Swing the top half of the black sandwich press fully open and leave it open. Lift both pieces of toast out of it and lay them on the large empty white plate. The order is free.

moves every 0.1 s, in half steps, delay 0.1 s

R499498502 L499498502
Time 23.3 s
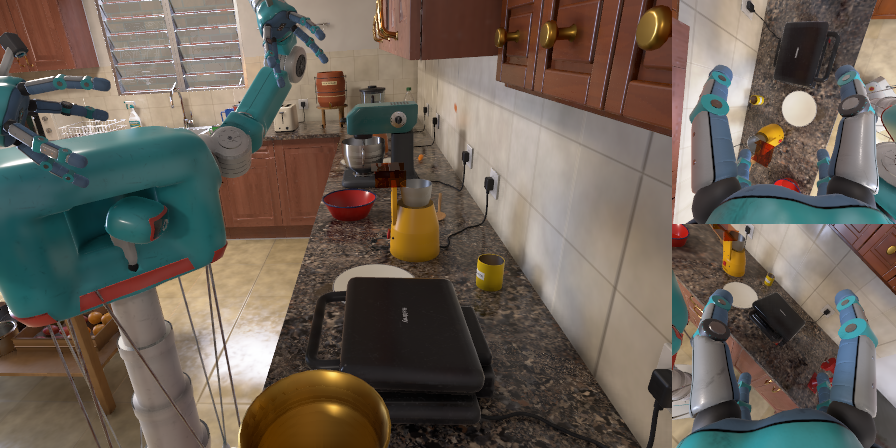C523 R418527390583545532523524406126t500427623i572500623m500572623r428500623e341548327 L483509475544581462435499424126t500573623i573500623m500427623r427500623e467511550

hold
L502498501
L504498500500502500500
L508500501500506500500e506506502
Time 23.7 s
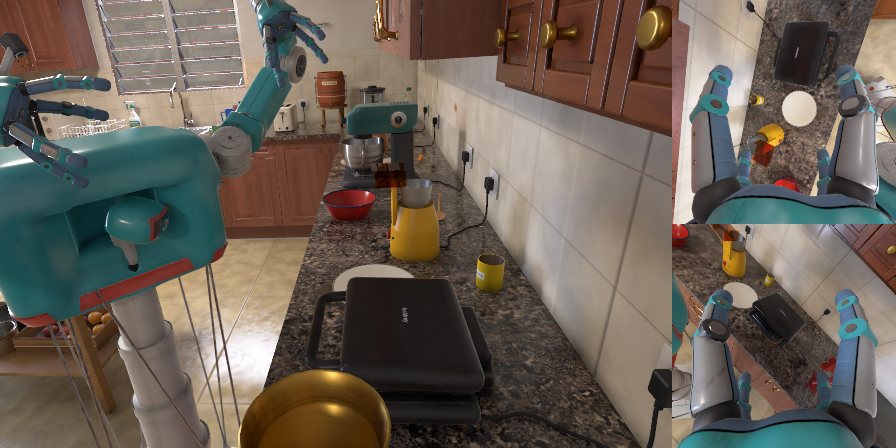C523 R418527390583545532523524406126t500427623i572500623m500572623r428500623e342548327 L484509475544581462435499424126t500573623i573500623m500427623r427500623e467511550

L513502501500508500500e506508502
L514502501500510500500e510510502
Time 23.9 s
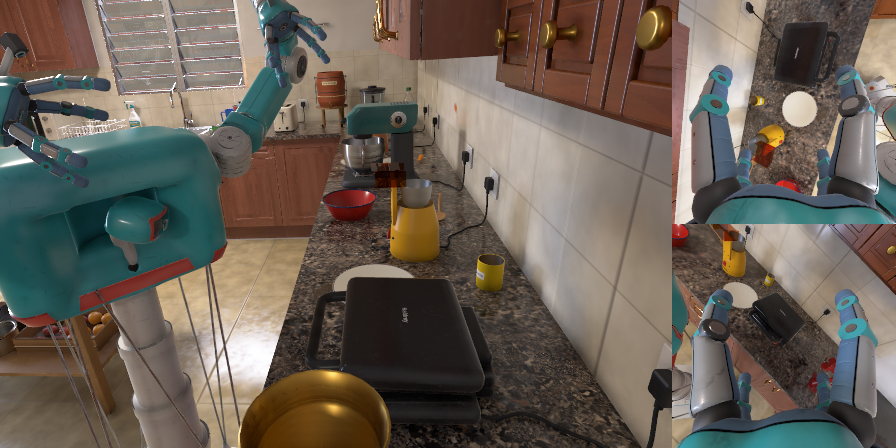C523 R418527390583545532523524406126t500427623i572500623m500572623r428500623e342547327 L485509474543582461434499425126t500573623i573500623m500427623r427500623e468512550

L517502500502512501500e513510501
L522504500502514501500e514512501
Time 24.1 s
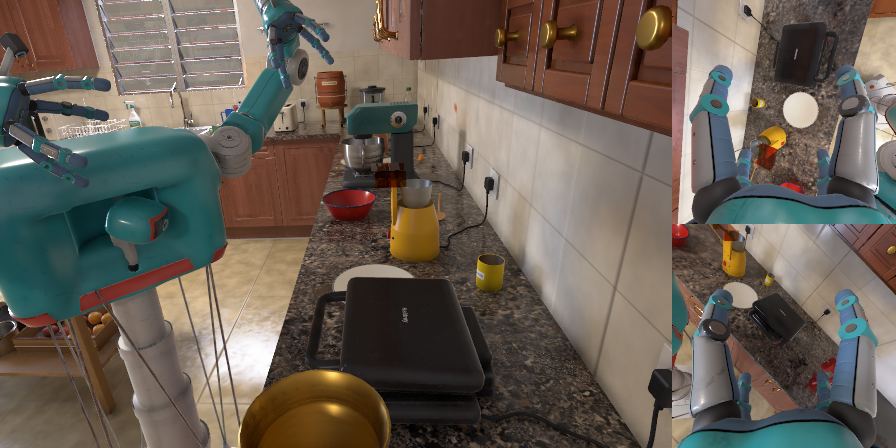C523 R418527390583545532523524406126t500427623i572500623m500572623r428500623e342548327 L487510474541582459430500428126t500573623i573500623m500427623r427500623e469513550

L527506498502516501500e516514502
L527508496500518500500e519516501
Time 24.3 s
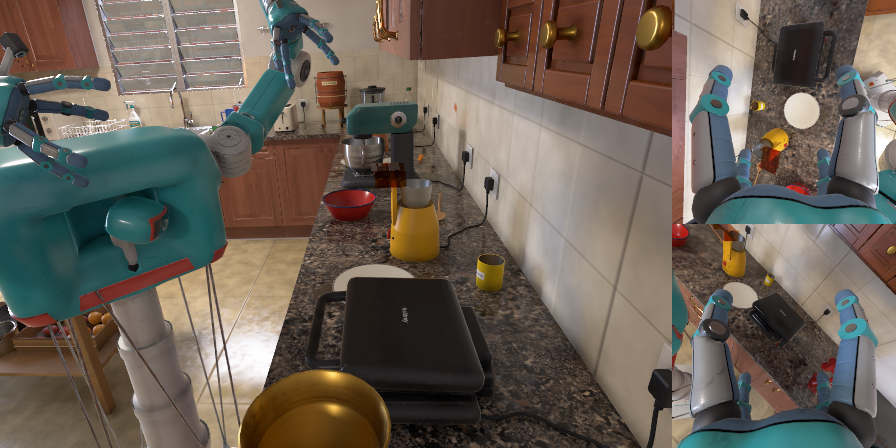C523 R418527390583545532523524406126t500427623i572500623m500572623r428500623e341547327 L489511474538582458426500432126t500573623i573500623m500427623r427500623e471515550

L530510495500518500500e520518499
L533512493503522499500e522518498
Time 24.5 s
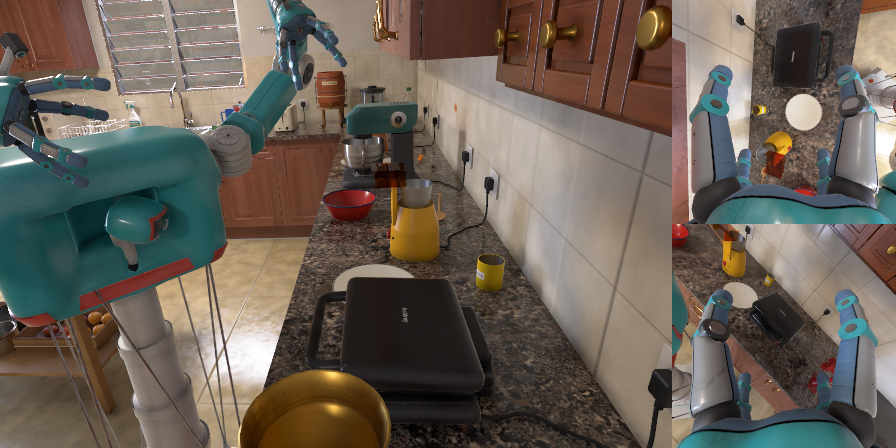C523 R418527390583545532523524406126t500427623i572500623m500572623r428500623e341547327 L492512473536582456423500436126t500573623i573500623m500427623r427500623e472516550

L533514492503524499500e525520497
L535516488501526498500e526520495
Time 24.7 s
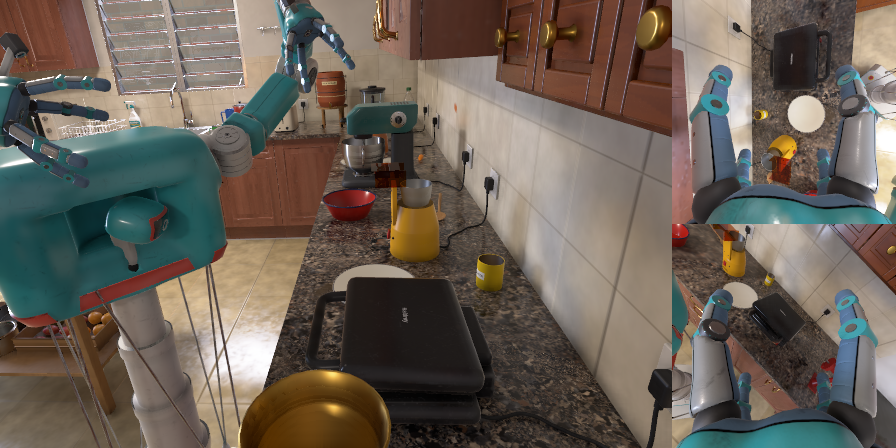C523 R418527390583545532523524406126t500427623i572500623m500572623r428500623e341548327 L495513473532583454418500443126t500573623i573500623m500427623r427500623e475518550

L534520479501530498500e531522491
L520520460498538499500e544524481
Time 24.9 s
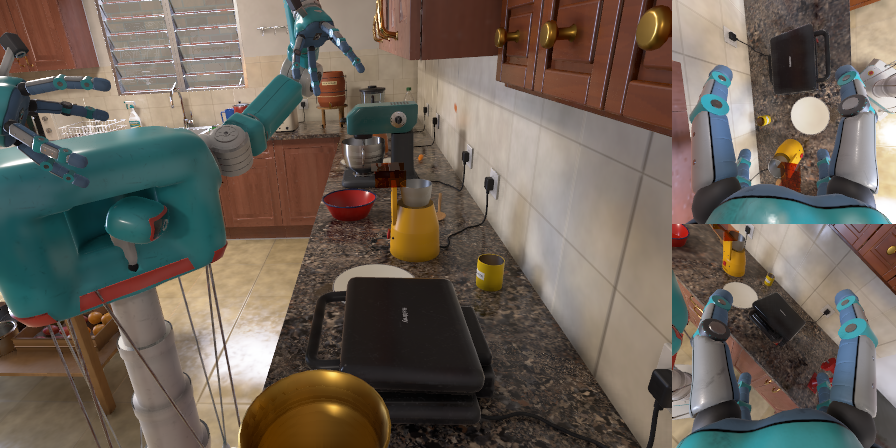C523 R418527390583545532523524406126t500427623i572500623m500572623r428500623e341548327 L500516470527583451411501454126t500573623i573500623m500427623r427500623e480521549

L493516435492544503500e556524466
L465508418487546506500e564522452
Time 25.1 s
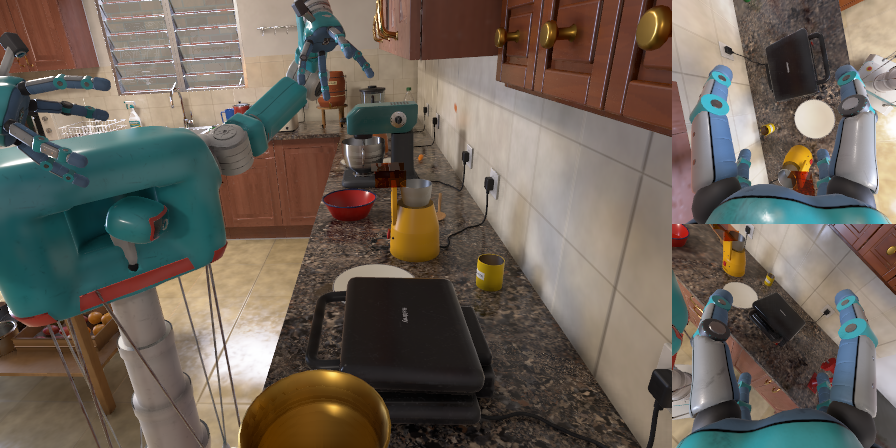C523 R418527390583545532523524406126t500427623i572500623m500572623r428500623e341547327 L501518465518582446405500469126t500573623i573500623m500427623r427500623e486524545

L445502410487548506500e563516438
L428498410490552505500e558506428
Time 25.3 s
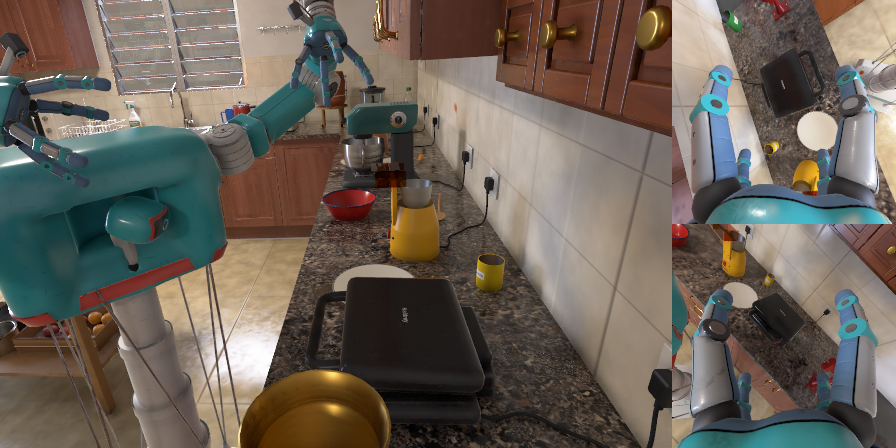C523 R418527390583545532523524406126t500427623i572500623m500572623r428500623e342548327 L496519455506580440401497487126t500573623i573500623m500427623r427500623e493526538

L421502411495546507500e553498418
L439530414511518517500e547494413
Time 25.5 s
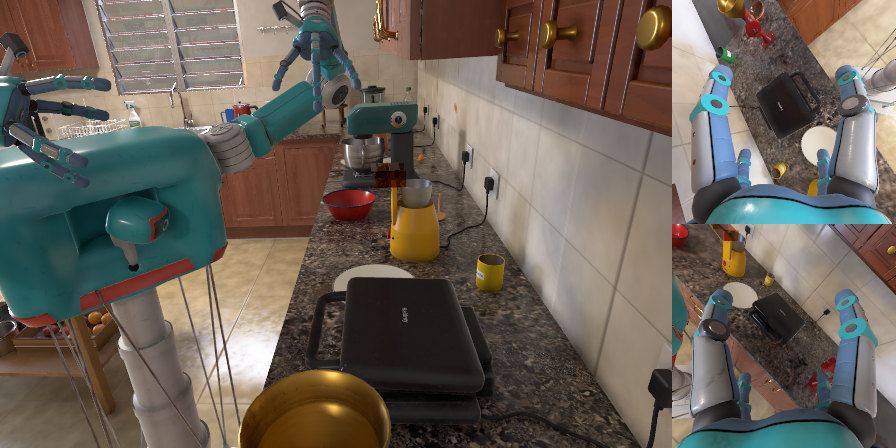C523 R418527390583545532523524406126t500427623i572500623m500572623r428500623e342548327 L487519444492578438400495506126t500573623i573500623m500427623r427500623e499526529

L471562425527482525500e536496419
L496580438535458526500
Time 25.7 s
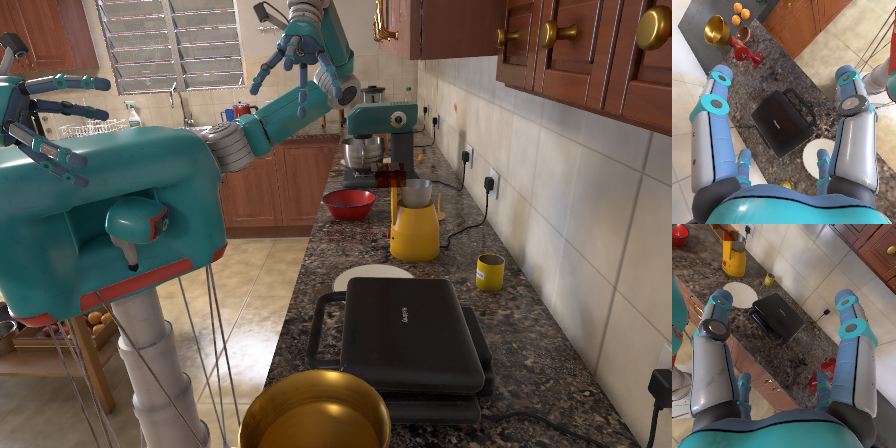C523 R418527390583545532523524406126t500427623i572500623m500572623r428500623e342547327 L482522437486580441401490511126t500573623i573500623m500427623r427500623e502525524

L504584450536450523500
L501586458536448518500
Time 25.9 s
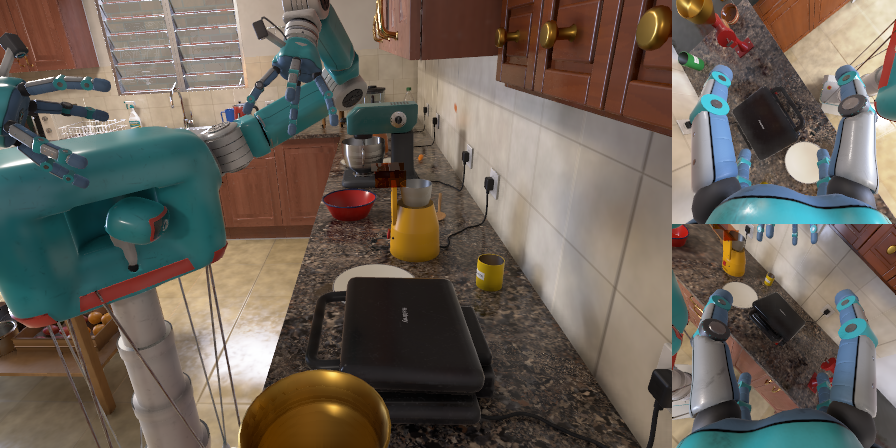C523 R418527390583545532523524406126t500427623i572500623m500572623r428500623e342548327 L482532430486586450402480493126t500573623i573500623m500427623r427500623e505526515

L496588460536446512500
L493588463536444507500
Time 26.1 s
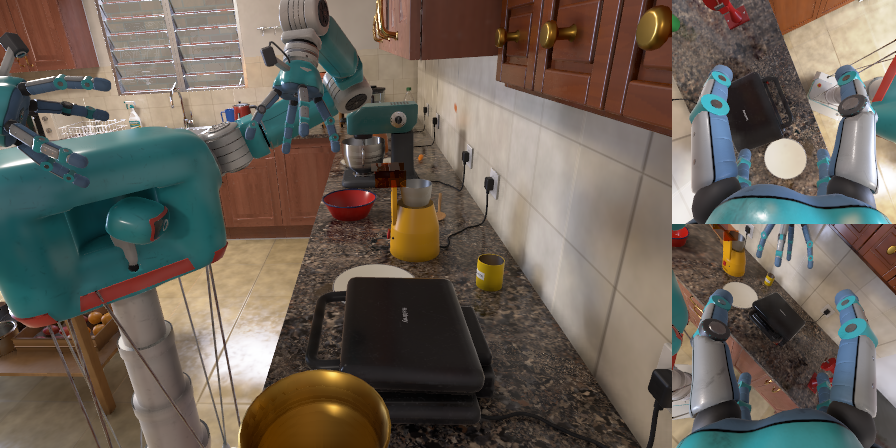C523 R418527390583545532523524406126t500427623i572500623m500572623r428500623e342548327 L482542425489591460407476471126t500573623i573500623m500427623r427500623e507526508

L492586467532444502500
L489586472529444496500
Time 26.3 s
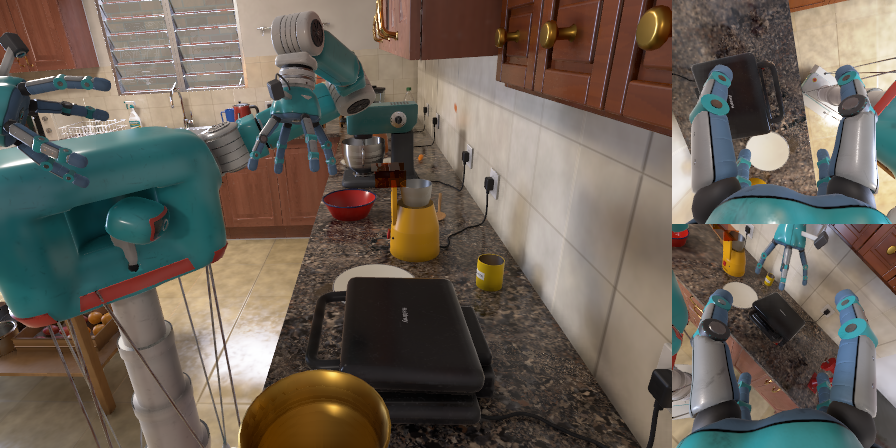C523 R418527390583545532523524406126t500427623i572500623m500572623r428500623e342548327 L481555420495596474419481444126t500573623i573500623m500427623r427500623e509527496

L486584480526444493500
L485582483521444489500
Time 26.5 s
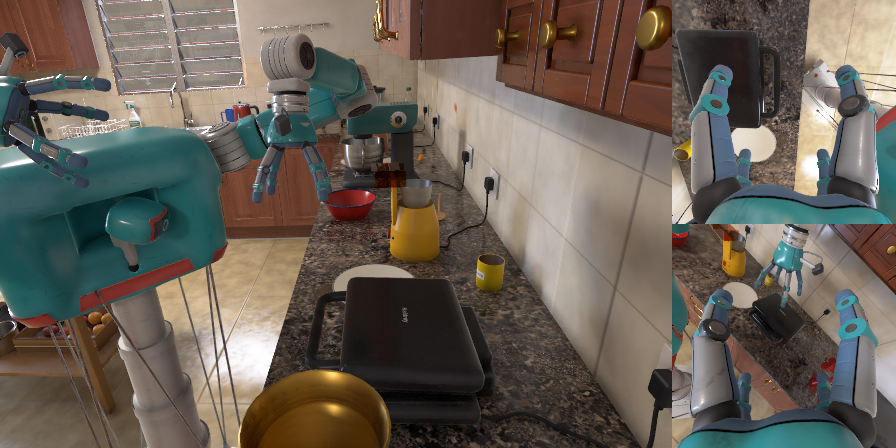C523 R418527390583545532523524406126t500427623i572500623m500572623r428500623e342548327 L480562418500598482429487431126t500573623i573500623m500427623r427500623e509528492

L484578485519446484500
L485576490516448481500
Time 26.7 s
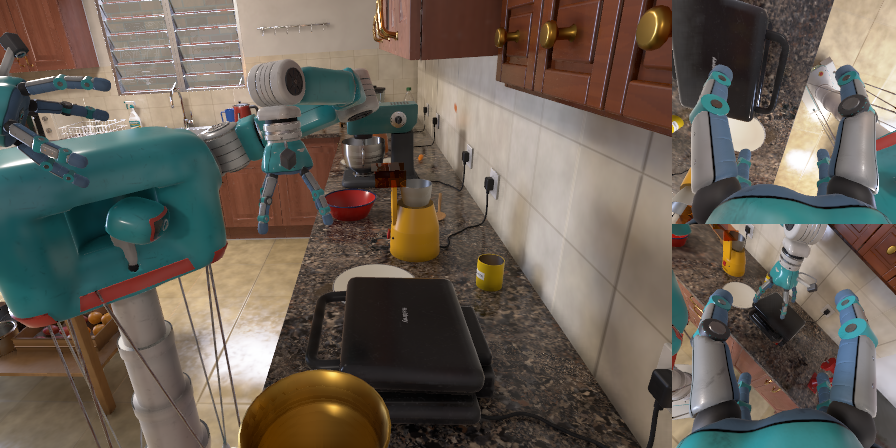C523 R418527390583545532523524406126t500427623i572500623m500572623r428500623e342548327 L479574416509599493450499414126t500573623i573500623m500427623r427500623e508530481

L485572494511452476500
L486568499506454472500e485506438
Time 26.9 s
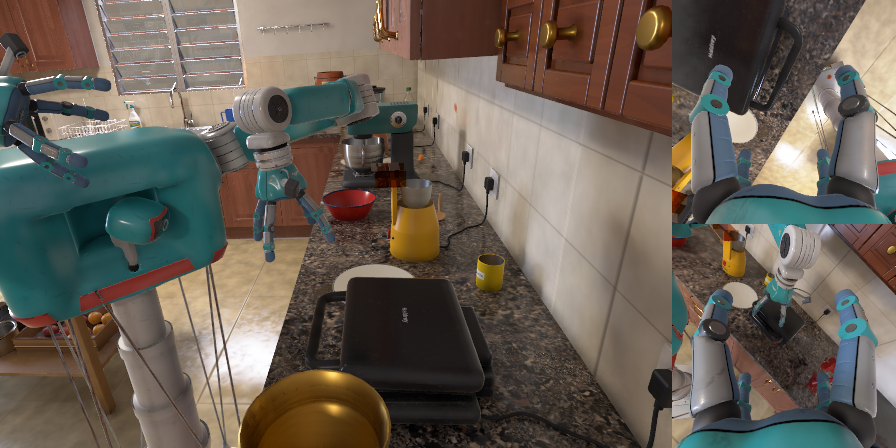C523 R418527390583545532523524406126t500427623i572500623m500572623r428500623e342548327 L478582415518598501467507406126t500573623i573500623m500427623r427500623e507531473

L486562499503456471500e482504437
L487558501498458471500e480508441
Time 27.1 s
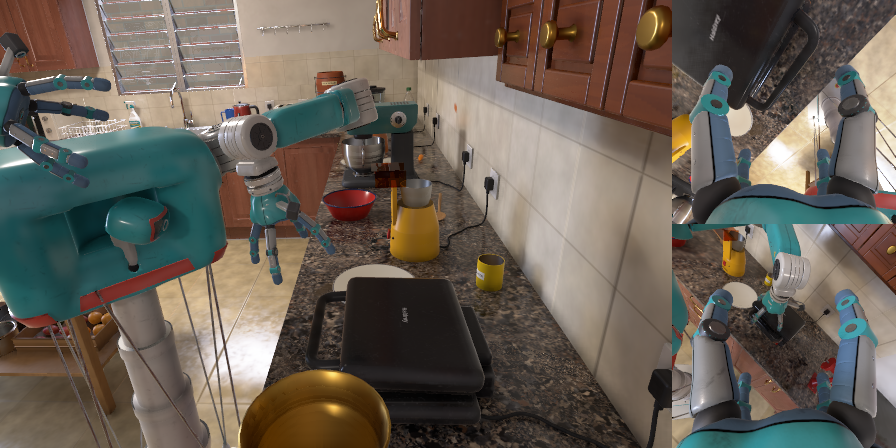C523 R418527390583545532523524406126t500427623i572500623m500572623r428500623e342548327 L477588415526596506480511403126t500573623i573500623m500427623r427500623e506532470

L488556504495462470500e481512445
L490550505491466469500e478512446
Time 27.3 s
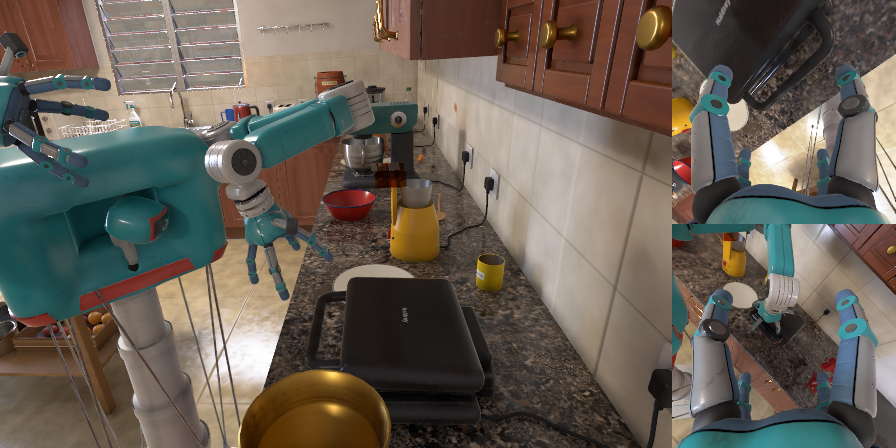C523 R418527390583545532523524406126t500427623i572500623m500572623r428500623e342548327 L475597415538592511501511401126t500573623i573500623m500427623r427500623e503533460

L492544505486468469500e476512450
L492540505484472470500e474512451
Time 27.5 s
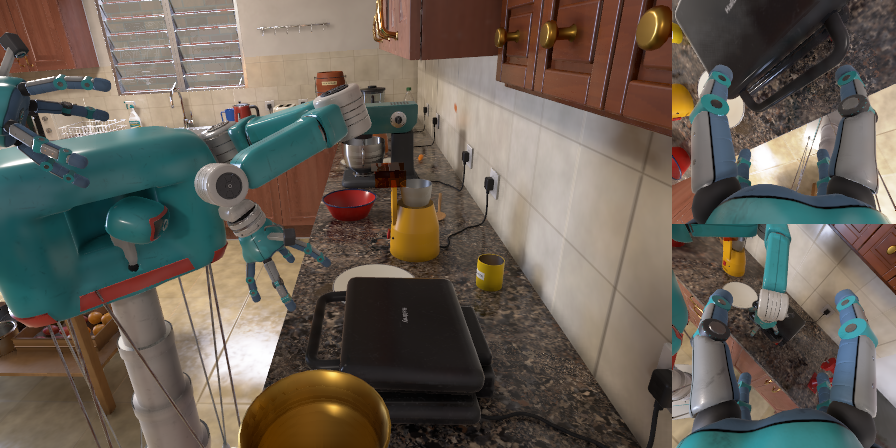C523 R418527390583545532523524406126t500427623i572500623m500572623r428500623e342548327 L475602415547587512514505401126t500573623i573500623m500427623r427500623e500534455

L493536506483476472500e476512456
L493534506480478473500e475512458
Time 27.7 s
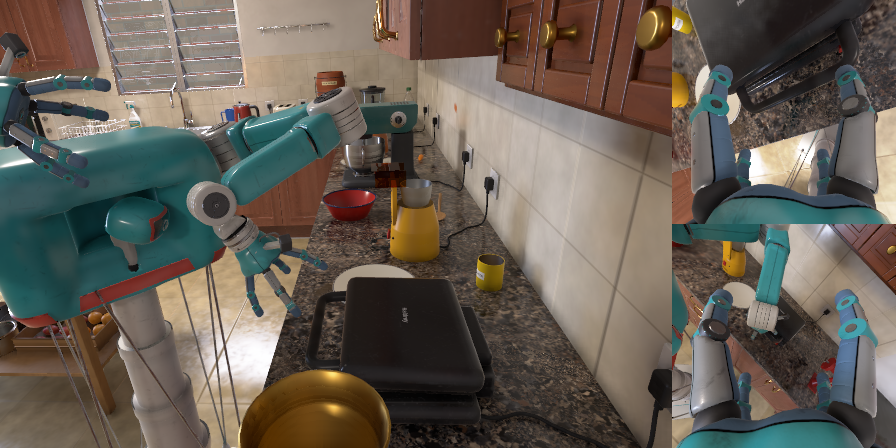C523 R418527390583545532523524406126t500427623i572500623m500572623r428500623e342547327 L474606416556582511524497403126t500573623i573500623m500427623r427500623e497536450

L493530506480480475500e473512459
L495526507479484477500e473510464
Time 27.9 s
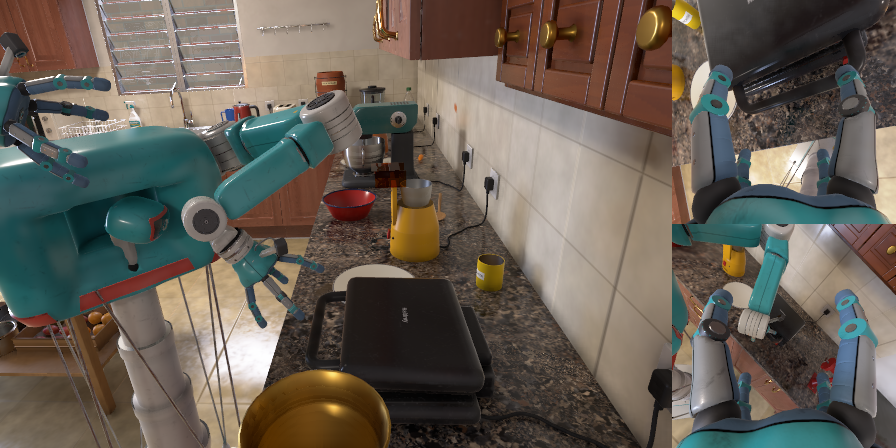C523 R418527390583545532523524406126t500427623i572500623m500572623r428500623e341547327 L474609416561578510530489405126t500573623i573500623m500427623r427500623e496536447

L496522505478486481500e476510469
L496520505479488483500e477510472
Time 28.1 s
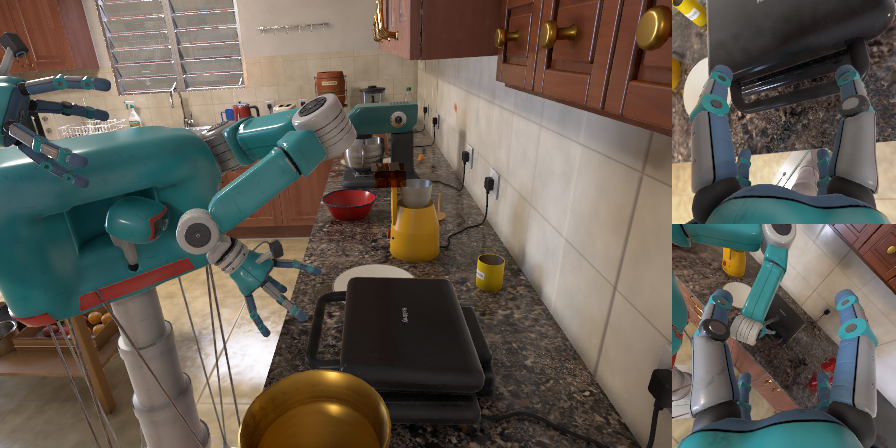C523 R418527390583545532523524406126t500427623i572500623m500572623r428500623e341548327 L474612416568573507534478408126t500573623i573500623m500427623r427500623e493537443

L496518505479492483500e480510475
L496514505480494486500e477510476
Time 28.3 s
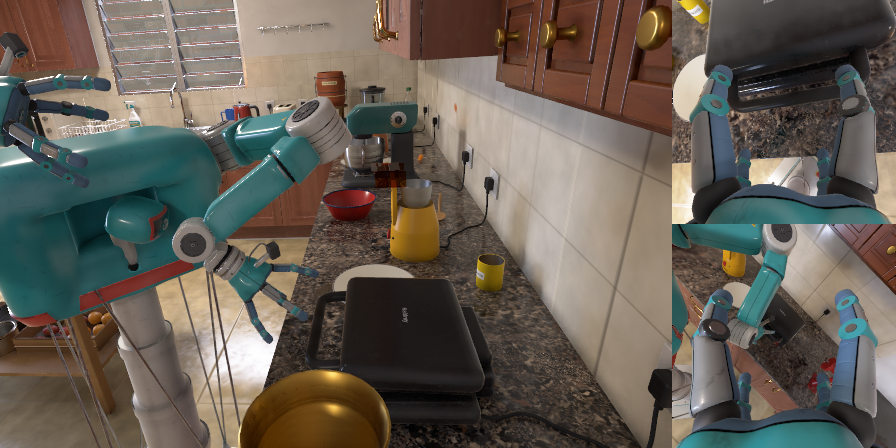C523 R418527390583545532523524406126t500427623i572500623m500572623r428500623e341548327 L474615417573568504536466413126t500573623i573500623m500427623r427500623e489539439

L499510504481494488500e483506483
L499508502483494489500e483506483
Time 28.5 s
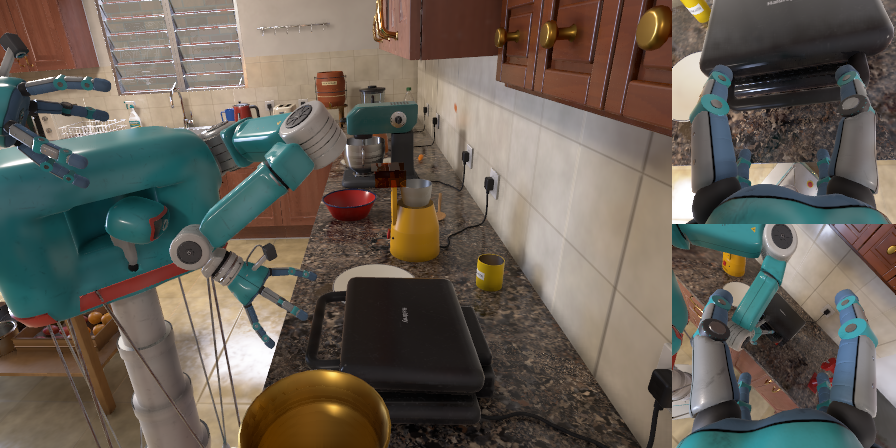C523 R418527390583545532523524406126t500427623i572500623m500572623r428500623e342548327 L473617417577564500536457417126t500573623i573500623m500427623r427500623e487540437

L497508503487496490500e483508483
L497506503488498493500e484504485
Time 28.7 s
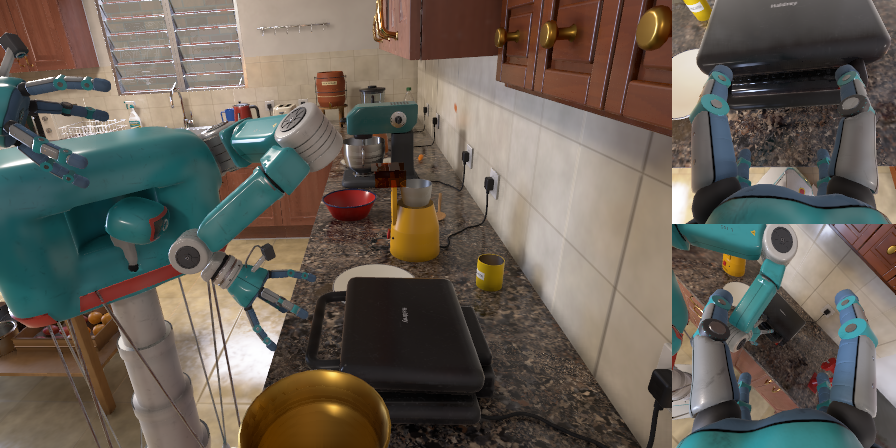C523 R418527390583545532523524406126t500427623i572500623m500572623r428500623e342548327 L474618417578562498536452420126t500573623i573500623m500427623r427500623e486540436

L497506503489498496500
L499504502491498496500
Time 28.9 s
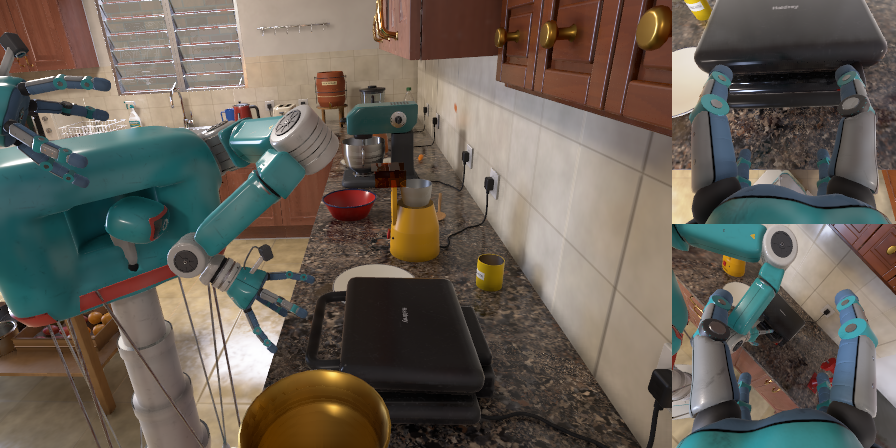C523 R418527390583545532523524406126t500427623i572500623m500572623r428500623e341547327 L473619417581559495535446423126t500573623i573500623m500427623r427500623e484541434

L499502502494500498500
L499498502496500499500
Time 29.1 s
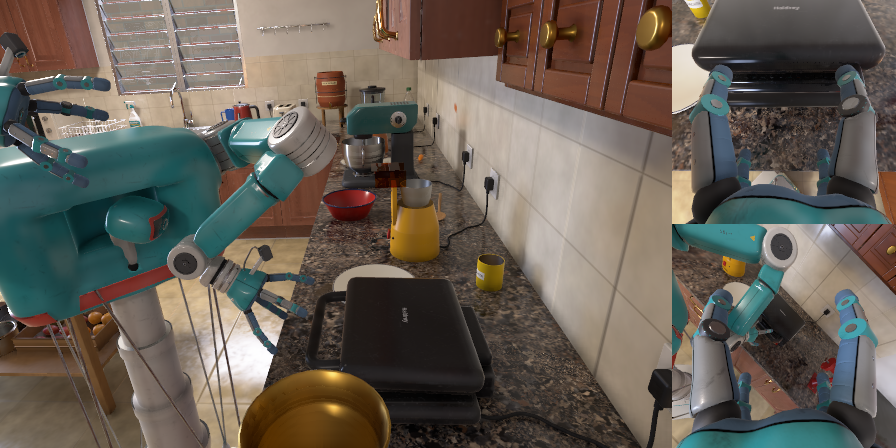C523 R418527390583545532523524406126t500427623i572500623m500572623r428500623e341547327 L473620417581558493535443425126t500573623i573500623m500427623r427500623e484542433

hold
L497498501
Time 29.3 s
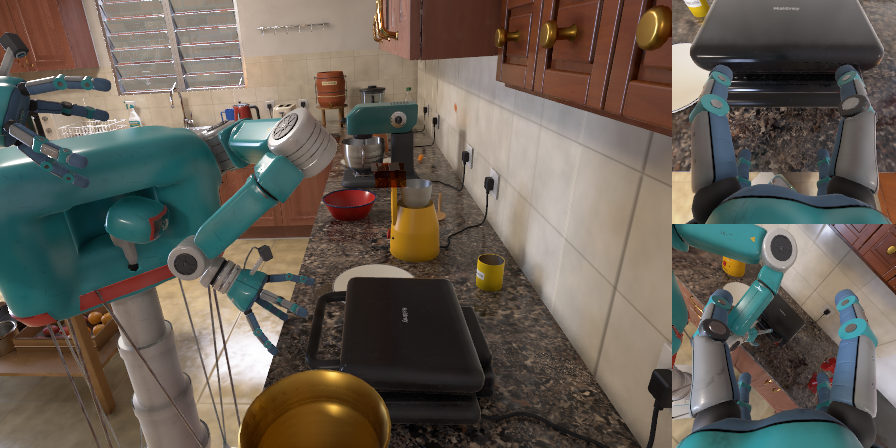C523 R418527390583545532523524406126t500427623i572500623m500572623r428500623e341547327 L473620417581558493534442426126t500573623i573500623m500427623r427500623e484542433

hold
hold
hold
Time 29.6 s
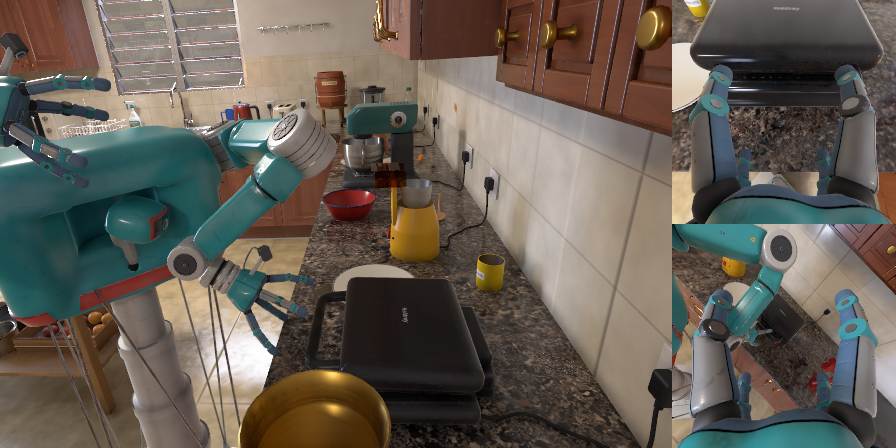C523 R418527390583545532523524406126t500427623i572500623m500572623r428500623e341547327 L473620417581558493534442426126t500573623i573500623m500427623r427500623e483542433

hold
L499496502
L499494502
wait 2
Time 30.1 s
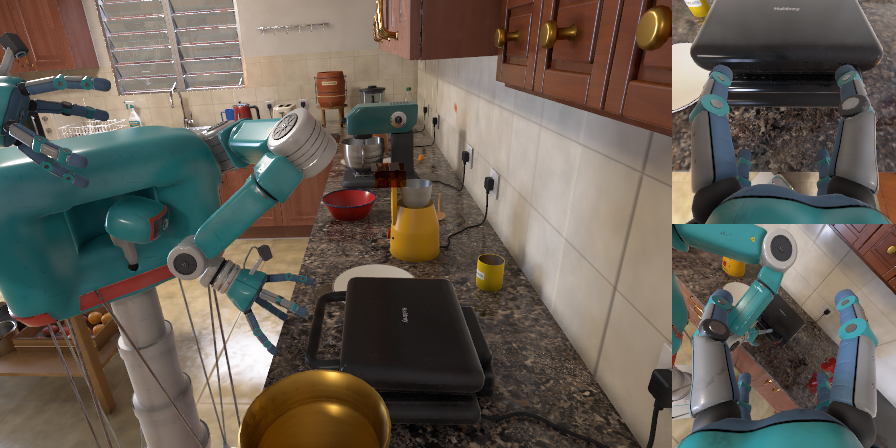C523 R418527390583545532523524406126t500427623i572500623m500572623r428500623e341547327 L473619417581558493534442426126t500573623i573500623m500427623r427500623e484542433

hold
L506500502t500493500i493500500m500507500r507500500e493490497
L513504501t500488500i488500500m500512500r512500500e489482496
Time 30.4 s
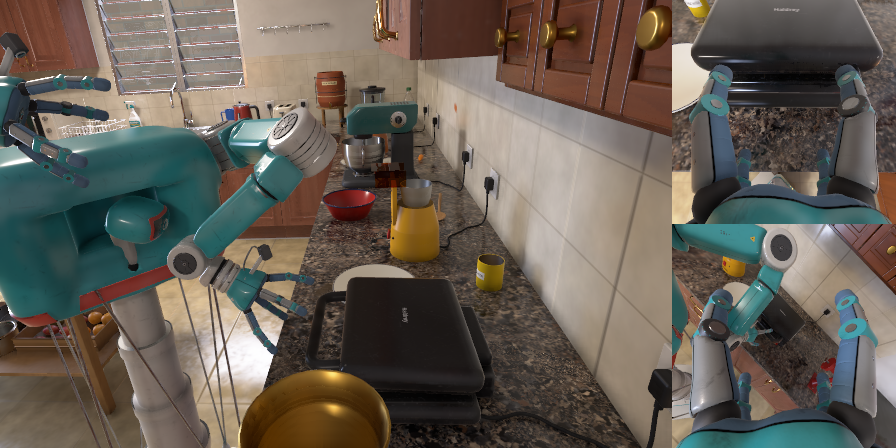C523 R418527390583545532523524406126t500427623i572500623m500572623r428500623e341547327 L473619417581558493534442426126t500573623i573500623m500427623r427500623e484542433

L518508498t500489500i488500500m500512500r512500500e497488501
L523508496501500498500t500491500i489500500m500511500r511500500e501494503
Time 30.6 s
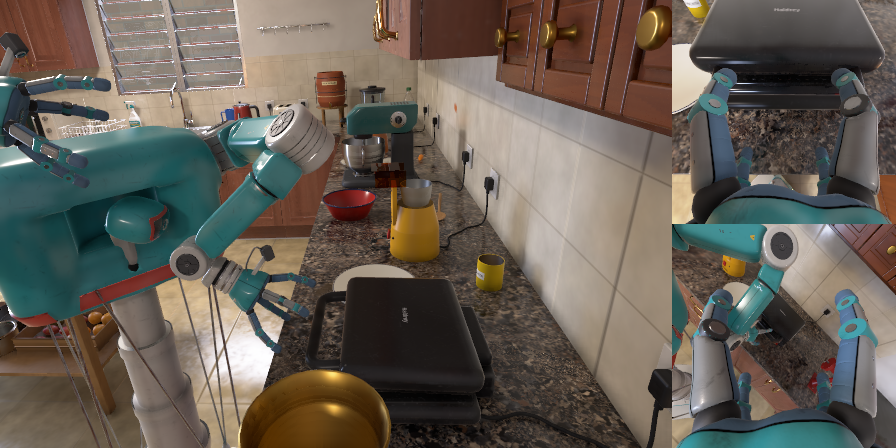C523 R418527390583545532523524406126t500427623i572500623m500572623r428500623e342548327 L475620417581558493534442426114t500564623i564500624m500436624r436500624e482539433

L525510497t500494500i489500500m500511500r511500500e507500505
L525512497t500495500i489500500m500511500r511500500e509502505
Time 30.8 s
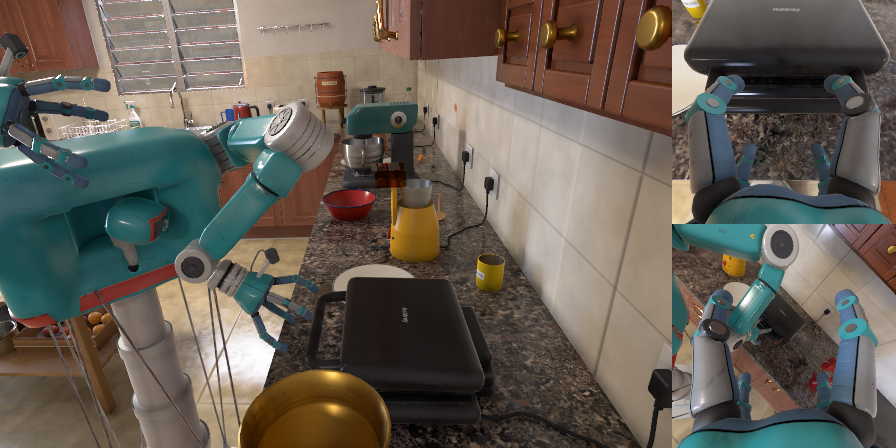C523 R418527390583545532523524406126t500427623i572500623m500572623r428500623e342548327 L478621416582557493534442426103t500559624i558500624m500442624r442500624e483539434

L524514499t500495500i489500500m500511500r511500500
L522512500t500494500i489500500m500511500r511500500
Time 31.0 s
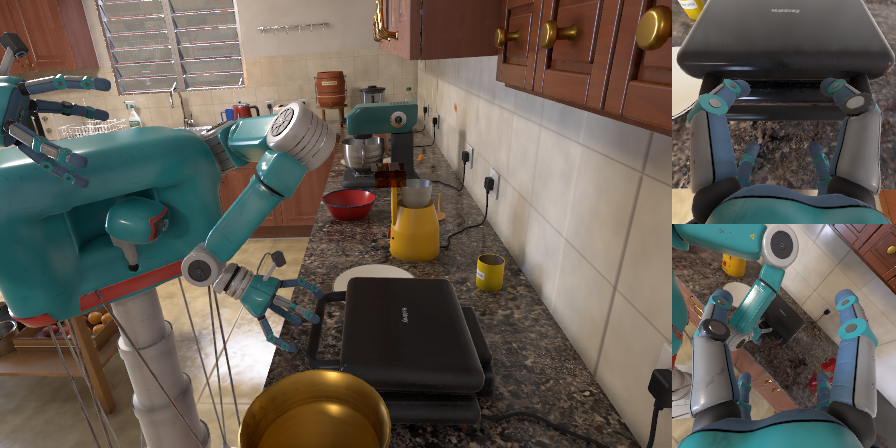C523 R418527390583545532523524406126t500427623i572500623m500572623r428500623e341547327 L481623416582557493534442426093t500556624i551500623m500449623r449500623e484539434

L517510500t500492500i489500500m500511500r511500500
L515508499t500492500i488500500m500512500r512500500
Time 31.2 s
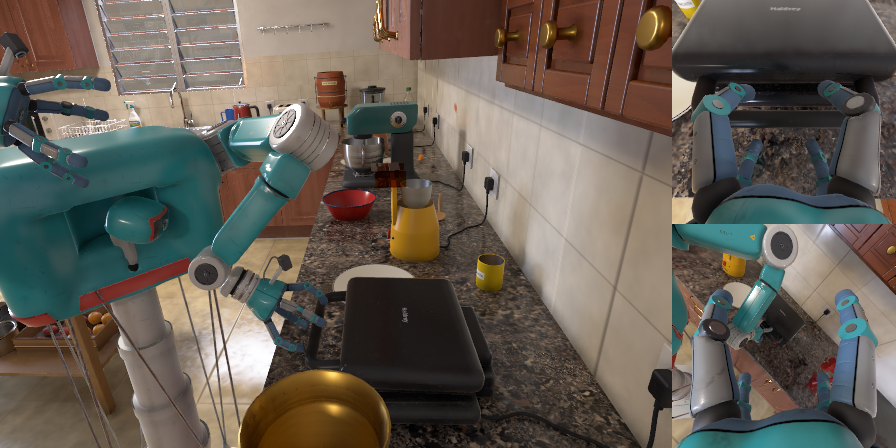C523 R418527390583545532523524406126t500427623i572500623m500572623r428500623e341548327 L483625416582557493534442426084t500552624i545500624m500455624r455500624e485540435

L513508499t500491500i488500500m500512500r512500500
L513508501t500492500i488500500m500512500r512500500
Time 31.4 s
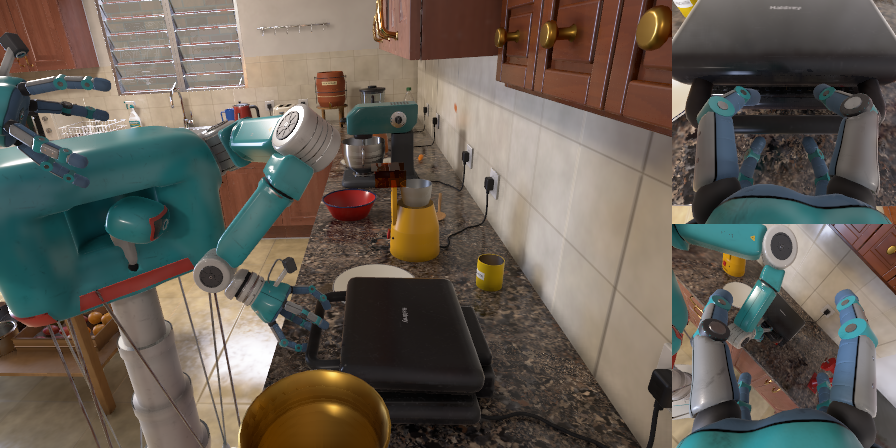C523 R418527390583545532523524406126t500427623i572500623m500572623r428500623e341548327 L485626415582557493534442426075t500548624i540500624m500460624r460500624e485540435

L513508501t500489500i487500500m500513500r513500500
L510504502t500488500i487500500m500513500r513500500
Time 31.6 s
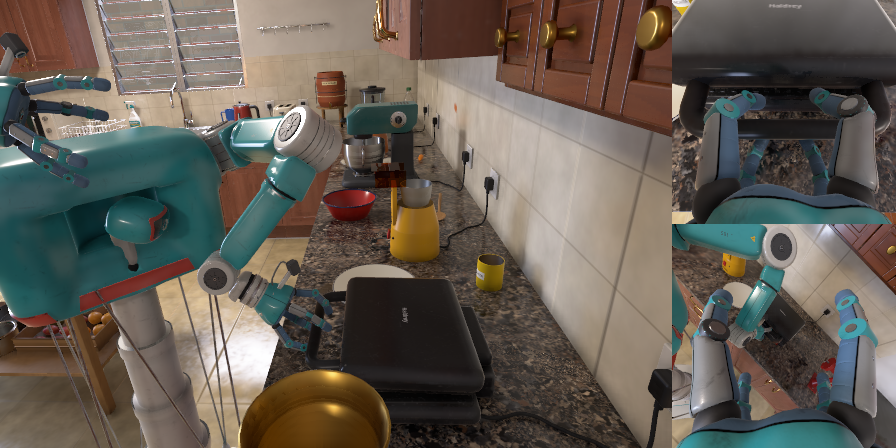C523 R418527390583545532523524406126t500427623i572500623m500572623r428500623e341548327 L486627415582557493534442426063t500543624i533500624m500467624r467500624e486541436

L504500501t500487499i488500499m500512499r512500499
Lt500487499i493500499m500507499r507500499
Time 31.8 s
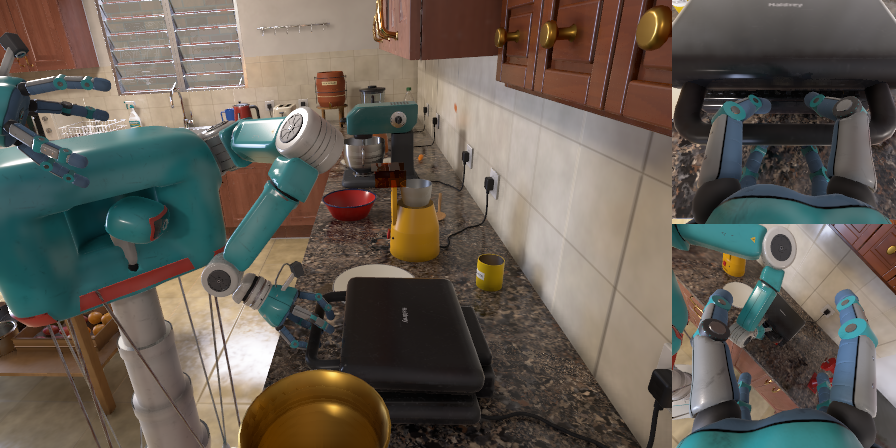C523 R418527390583545532523524406126t500427623i572500623m500572623r428500623e341548327 L488628415582557493534442426048t500536624i526500624m500474624r474500624e487541436

Lt500487500i495500500m500505500r505500500
Lt500497500i497500499m500503499r503500499
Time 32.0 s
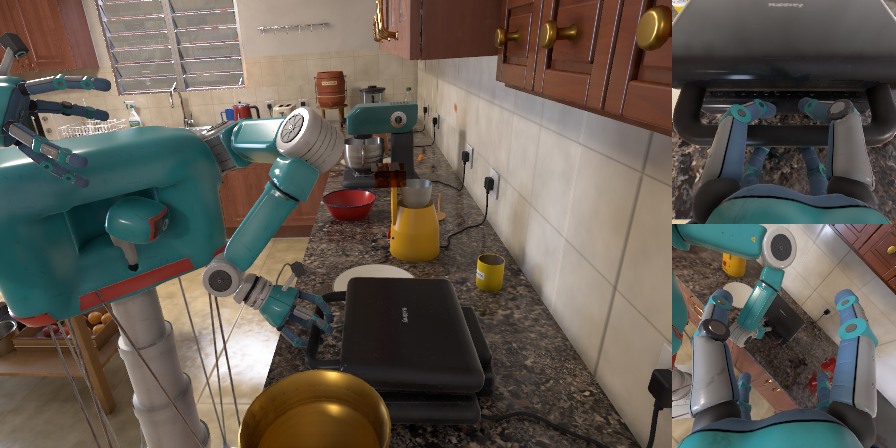C523 R418527390583545532523524406126t500427623i572500623m500572623r428500623e341548327 L488628415582557493534442426032t500526623i520500623m500480623r480500623e487541436

Lt500499500i498500500m500502500r502500500
L500486500t500498499i497500499m500503499r503500499
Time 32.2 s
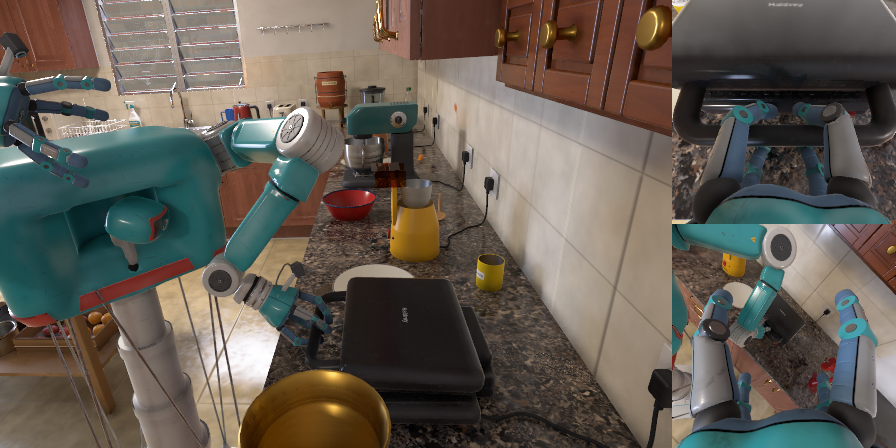C523 R418527390583545532523524406126t500427623i572500623m500572623r428500623e341548327 L488628415582557493534442426027t500523623i518500623m500482623r482500623e487541436

L502470501498500499500t500490497i489500495m500511495r511500495
L506450500t500495500i501500500m500501500r501500500
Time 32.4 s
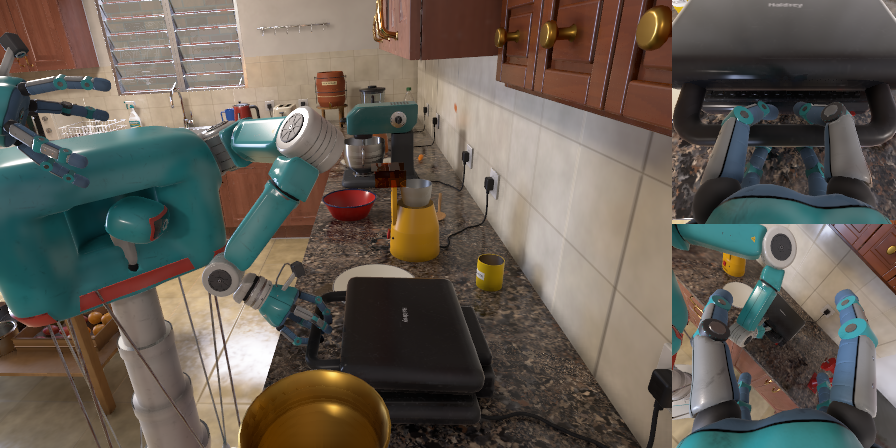C523 R418527390583545532523524406126t500427623i572500623m500572623r428500623e341548327 L488626415582557493534442426026t500522623i517500623m500482623r482500623e487539437

L513430499499500497500t500498499i495500498m500507497r507500497
L520414499t500495497i490500495m500513493r514500493e504428534
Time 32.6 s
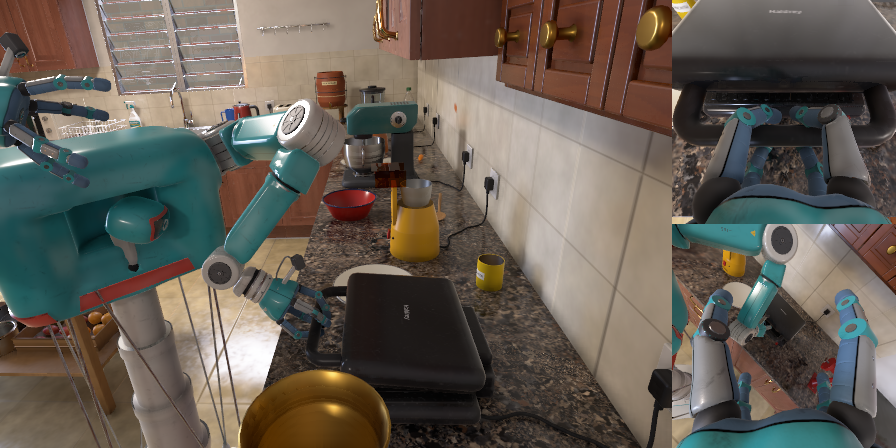C523 R418527390583545532523524406126t500427623i572500623m500572623r428500623e341548327 L489622415582557492534442426018t500516622i512500621m500484622r484500622e488537438

L529406498499500497500t500501501i504500502m500498501r499500501e504420545
L536402497499500497500r496500502
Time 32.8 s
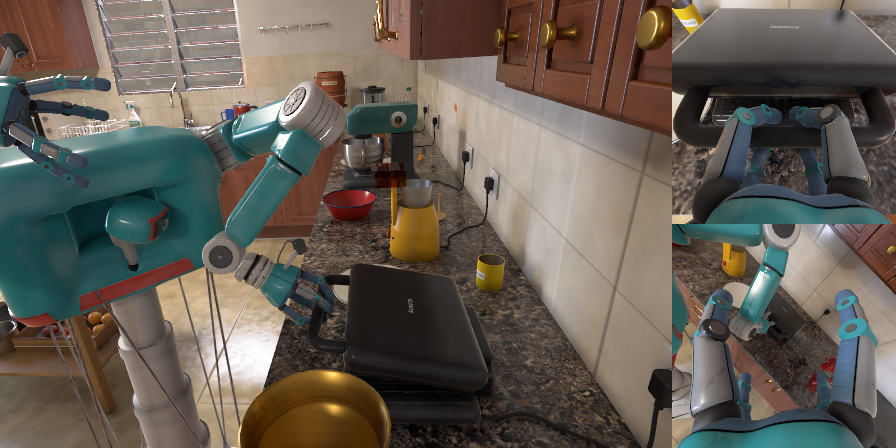C523 R418527390583545532523524406126t500427623i572500623m500572623r428500623e341548327 L492611415583556492533441426014t500515620i509500619m500488621r488500621e489524445

L542404497501500496500i510500504m500492503r493500503
L548408497500500496500i505500502r496500501
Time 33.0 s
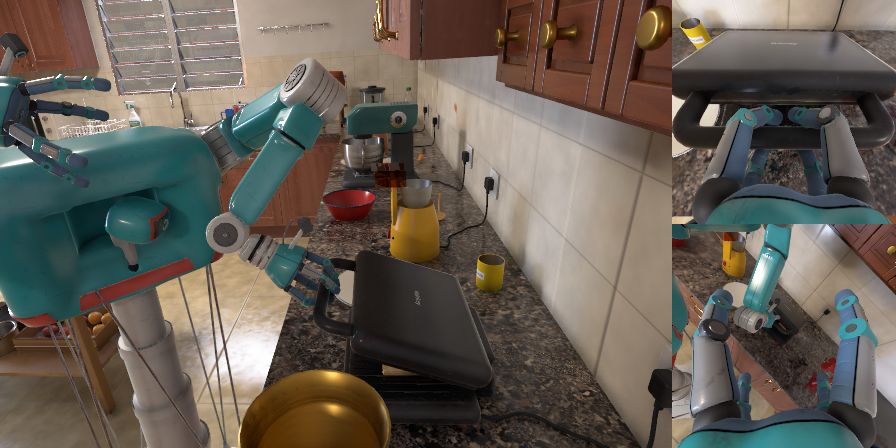C523 R418527390583545532523524406126t500427623i572500623m500572623r428500623e341548327 L495603414583555492533441426019t500517622i514500622m500484623r484500623e490520448

L555412496i502500500
L562416494499500497500e507454571
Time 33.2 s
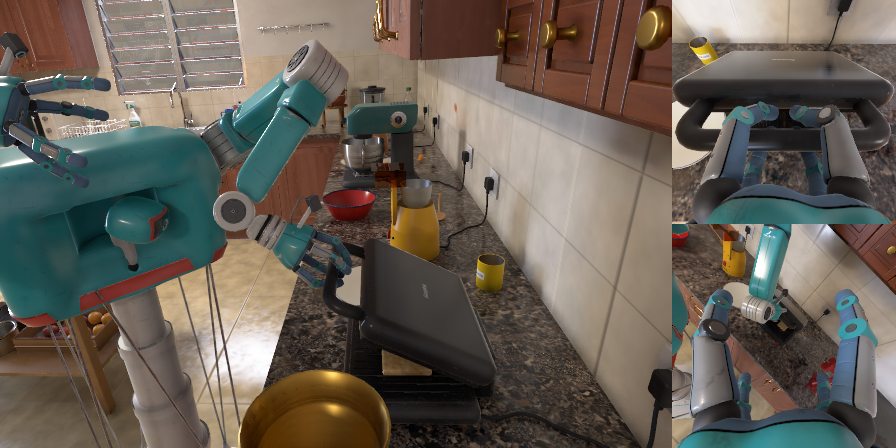C523 R418527390583545532523524406126t500427623i572500623m500572623r428500623e341548327 L500593414584554493532441426024t500518623i518500623m500480624r480500624e491514456

L569422495500502496500m500501500r502500499e504462566
L573428494m500502500r503500499e508474561
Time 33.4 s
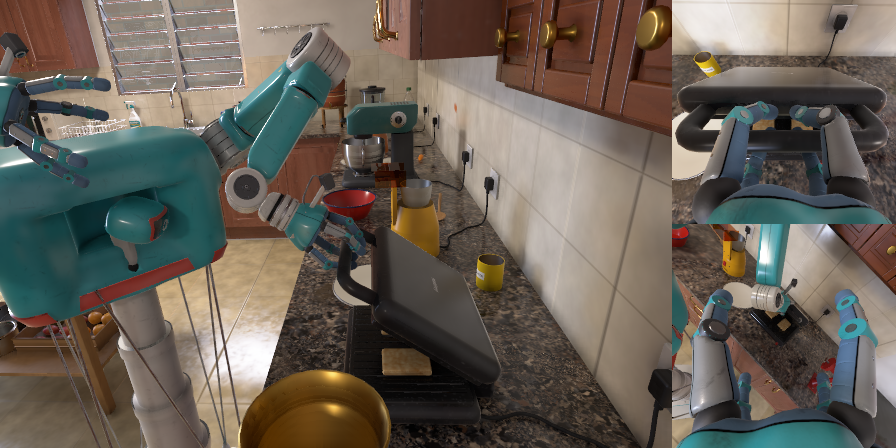C523 R418527390583545532523524406126t500427623i572500623m500572623r428500623e342548327 L507584413584554493532440426026t500518623i518500623m500479624r479500624e492509464

L580434493499500497500m500503499e511484556
L585440492499500497500m500504499r504500499
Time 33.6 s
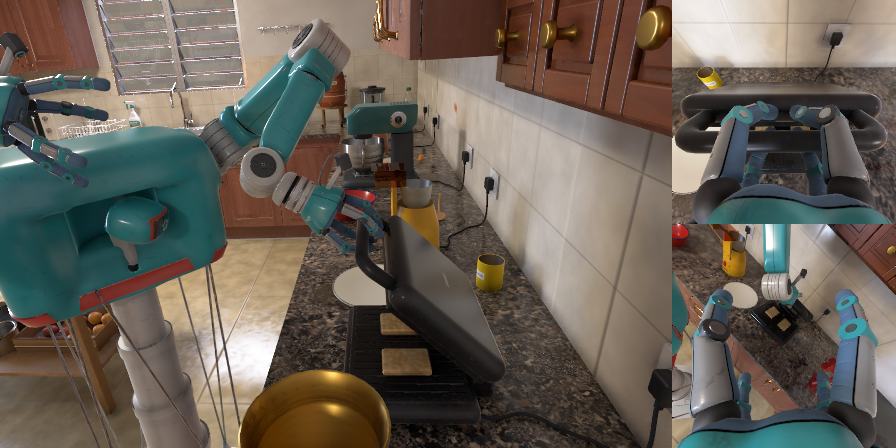C523 R418527390583545532523524406126t500427623i572500623m500572623r428500623e341547327 L517574412585552492530440426025t500518623i518500623m500479624r479500624e494505474

L586446493499500497500
L591454492498500495500m500503499r504500498
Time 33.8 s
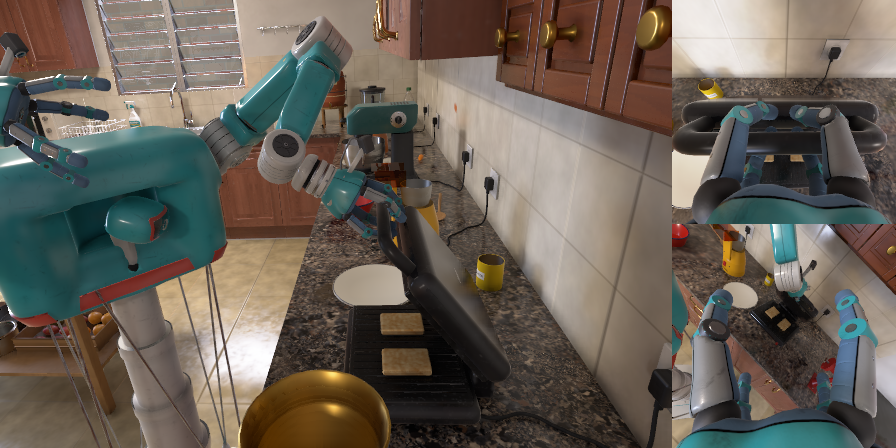C523 R418527390583545532523524406126t500427623i572500623m500572623r428500623e341548327 L527568411585552492530440426024t500518623i518500623m500481624r480500624e495505478

L594460491m500503499r504500498
L595470492499500497500
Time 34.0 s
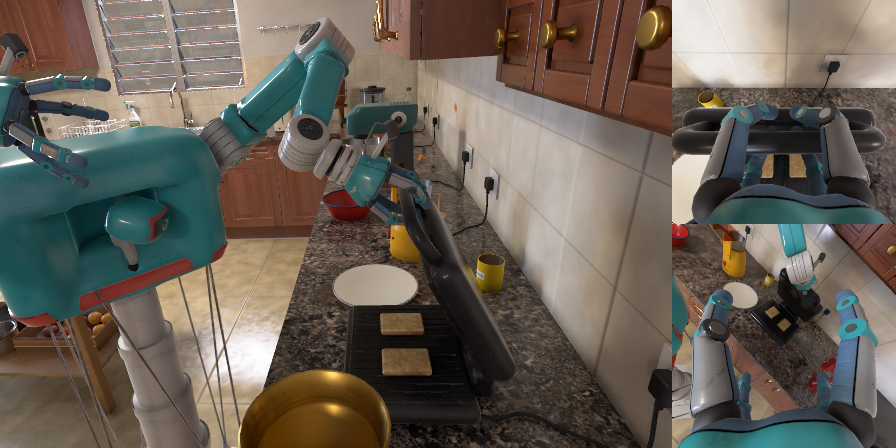C523 R418527390583545532523524406126t500427623i572500623m500572623r428500623e341548327 L535564411586550492529439426023t500518623i518500623m500482623r481500623e496505479

L595476492499500497500e519526507
L588482494499500497500m500499500r502500500e520530504
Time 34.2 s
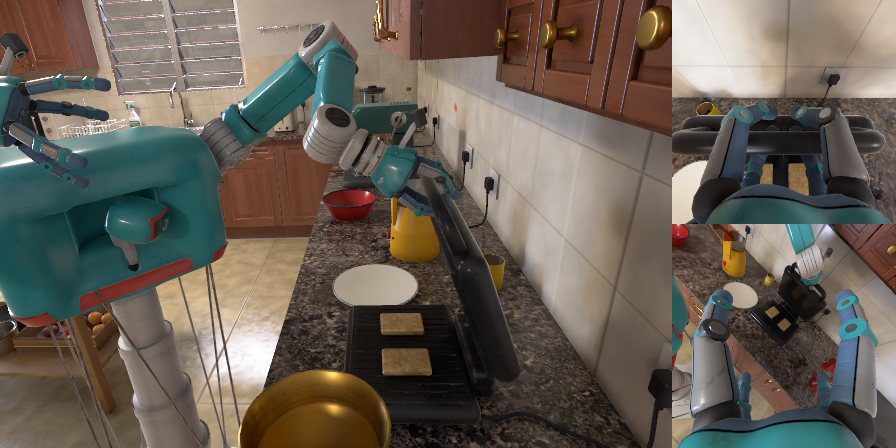C523 R418527390583545532523524406126t500427623i572500623m500572623r428500623e341548327 L548561409587550492529439426021t500518623i518500623m500483623r483500622e498509481

L575490495499500497500e514524497
L559494497499502497500
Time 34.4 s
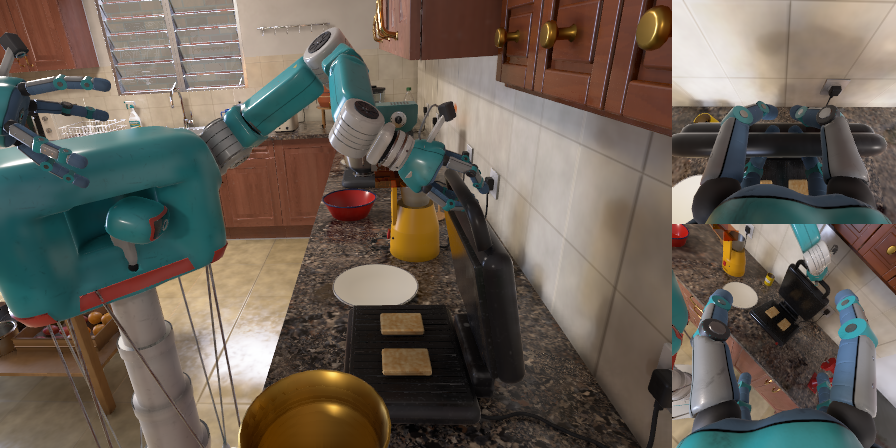C523 R418527390583545532523524406126t500427623i572500623m500572623r428500623e341548327 L558559409587549493529438427021t500518623i518500623m500483623r484500622e500512481

L546496497499502497500r499500501
L540500496499500497500r498500501
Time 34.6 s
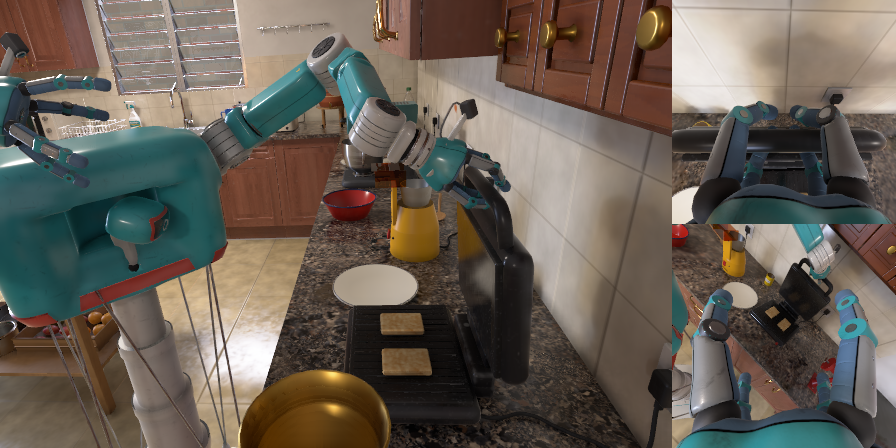C523 R418527390583545532523524406126t500427623i572500623m500572623r428500623e341548327 L563559408587548492528438426022t500518623i518500623m500482623r485500622e500512480

L538502496
L539502498
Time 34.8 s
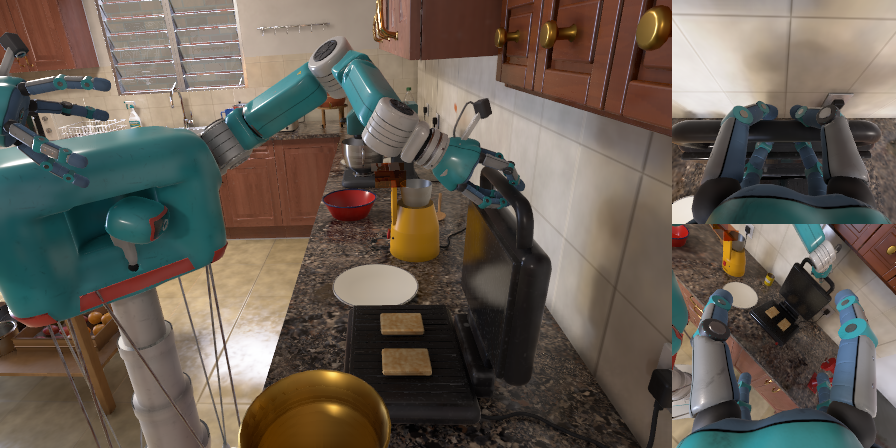C523 R418527390583545532523524406126t500427623i572500623m500572623r428500623e341548327 L568559408588548492527438427023t500518623i518500623m500482623r483500623e501514479

L537502497t500499500
L531502497499500497500
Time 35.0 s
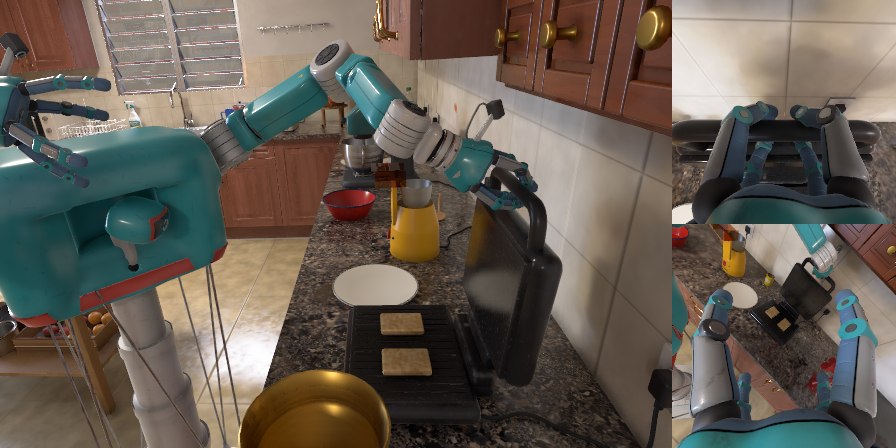C523 R418527390583545532523524406126t500427623i572500623m500572623r428500623e341548327 L574560407588548492527438427023t500518623i518500623m500482623r483500623e502517477

L524502499
L513500501
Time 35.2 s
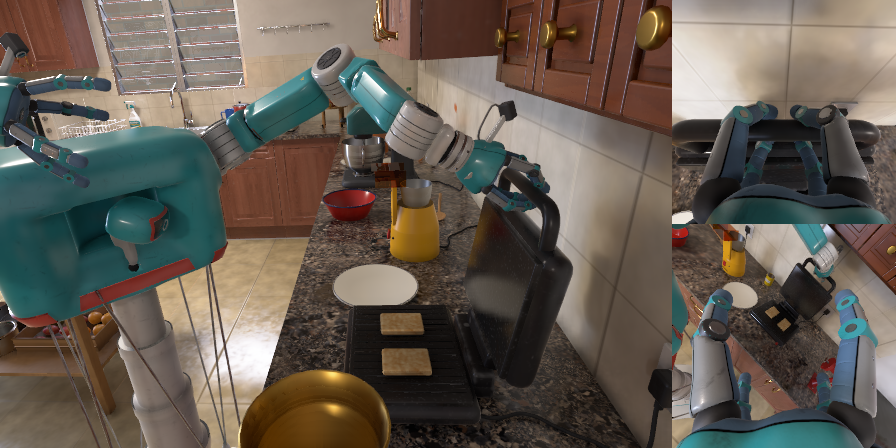C523 R418527390583545532523524406126t500427623i572500623m500572623r428500623e341548327 L577560407588547492527438427023t500518624i518500623m500482623r483500623e503518476

Li499500500
hold
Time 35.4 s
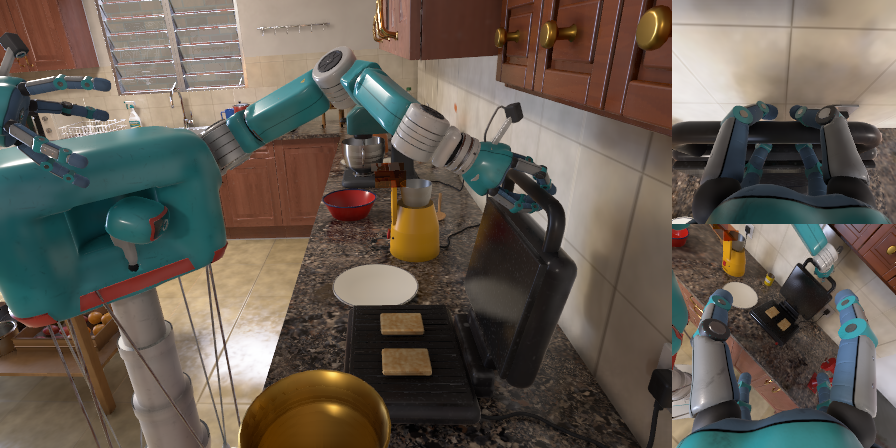C523 R418527390583545532523524406126t500427623i572500623m500572623r428500623e342548327 L578561407588547492527437427022t500518623i518500623m500482623r483500623e503519475

hold
L497494503t500503500i503500500m500497500r496500500
L495494502t500512500i512500500m500488500r488500500
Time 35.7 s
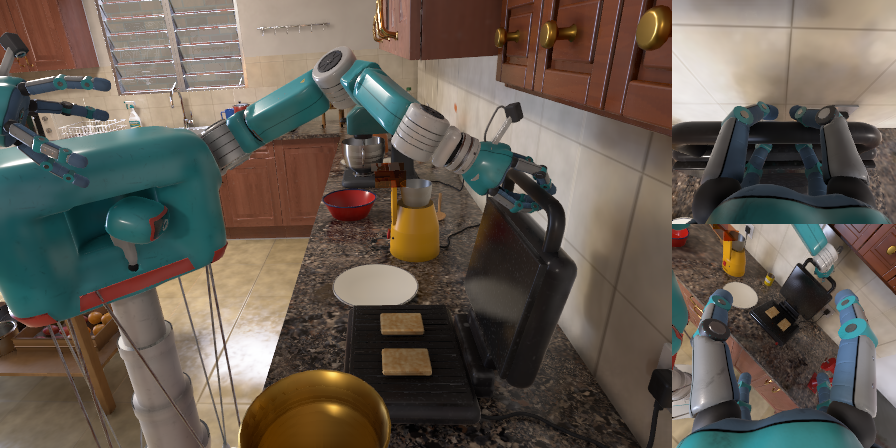C523 R418527390583545532523524406126t500427623i572500623m500572623r428500623e342548327 L578561407588547492527437427022t500518623i518500623m500482623r483500623e503519476

L495494502t500520500i520500500m500480500r480500500
L495494502t500525500i526500500m500475500r474500500
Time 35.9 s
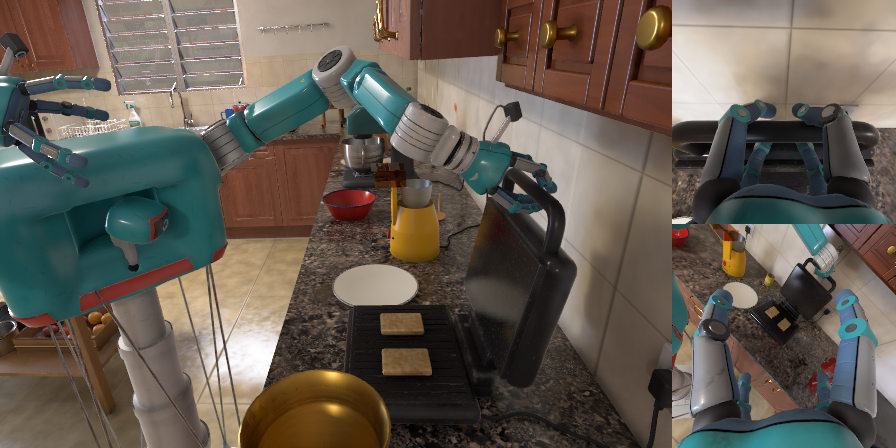C523 R418527390583545532523524406126t500427623i572500623m500572623r428500623e342548327 L578560407588547492527437427041t500528624i527500623m500473623r474500623e503518476

L495494502t500527500i528500500m500472500r472500500
L493494502t500524500i526500500m500474500r474500500
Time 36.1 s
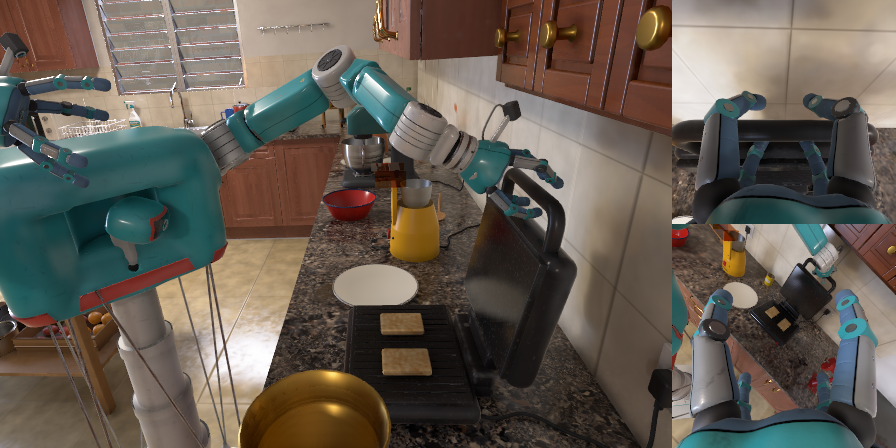C523 R418527390583545532523524406126t500427623i572500623m500572623r428500623e342548327 L577560407588547492527437427073t500544624i543500623m500458623r458500624e503518476

L489492502
L484490502t500508499
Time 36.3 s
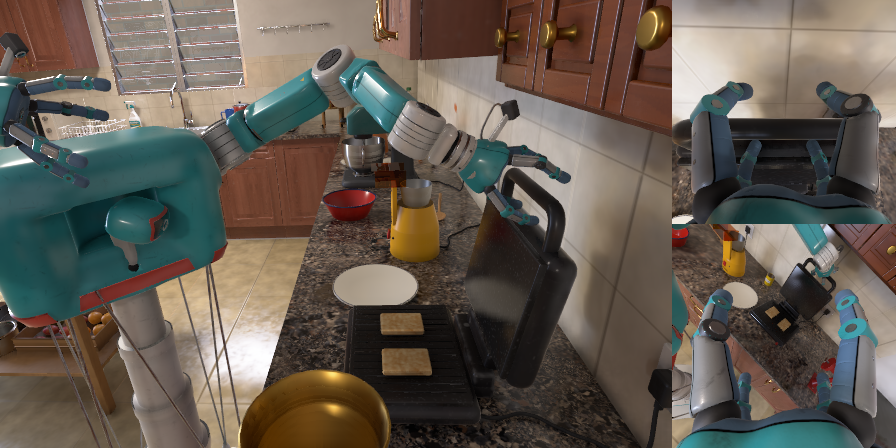C523 R418527390583545532523524406126t500427623i572500623m500572623r428500623e342548327 L576559407588547492527437427101t500558624i557500624m500443624r444500624e502517476

L471486504r496500499
L453482505
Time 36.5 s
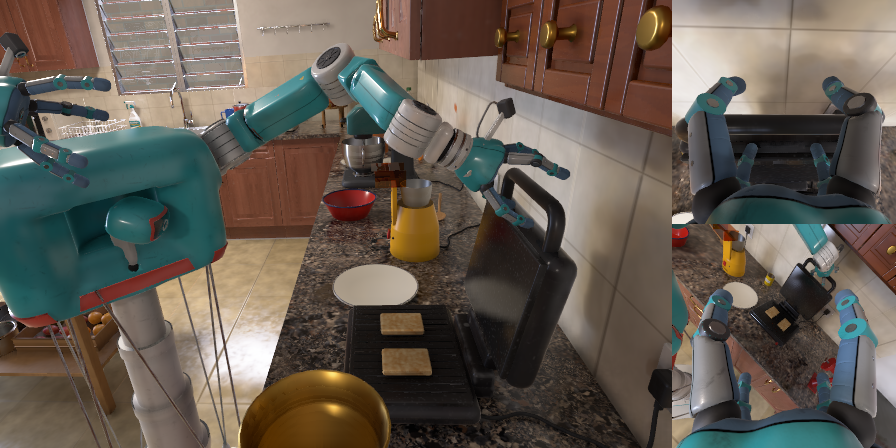C523 R418527390583545532523524406126t500427623i572500623m500572623r428500623e342548327 L573558407588547492527437427106t500560623i559500623m500440623r441500624e502516478

L432488504e488472515
L416500502501500503500e486472509
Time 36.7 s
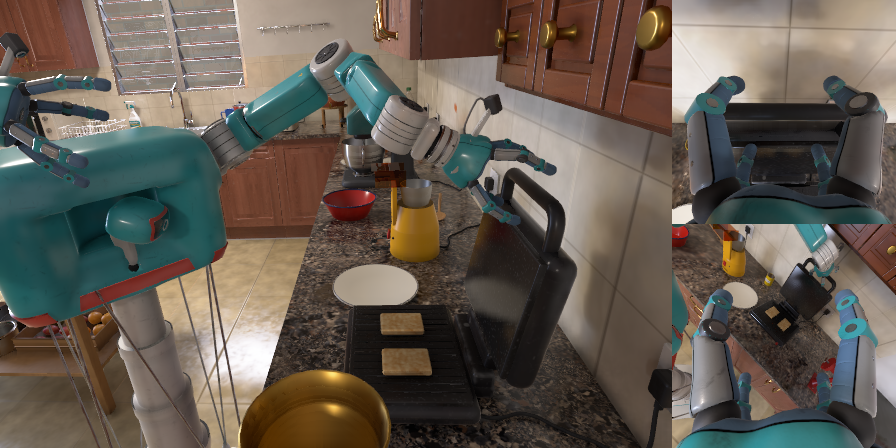C523 R418527390583545532523524406126t500427623i572500623m500572623r428500623e342548327 L569557407588547492527437427106t500560623i560500623m500440623r440500623e502515479

L417522498
L430546492502500505500
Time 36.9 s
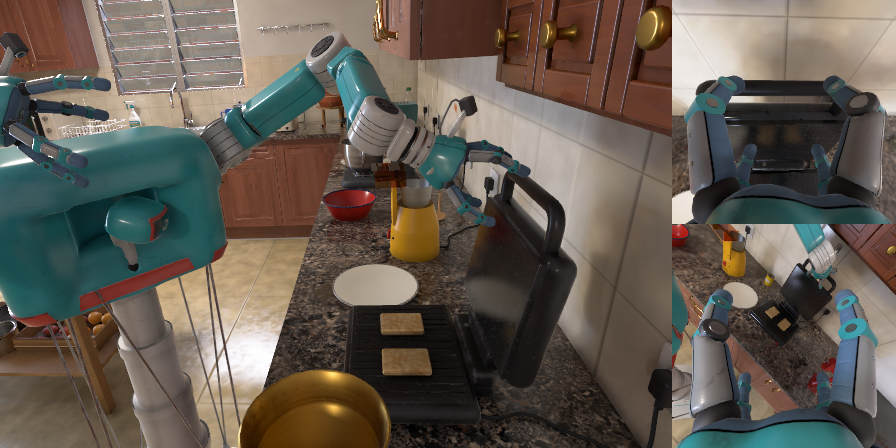C523 R418527390583545532523524406126t500427623i572500623m500572623r428500623e341548327 L557559407588547492527438427107t500560623i560500623m500440623r440500623e500511479

L442562488502500507500
L447568486500500506500
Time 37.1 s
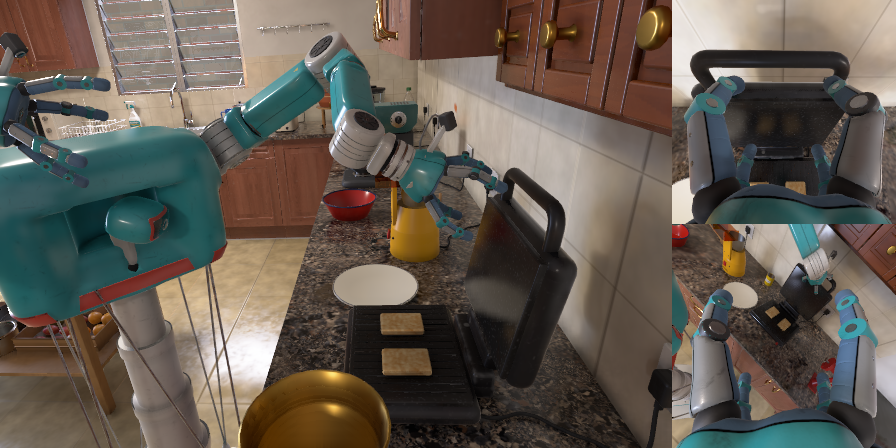C523 R418527390583545532523524406126t500427623i572500623m500572623r428500623e341548327 L551567406587550492528439426107t500560623i560500623m500440623r440500623e500513477

L450570485500500504500
L450568485500500504500e499520459
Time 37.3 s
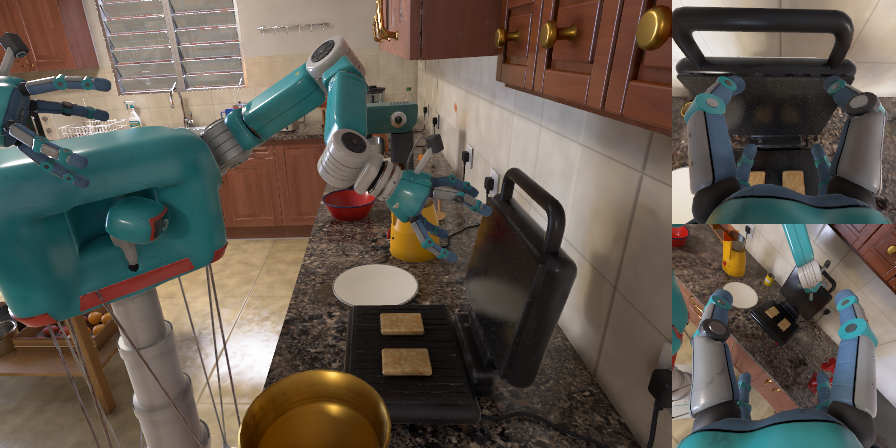C523 R418527390583545532523524406126t500427623i572500623m500572623r428500623e342548327 L545575404586551492529439426107t500560623i560500623m500440623r440500623e500515473

L449568487500498506500e497522458
L449570487502500507500e498528456
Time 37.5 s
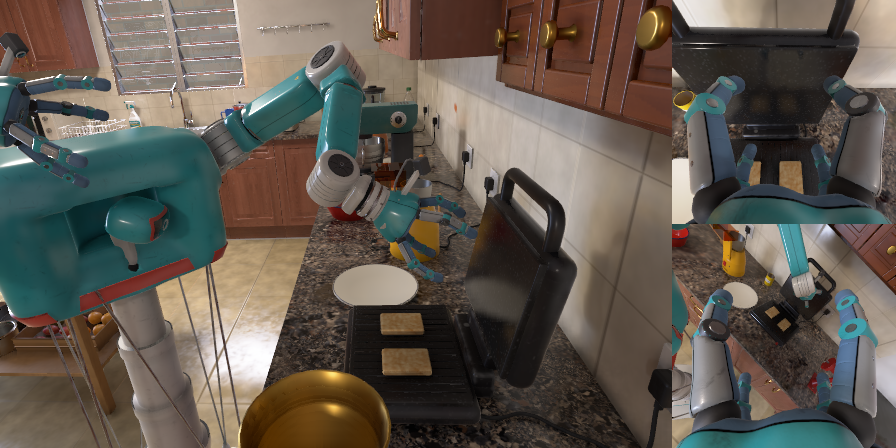C523 R418527390583545532523524406126t500427623i572500623m500572623r428500623e341548327 L541581403585552492530439426107t500560623i560500623m500440623r440500623e500516471

L451570487502500505500
L455572489500500504500
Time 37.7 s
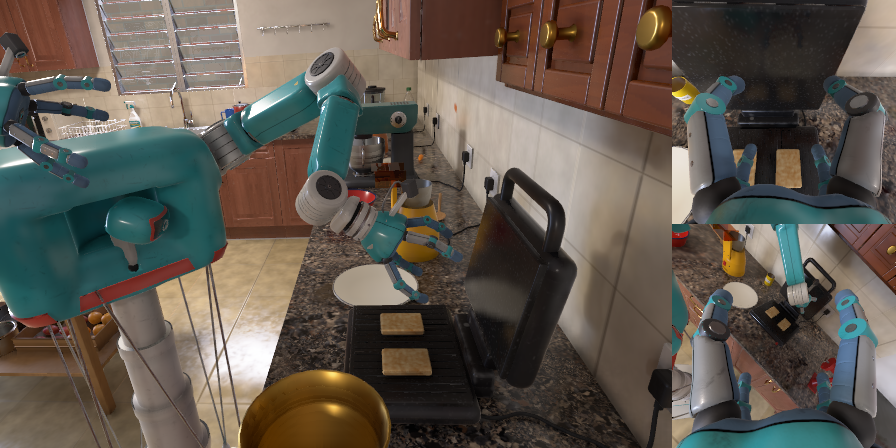C523 R418527390583545532523524406126t500427623i572500623m500572623r428500623e342548327 L534591401584554493532441426107t500560623i560500623m500440623r440500623e500521464

L461576489500500504500
L470578488500500504500
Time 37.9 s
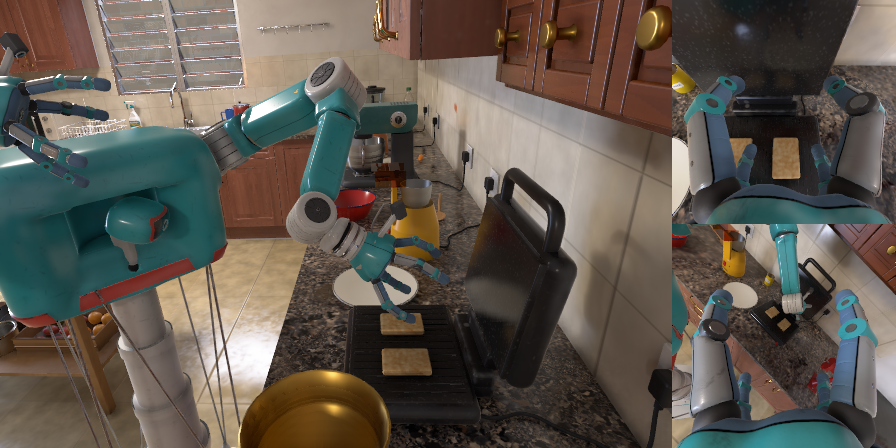C523 R418527390583545532523524406126t500427623i572500623m500572623r428500623e342548327 L531597399583556492533441426107t500560623i560500623m500440623r440500623e500523461

L486580492
L500580496499500502500e499552470
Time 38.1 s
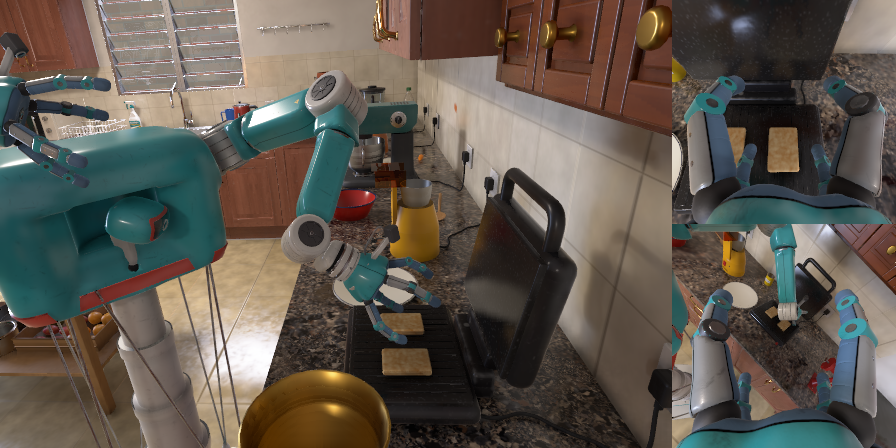C523 R418527390583545532523524406126t500427623i572500623m500572623r428500623e342548327 L528609398582557493533442426107t500560623i560500623m500440623r440500623e500532455

L504560500
L506536500
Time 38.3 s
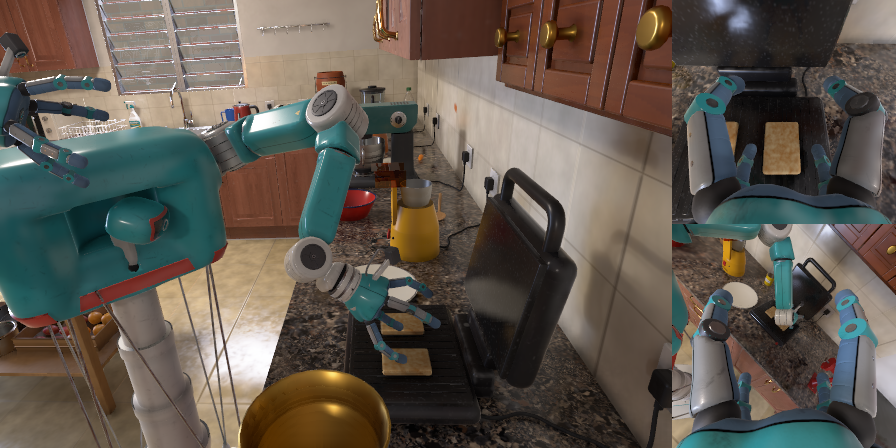C523 R418527390583545532523524406126t500427623i572500623m500572623r428500623e342548327 L529616397582557492534442426107t500560623i560500623m500440623r440500623e499536453

L504514501
L499502502
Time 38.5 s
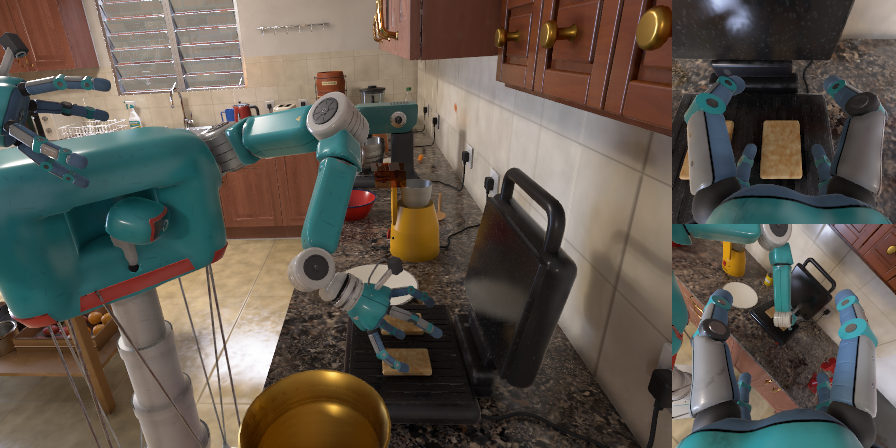C523 R418527390583545532523524406126t500427623i572500623m500572623r428500623e342548327 L529619397582557492533442426107t500560623i560500623m500440623r440500623e500538452

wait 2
L500498504
L502500507500498500500
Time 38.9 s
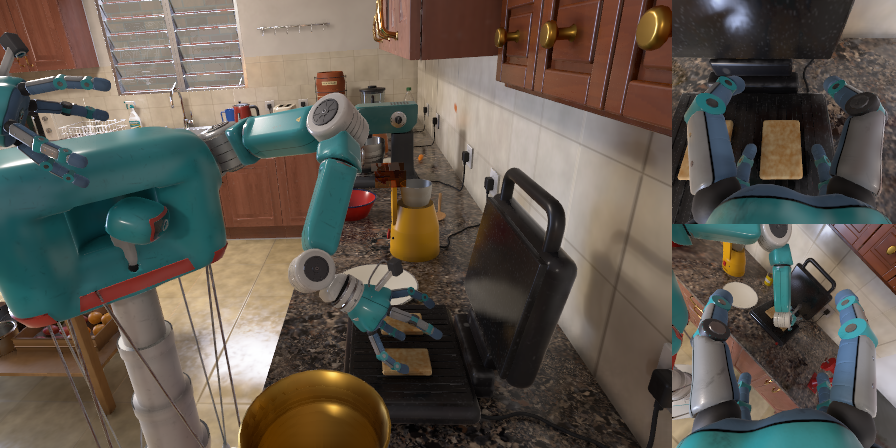C523 R418527390583545532523524406126t500427623i572500623m500572623r428500623e342548327 L529619397582557492533442426107t500560623i560500623m500440623r440500623e500538452

L503502508
L504504506
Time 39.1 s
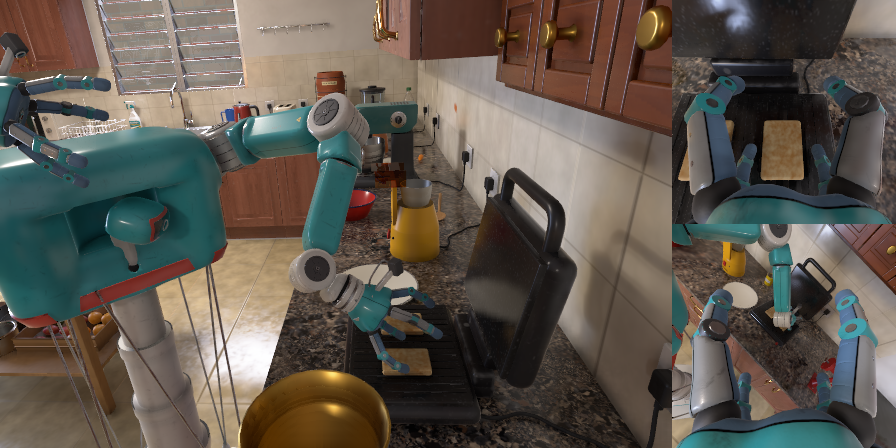C523 R418527390583545532523524406126t500427623i572500623m500572623r428500623e342548327 L530619398582557493534442426107t500560623i560500623m500440623r440500623e500538452

L504506501
L502508501
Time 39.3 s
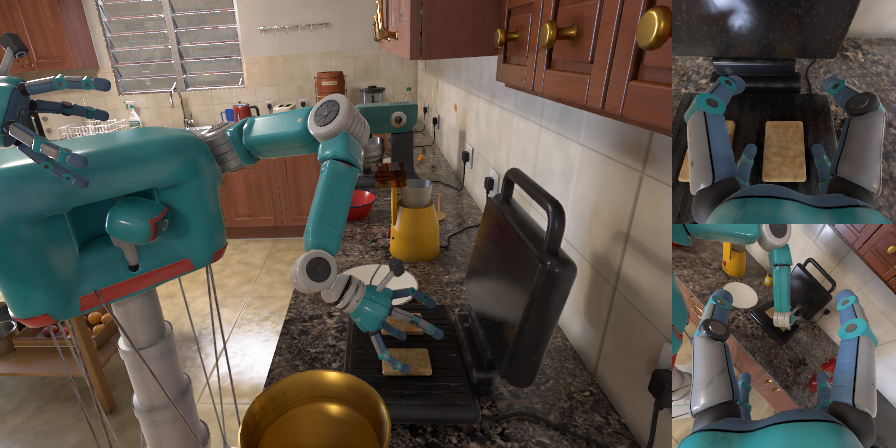C523 R418527390583545532523524406126t500427623i572500623m500572623r428500623e342548327 L530620399582557493534442426107t500560623i560500623m500440623r440500623e500539453

L502508501
L502508501
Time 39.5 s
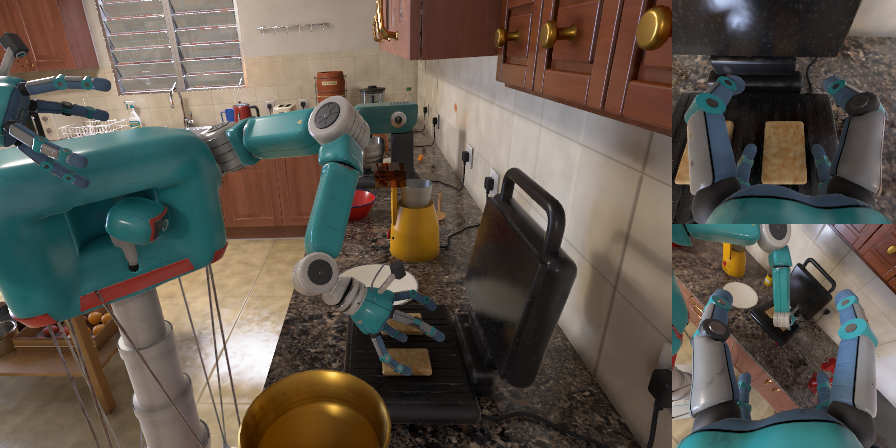C523 R418527390583545532523524406126t500427623i572500623m500572623r428500623e342548327 L531621398582557493534442426107t500560623i560500623m500440623r440500623e500540452

L499508502
L497508503499500502500
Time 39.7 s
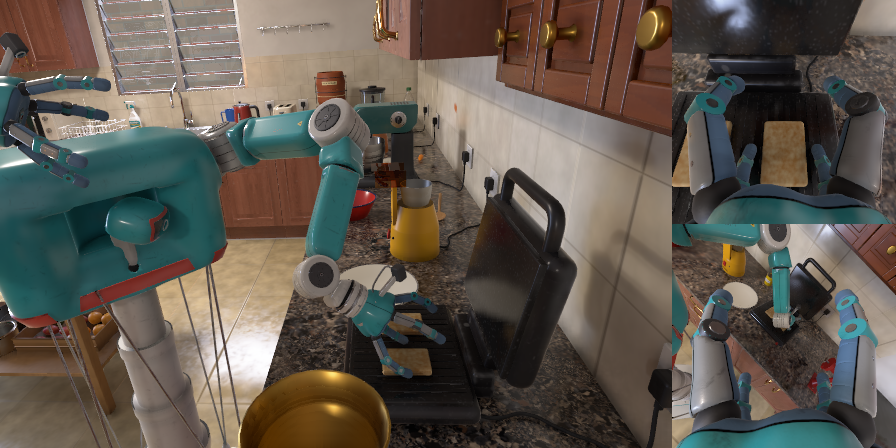C523 R418527390583545532523524406126t500427623i572500623m500572623r428500623e342548327 L531623398582557493534442426107t500560623i560500623m500440623r440500623e500541452

L499508502
L499506502
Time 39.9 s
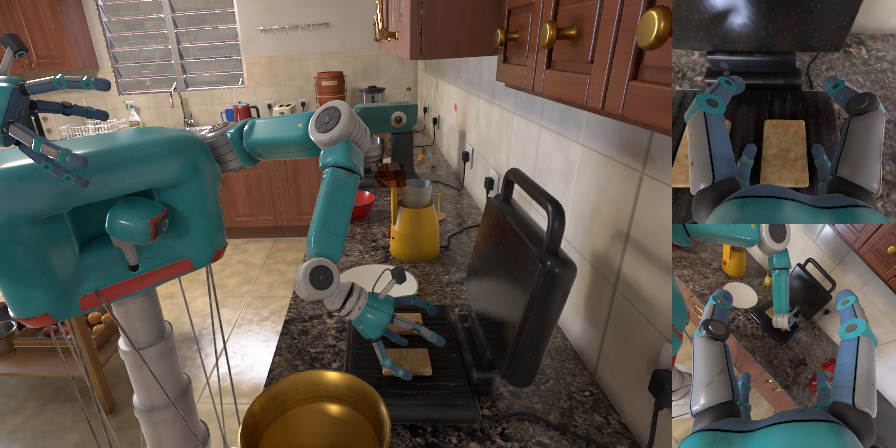C523 R418527390583545532523524406126t500427623i572500623m500572623r428500623e342548327 L531624398581558493534442426107t500560623i560500623m500440623r440500623e500542452

L497506501
L499496502
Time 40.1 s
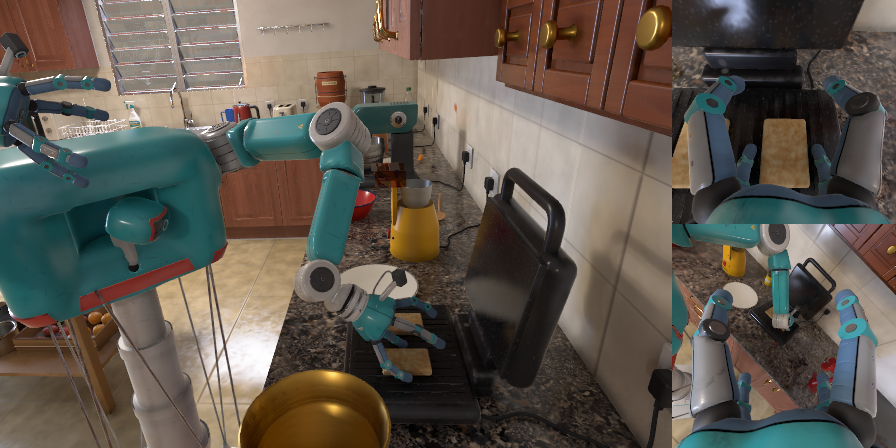C523 R418527390583545532523524406126t500427623i572500623m500572623r428500623e342548327 L531625398581558493534442426106t500560623i560500623m500440623r440500623e500542452

L500496500
hold
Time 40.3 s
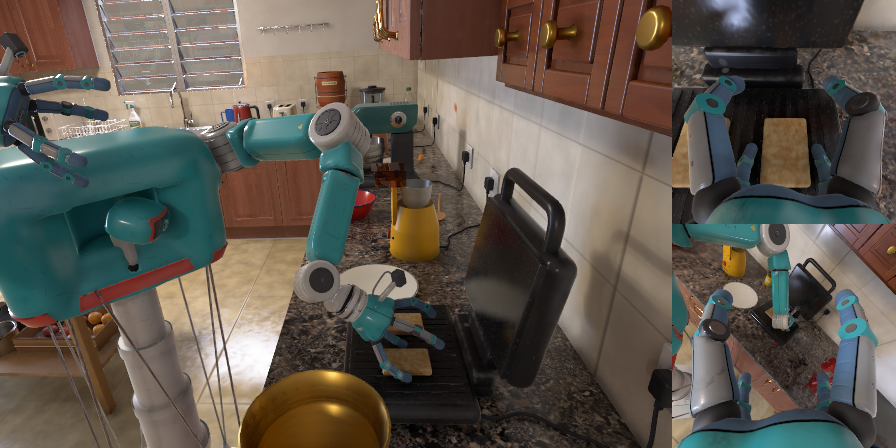C523 R418527390583545532523524406126t500427623i572500623m500572623r428500623e342548327 L531624399581558493534442426106t500560623i560500623m500441623r440500623e500542452

hold
hold
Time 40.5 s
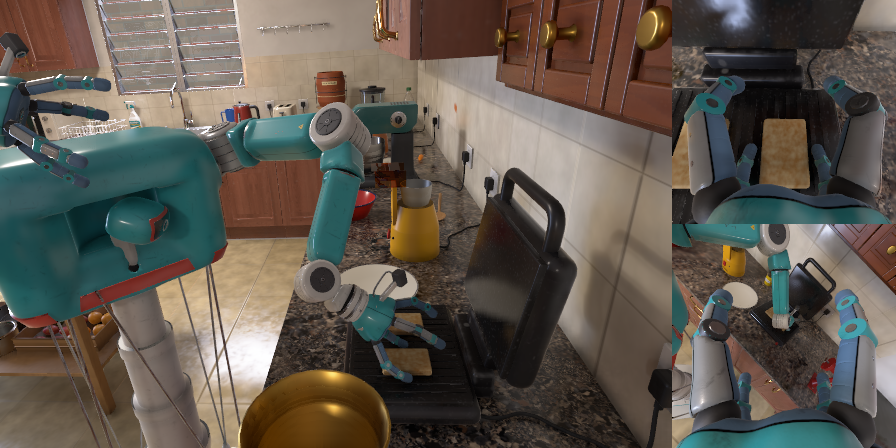C523 R418527390583545532523524406126t500427623i572500623m500572623r428500623e342548327 L531625398581558493534442426106t500560623i560500623m500440623r440500623e500542452

hold
Lt500494500i497500500m500503500r504500500
L497500501t500492500i488500500m500511500r512500500
L499502502m500511500
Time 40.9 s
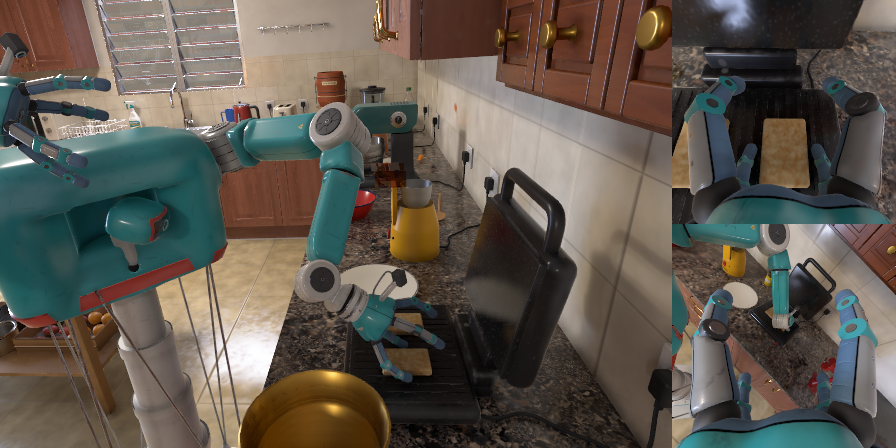C523 R418527390583545532523524406126t500427623i572500623m500572623r428500623e342548327 L531625398581558493535442426102t500557623i559500623m500442623r441500623e500543452

L499500502t500493500i495500500m500505500r505500500
L499500502t500497500
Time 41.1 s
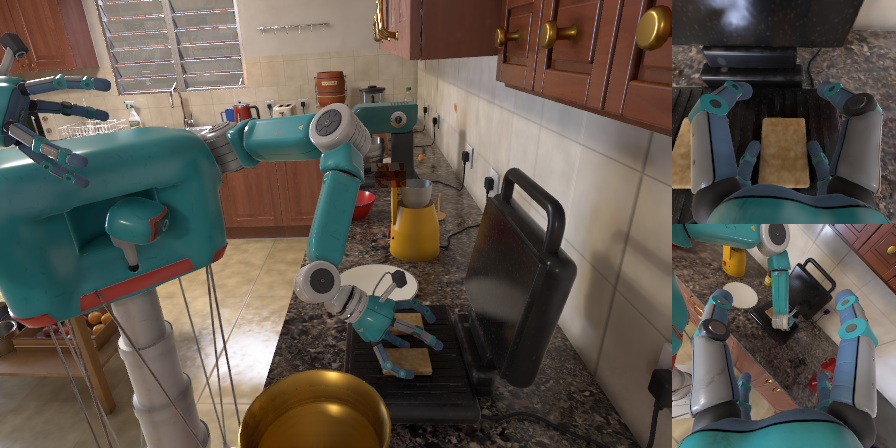C523 R418527390583545532523524406126t500427623i572500623m500572623r428500623e342548327 L531625398581558493535442426090t500553623i550500623m500449623r449500623e500543452

L497500501t500502500i496500500m500505500r506500500
L497500501t500501501i491500500m500509500r509500500
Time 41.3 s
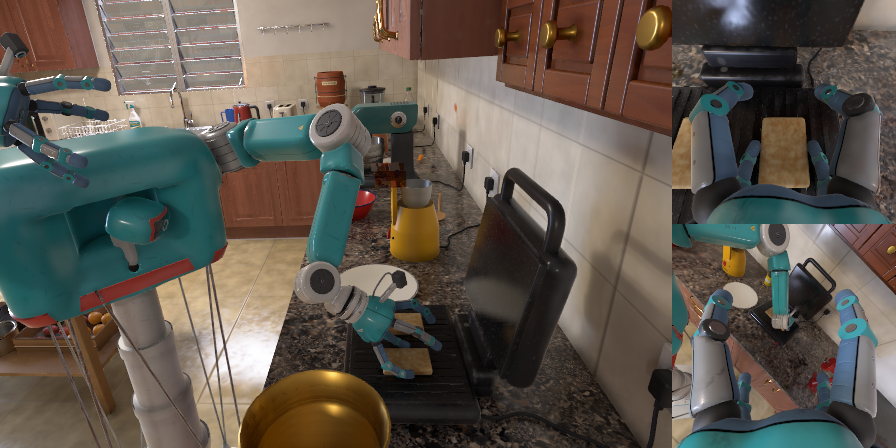C523 R418527390583545532523524406126t500427623i572500623m500572623r428500623e342548327 L531625398581558493534442426088t500550623i551500623m500449623r449500623e500543452

L499500502r509500500
Lt500495500i491500499m500511499r512500499
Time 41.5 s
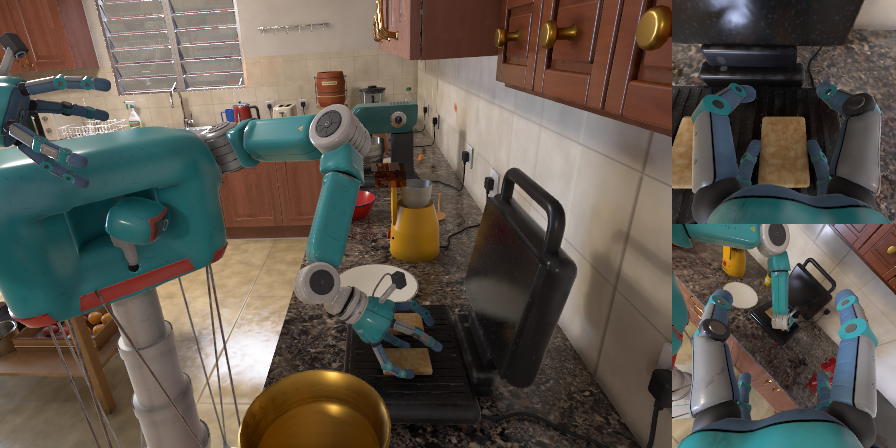C523 R418527390583545532523524406126t500427623i572500623m500572623r428500623e342548327 L531626398581558493534442426088t500552624i545500623m500451623r451500623e500543452

L499494502
L499484502
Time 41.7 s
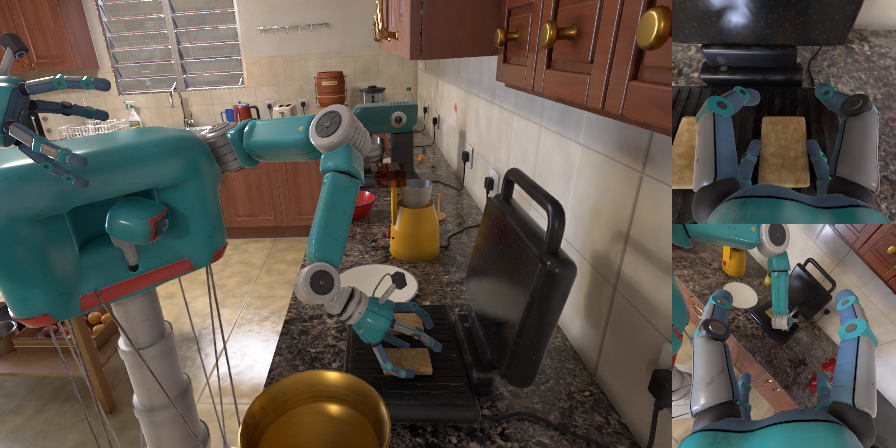C523 R418527390583545532523524406126t500427623i572500623m500572623r428500623e342548327 L531626398581558493534442426085t500550624i541500623m500451623r452500623e500543452

L498472499t500499500i508500501m500501500r500500501
L498460499i509500501r500500501
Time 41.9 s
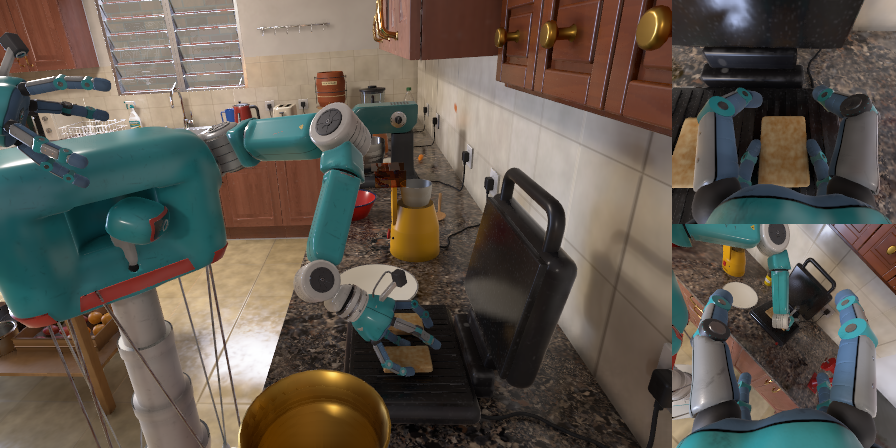C523 R418527390583545532523524406126t500427623i572500623m500572623r428500623e342548327 L531623398581558493534442426083t500548623i540500623m500451623r451500623e500542452

L499454502
L499458502r502500500
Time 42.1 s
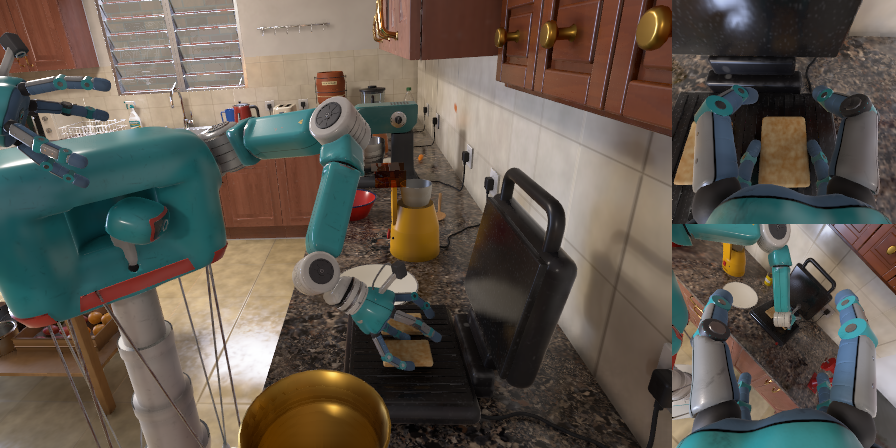C523 R418527390583545532523524406126t500427623i572500623m500572623r428500623e342548327 L531618398581558493535442426084t500548623i547500623m500450623r450500624e501538454

L499464502r503500499
L497480501m500503500
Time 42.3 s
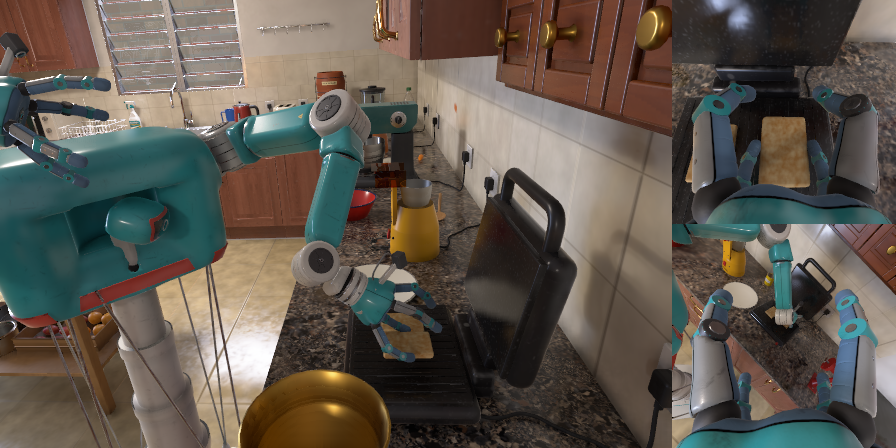C523 R418527390583545532523524406126t500427623i572500623m500572623r428500623e342548327 L531615399581558493535442426084t500548623i548500623m500450623r450500623e501536455

Lr504500499
hold
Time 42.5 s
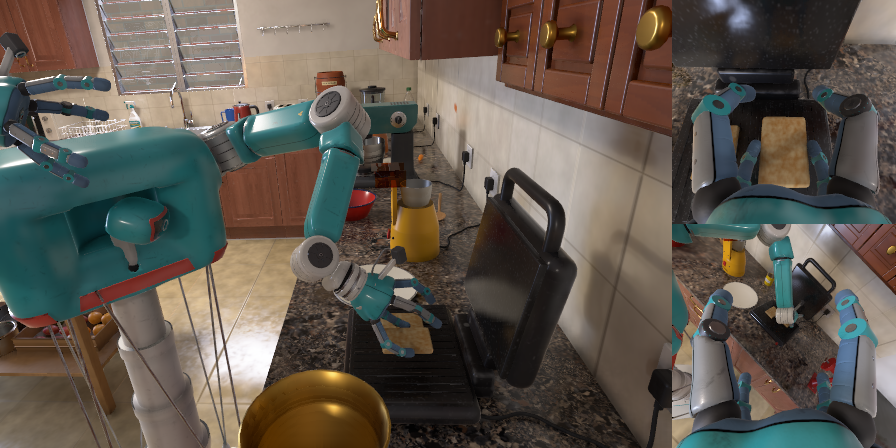C523 R418527390583545532523524406126t500427623i572500623m500572623r428500623e342548327 L531614398581558493535442426084t500548623i548500623m500450623r450500623e501536455

Lr504500500
L499496504m500504500
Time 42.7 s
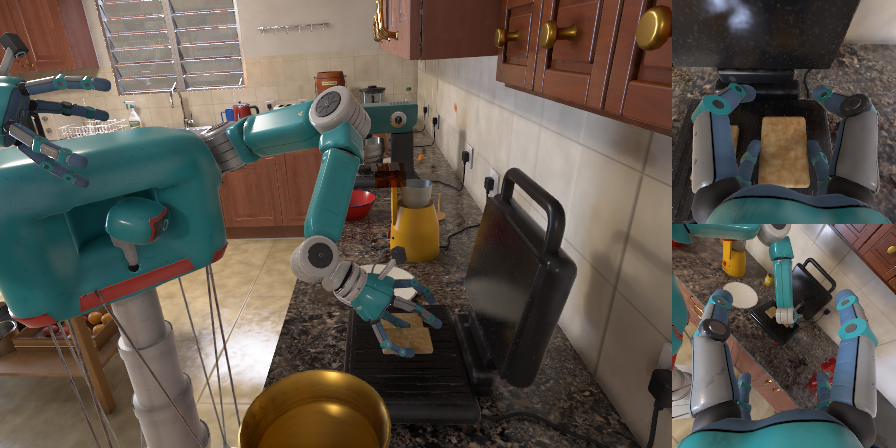C523 R418527390583545532523524406126t500427623i572500623m500572623r428500623e342548327 L531614398581558493535442426084t500548623i548500623m500450623r450500623e501536455

L498496516501496498500
L496498533503492499500
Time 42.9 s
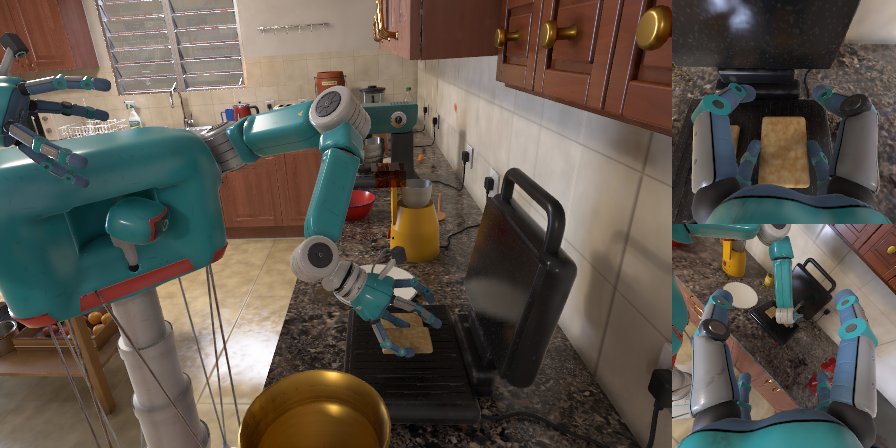C523 R418527390583545532523524406126t500427623i572500623m500572623r428500623e342548327 L531614399581558493535442426084t500548623i548500623m500450623r450500623e501536455

L492498555504488501500m500505501r505500501e506490517
L490498571504482501500m500505501e508488523
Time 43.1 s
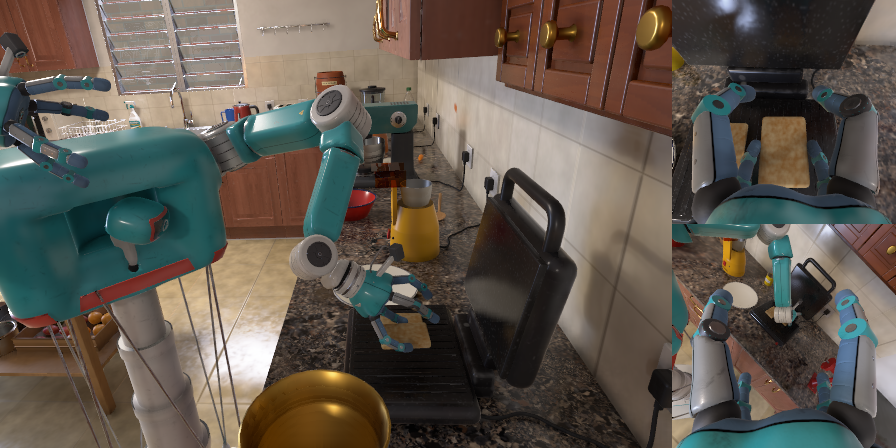C523 R418527390583545532523524406126t500427623i572500623m500572623r428500623e342548327 L530614405582558498539443427084t500548623i548500623m500450623r450500623e502534458

L488498581504480501500m500505500e511490528
L486500585504480500500r505500500
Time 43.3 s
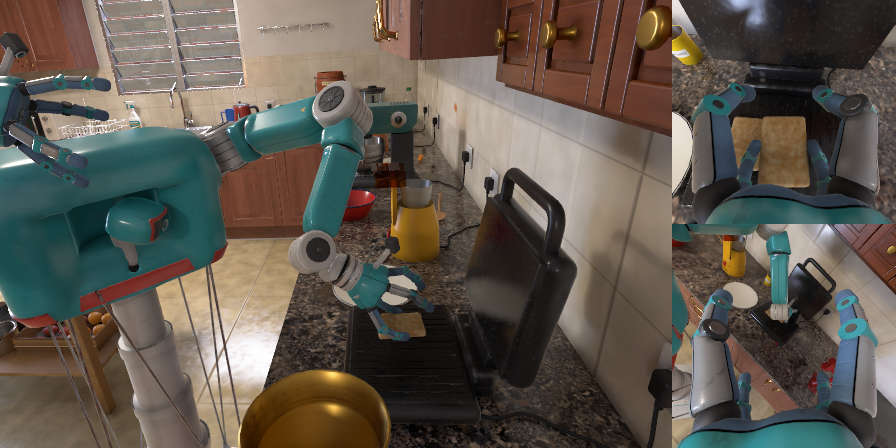C523 R418527390583545532523524406126t500427623i572500623m500572623r428500623e342548327 L529614412581558504543444429084t500548623i548500623m500450624r451500623e502534459

L486500585504478500500
L489500584506478502500m500506500r506500500
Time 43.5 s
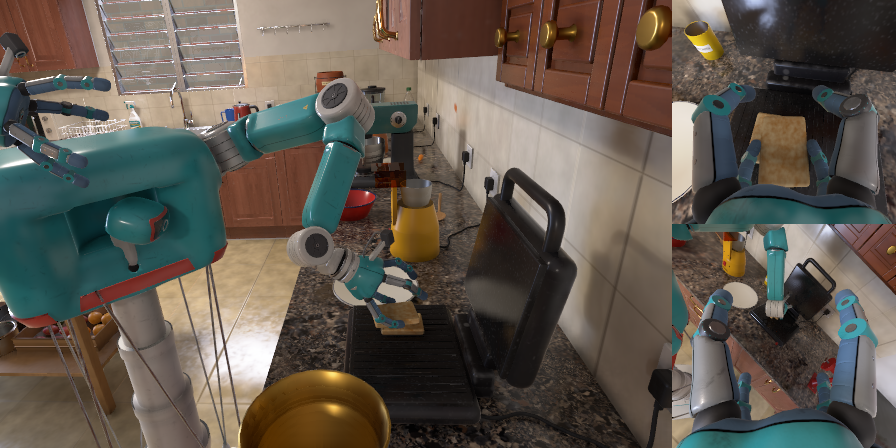C523 R418527390583545532523524406126t500427623i572500623m500572623r428500623e342548327 L528615422581558511548445432083t500548623i548500623m500451623r451500623e504533463

L489498584506478502500
L488500586506478500500
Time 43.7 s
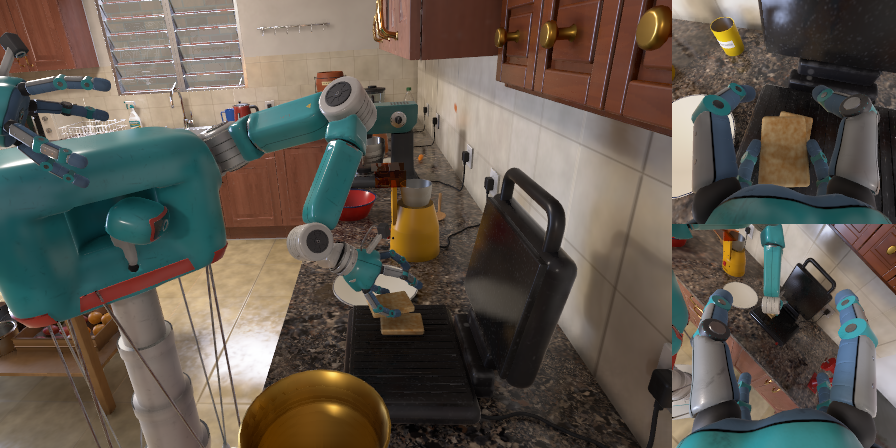C523 R418527390583545532523524406126t500427623i572500623m500572623r428500623e342548327 L526615433579558520556447436083t500548623i548500623m500451623r451500623e506532469

L486500585506480500500e508494533
L486500585504478501500m500506500e508494535
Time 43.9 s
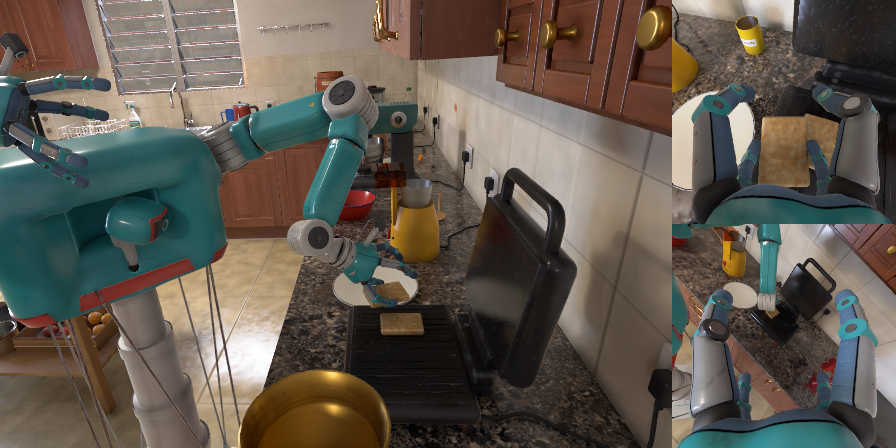C523 R418527390583545532523524406126t500427623i572500623m500572623r428500623e342548327 L525615441577558526560448439083t500548623i548500623m500451623r451500623e507532471

L489498584504478501500m500506499r506500499
L489500584506478502500r507500499
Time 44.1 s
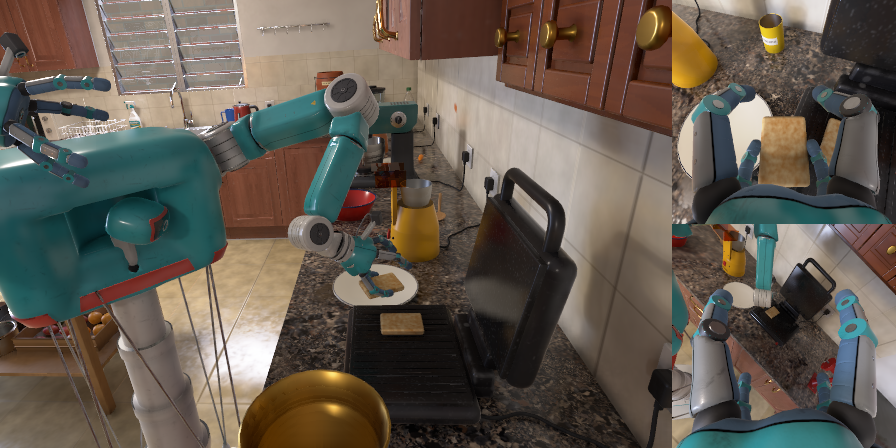C523 R418527390583545532523524406126t500427623i572500623m500572623r428500623e342548327 L524615450574558533565449443083t500548623i548500623m500451623r451500623e508531475

L488502586506478500500
L489502584504480500500m500507500
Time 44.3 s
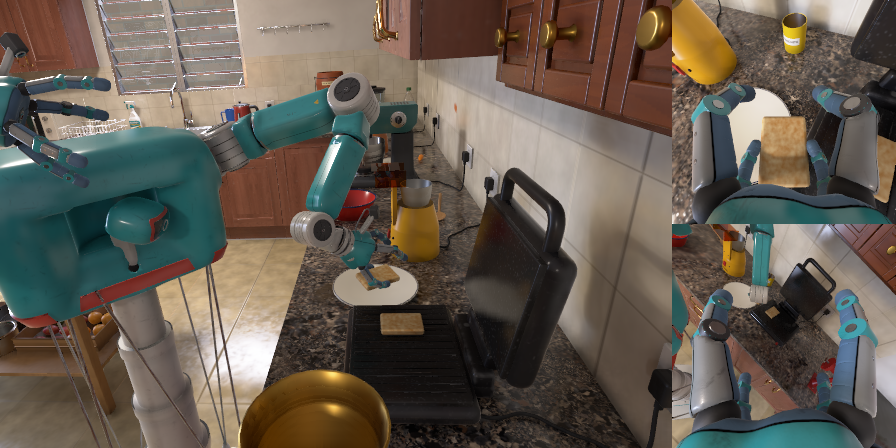C523 R418527390583545532523524406126t500427623i572500623m500572623r428500623e342548327 L523616459571558540570451448083t500548623i548500623m500451623r451500623e509531480

L489508584504480501500m500507500
L487514583504482501500
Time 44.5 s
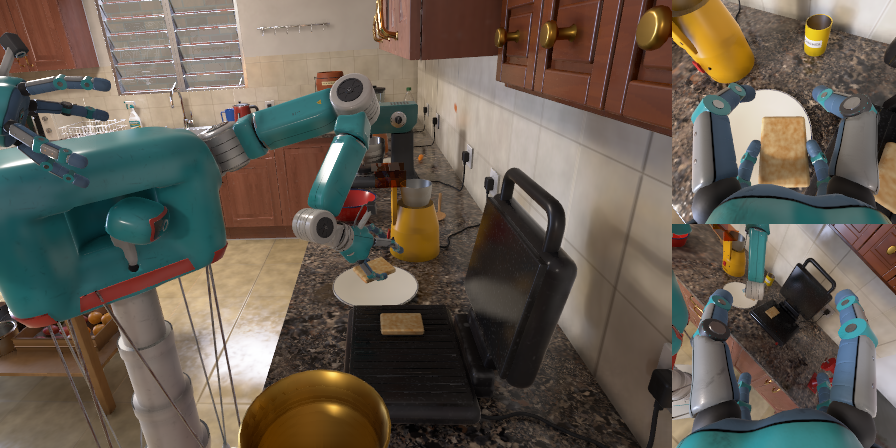C523 R418527390583545532523524406126t500427623i572500623m500572623r428500623e342548327 L522617469568557546573451452083t500548623i548500623m500451623r451500623e510532485

L489522579504484501500e508526552
L490532575504486500500m500508500r507500500
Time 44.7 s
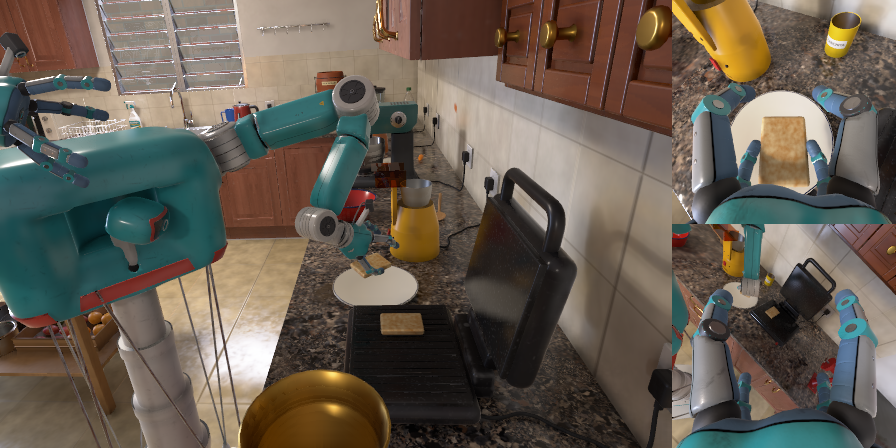C523 R418527390583545532523524406126t500427623i572500623m500572623r428500623e342548327 L520619478564557551577453457083t500548623i548500623m500451623r451500623e510533491

L491548567503490499500e508544533
L492556553502494501500e508554529
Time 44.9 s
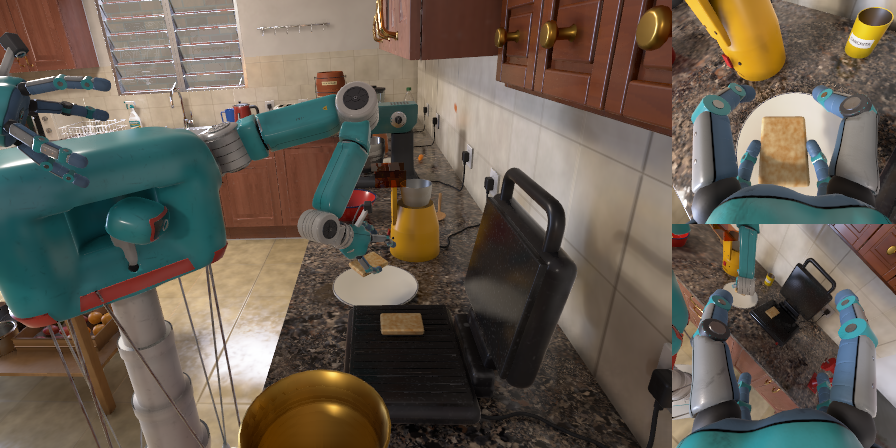C523 R418527390583545532523524406126t500427623i572500623m500572623r428500623e342548327 L519625488561556556579453460083t500548623i548500623m500451623r451500623e512540498

L495546535e506540513
L496530520m500508500
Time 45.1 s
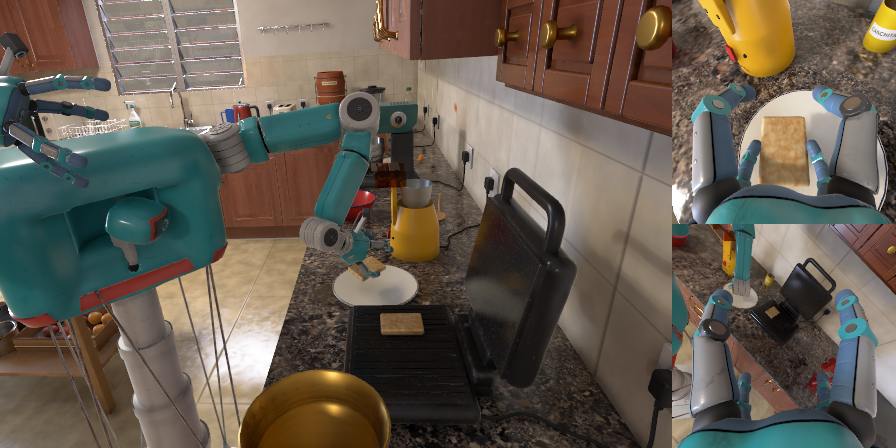C523 R418527390583545532523524406126t500427623i572500623m500572623r428500623e342548327 L519631492560556557580454461083t500548623i548500623m500451623r451500623e513545500

L498514510
L499502504
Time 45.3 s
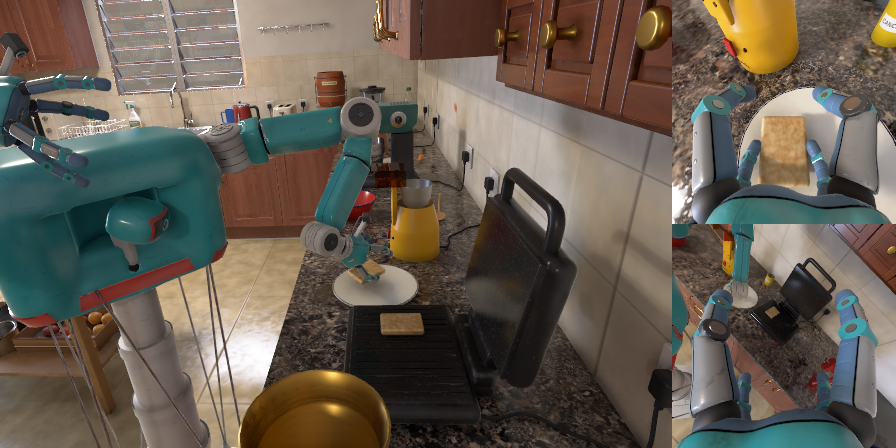C523 R418527390583545532523524406126t500427623i572500623m500572623r428500623e342548327 L519633493561556556579454461083t500548623i548500623m500451623r451500623e513546499

hold
Lm500508500r508500500
Lm500509500
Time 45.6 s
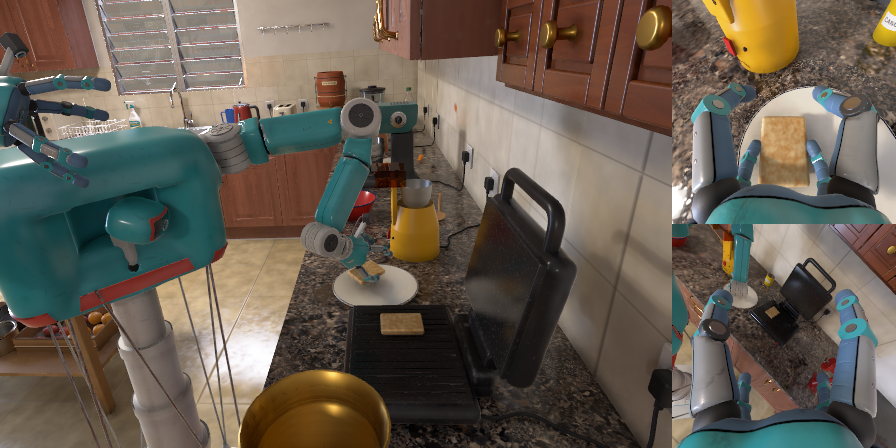C523 R418527390583545532523524406126t500427623i572500623m500572623r428500623e342548327 L519633493560556556580454461083t500548623i548500623m500451623r451500623e513546499

L497502501498498499500
L495506502
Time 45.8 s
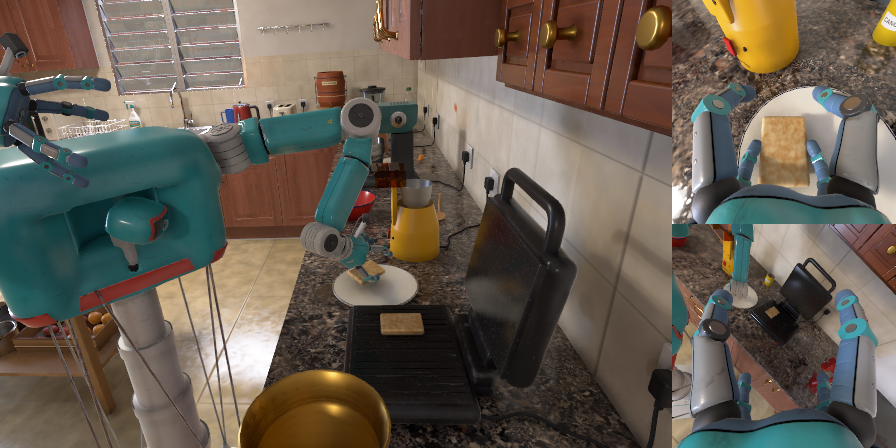C523 R418527390583545532523524406126t500427623i572500623m500572623r428500623e342548327 L519633493560556556580453462083t500548623i548500623m500452623r451500623e513546499

L493508502
L493508502
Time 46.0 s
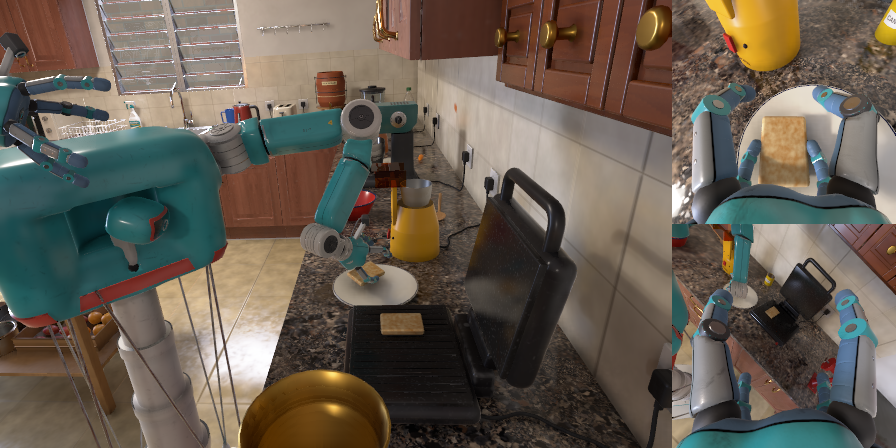C523 R418527390583545532523524406126t500427623i572500623m500572623r428500623e342548327 L518634493560556556580453462083t500548623i548500623m500452623r451500623e513547499

L493506502r509500500
L493506502499500502500
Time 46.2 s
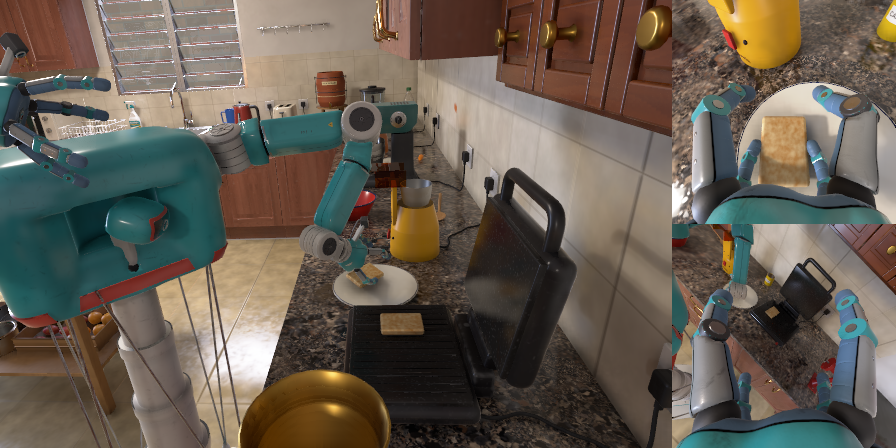C523 R418527390583545532523524406126t500427623i572500623m500572623r428500623e342548327 L517635493560556556580453462083t500548623i548500623m500452623r451500623e513548498

L495508502
L495508502500500500500
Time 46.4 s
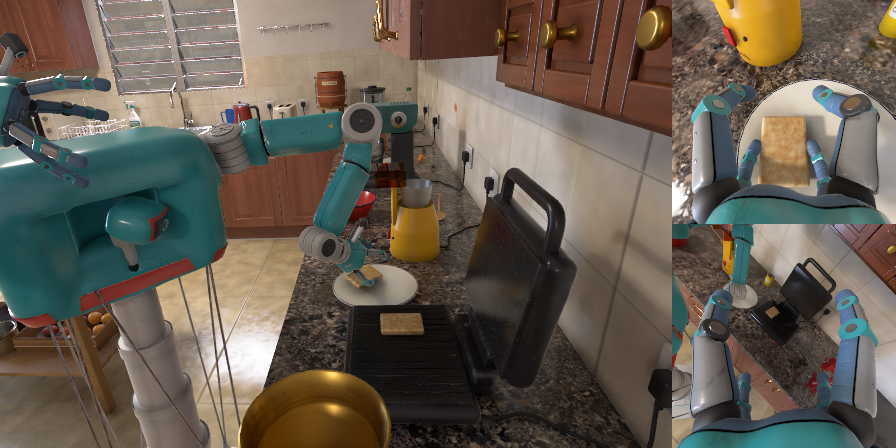C523 R418527390583545532523524406126t500427623i572500623m500572623r428500623e342548327 L517636493560557556580454462083t500548623i548500623m500452623r451500623e513548498

L496508500
L498508499r510500500
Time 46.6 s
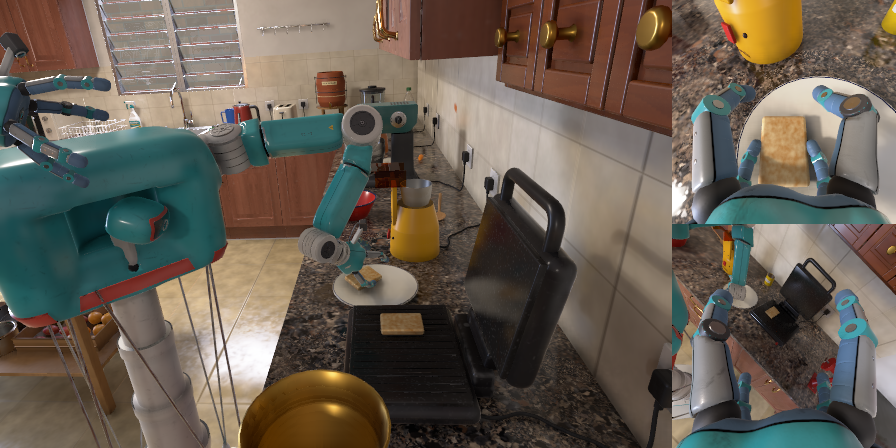C523 R418527390583545532523524406126t500427623i572500623m500572623r428500623e342548327 L516637494560557556580454462083t500548623i548500623m500452623r451500623e513549497

L500508500
L499508502m500509500
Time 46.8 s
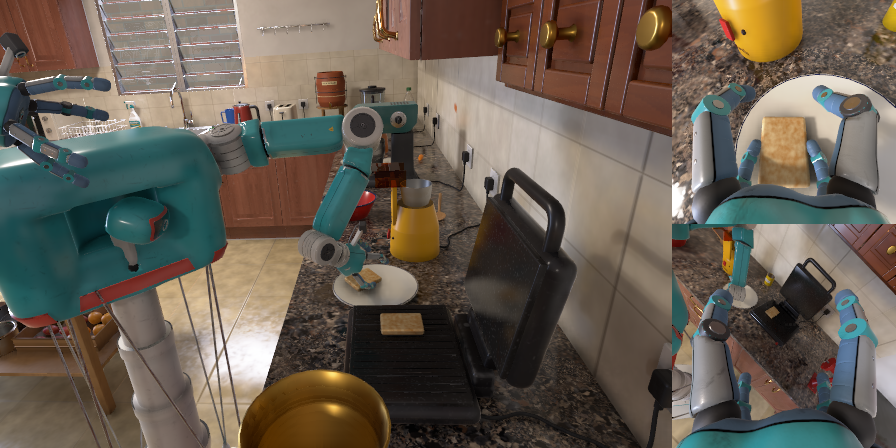C523 R418527390583545532523524406126t500427623i572500623m500572623r428500623e342548327 L516639493560557556580454462083t500548623i548500623m500452623r451500623e513550497

L499496502
hold
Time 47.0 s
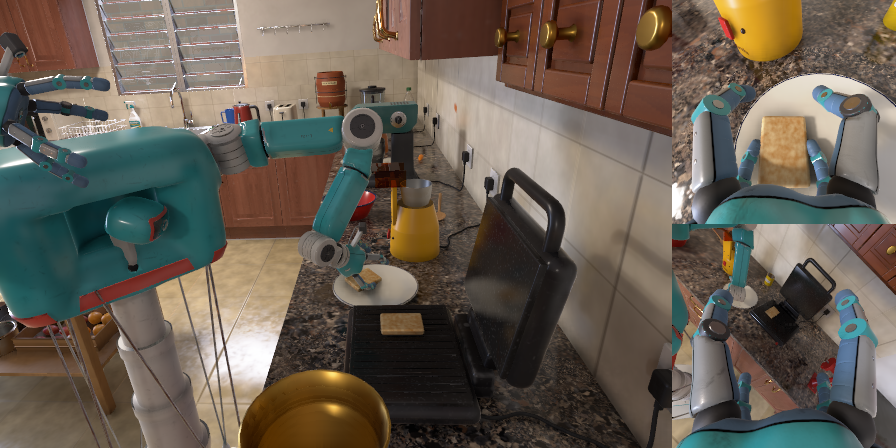C523 R418527390583545532523524406126t500427623i572500623m500572623r428500623e342548327 L516638493560557556580454462083t500548623i548500623m500452623r451500623e513551497

hold
hold
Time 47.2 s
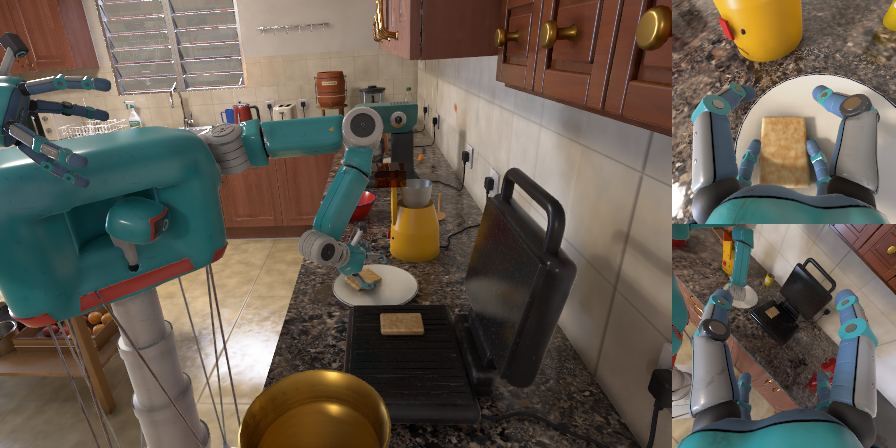C523 R418527390583545532523524406126t500427623i572500623m500572623r428500623e342548327 L516638493560557556580454462083t500548623i548500623m500451623r451500623e513551497

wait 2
L499496502t500508500i508500500m500501501r502500501
L499494502t500513500i513500500m500494502r495500502
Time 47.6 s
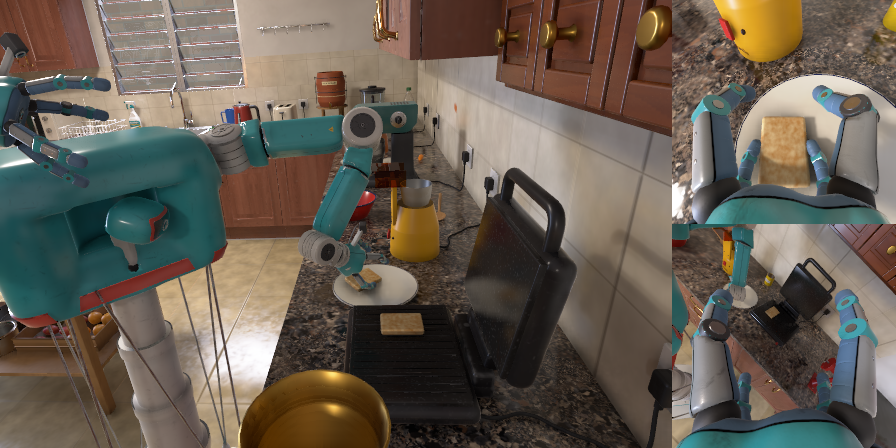C523 R418527390583545532523524406126t500427623i572500623m500572623r428500623e342548327 L516638493560557556580454462083t500548623i548500623m500451623r451500623e513550497

L499492502m500492501r493500501
L499492502m500492500r493500500
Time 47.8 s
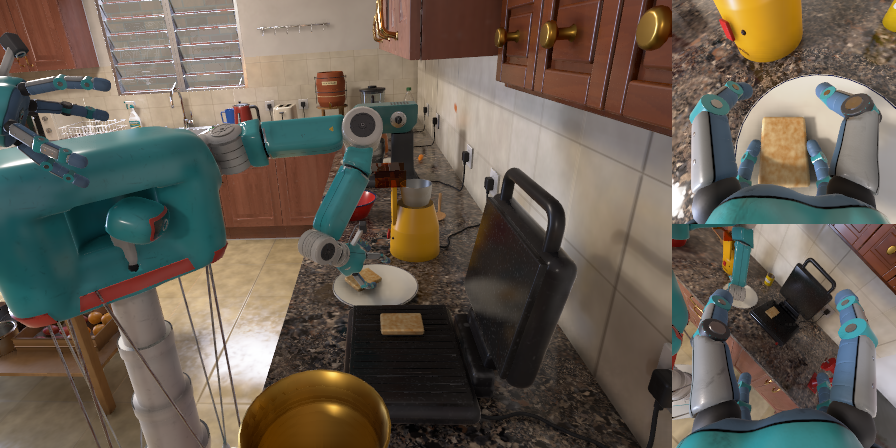C523 R418527390583545532523524406126t500427623i572500623m500572623r428500623e342548327 L516638493560557556580454462091t500554624i554500624m500450624r449500624e513550497

L500490500m500493499r493500499
L498488499
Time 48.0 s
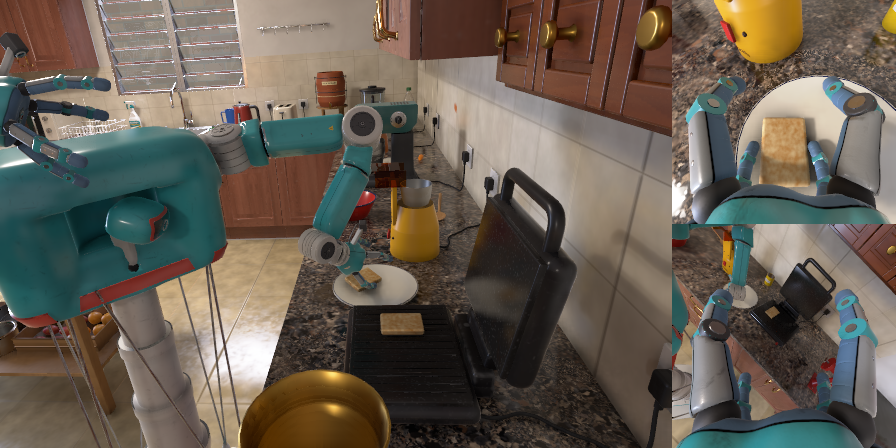C523 R418527390583545532523524406126t500427623i572500623m500572623r428500623e342548327 L516637494560557556580454462102t500560624i560500624m500444625r445500625e513550497

L498482499m500497499
L500472500r498500499
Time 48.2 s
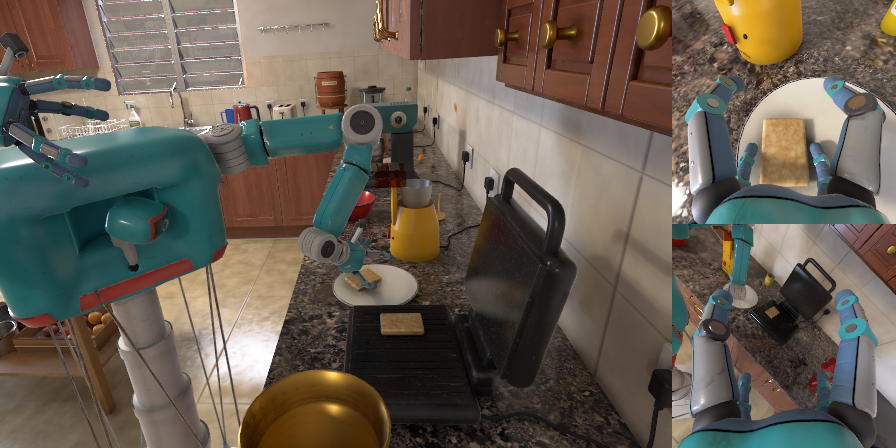C523 R418527390583545532523524406126t500427623i572500623m500572623r428500623e342548327 L516636493560557556580454462106t500560623i560500623m500441624r442500624e513549498

L501462498
L502452490
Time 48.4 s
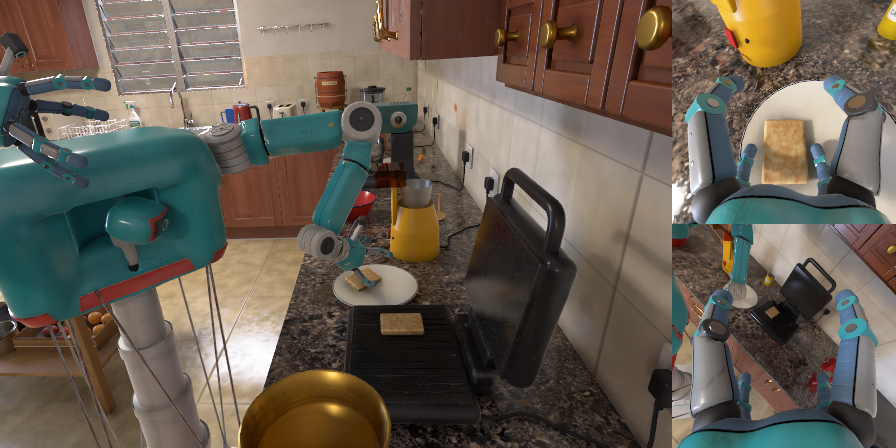C523 R418527390583545532523524406126t500427623i572500623m500572623r428500623e342548327 L517633493560557556580454462107t500561623i560500623m500440623r440500624e513546500

L504434478500504500500
L509422465498508499500e489450513
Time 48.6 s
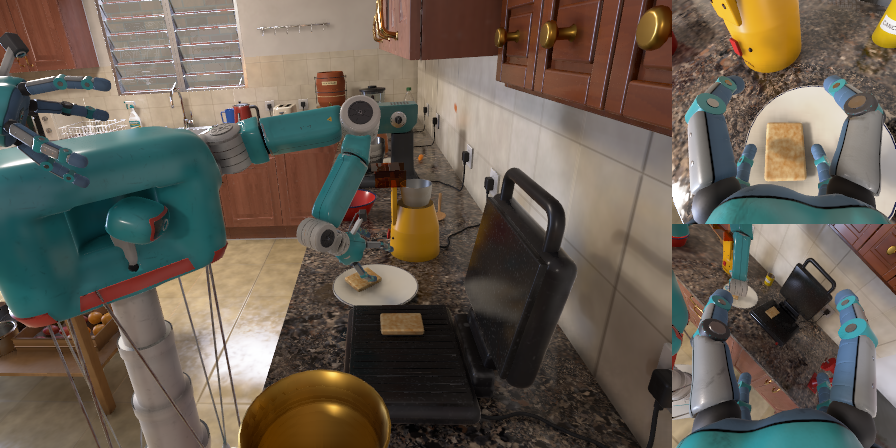C523 R418527390583545532523524406126t500427623i572500623m500572623r428500623e342548327 L517629492560557556580453462107t500561623i560500623m500440623r440500623e512544501

L513430451496514499500
L515448439496520499500
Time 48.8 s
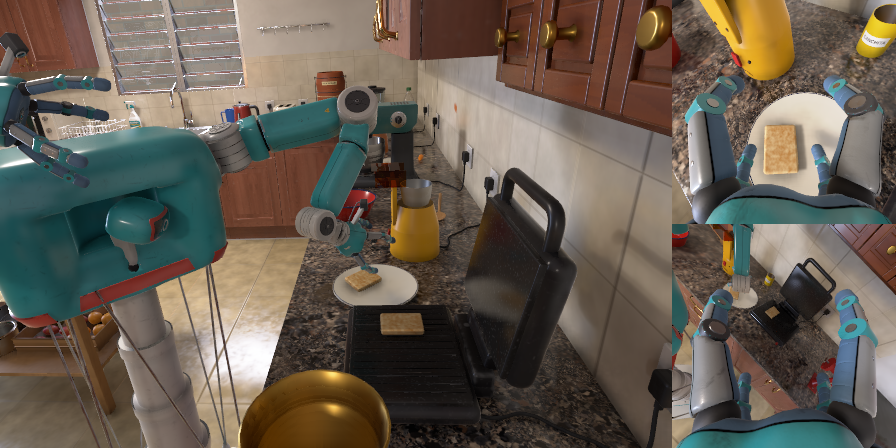C523 R418527390583545532523524406126t500427623i572500623m500572623r428500623e342548327 L518619487562558553578453459107t500561623i560500623m500440623r440500623e511536503

L517468429496526499500
L519482424494528498500
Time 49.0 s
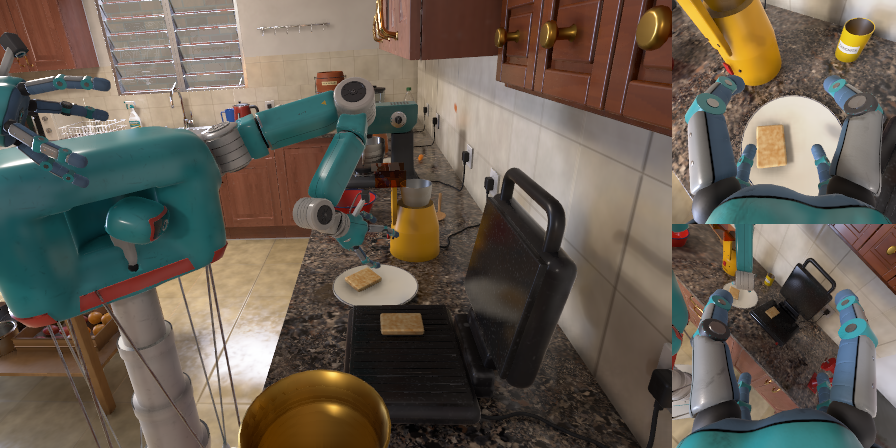C523 R418527390583545532523524406126t500427623i572500623m500572623r428500623e342548327 L520614479567558547574452453107t500561623i560500623m500440623r440500623e510534501

L520490422493530497500e500490461
L519494424493532497500
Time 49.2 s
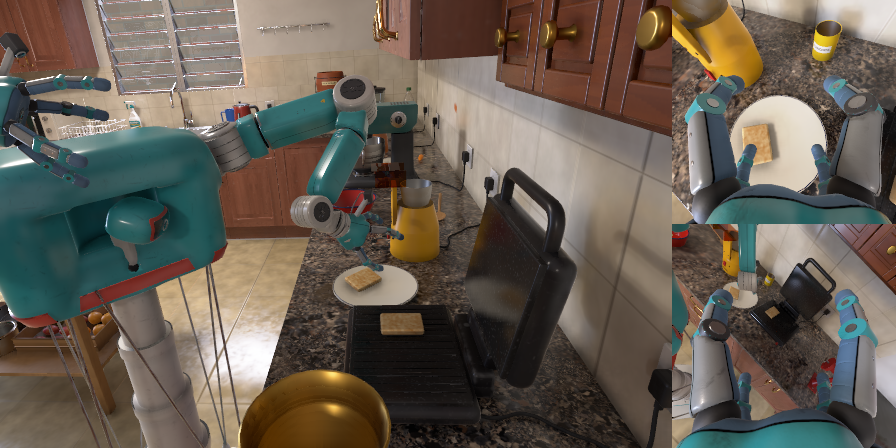C523 R418527390583545532523524406126t500427623i572500623m500572623r428500623e342548327 L522613470572558538569451447107t500561623i560500623m500440623r440500623e510533496

L519496424493532497500
L520496422493532497500
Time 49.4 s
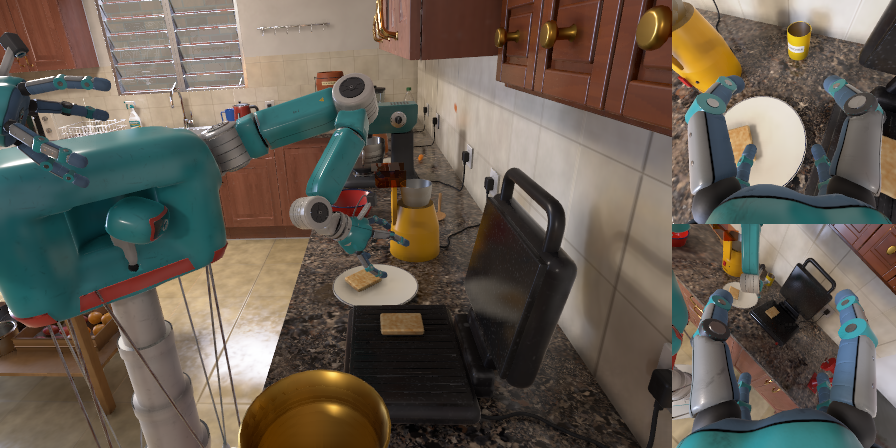C523 R418527390583545532523524406126t500427623i572500623m500572623r428500623e342548327 L524612461576558527561448440107t500561623i560500623m500440623r440500623e510533493

L520496422494532498500
L519498424494530498500e498496471
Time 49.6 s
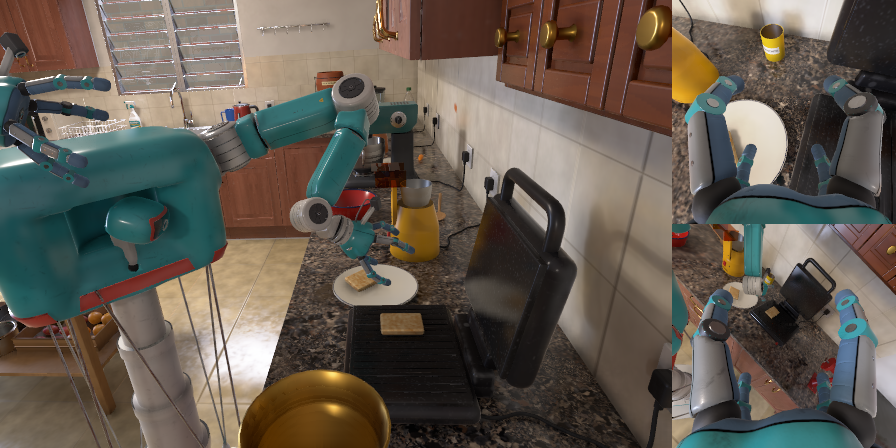C523 R418527390583545532523524406126t500427623i572500623m500572623r428500623e342548327 L527612452580558516553446434107t500561623i560500623m500440623r440500623e510533490

L519502424492528499500e498498471
L518508426492526499500e498506471
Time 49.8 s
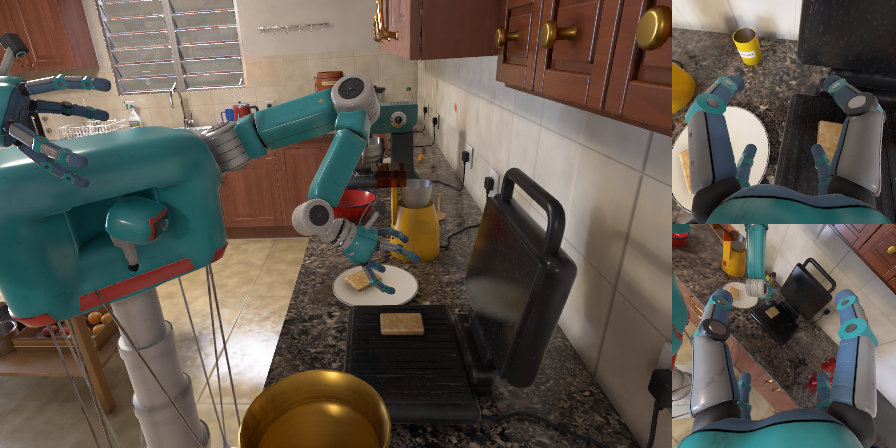C523 R418527390583545532523524406126t500427623i572500623m500572623r428500623e341547327 L529612443581558506545445430107t500561623i560500623m500440623r440500623e510532487

L518518432496520499500
L517526440498514499500
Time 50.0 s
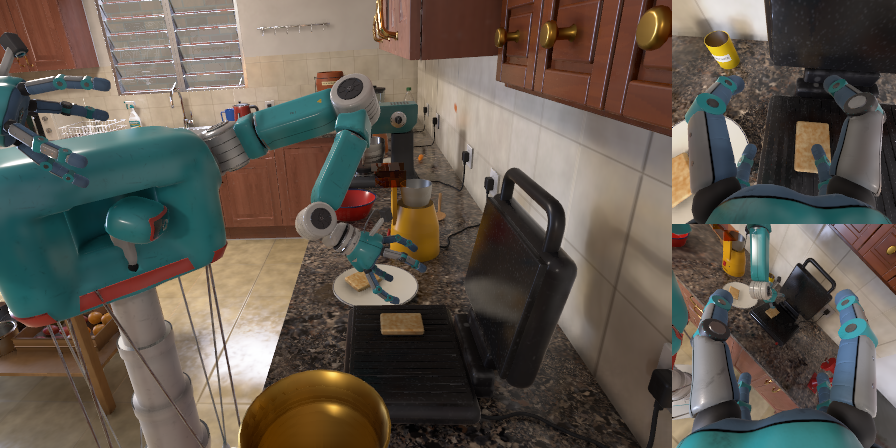C523 R418527390583545532523524406126t500427623i572500623m500572623r428500623e342548327 L531614435582558497538443427107t500561623i560500623m500440623r440500623e510534483

L510524457498508499500
L505518476
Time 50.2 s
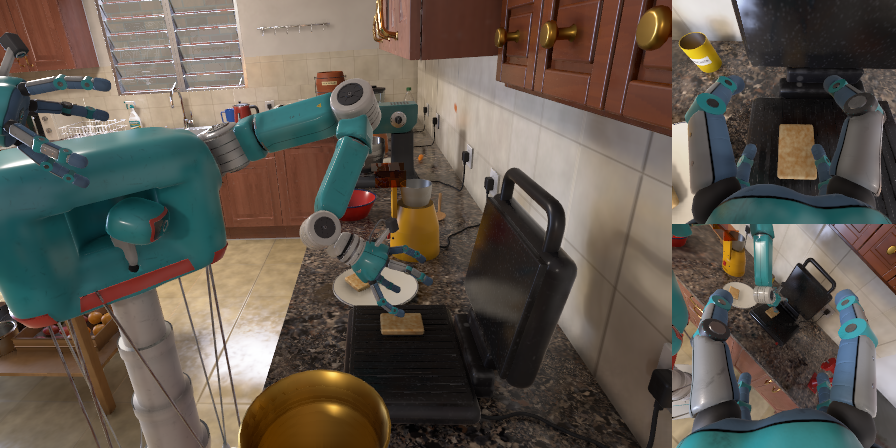C523 R418527390583545532523524406126t500427623i572500623m500572623r428500623e342548327 L533616429582557494535443426107t500561623i560500623m500440623r440500623e510535481

L502508490
L499502497
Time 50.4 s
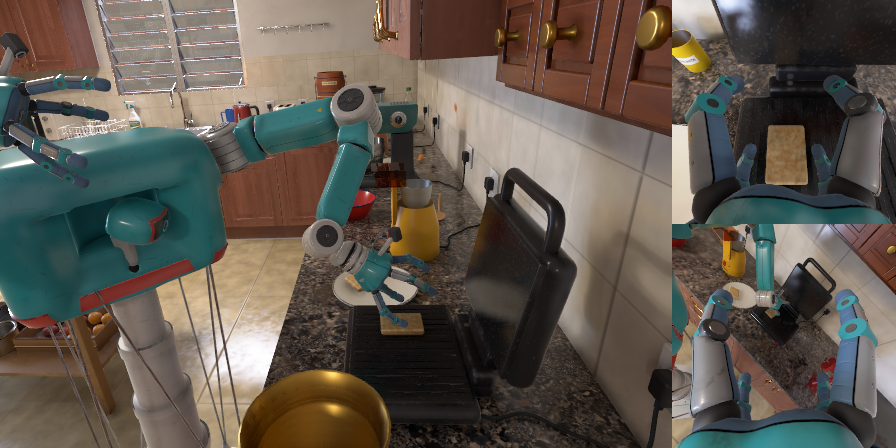C523 R418527390583545532523524406126t500427623i572500623m500572623r428500623e342548327 L533618426582557493534442426107t500561623i560500623m500440623r440500623e510537478

hold
hold
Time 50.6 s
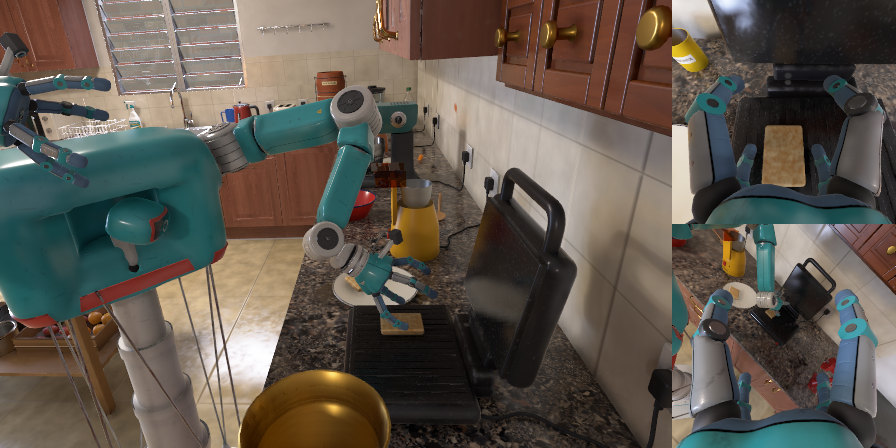C523 R418527390583545532523524406126t500427623i572500623m500572623r428500623e342548327 L533619426582557493534442426107t500561623i560500623m500440623r440500623e510538477

L499498504
L496500505497500501500
L496504505
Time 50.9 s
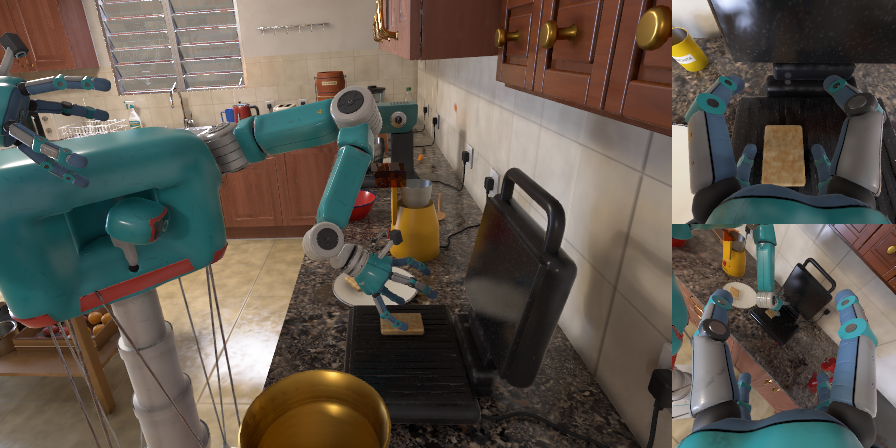C523 R418527390583545532523524406126t500427623i572500623m500572623r428500623e342548327 L533619426582557493534442426107t500561623i560500623m500440623r440500623e510538477

L497508503
L497508501
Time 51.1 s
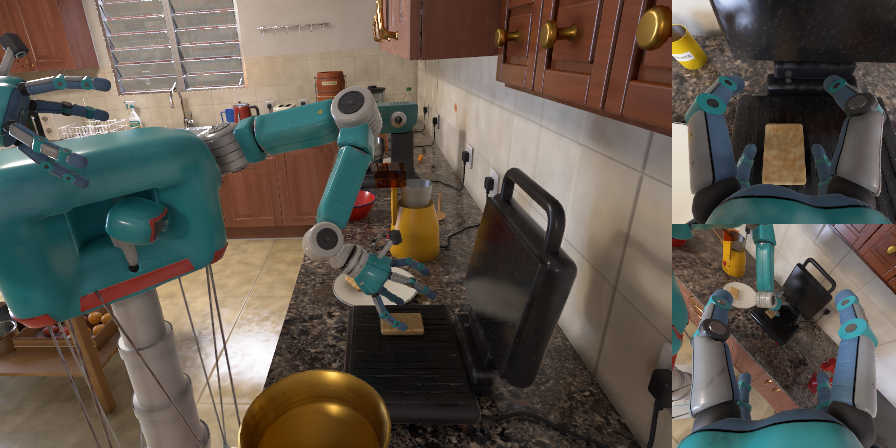C523 R418527390583545532523524406126t500427623i572500623m500572623r428500623e342548327 L533620426581558492534442426107t500561623i560500623m500440623r440500623e510538478

L499508502
L499508502
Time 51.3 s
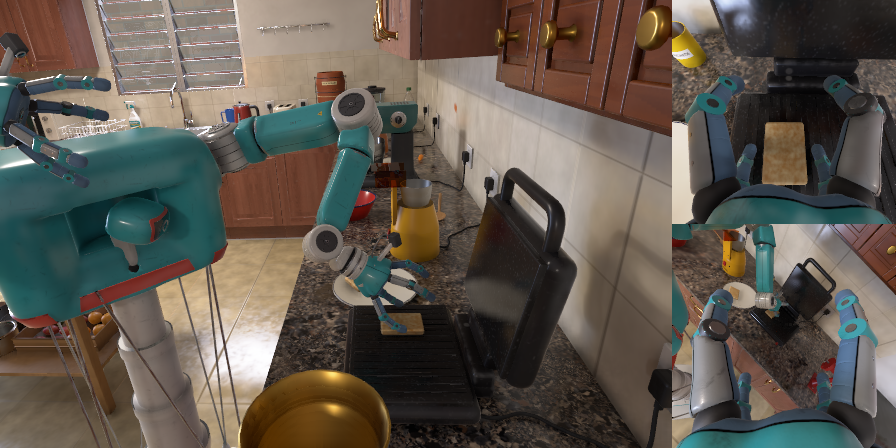C523 R418527390583545532523524406126t500427623i572500623m500572623r428500623e342548327 L533621426581558492534442426107t500561623i560500623m500440623r440500623e510540477

L499508502
L497508501
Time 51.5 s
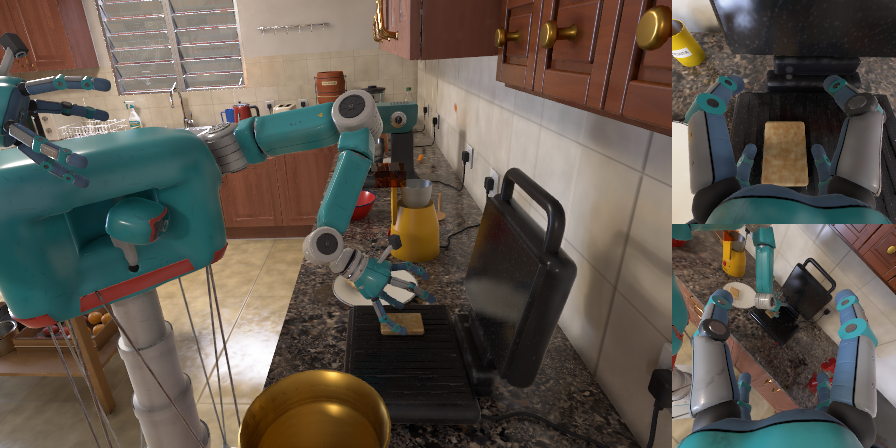C523 R418527390583545532523524406126t500427623i572500623m500572623r428500623e342548327 L533622426581558492534442426107t500561623i560500623m500440623r440500623e510540477

L497508501
L500508500
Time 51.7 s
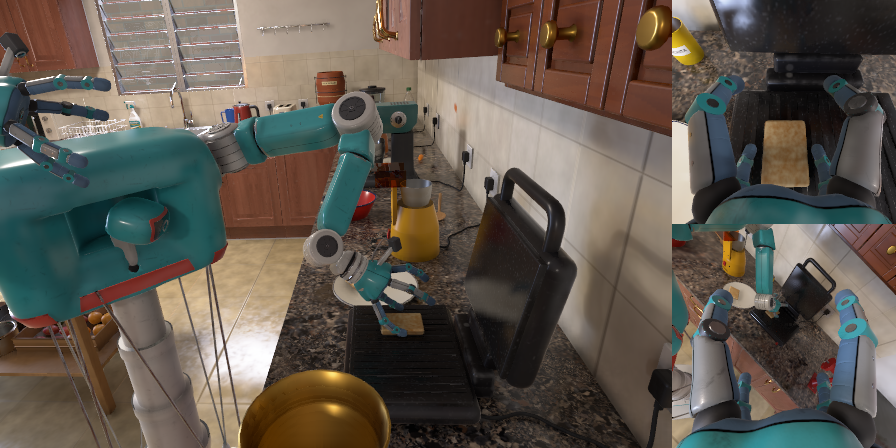C523 R418527390583545532523524406126t500427623i572500623m500572623r428500623e342548327 L533624426581558492534442426107t500561623i560500623m500440623r440500623e510541477

L499508502
L499508502
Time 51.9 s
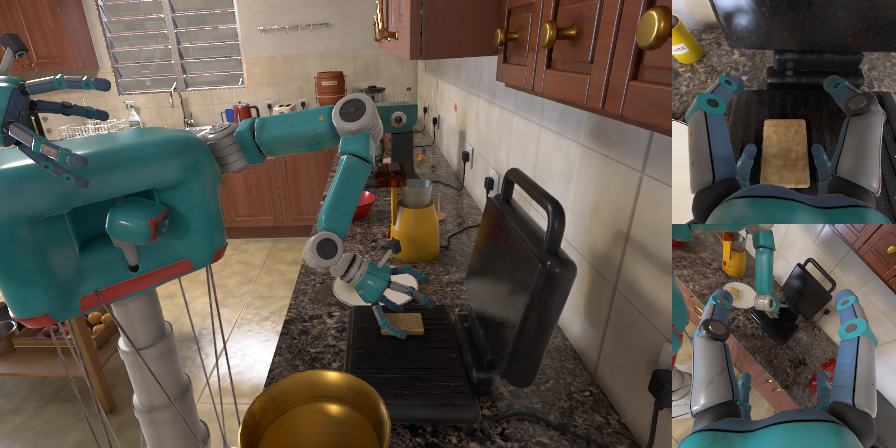C523 R418527390583545532523524406126t500427623i572500623m500572623r428500623e342548327 L533625426581557492534442426107t500561623i560500623m500440623r440500623e510542476

L500496500
L500494500
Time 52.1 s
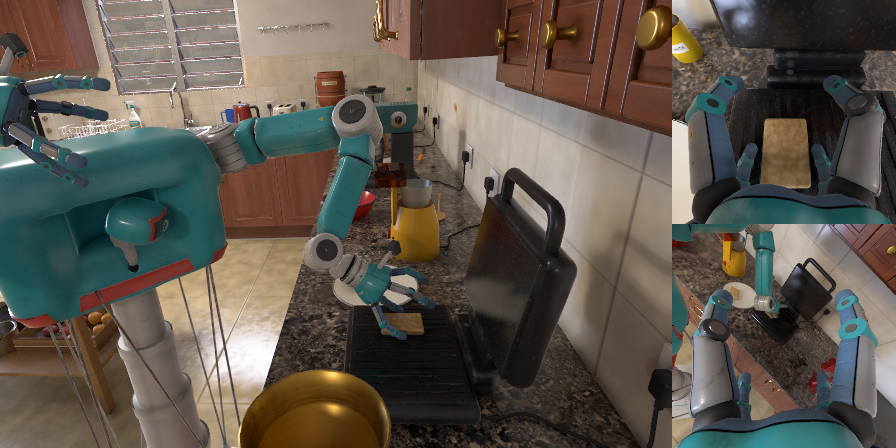C523 R417527390583545532523524406126t500427623i572500623m500572623r428500623e342548327 L533625426582557493534442426105t500561623i560500623m500442623r440500623e510542476

hold
hold
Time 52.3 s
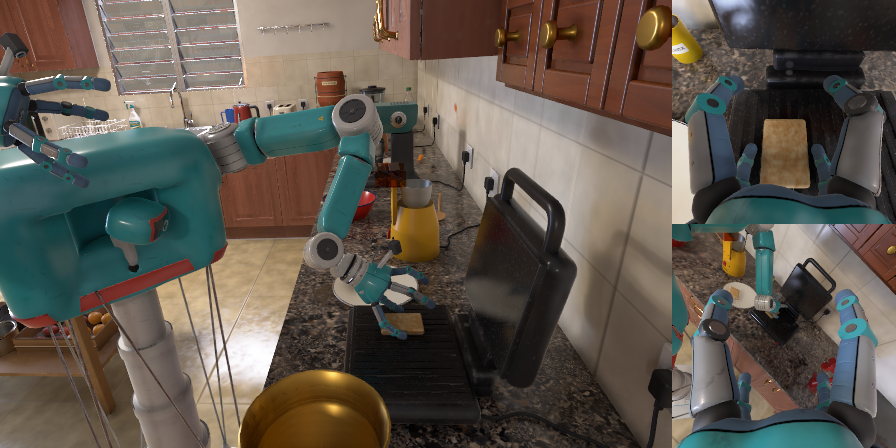C523 R418527390583545532523524406126t500427623i572500623m500572623r428500623e342548327 L533625426581558492534442426107t500561623i560500623m500440623r440500623e510542476

hold
hold
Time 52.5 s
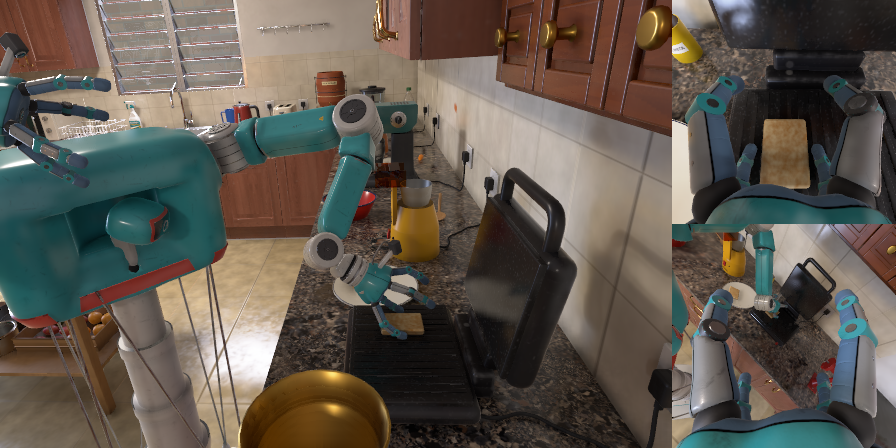C523 R418527390583545532523524406126t500427623i572500623m500572623r428500623e342548327 L533625426581558492534442426107t500561623i560500623m500440623r440500623e510542476

L499500502t500491500i492500500m500508500r508500500
Lt500488500i489500500m500511500r512500500
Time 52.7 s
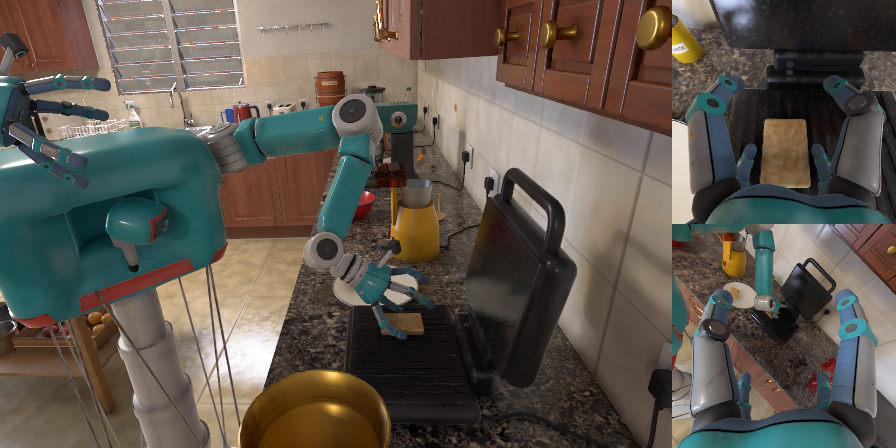C523 R418527390583545532523524406126t500427623i572500623m500572623r428500623e342548327 L533625426581558492534442426107t500561623i560500623m500440623r440500623e510542476

L498502499i489500500m500511500
L500502500t500499500i497500500m500504500r504500500
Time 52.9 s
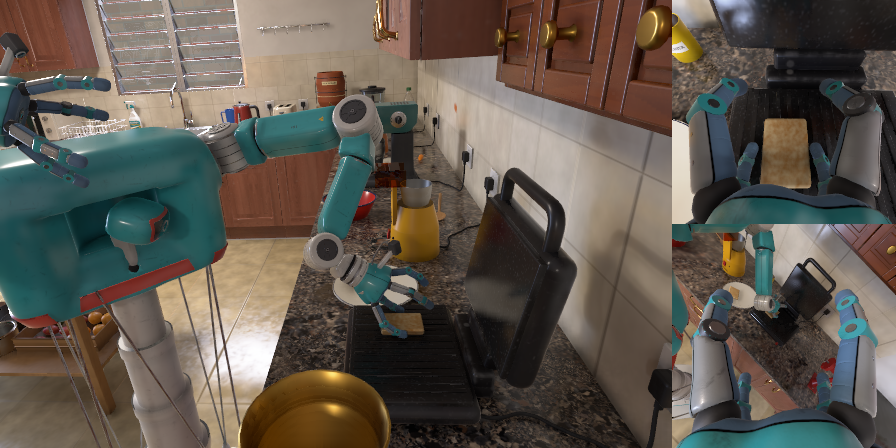C523 R418527390583545532523524406126t500427623i572500623m500572623r428500623e342548327 L533625426581558492534442426091t500552624i553500623m500448623r448500623e510542476

L499500502t500505500i498500500m500499500
L499500502t500502500i498500500m500499500
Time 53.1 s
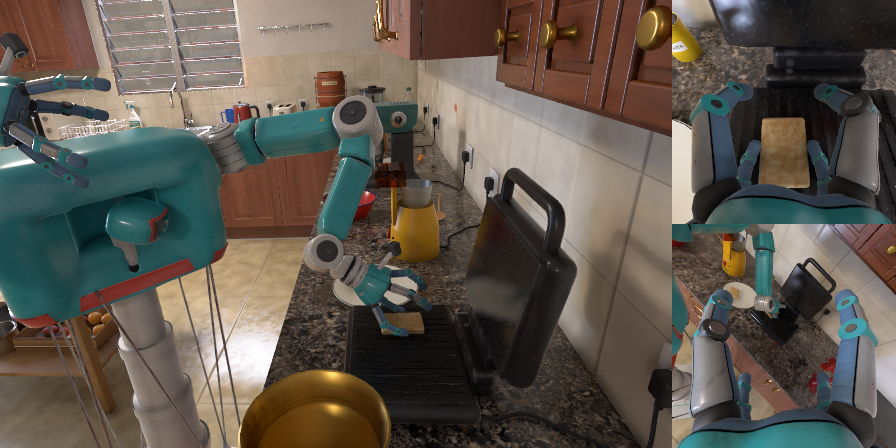C523 R418527390583545532523524406126t500427623i572500623m500572623r428500623e342548327 L533626426581558492534442426088t500551624i550500623m500449623r450500623e510543476

L499502502t500498500
Li500500499r501500500
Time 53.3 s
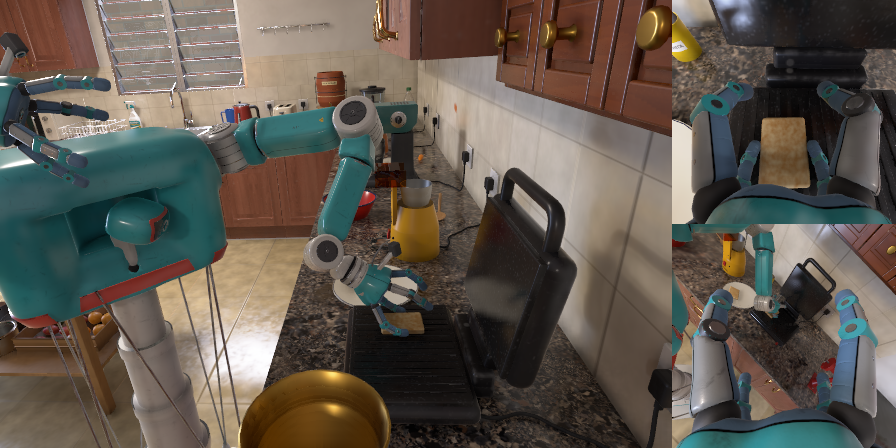C523 R418527390583545532523524406126t500427623i572500623m500572623r428500623e342548327 L533626426581558492534442426091t500553624i549500623m500449623r449500623e510543476

Lt500496500i495500500m500506500r507500500
L500494500t500495500i491500500m500510500r510500500
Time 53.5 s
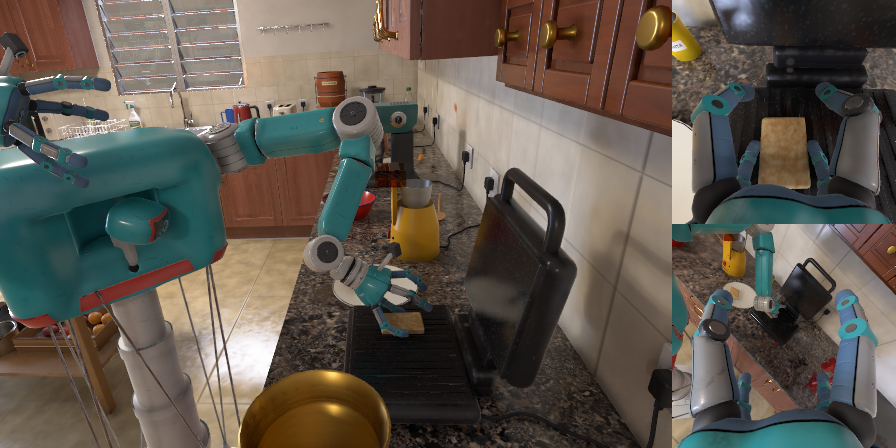C523 R418527390583545532523524406126t500427623i572500623m500572623r428500623e342548327 L533626426581558492534442426088t500551624i549500623m500449623r449500623e510543476

L500482500i492500500
L497470501t500496499i493500499m500510499r510500499
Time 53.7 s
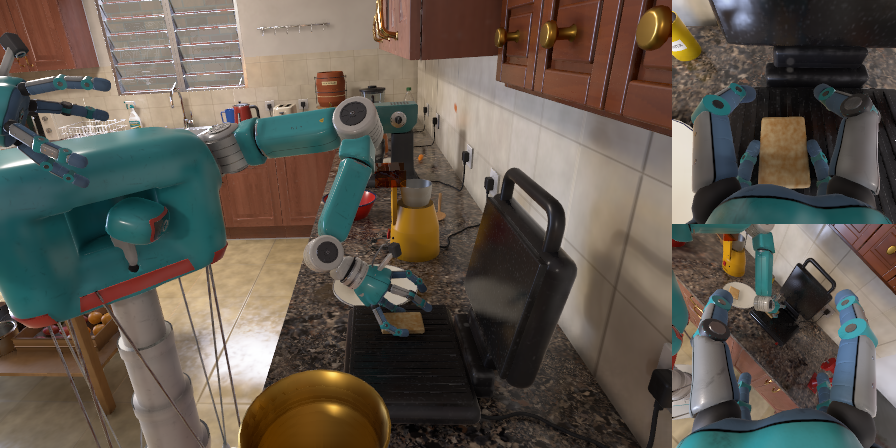C523 R418527390583545532523524406126t500427623i572500623m500572623r428500623e342548327 L533626426581558492534442426084t500548624i544500623m500450623r452500623e510542476

L497462501t500501500i506500500m500501500r501500500
L499456502t500502500m500501500r500500499
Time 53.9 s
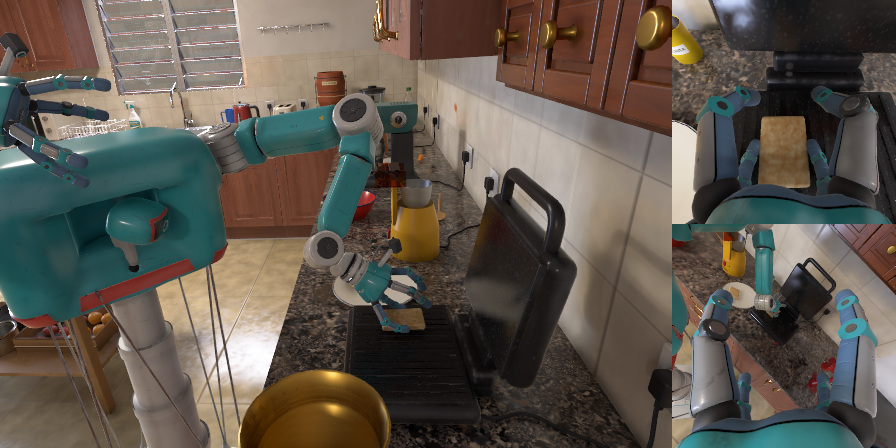C523 R418527390583545532523524406126t500427623i572500623m500572623r428500623e342548327 L533622426581558492534442426081t500546623i540500623m500451623r452500623e510540478

L500456500m500502500r501500500
L500466500r501500500
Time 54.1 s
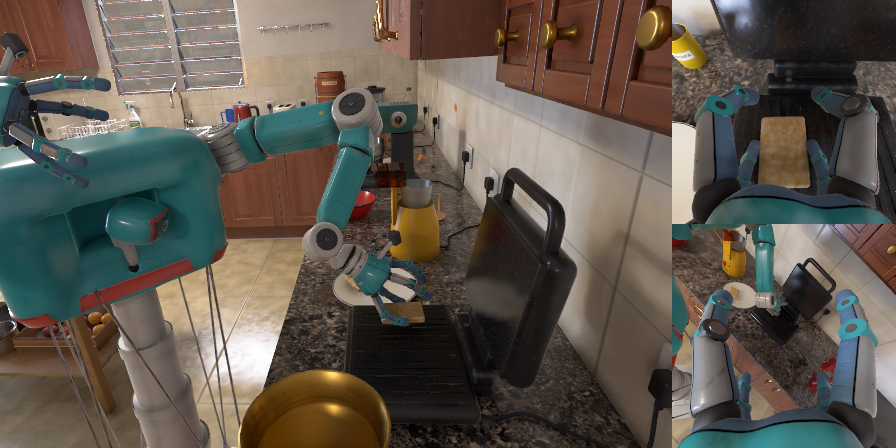C523 R418527390583545532523524406126t500427623i572500623m500572623r428500623e342548327 L533619426581558492534442426084t500547623i545500623m500450623r451500623e510538479

L499480502m500503500e497482503
Lm500504500r503500501e497492497
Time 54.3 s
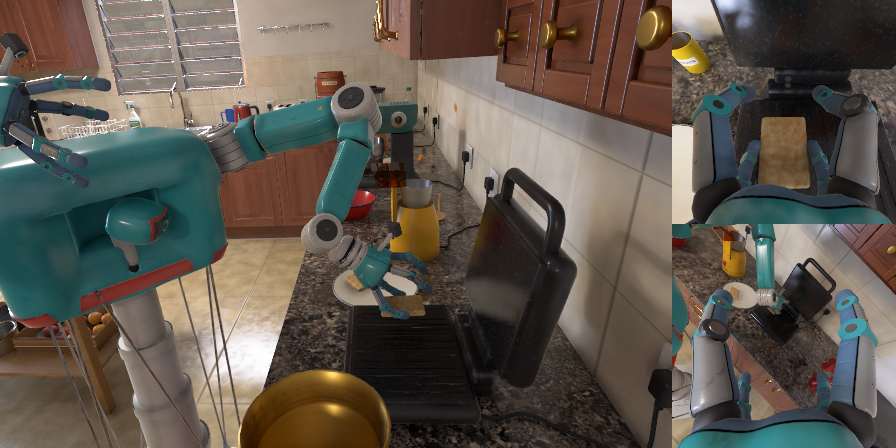C523 R418527390583545532523524406126t500427623i572500623m500572623r428500623e342548327 L533615426581558492534442426084t500548623i548500623m500450623r450500623e510535480

hold
Lm500504500
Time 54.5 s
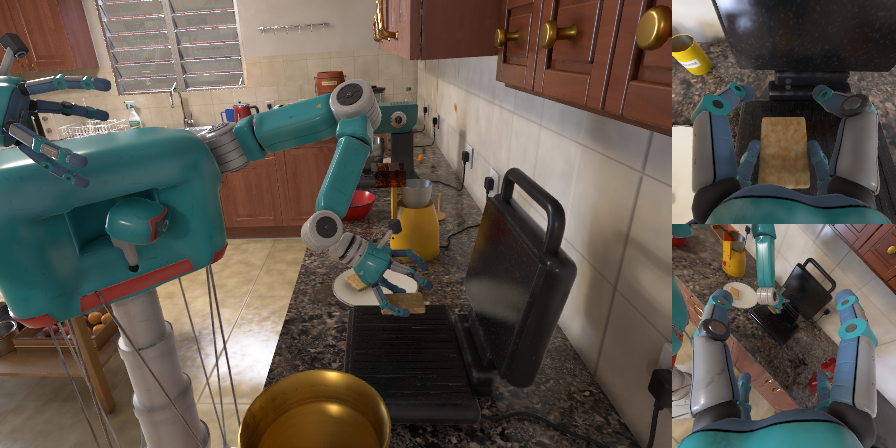C523 R418527390583545532523524406126t500427623i572500623m500572623r428500623e342548327 L533614426581557492534442426084t500548623i548500623m500450623r450500623e510535480

Lm500504500r504500500
L498498512500496500500
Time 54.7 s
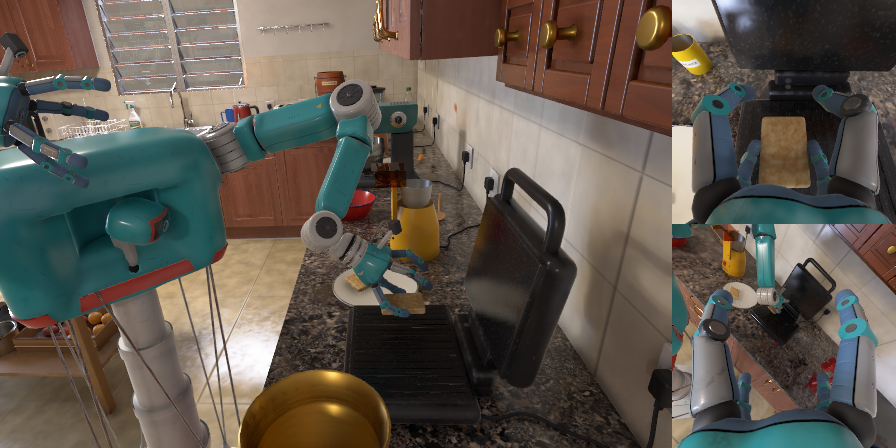C523 R418527390583545532523524406126t500427623i572500623m500572623r428500623e342548327 L533614426581558492534442426084t500548623i548500623m500450623r450500624e510535480

L495498524498488499500m500505500r505500500
L494498543496480499500
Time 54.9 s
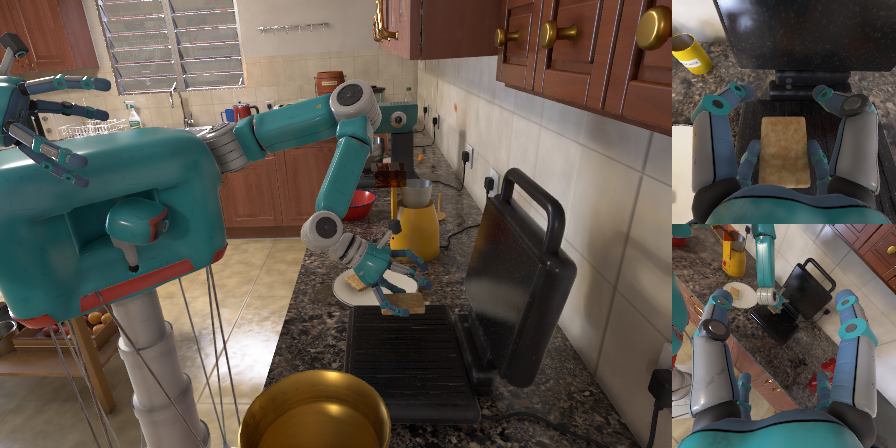C523 R418527390583545532523524406126t500427623i572500623m500572623r428500623e342548327 L533614428582558494536442427084t500548623i548500623m500451623r450500623e510535481

L494500560494472498500
L493502572494464498500
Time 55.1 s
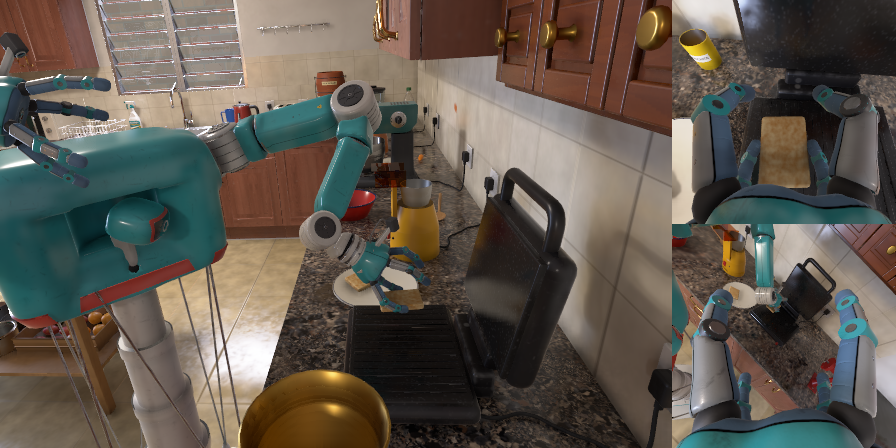C523 R418527390583545532523524406126t500427623i572500623m500572623r428500623e342548327 L532615433582557500542440432084t500548623i548500623m500451623r450500623e510536483

L490502580493460497500m500505500r505500499
L490504582493460497500r506500499e504506527
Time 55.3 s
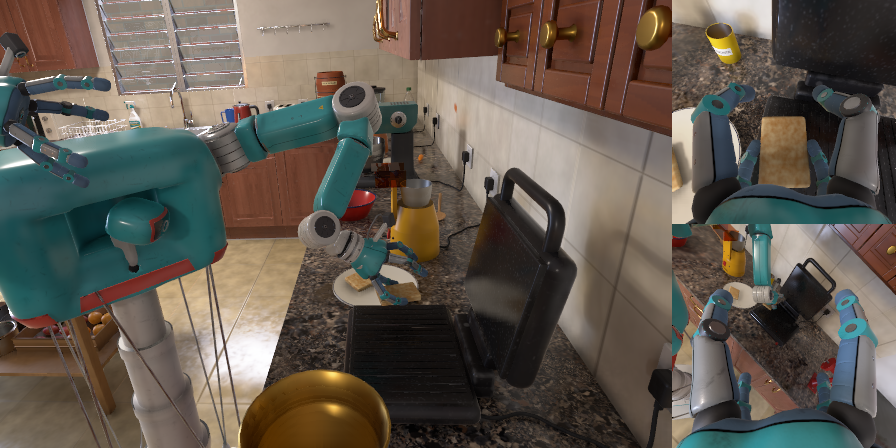C523 R418527390583545532523524406126t500427623i572500623m500572623r428500623e342548327 L531615442582556511551438440084t500548623i548500623m500451623r450500623e511537486

L490506580493460497500m500506500e503506525
L492510581494462498500
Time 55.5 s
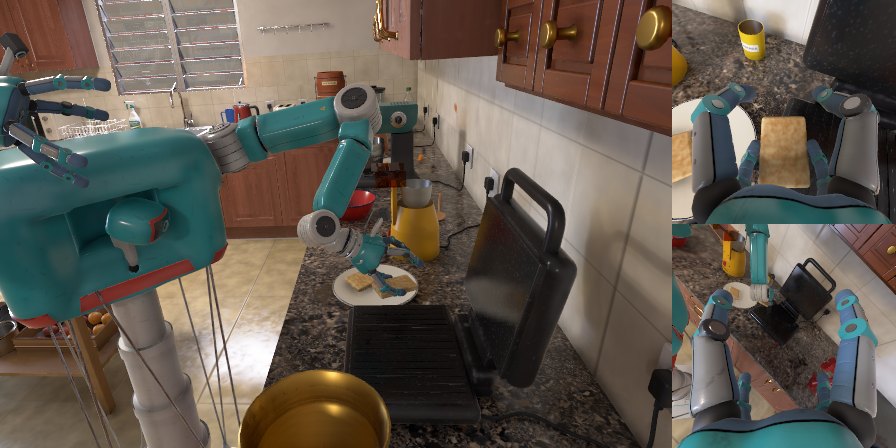C523 R418527390583545532523524406126t500427623i572500623m500572623r428500623e342548327 L530616451580556521558435451084t500548623i548500623m500451623r451500623e511538489

L492516581494464498500
L491526578494468498500r506500500
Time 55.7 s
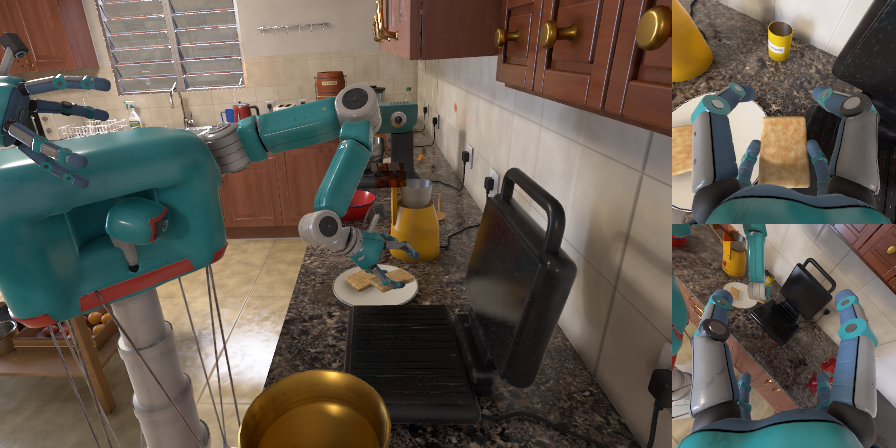C523 R418527390583545532523524406126t500427623i572500623m500572623r428500623e342548327 L530618460577556531564434461084t500548623i548500623m500451623r451500623e512539493

L493536574496474499500
L492548564496482499500m500507500
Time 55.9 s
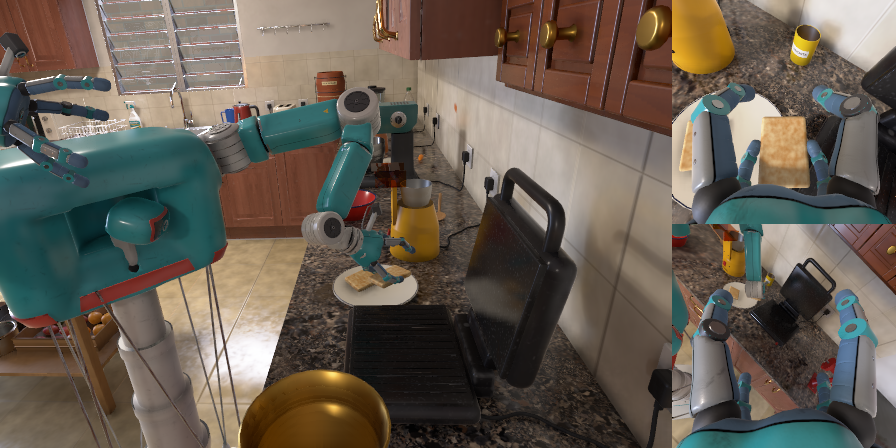C523 R418527390583545532523524406126t500427623i572500623m500572623r428500623e342548327 L529620467574556537567433468084t500548623i548500623m500451623r451500623e512541495

L493556551498490499500
L495548535e503526497
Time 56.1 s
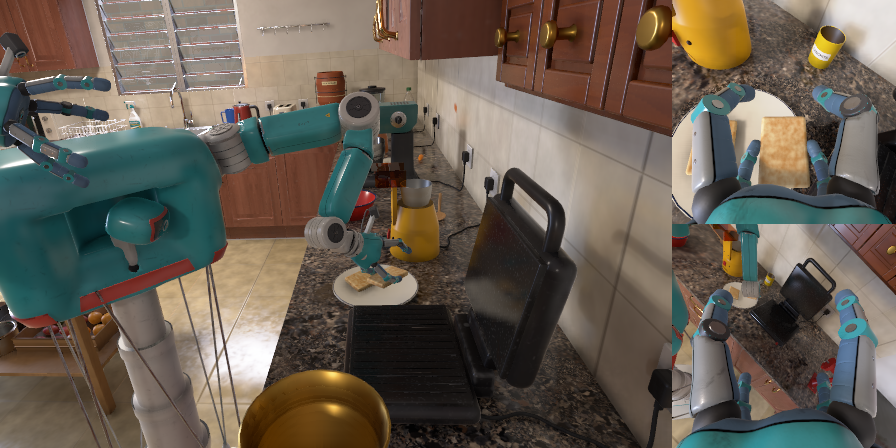C523 R418527390583545532523524406126t500427623i572500623m500572623r428500623e342548327 L528627475571557542569432475084t500548623i548500623m500451623r451500623e513546499

L497532518500498500500
L499512508
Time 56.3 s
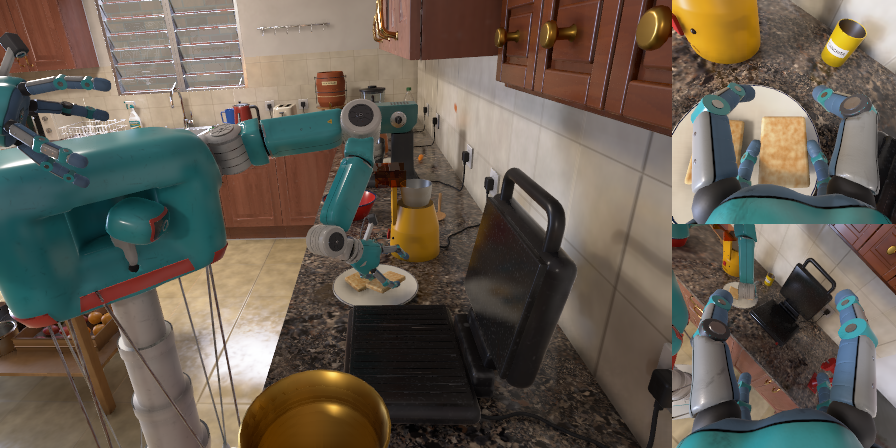C523 R418527390583545532523524406126t500427623i572500623m500572623r428500623e342548327 L528632478571556542569432475083t500548623i548500623m500451623r451500623e513547498

L499502504r507500501
Lm500508500
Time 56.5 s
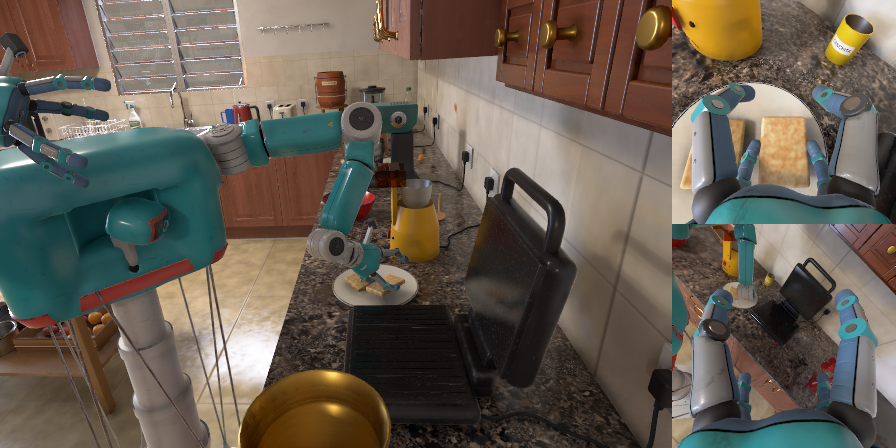C523 R418527390583545532523524406126t500427623i572500623m500572623r428500623e342548327 L528633479571556543569432476083t500548623i548500623m500451623r451500623e513548498

hold
Lm500508499
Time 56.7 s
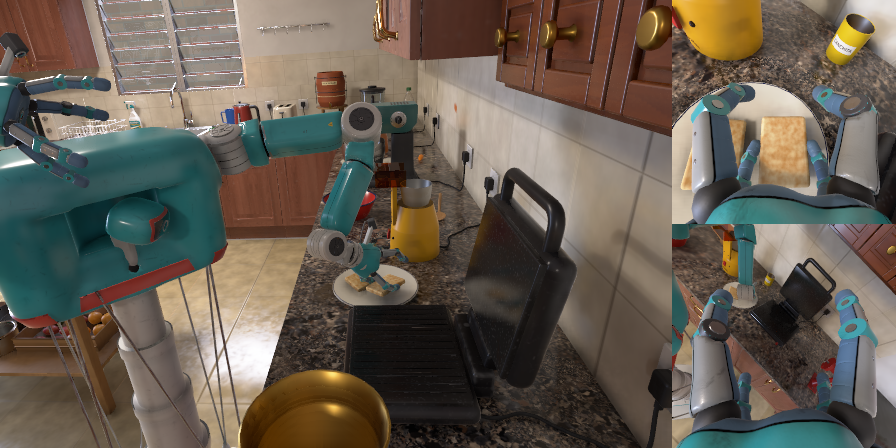C523 R418527390583545532523524406126t500427623i572500623m500572623r428500623e342548327 L528634479571556543569432476083t500548623i548500623m500451623r451500623e513548498

L500498500r508500500
L500502500
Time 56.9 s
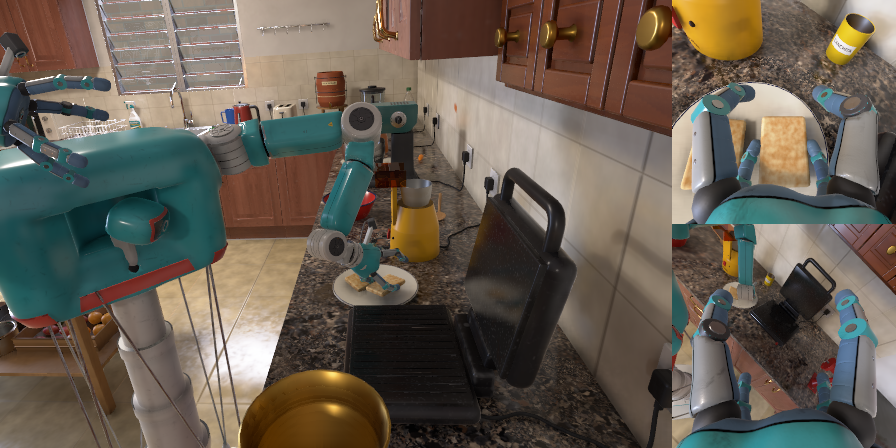C523 R418527390583545532523524406126t500427623i572500623m500572623r428500623e342548327 L528634479571556543569432476083t500548623i548500623m500451623r451500624e513548498

L499506502498500499500r508500499
L499508502
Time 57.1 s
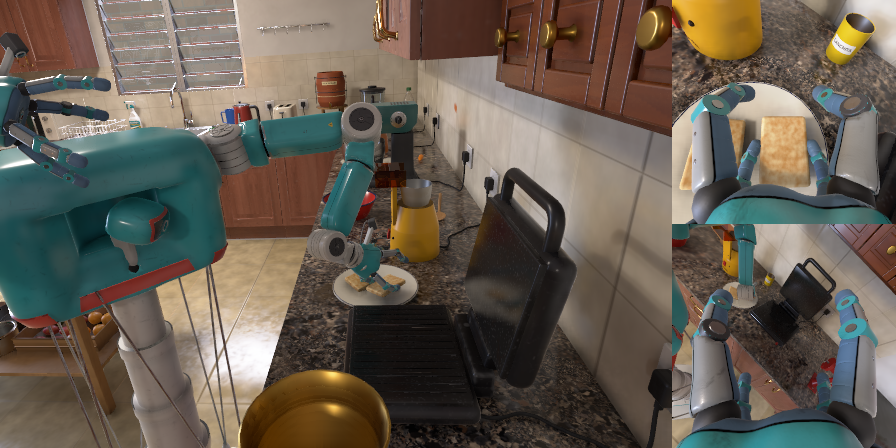C523 R418527390583545532523524406126t500427623i572500623m500572623r428500623e342548327 L528634479571557543569432476083t500548623i548500623m500452623r451500624e513549498

L498508499m500507500r509500499
L498508499
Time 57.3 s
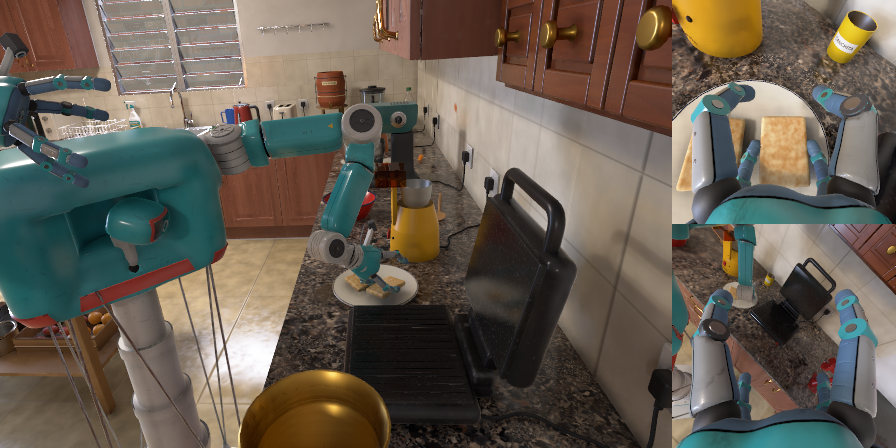C523 R418527390583545532523524406126t500427623i572500623m500572623r428500623e342548327 L528636479571557542569432476083t500548623i548500623m500452623r451500623e513550497

L500508500
L499508502m500508500
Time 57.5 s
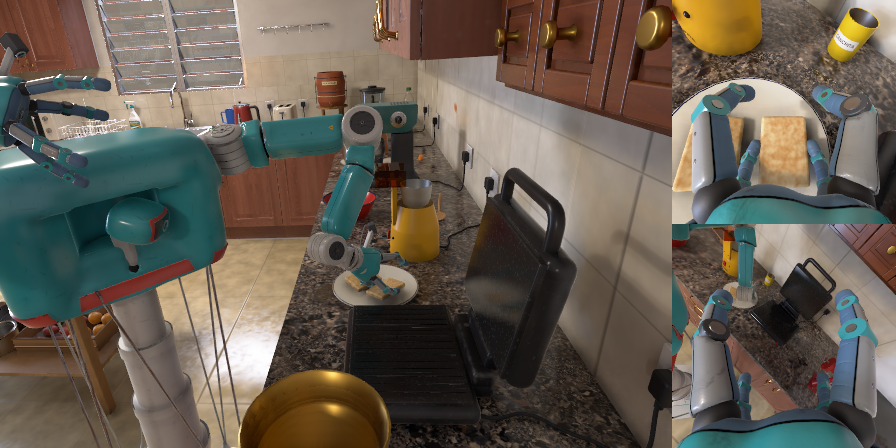C523 R418527390583545532523524406126t500427623i572500623m500572623r428500623e342548327 L528636479571557542569432476083t500548623i548500623m500451623r451500623e513550497

L499508502
L499506502
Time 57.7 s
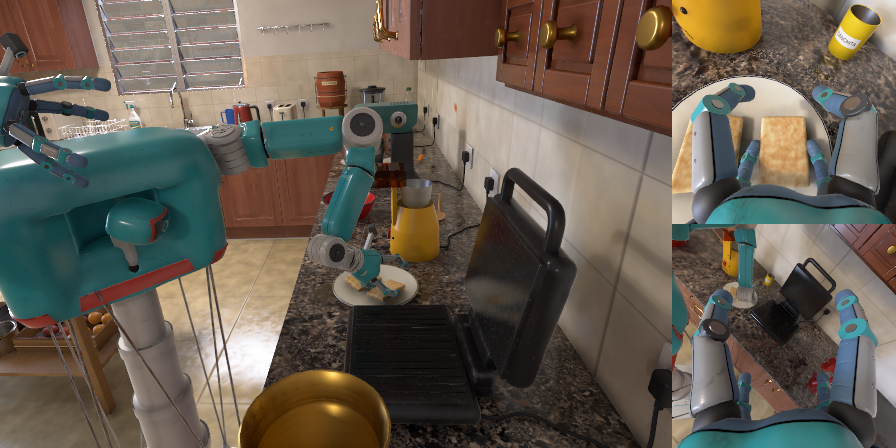C523 R418527390583545532523524406126t500427623i572500623m500572623r428500623e342548327 L528638479571557542569432476083t500548623i548500623m500451623r451500623e513551496

L498506499
L498508499m500509500
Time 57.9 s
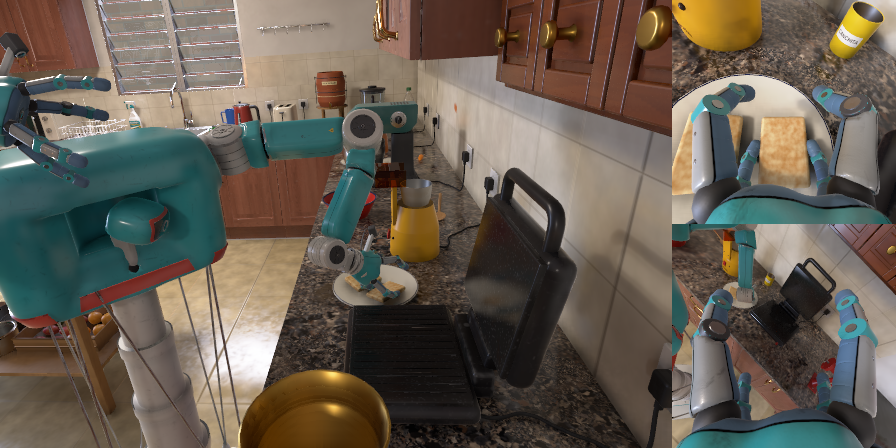C523 R418527390583545532523524406126t500427623i572500623m500572623r428500623e342548327 L528639479571557542569431476083t500548623i548500623m500451623r452500623e513552496

L499496502
hold
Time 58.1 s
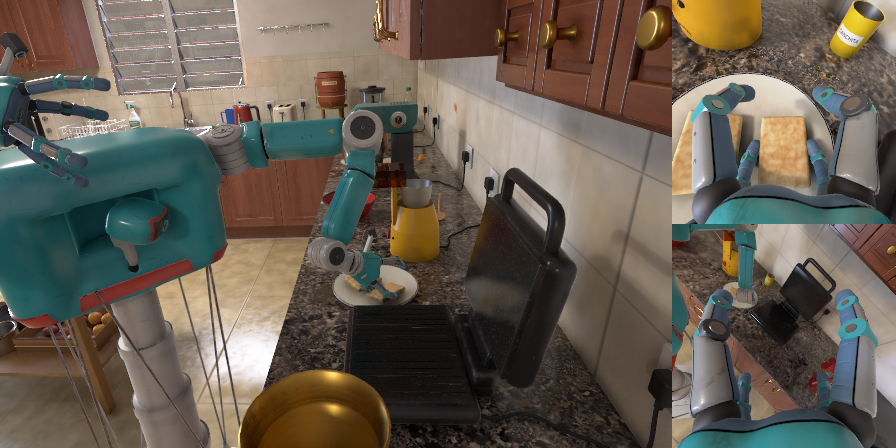C523 R417527390583545532523524406126t500427623i572500623m500572623r428500623e342548327 L528639479571556542569431476083t500548623i548500623m500451623r452500623e513552496

hold
hold
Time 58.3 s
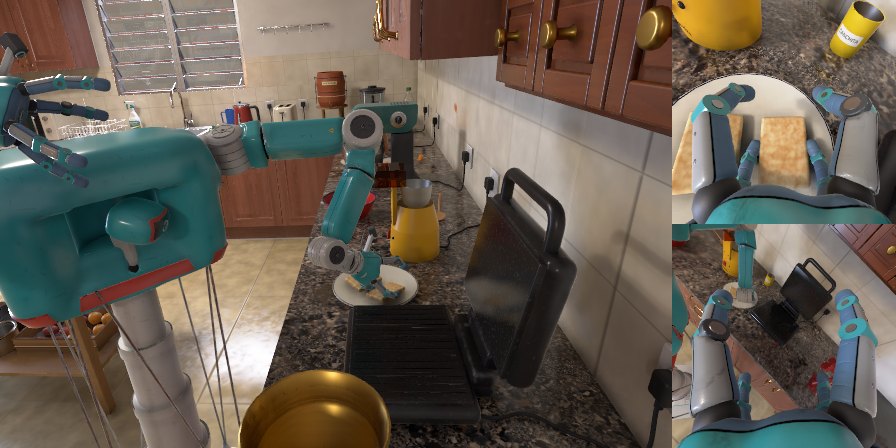C523 R418527390583545532523524406126t500427623i572500623m500572623r428500623e342548327 L528639479571557542569432476084t500548623i548500623m500451623r452500623e513552496

Lm500510500
hold
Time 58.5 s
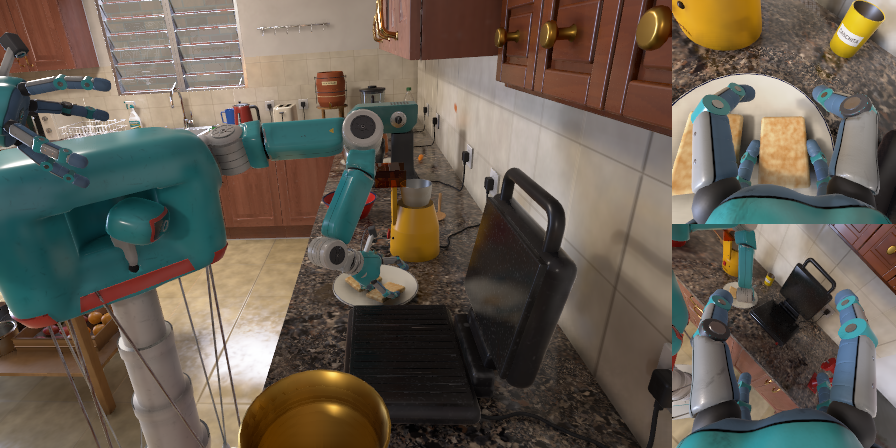C523 R418527390583545532523524406126t500427623i572500623m500572623r428500623e342548327 L528639479571557542569431476084t500548623i548500623m500451623r452500623e513552496

Lt500507500i506500500m500504501r501500501
L500494500t500512500i512500500m500496502r493500502
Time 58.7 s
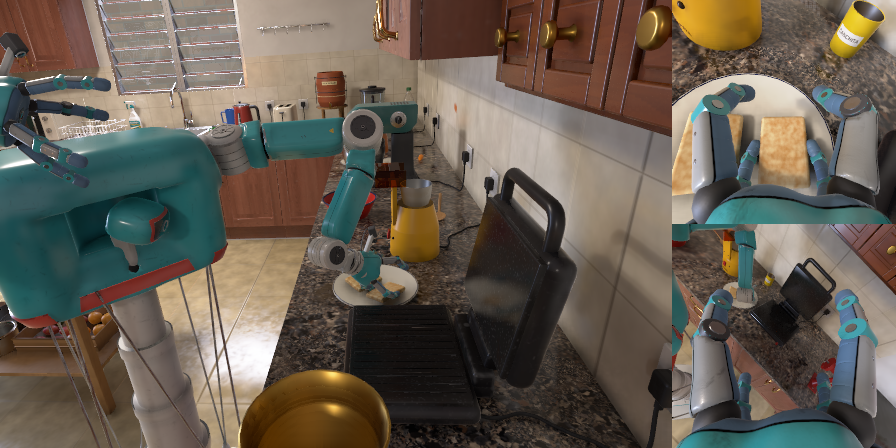C523 R418527390583545532523524406126t500427623i572500623m500572623r428500623e342548327 L528639479571557542569432476084t500548623i548500623m500451623r452500623e513552496

L500492500m500494501r491500501
L500492500m500493500r490500500
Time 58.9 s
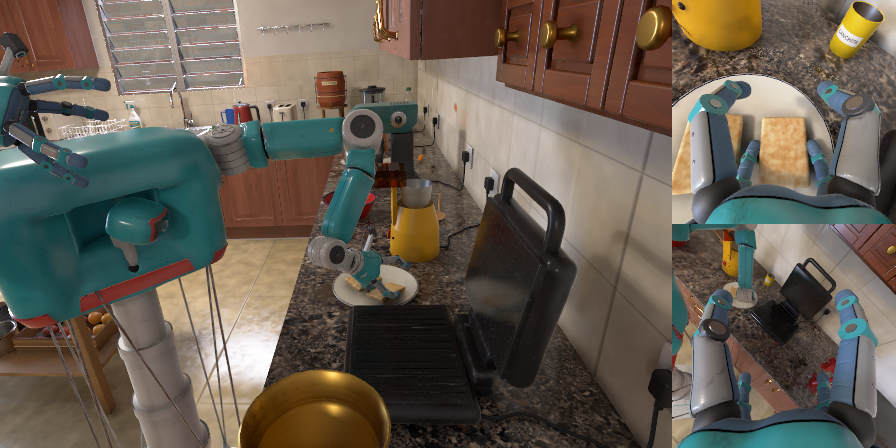C523 R418527390583545532523524406126t500427623i572500623m500572623r428500623e342548327 L528638479571557542569432476094t500556624i555500624m500449624r448500624e513552496

L499492502m500493500
L499492502m500493499r496500499
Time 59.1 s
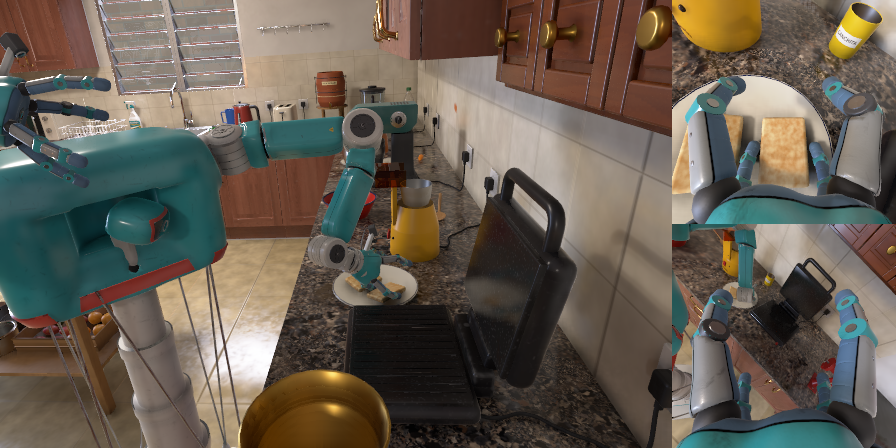C523 R418527390583545532523524406126t500427623i572500623m500572623r428500623e342548327 L528638479571557542569432476101t500560624i559500623m500445624r442500624e513551497

L499488502m500493499
L497480501
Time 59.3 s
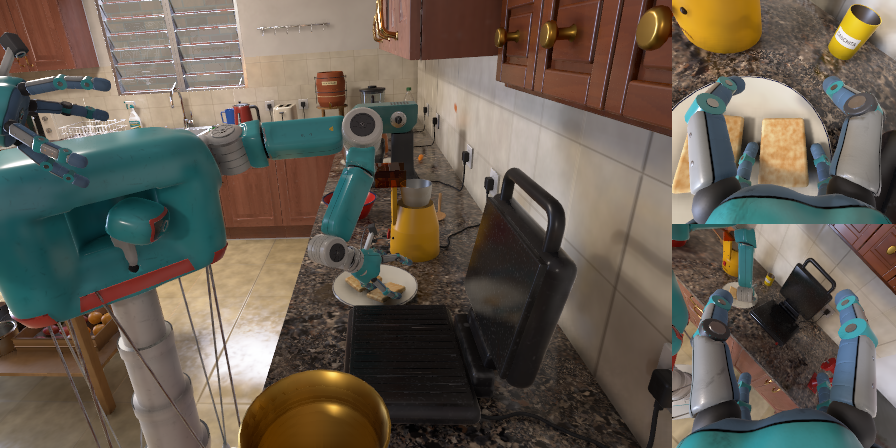C523 R418527390583545532523524406126t500427623i572500623m500572623r428500623e342548327 L528637479571557542569432476105t500560624i560500623m500441624r440500624e513551497

L498470499m500498499
L498458499
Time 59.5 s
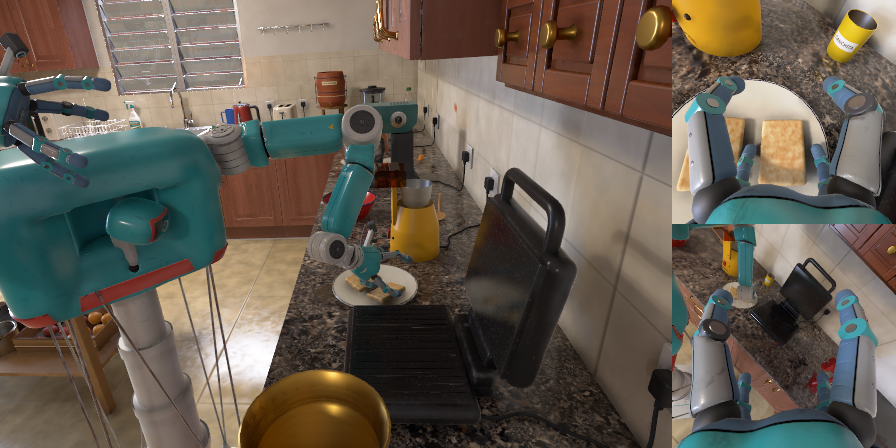C523 R418527390583545532523524406126t500427623i572500623m500572623r428500623e342548327 L528635479571557542569432476107t500560623i560500623m500439624r440500623e513550498

L494444498m500501500
L478430489m500501500
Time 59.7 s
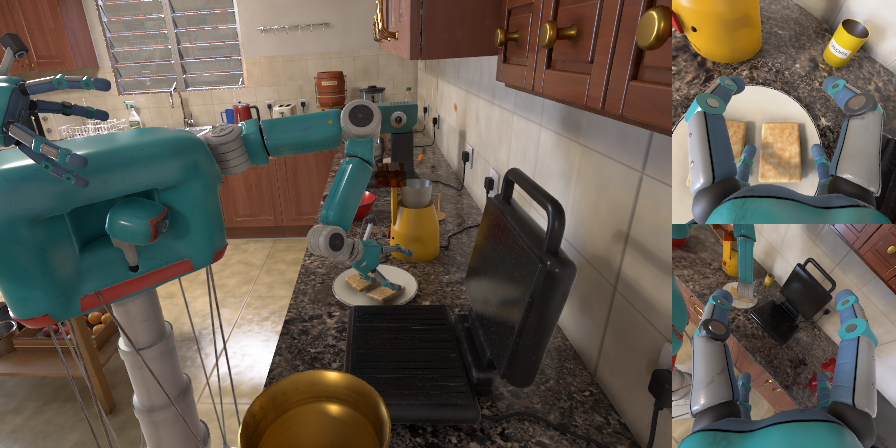C523 R418527390583545532523524406126t500427623i572500623m500572623r428500623e342548327 L527628479571557542569432476107t500560623i560500623m500439623r440500623e513545501

L461424478500502500500e493462495
L444434467
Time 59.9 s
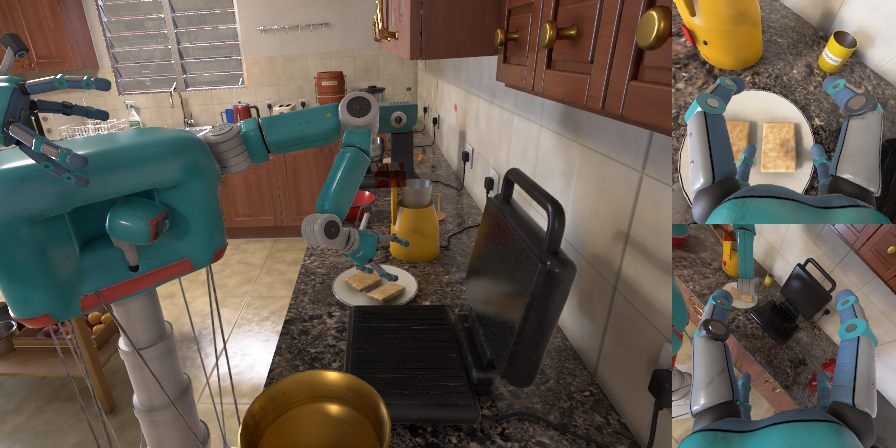C523 R418527390583545532523524406126t500427623i572500623m500572623r428500623e342548327 L525622477571557542569432476107t500560623i560500623m500439623r440500623e512543502

L434446459
L432454461e496476428
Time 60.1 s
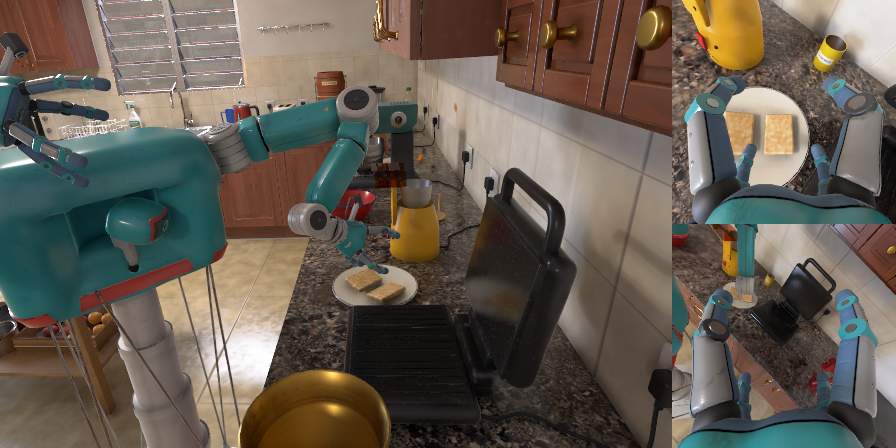C523 R418527390583545532523524406126t500427623i572500623m500572623r428500623e342548327 L518615473571557541569431476107t500560623i560500623m500440623r440500623e512540499

L437460465e490460417
L454470476e486464432
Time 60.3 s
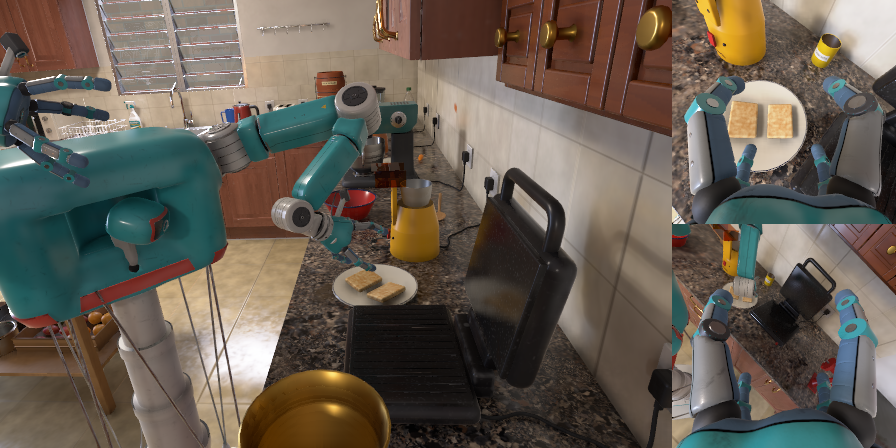C523 R418527390583545532523524406126t500427623i572500623m500572623r428500623e342548327 L511611469571557541569431476106t500560623i560500623m500440623r440500623e511537492

L471482487502498501500
L489492496
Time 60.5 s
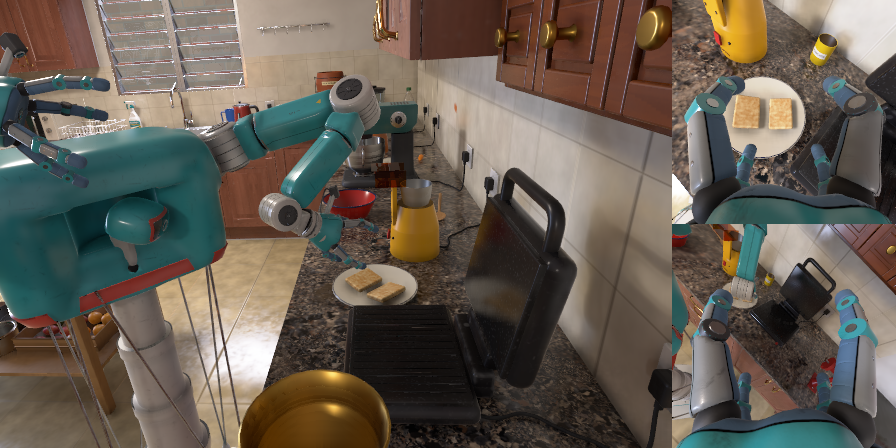C523 R418527390583545532523524406126t500427623i572500623m500572623r428500623e342548327 L505608466571557542569431476106t500560623i560500623m500440623r440500623e509532482

hold
hold
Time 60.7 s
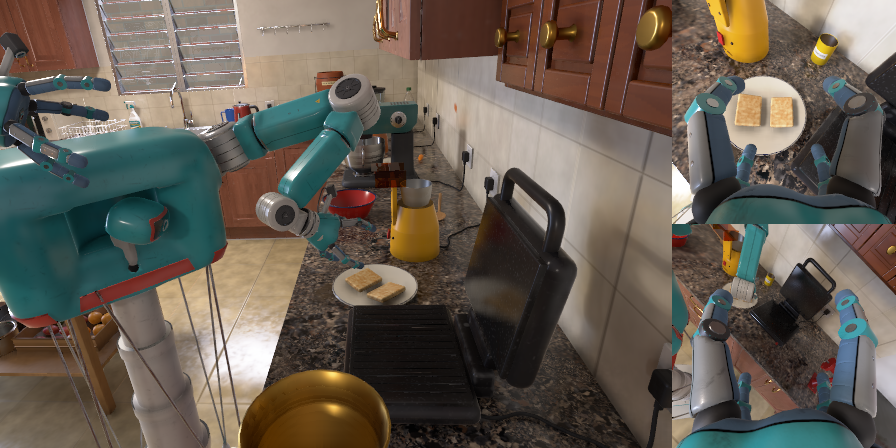C523 R418527390583545532523524406126t500427623i572500623m500572623r428500623e342548327 L505607466571557542569432476106t500560623i560500623m500440623r440500623e509532482

hold
hold
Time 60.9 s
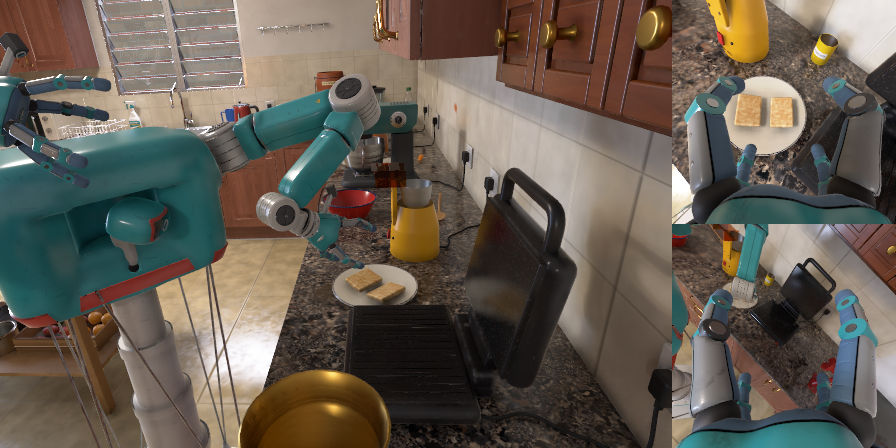C523 R418527390583545532523524406126t500427623i572500623m500572623r428500623e342548327 L505607466571557542569432476106t500560623i560500623m500440623r440500623e509532482

hold
hold
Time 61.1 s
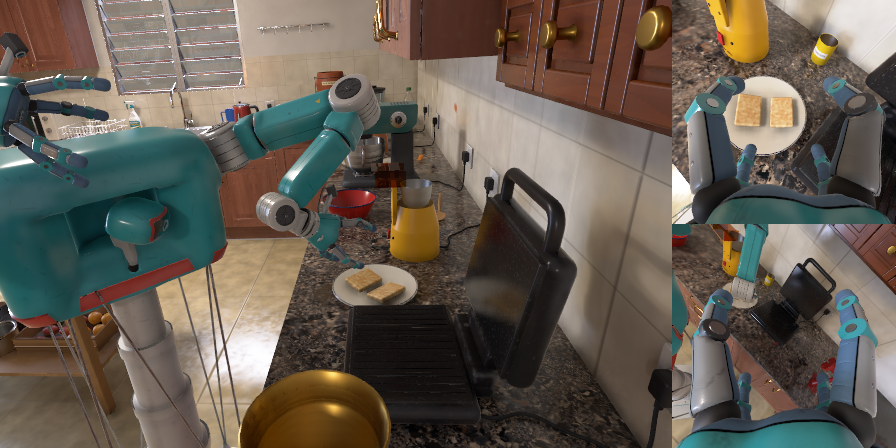C523 R418527390583545532523524406126t500427623i572500623m500572623r428500623e342548327 L506608466571557542569432476106t500560623i560500623m500440623r440500623e509532482

hold
hold
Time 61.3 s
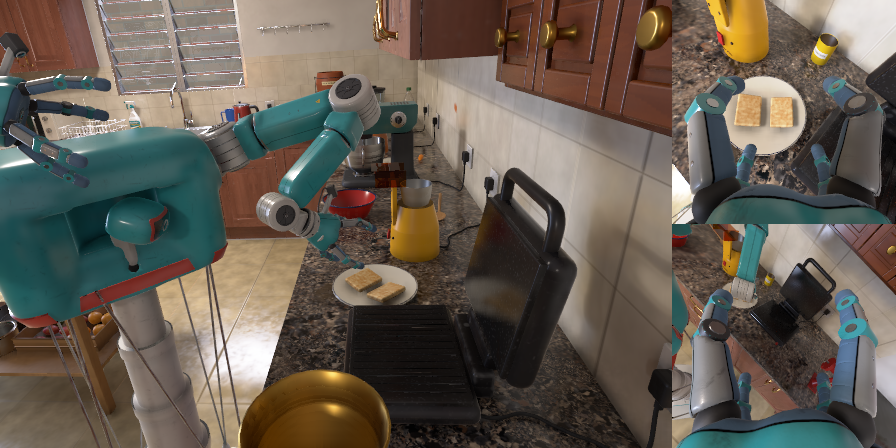C523 R418527390583545532523524406126t500427623i572500623m500572623r428500623e342548327 L506608466571557542569432476106t500560623i560500623m500440623r440500623e509532482

hold
hold
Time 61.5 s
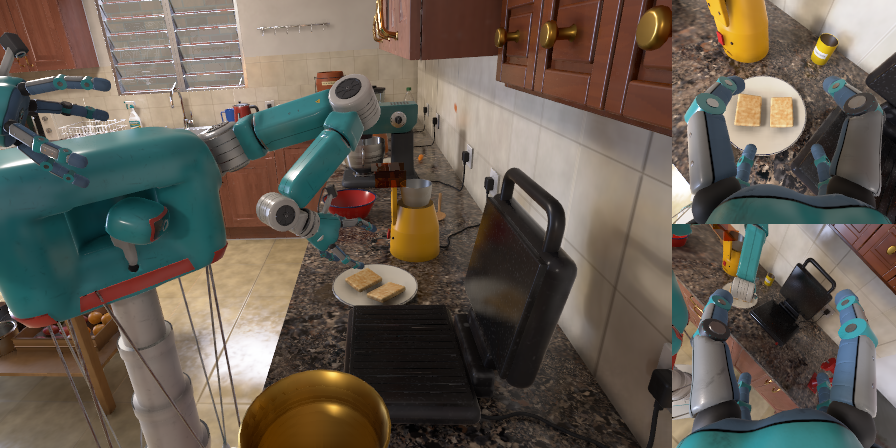C523 R418527390583545532523524406126t500427623i572500623m500572623r428500623e342548327 L506608466571557542569432476106t500560623i560500623m500440623r440500623e509532482

done
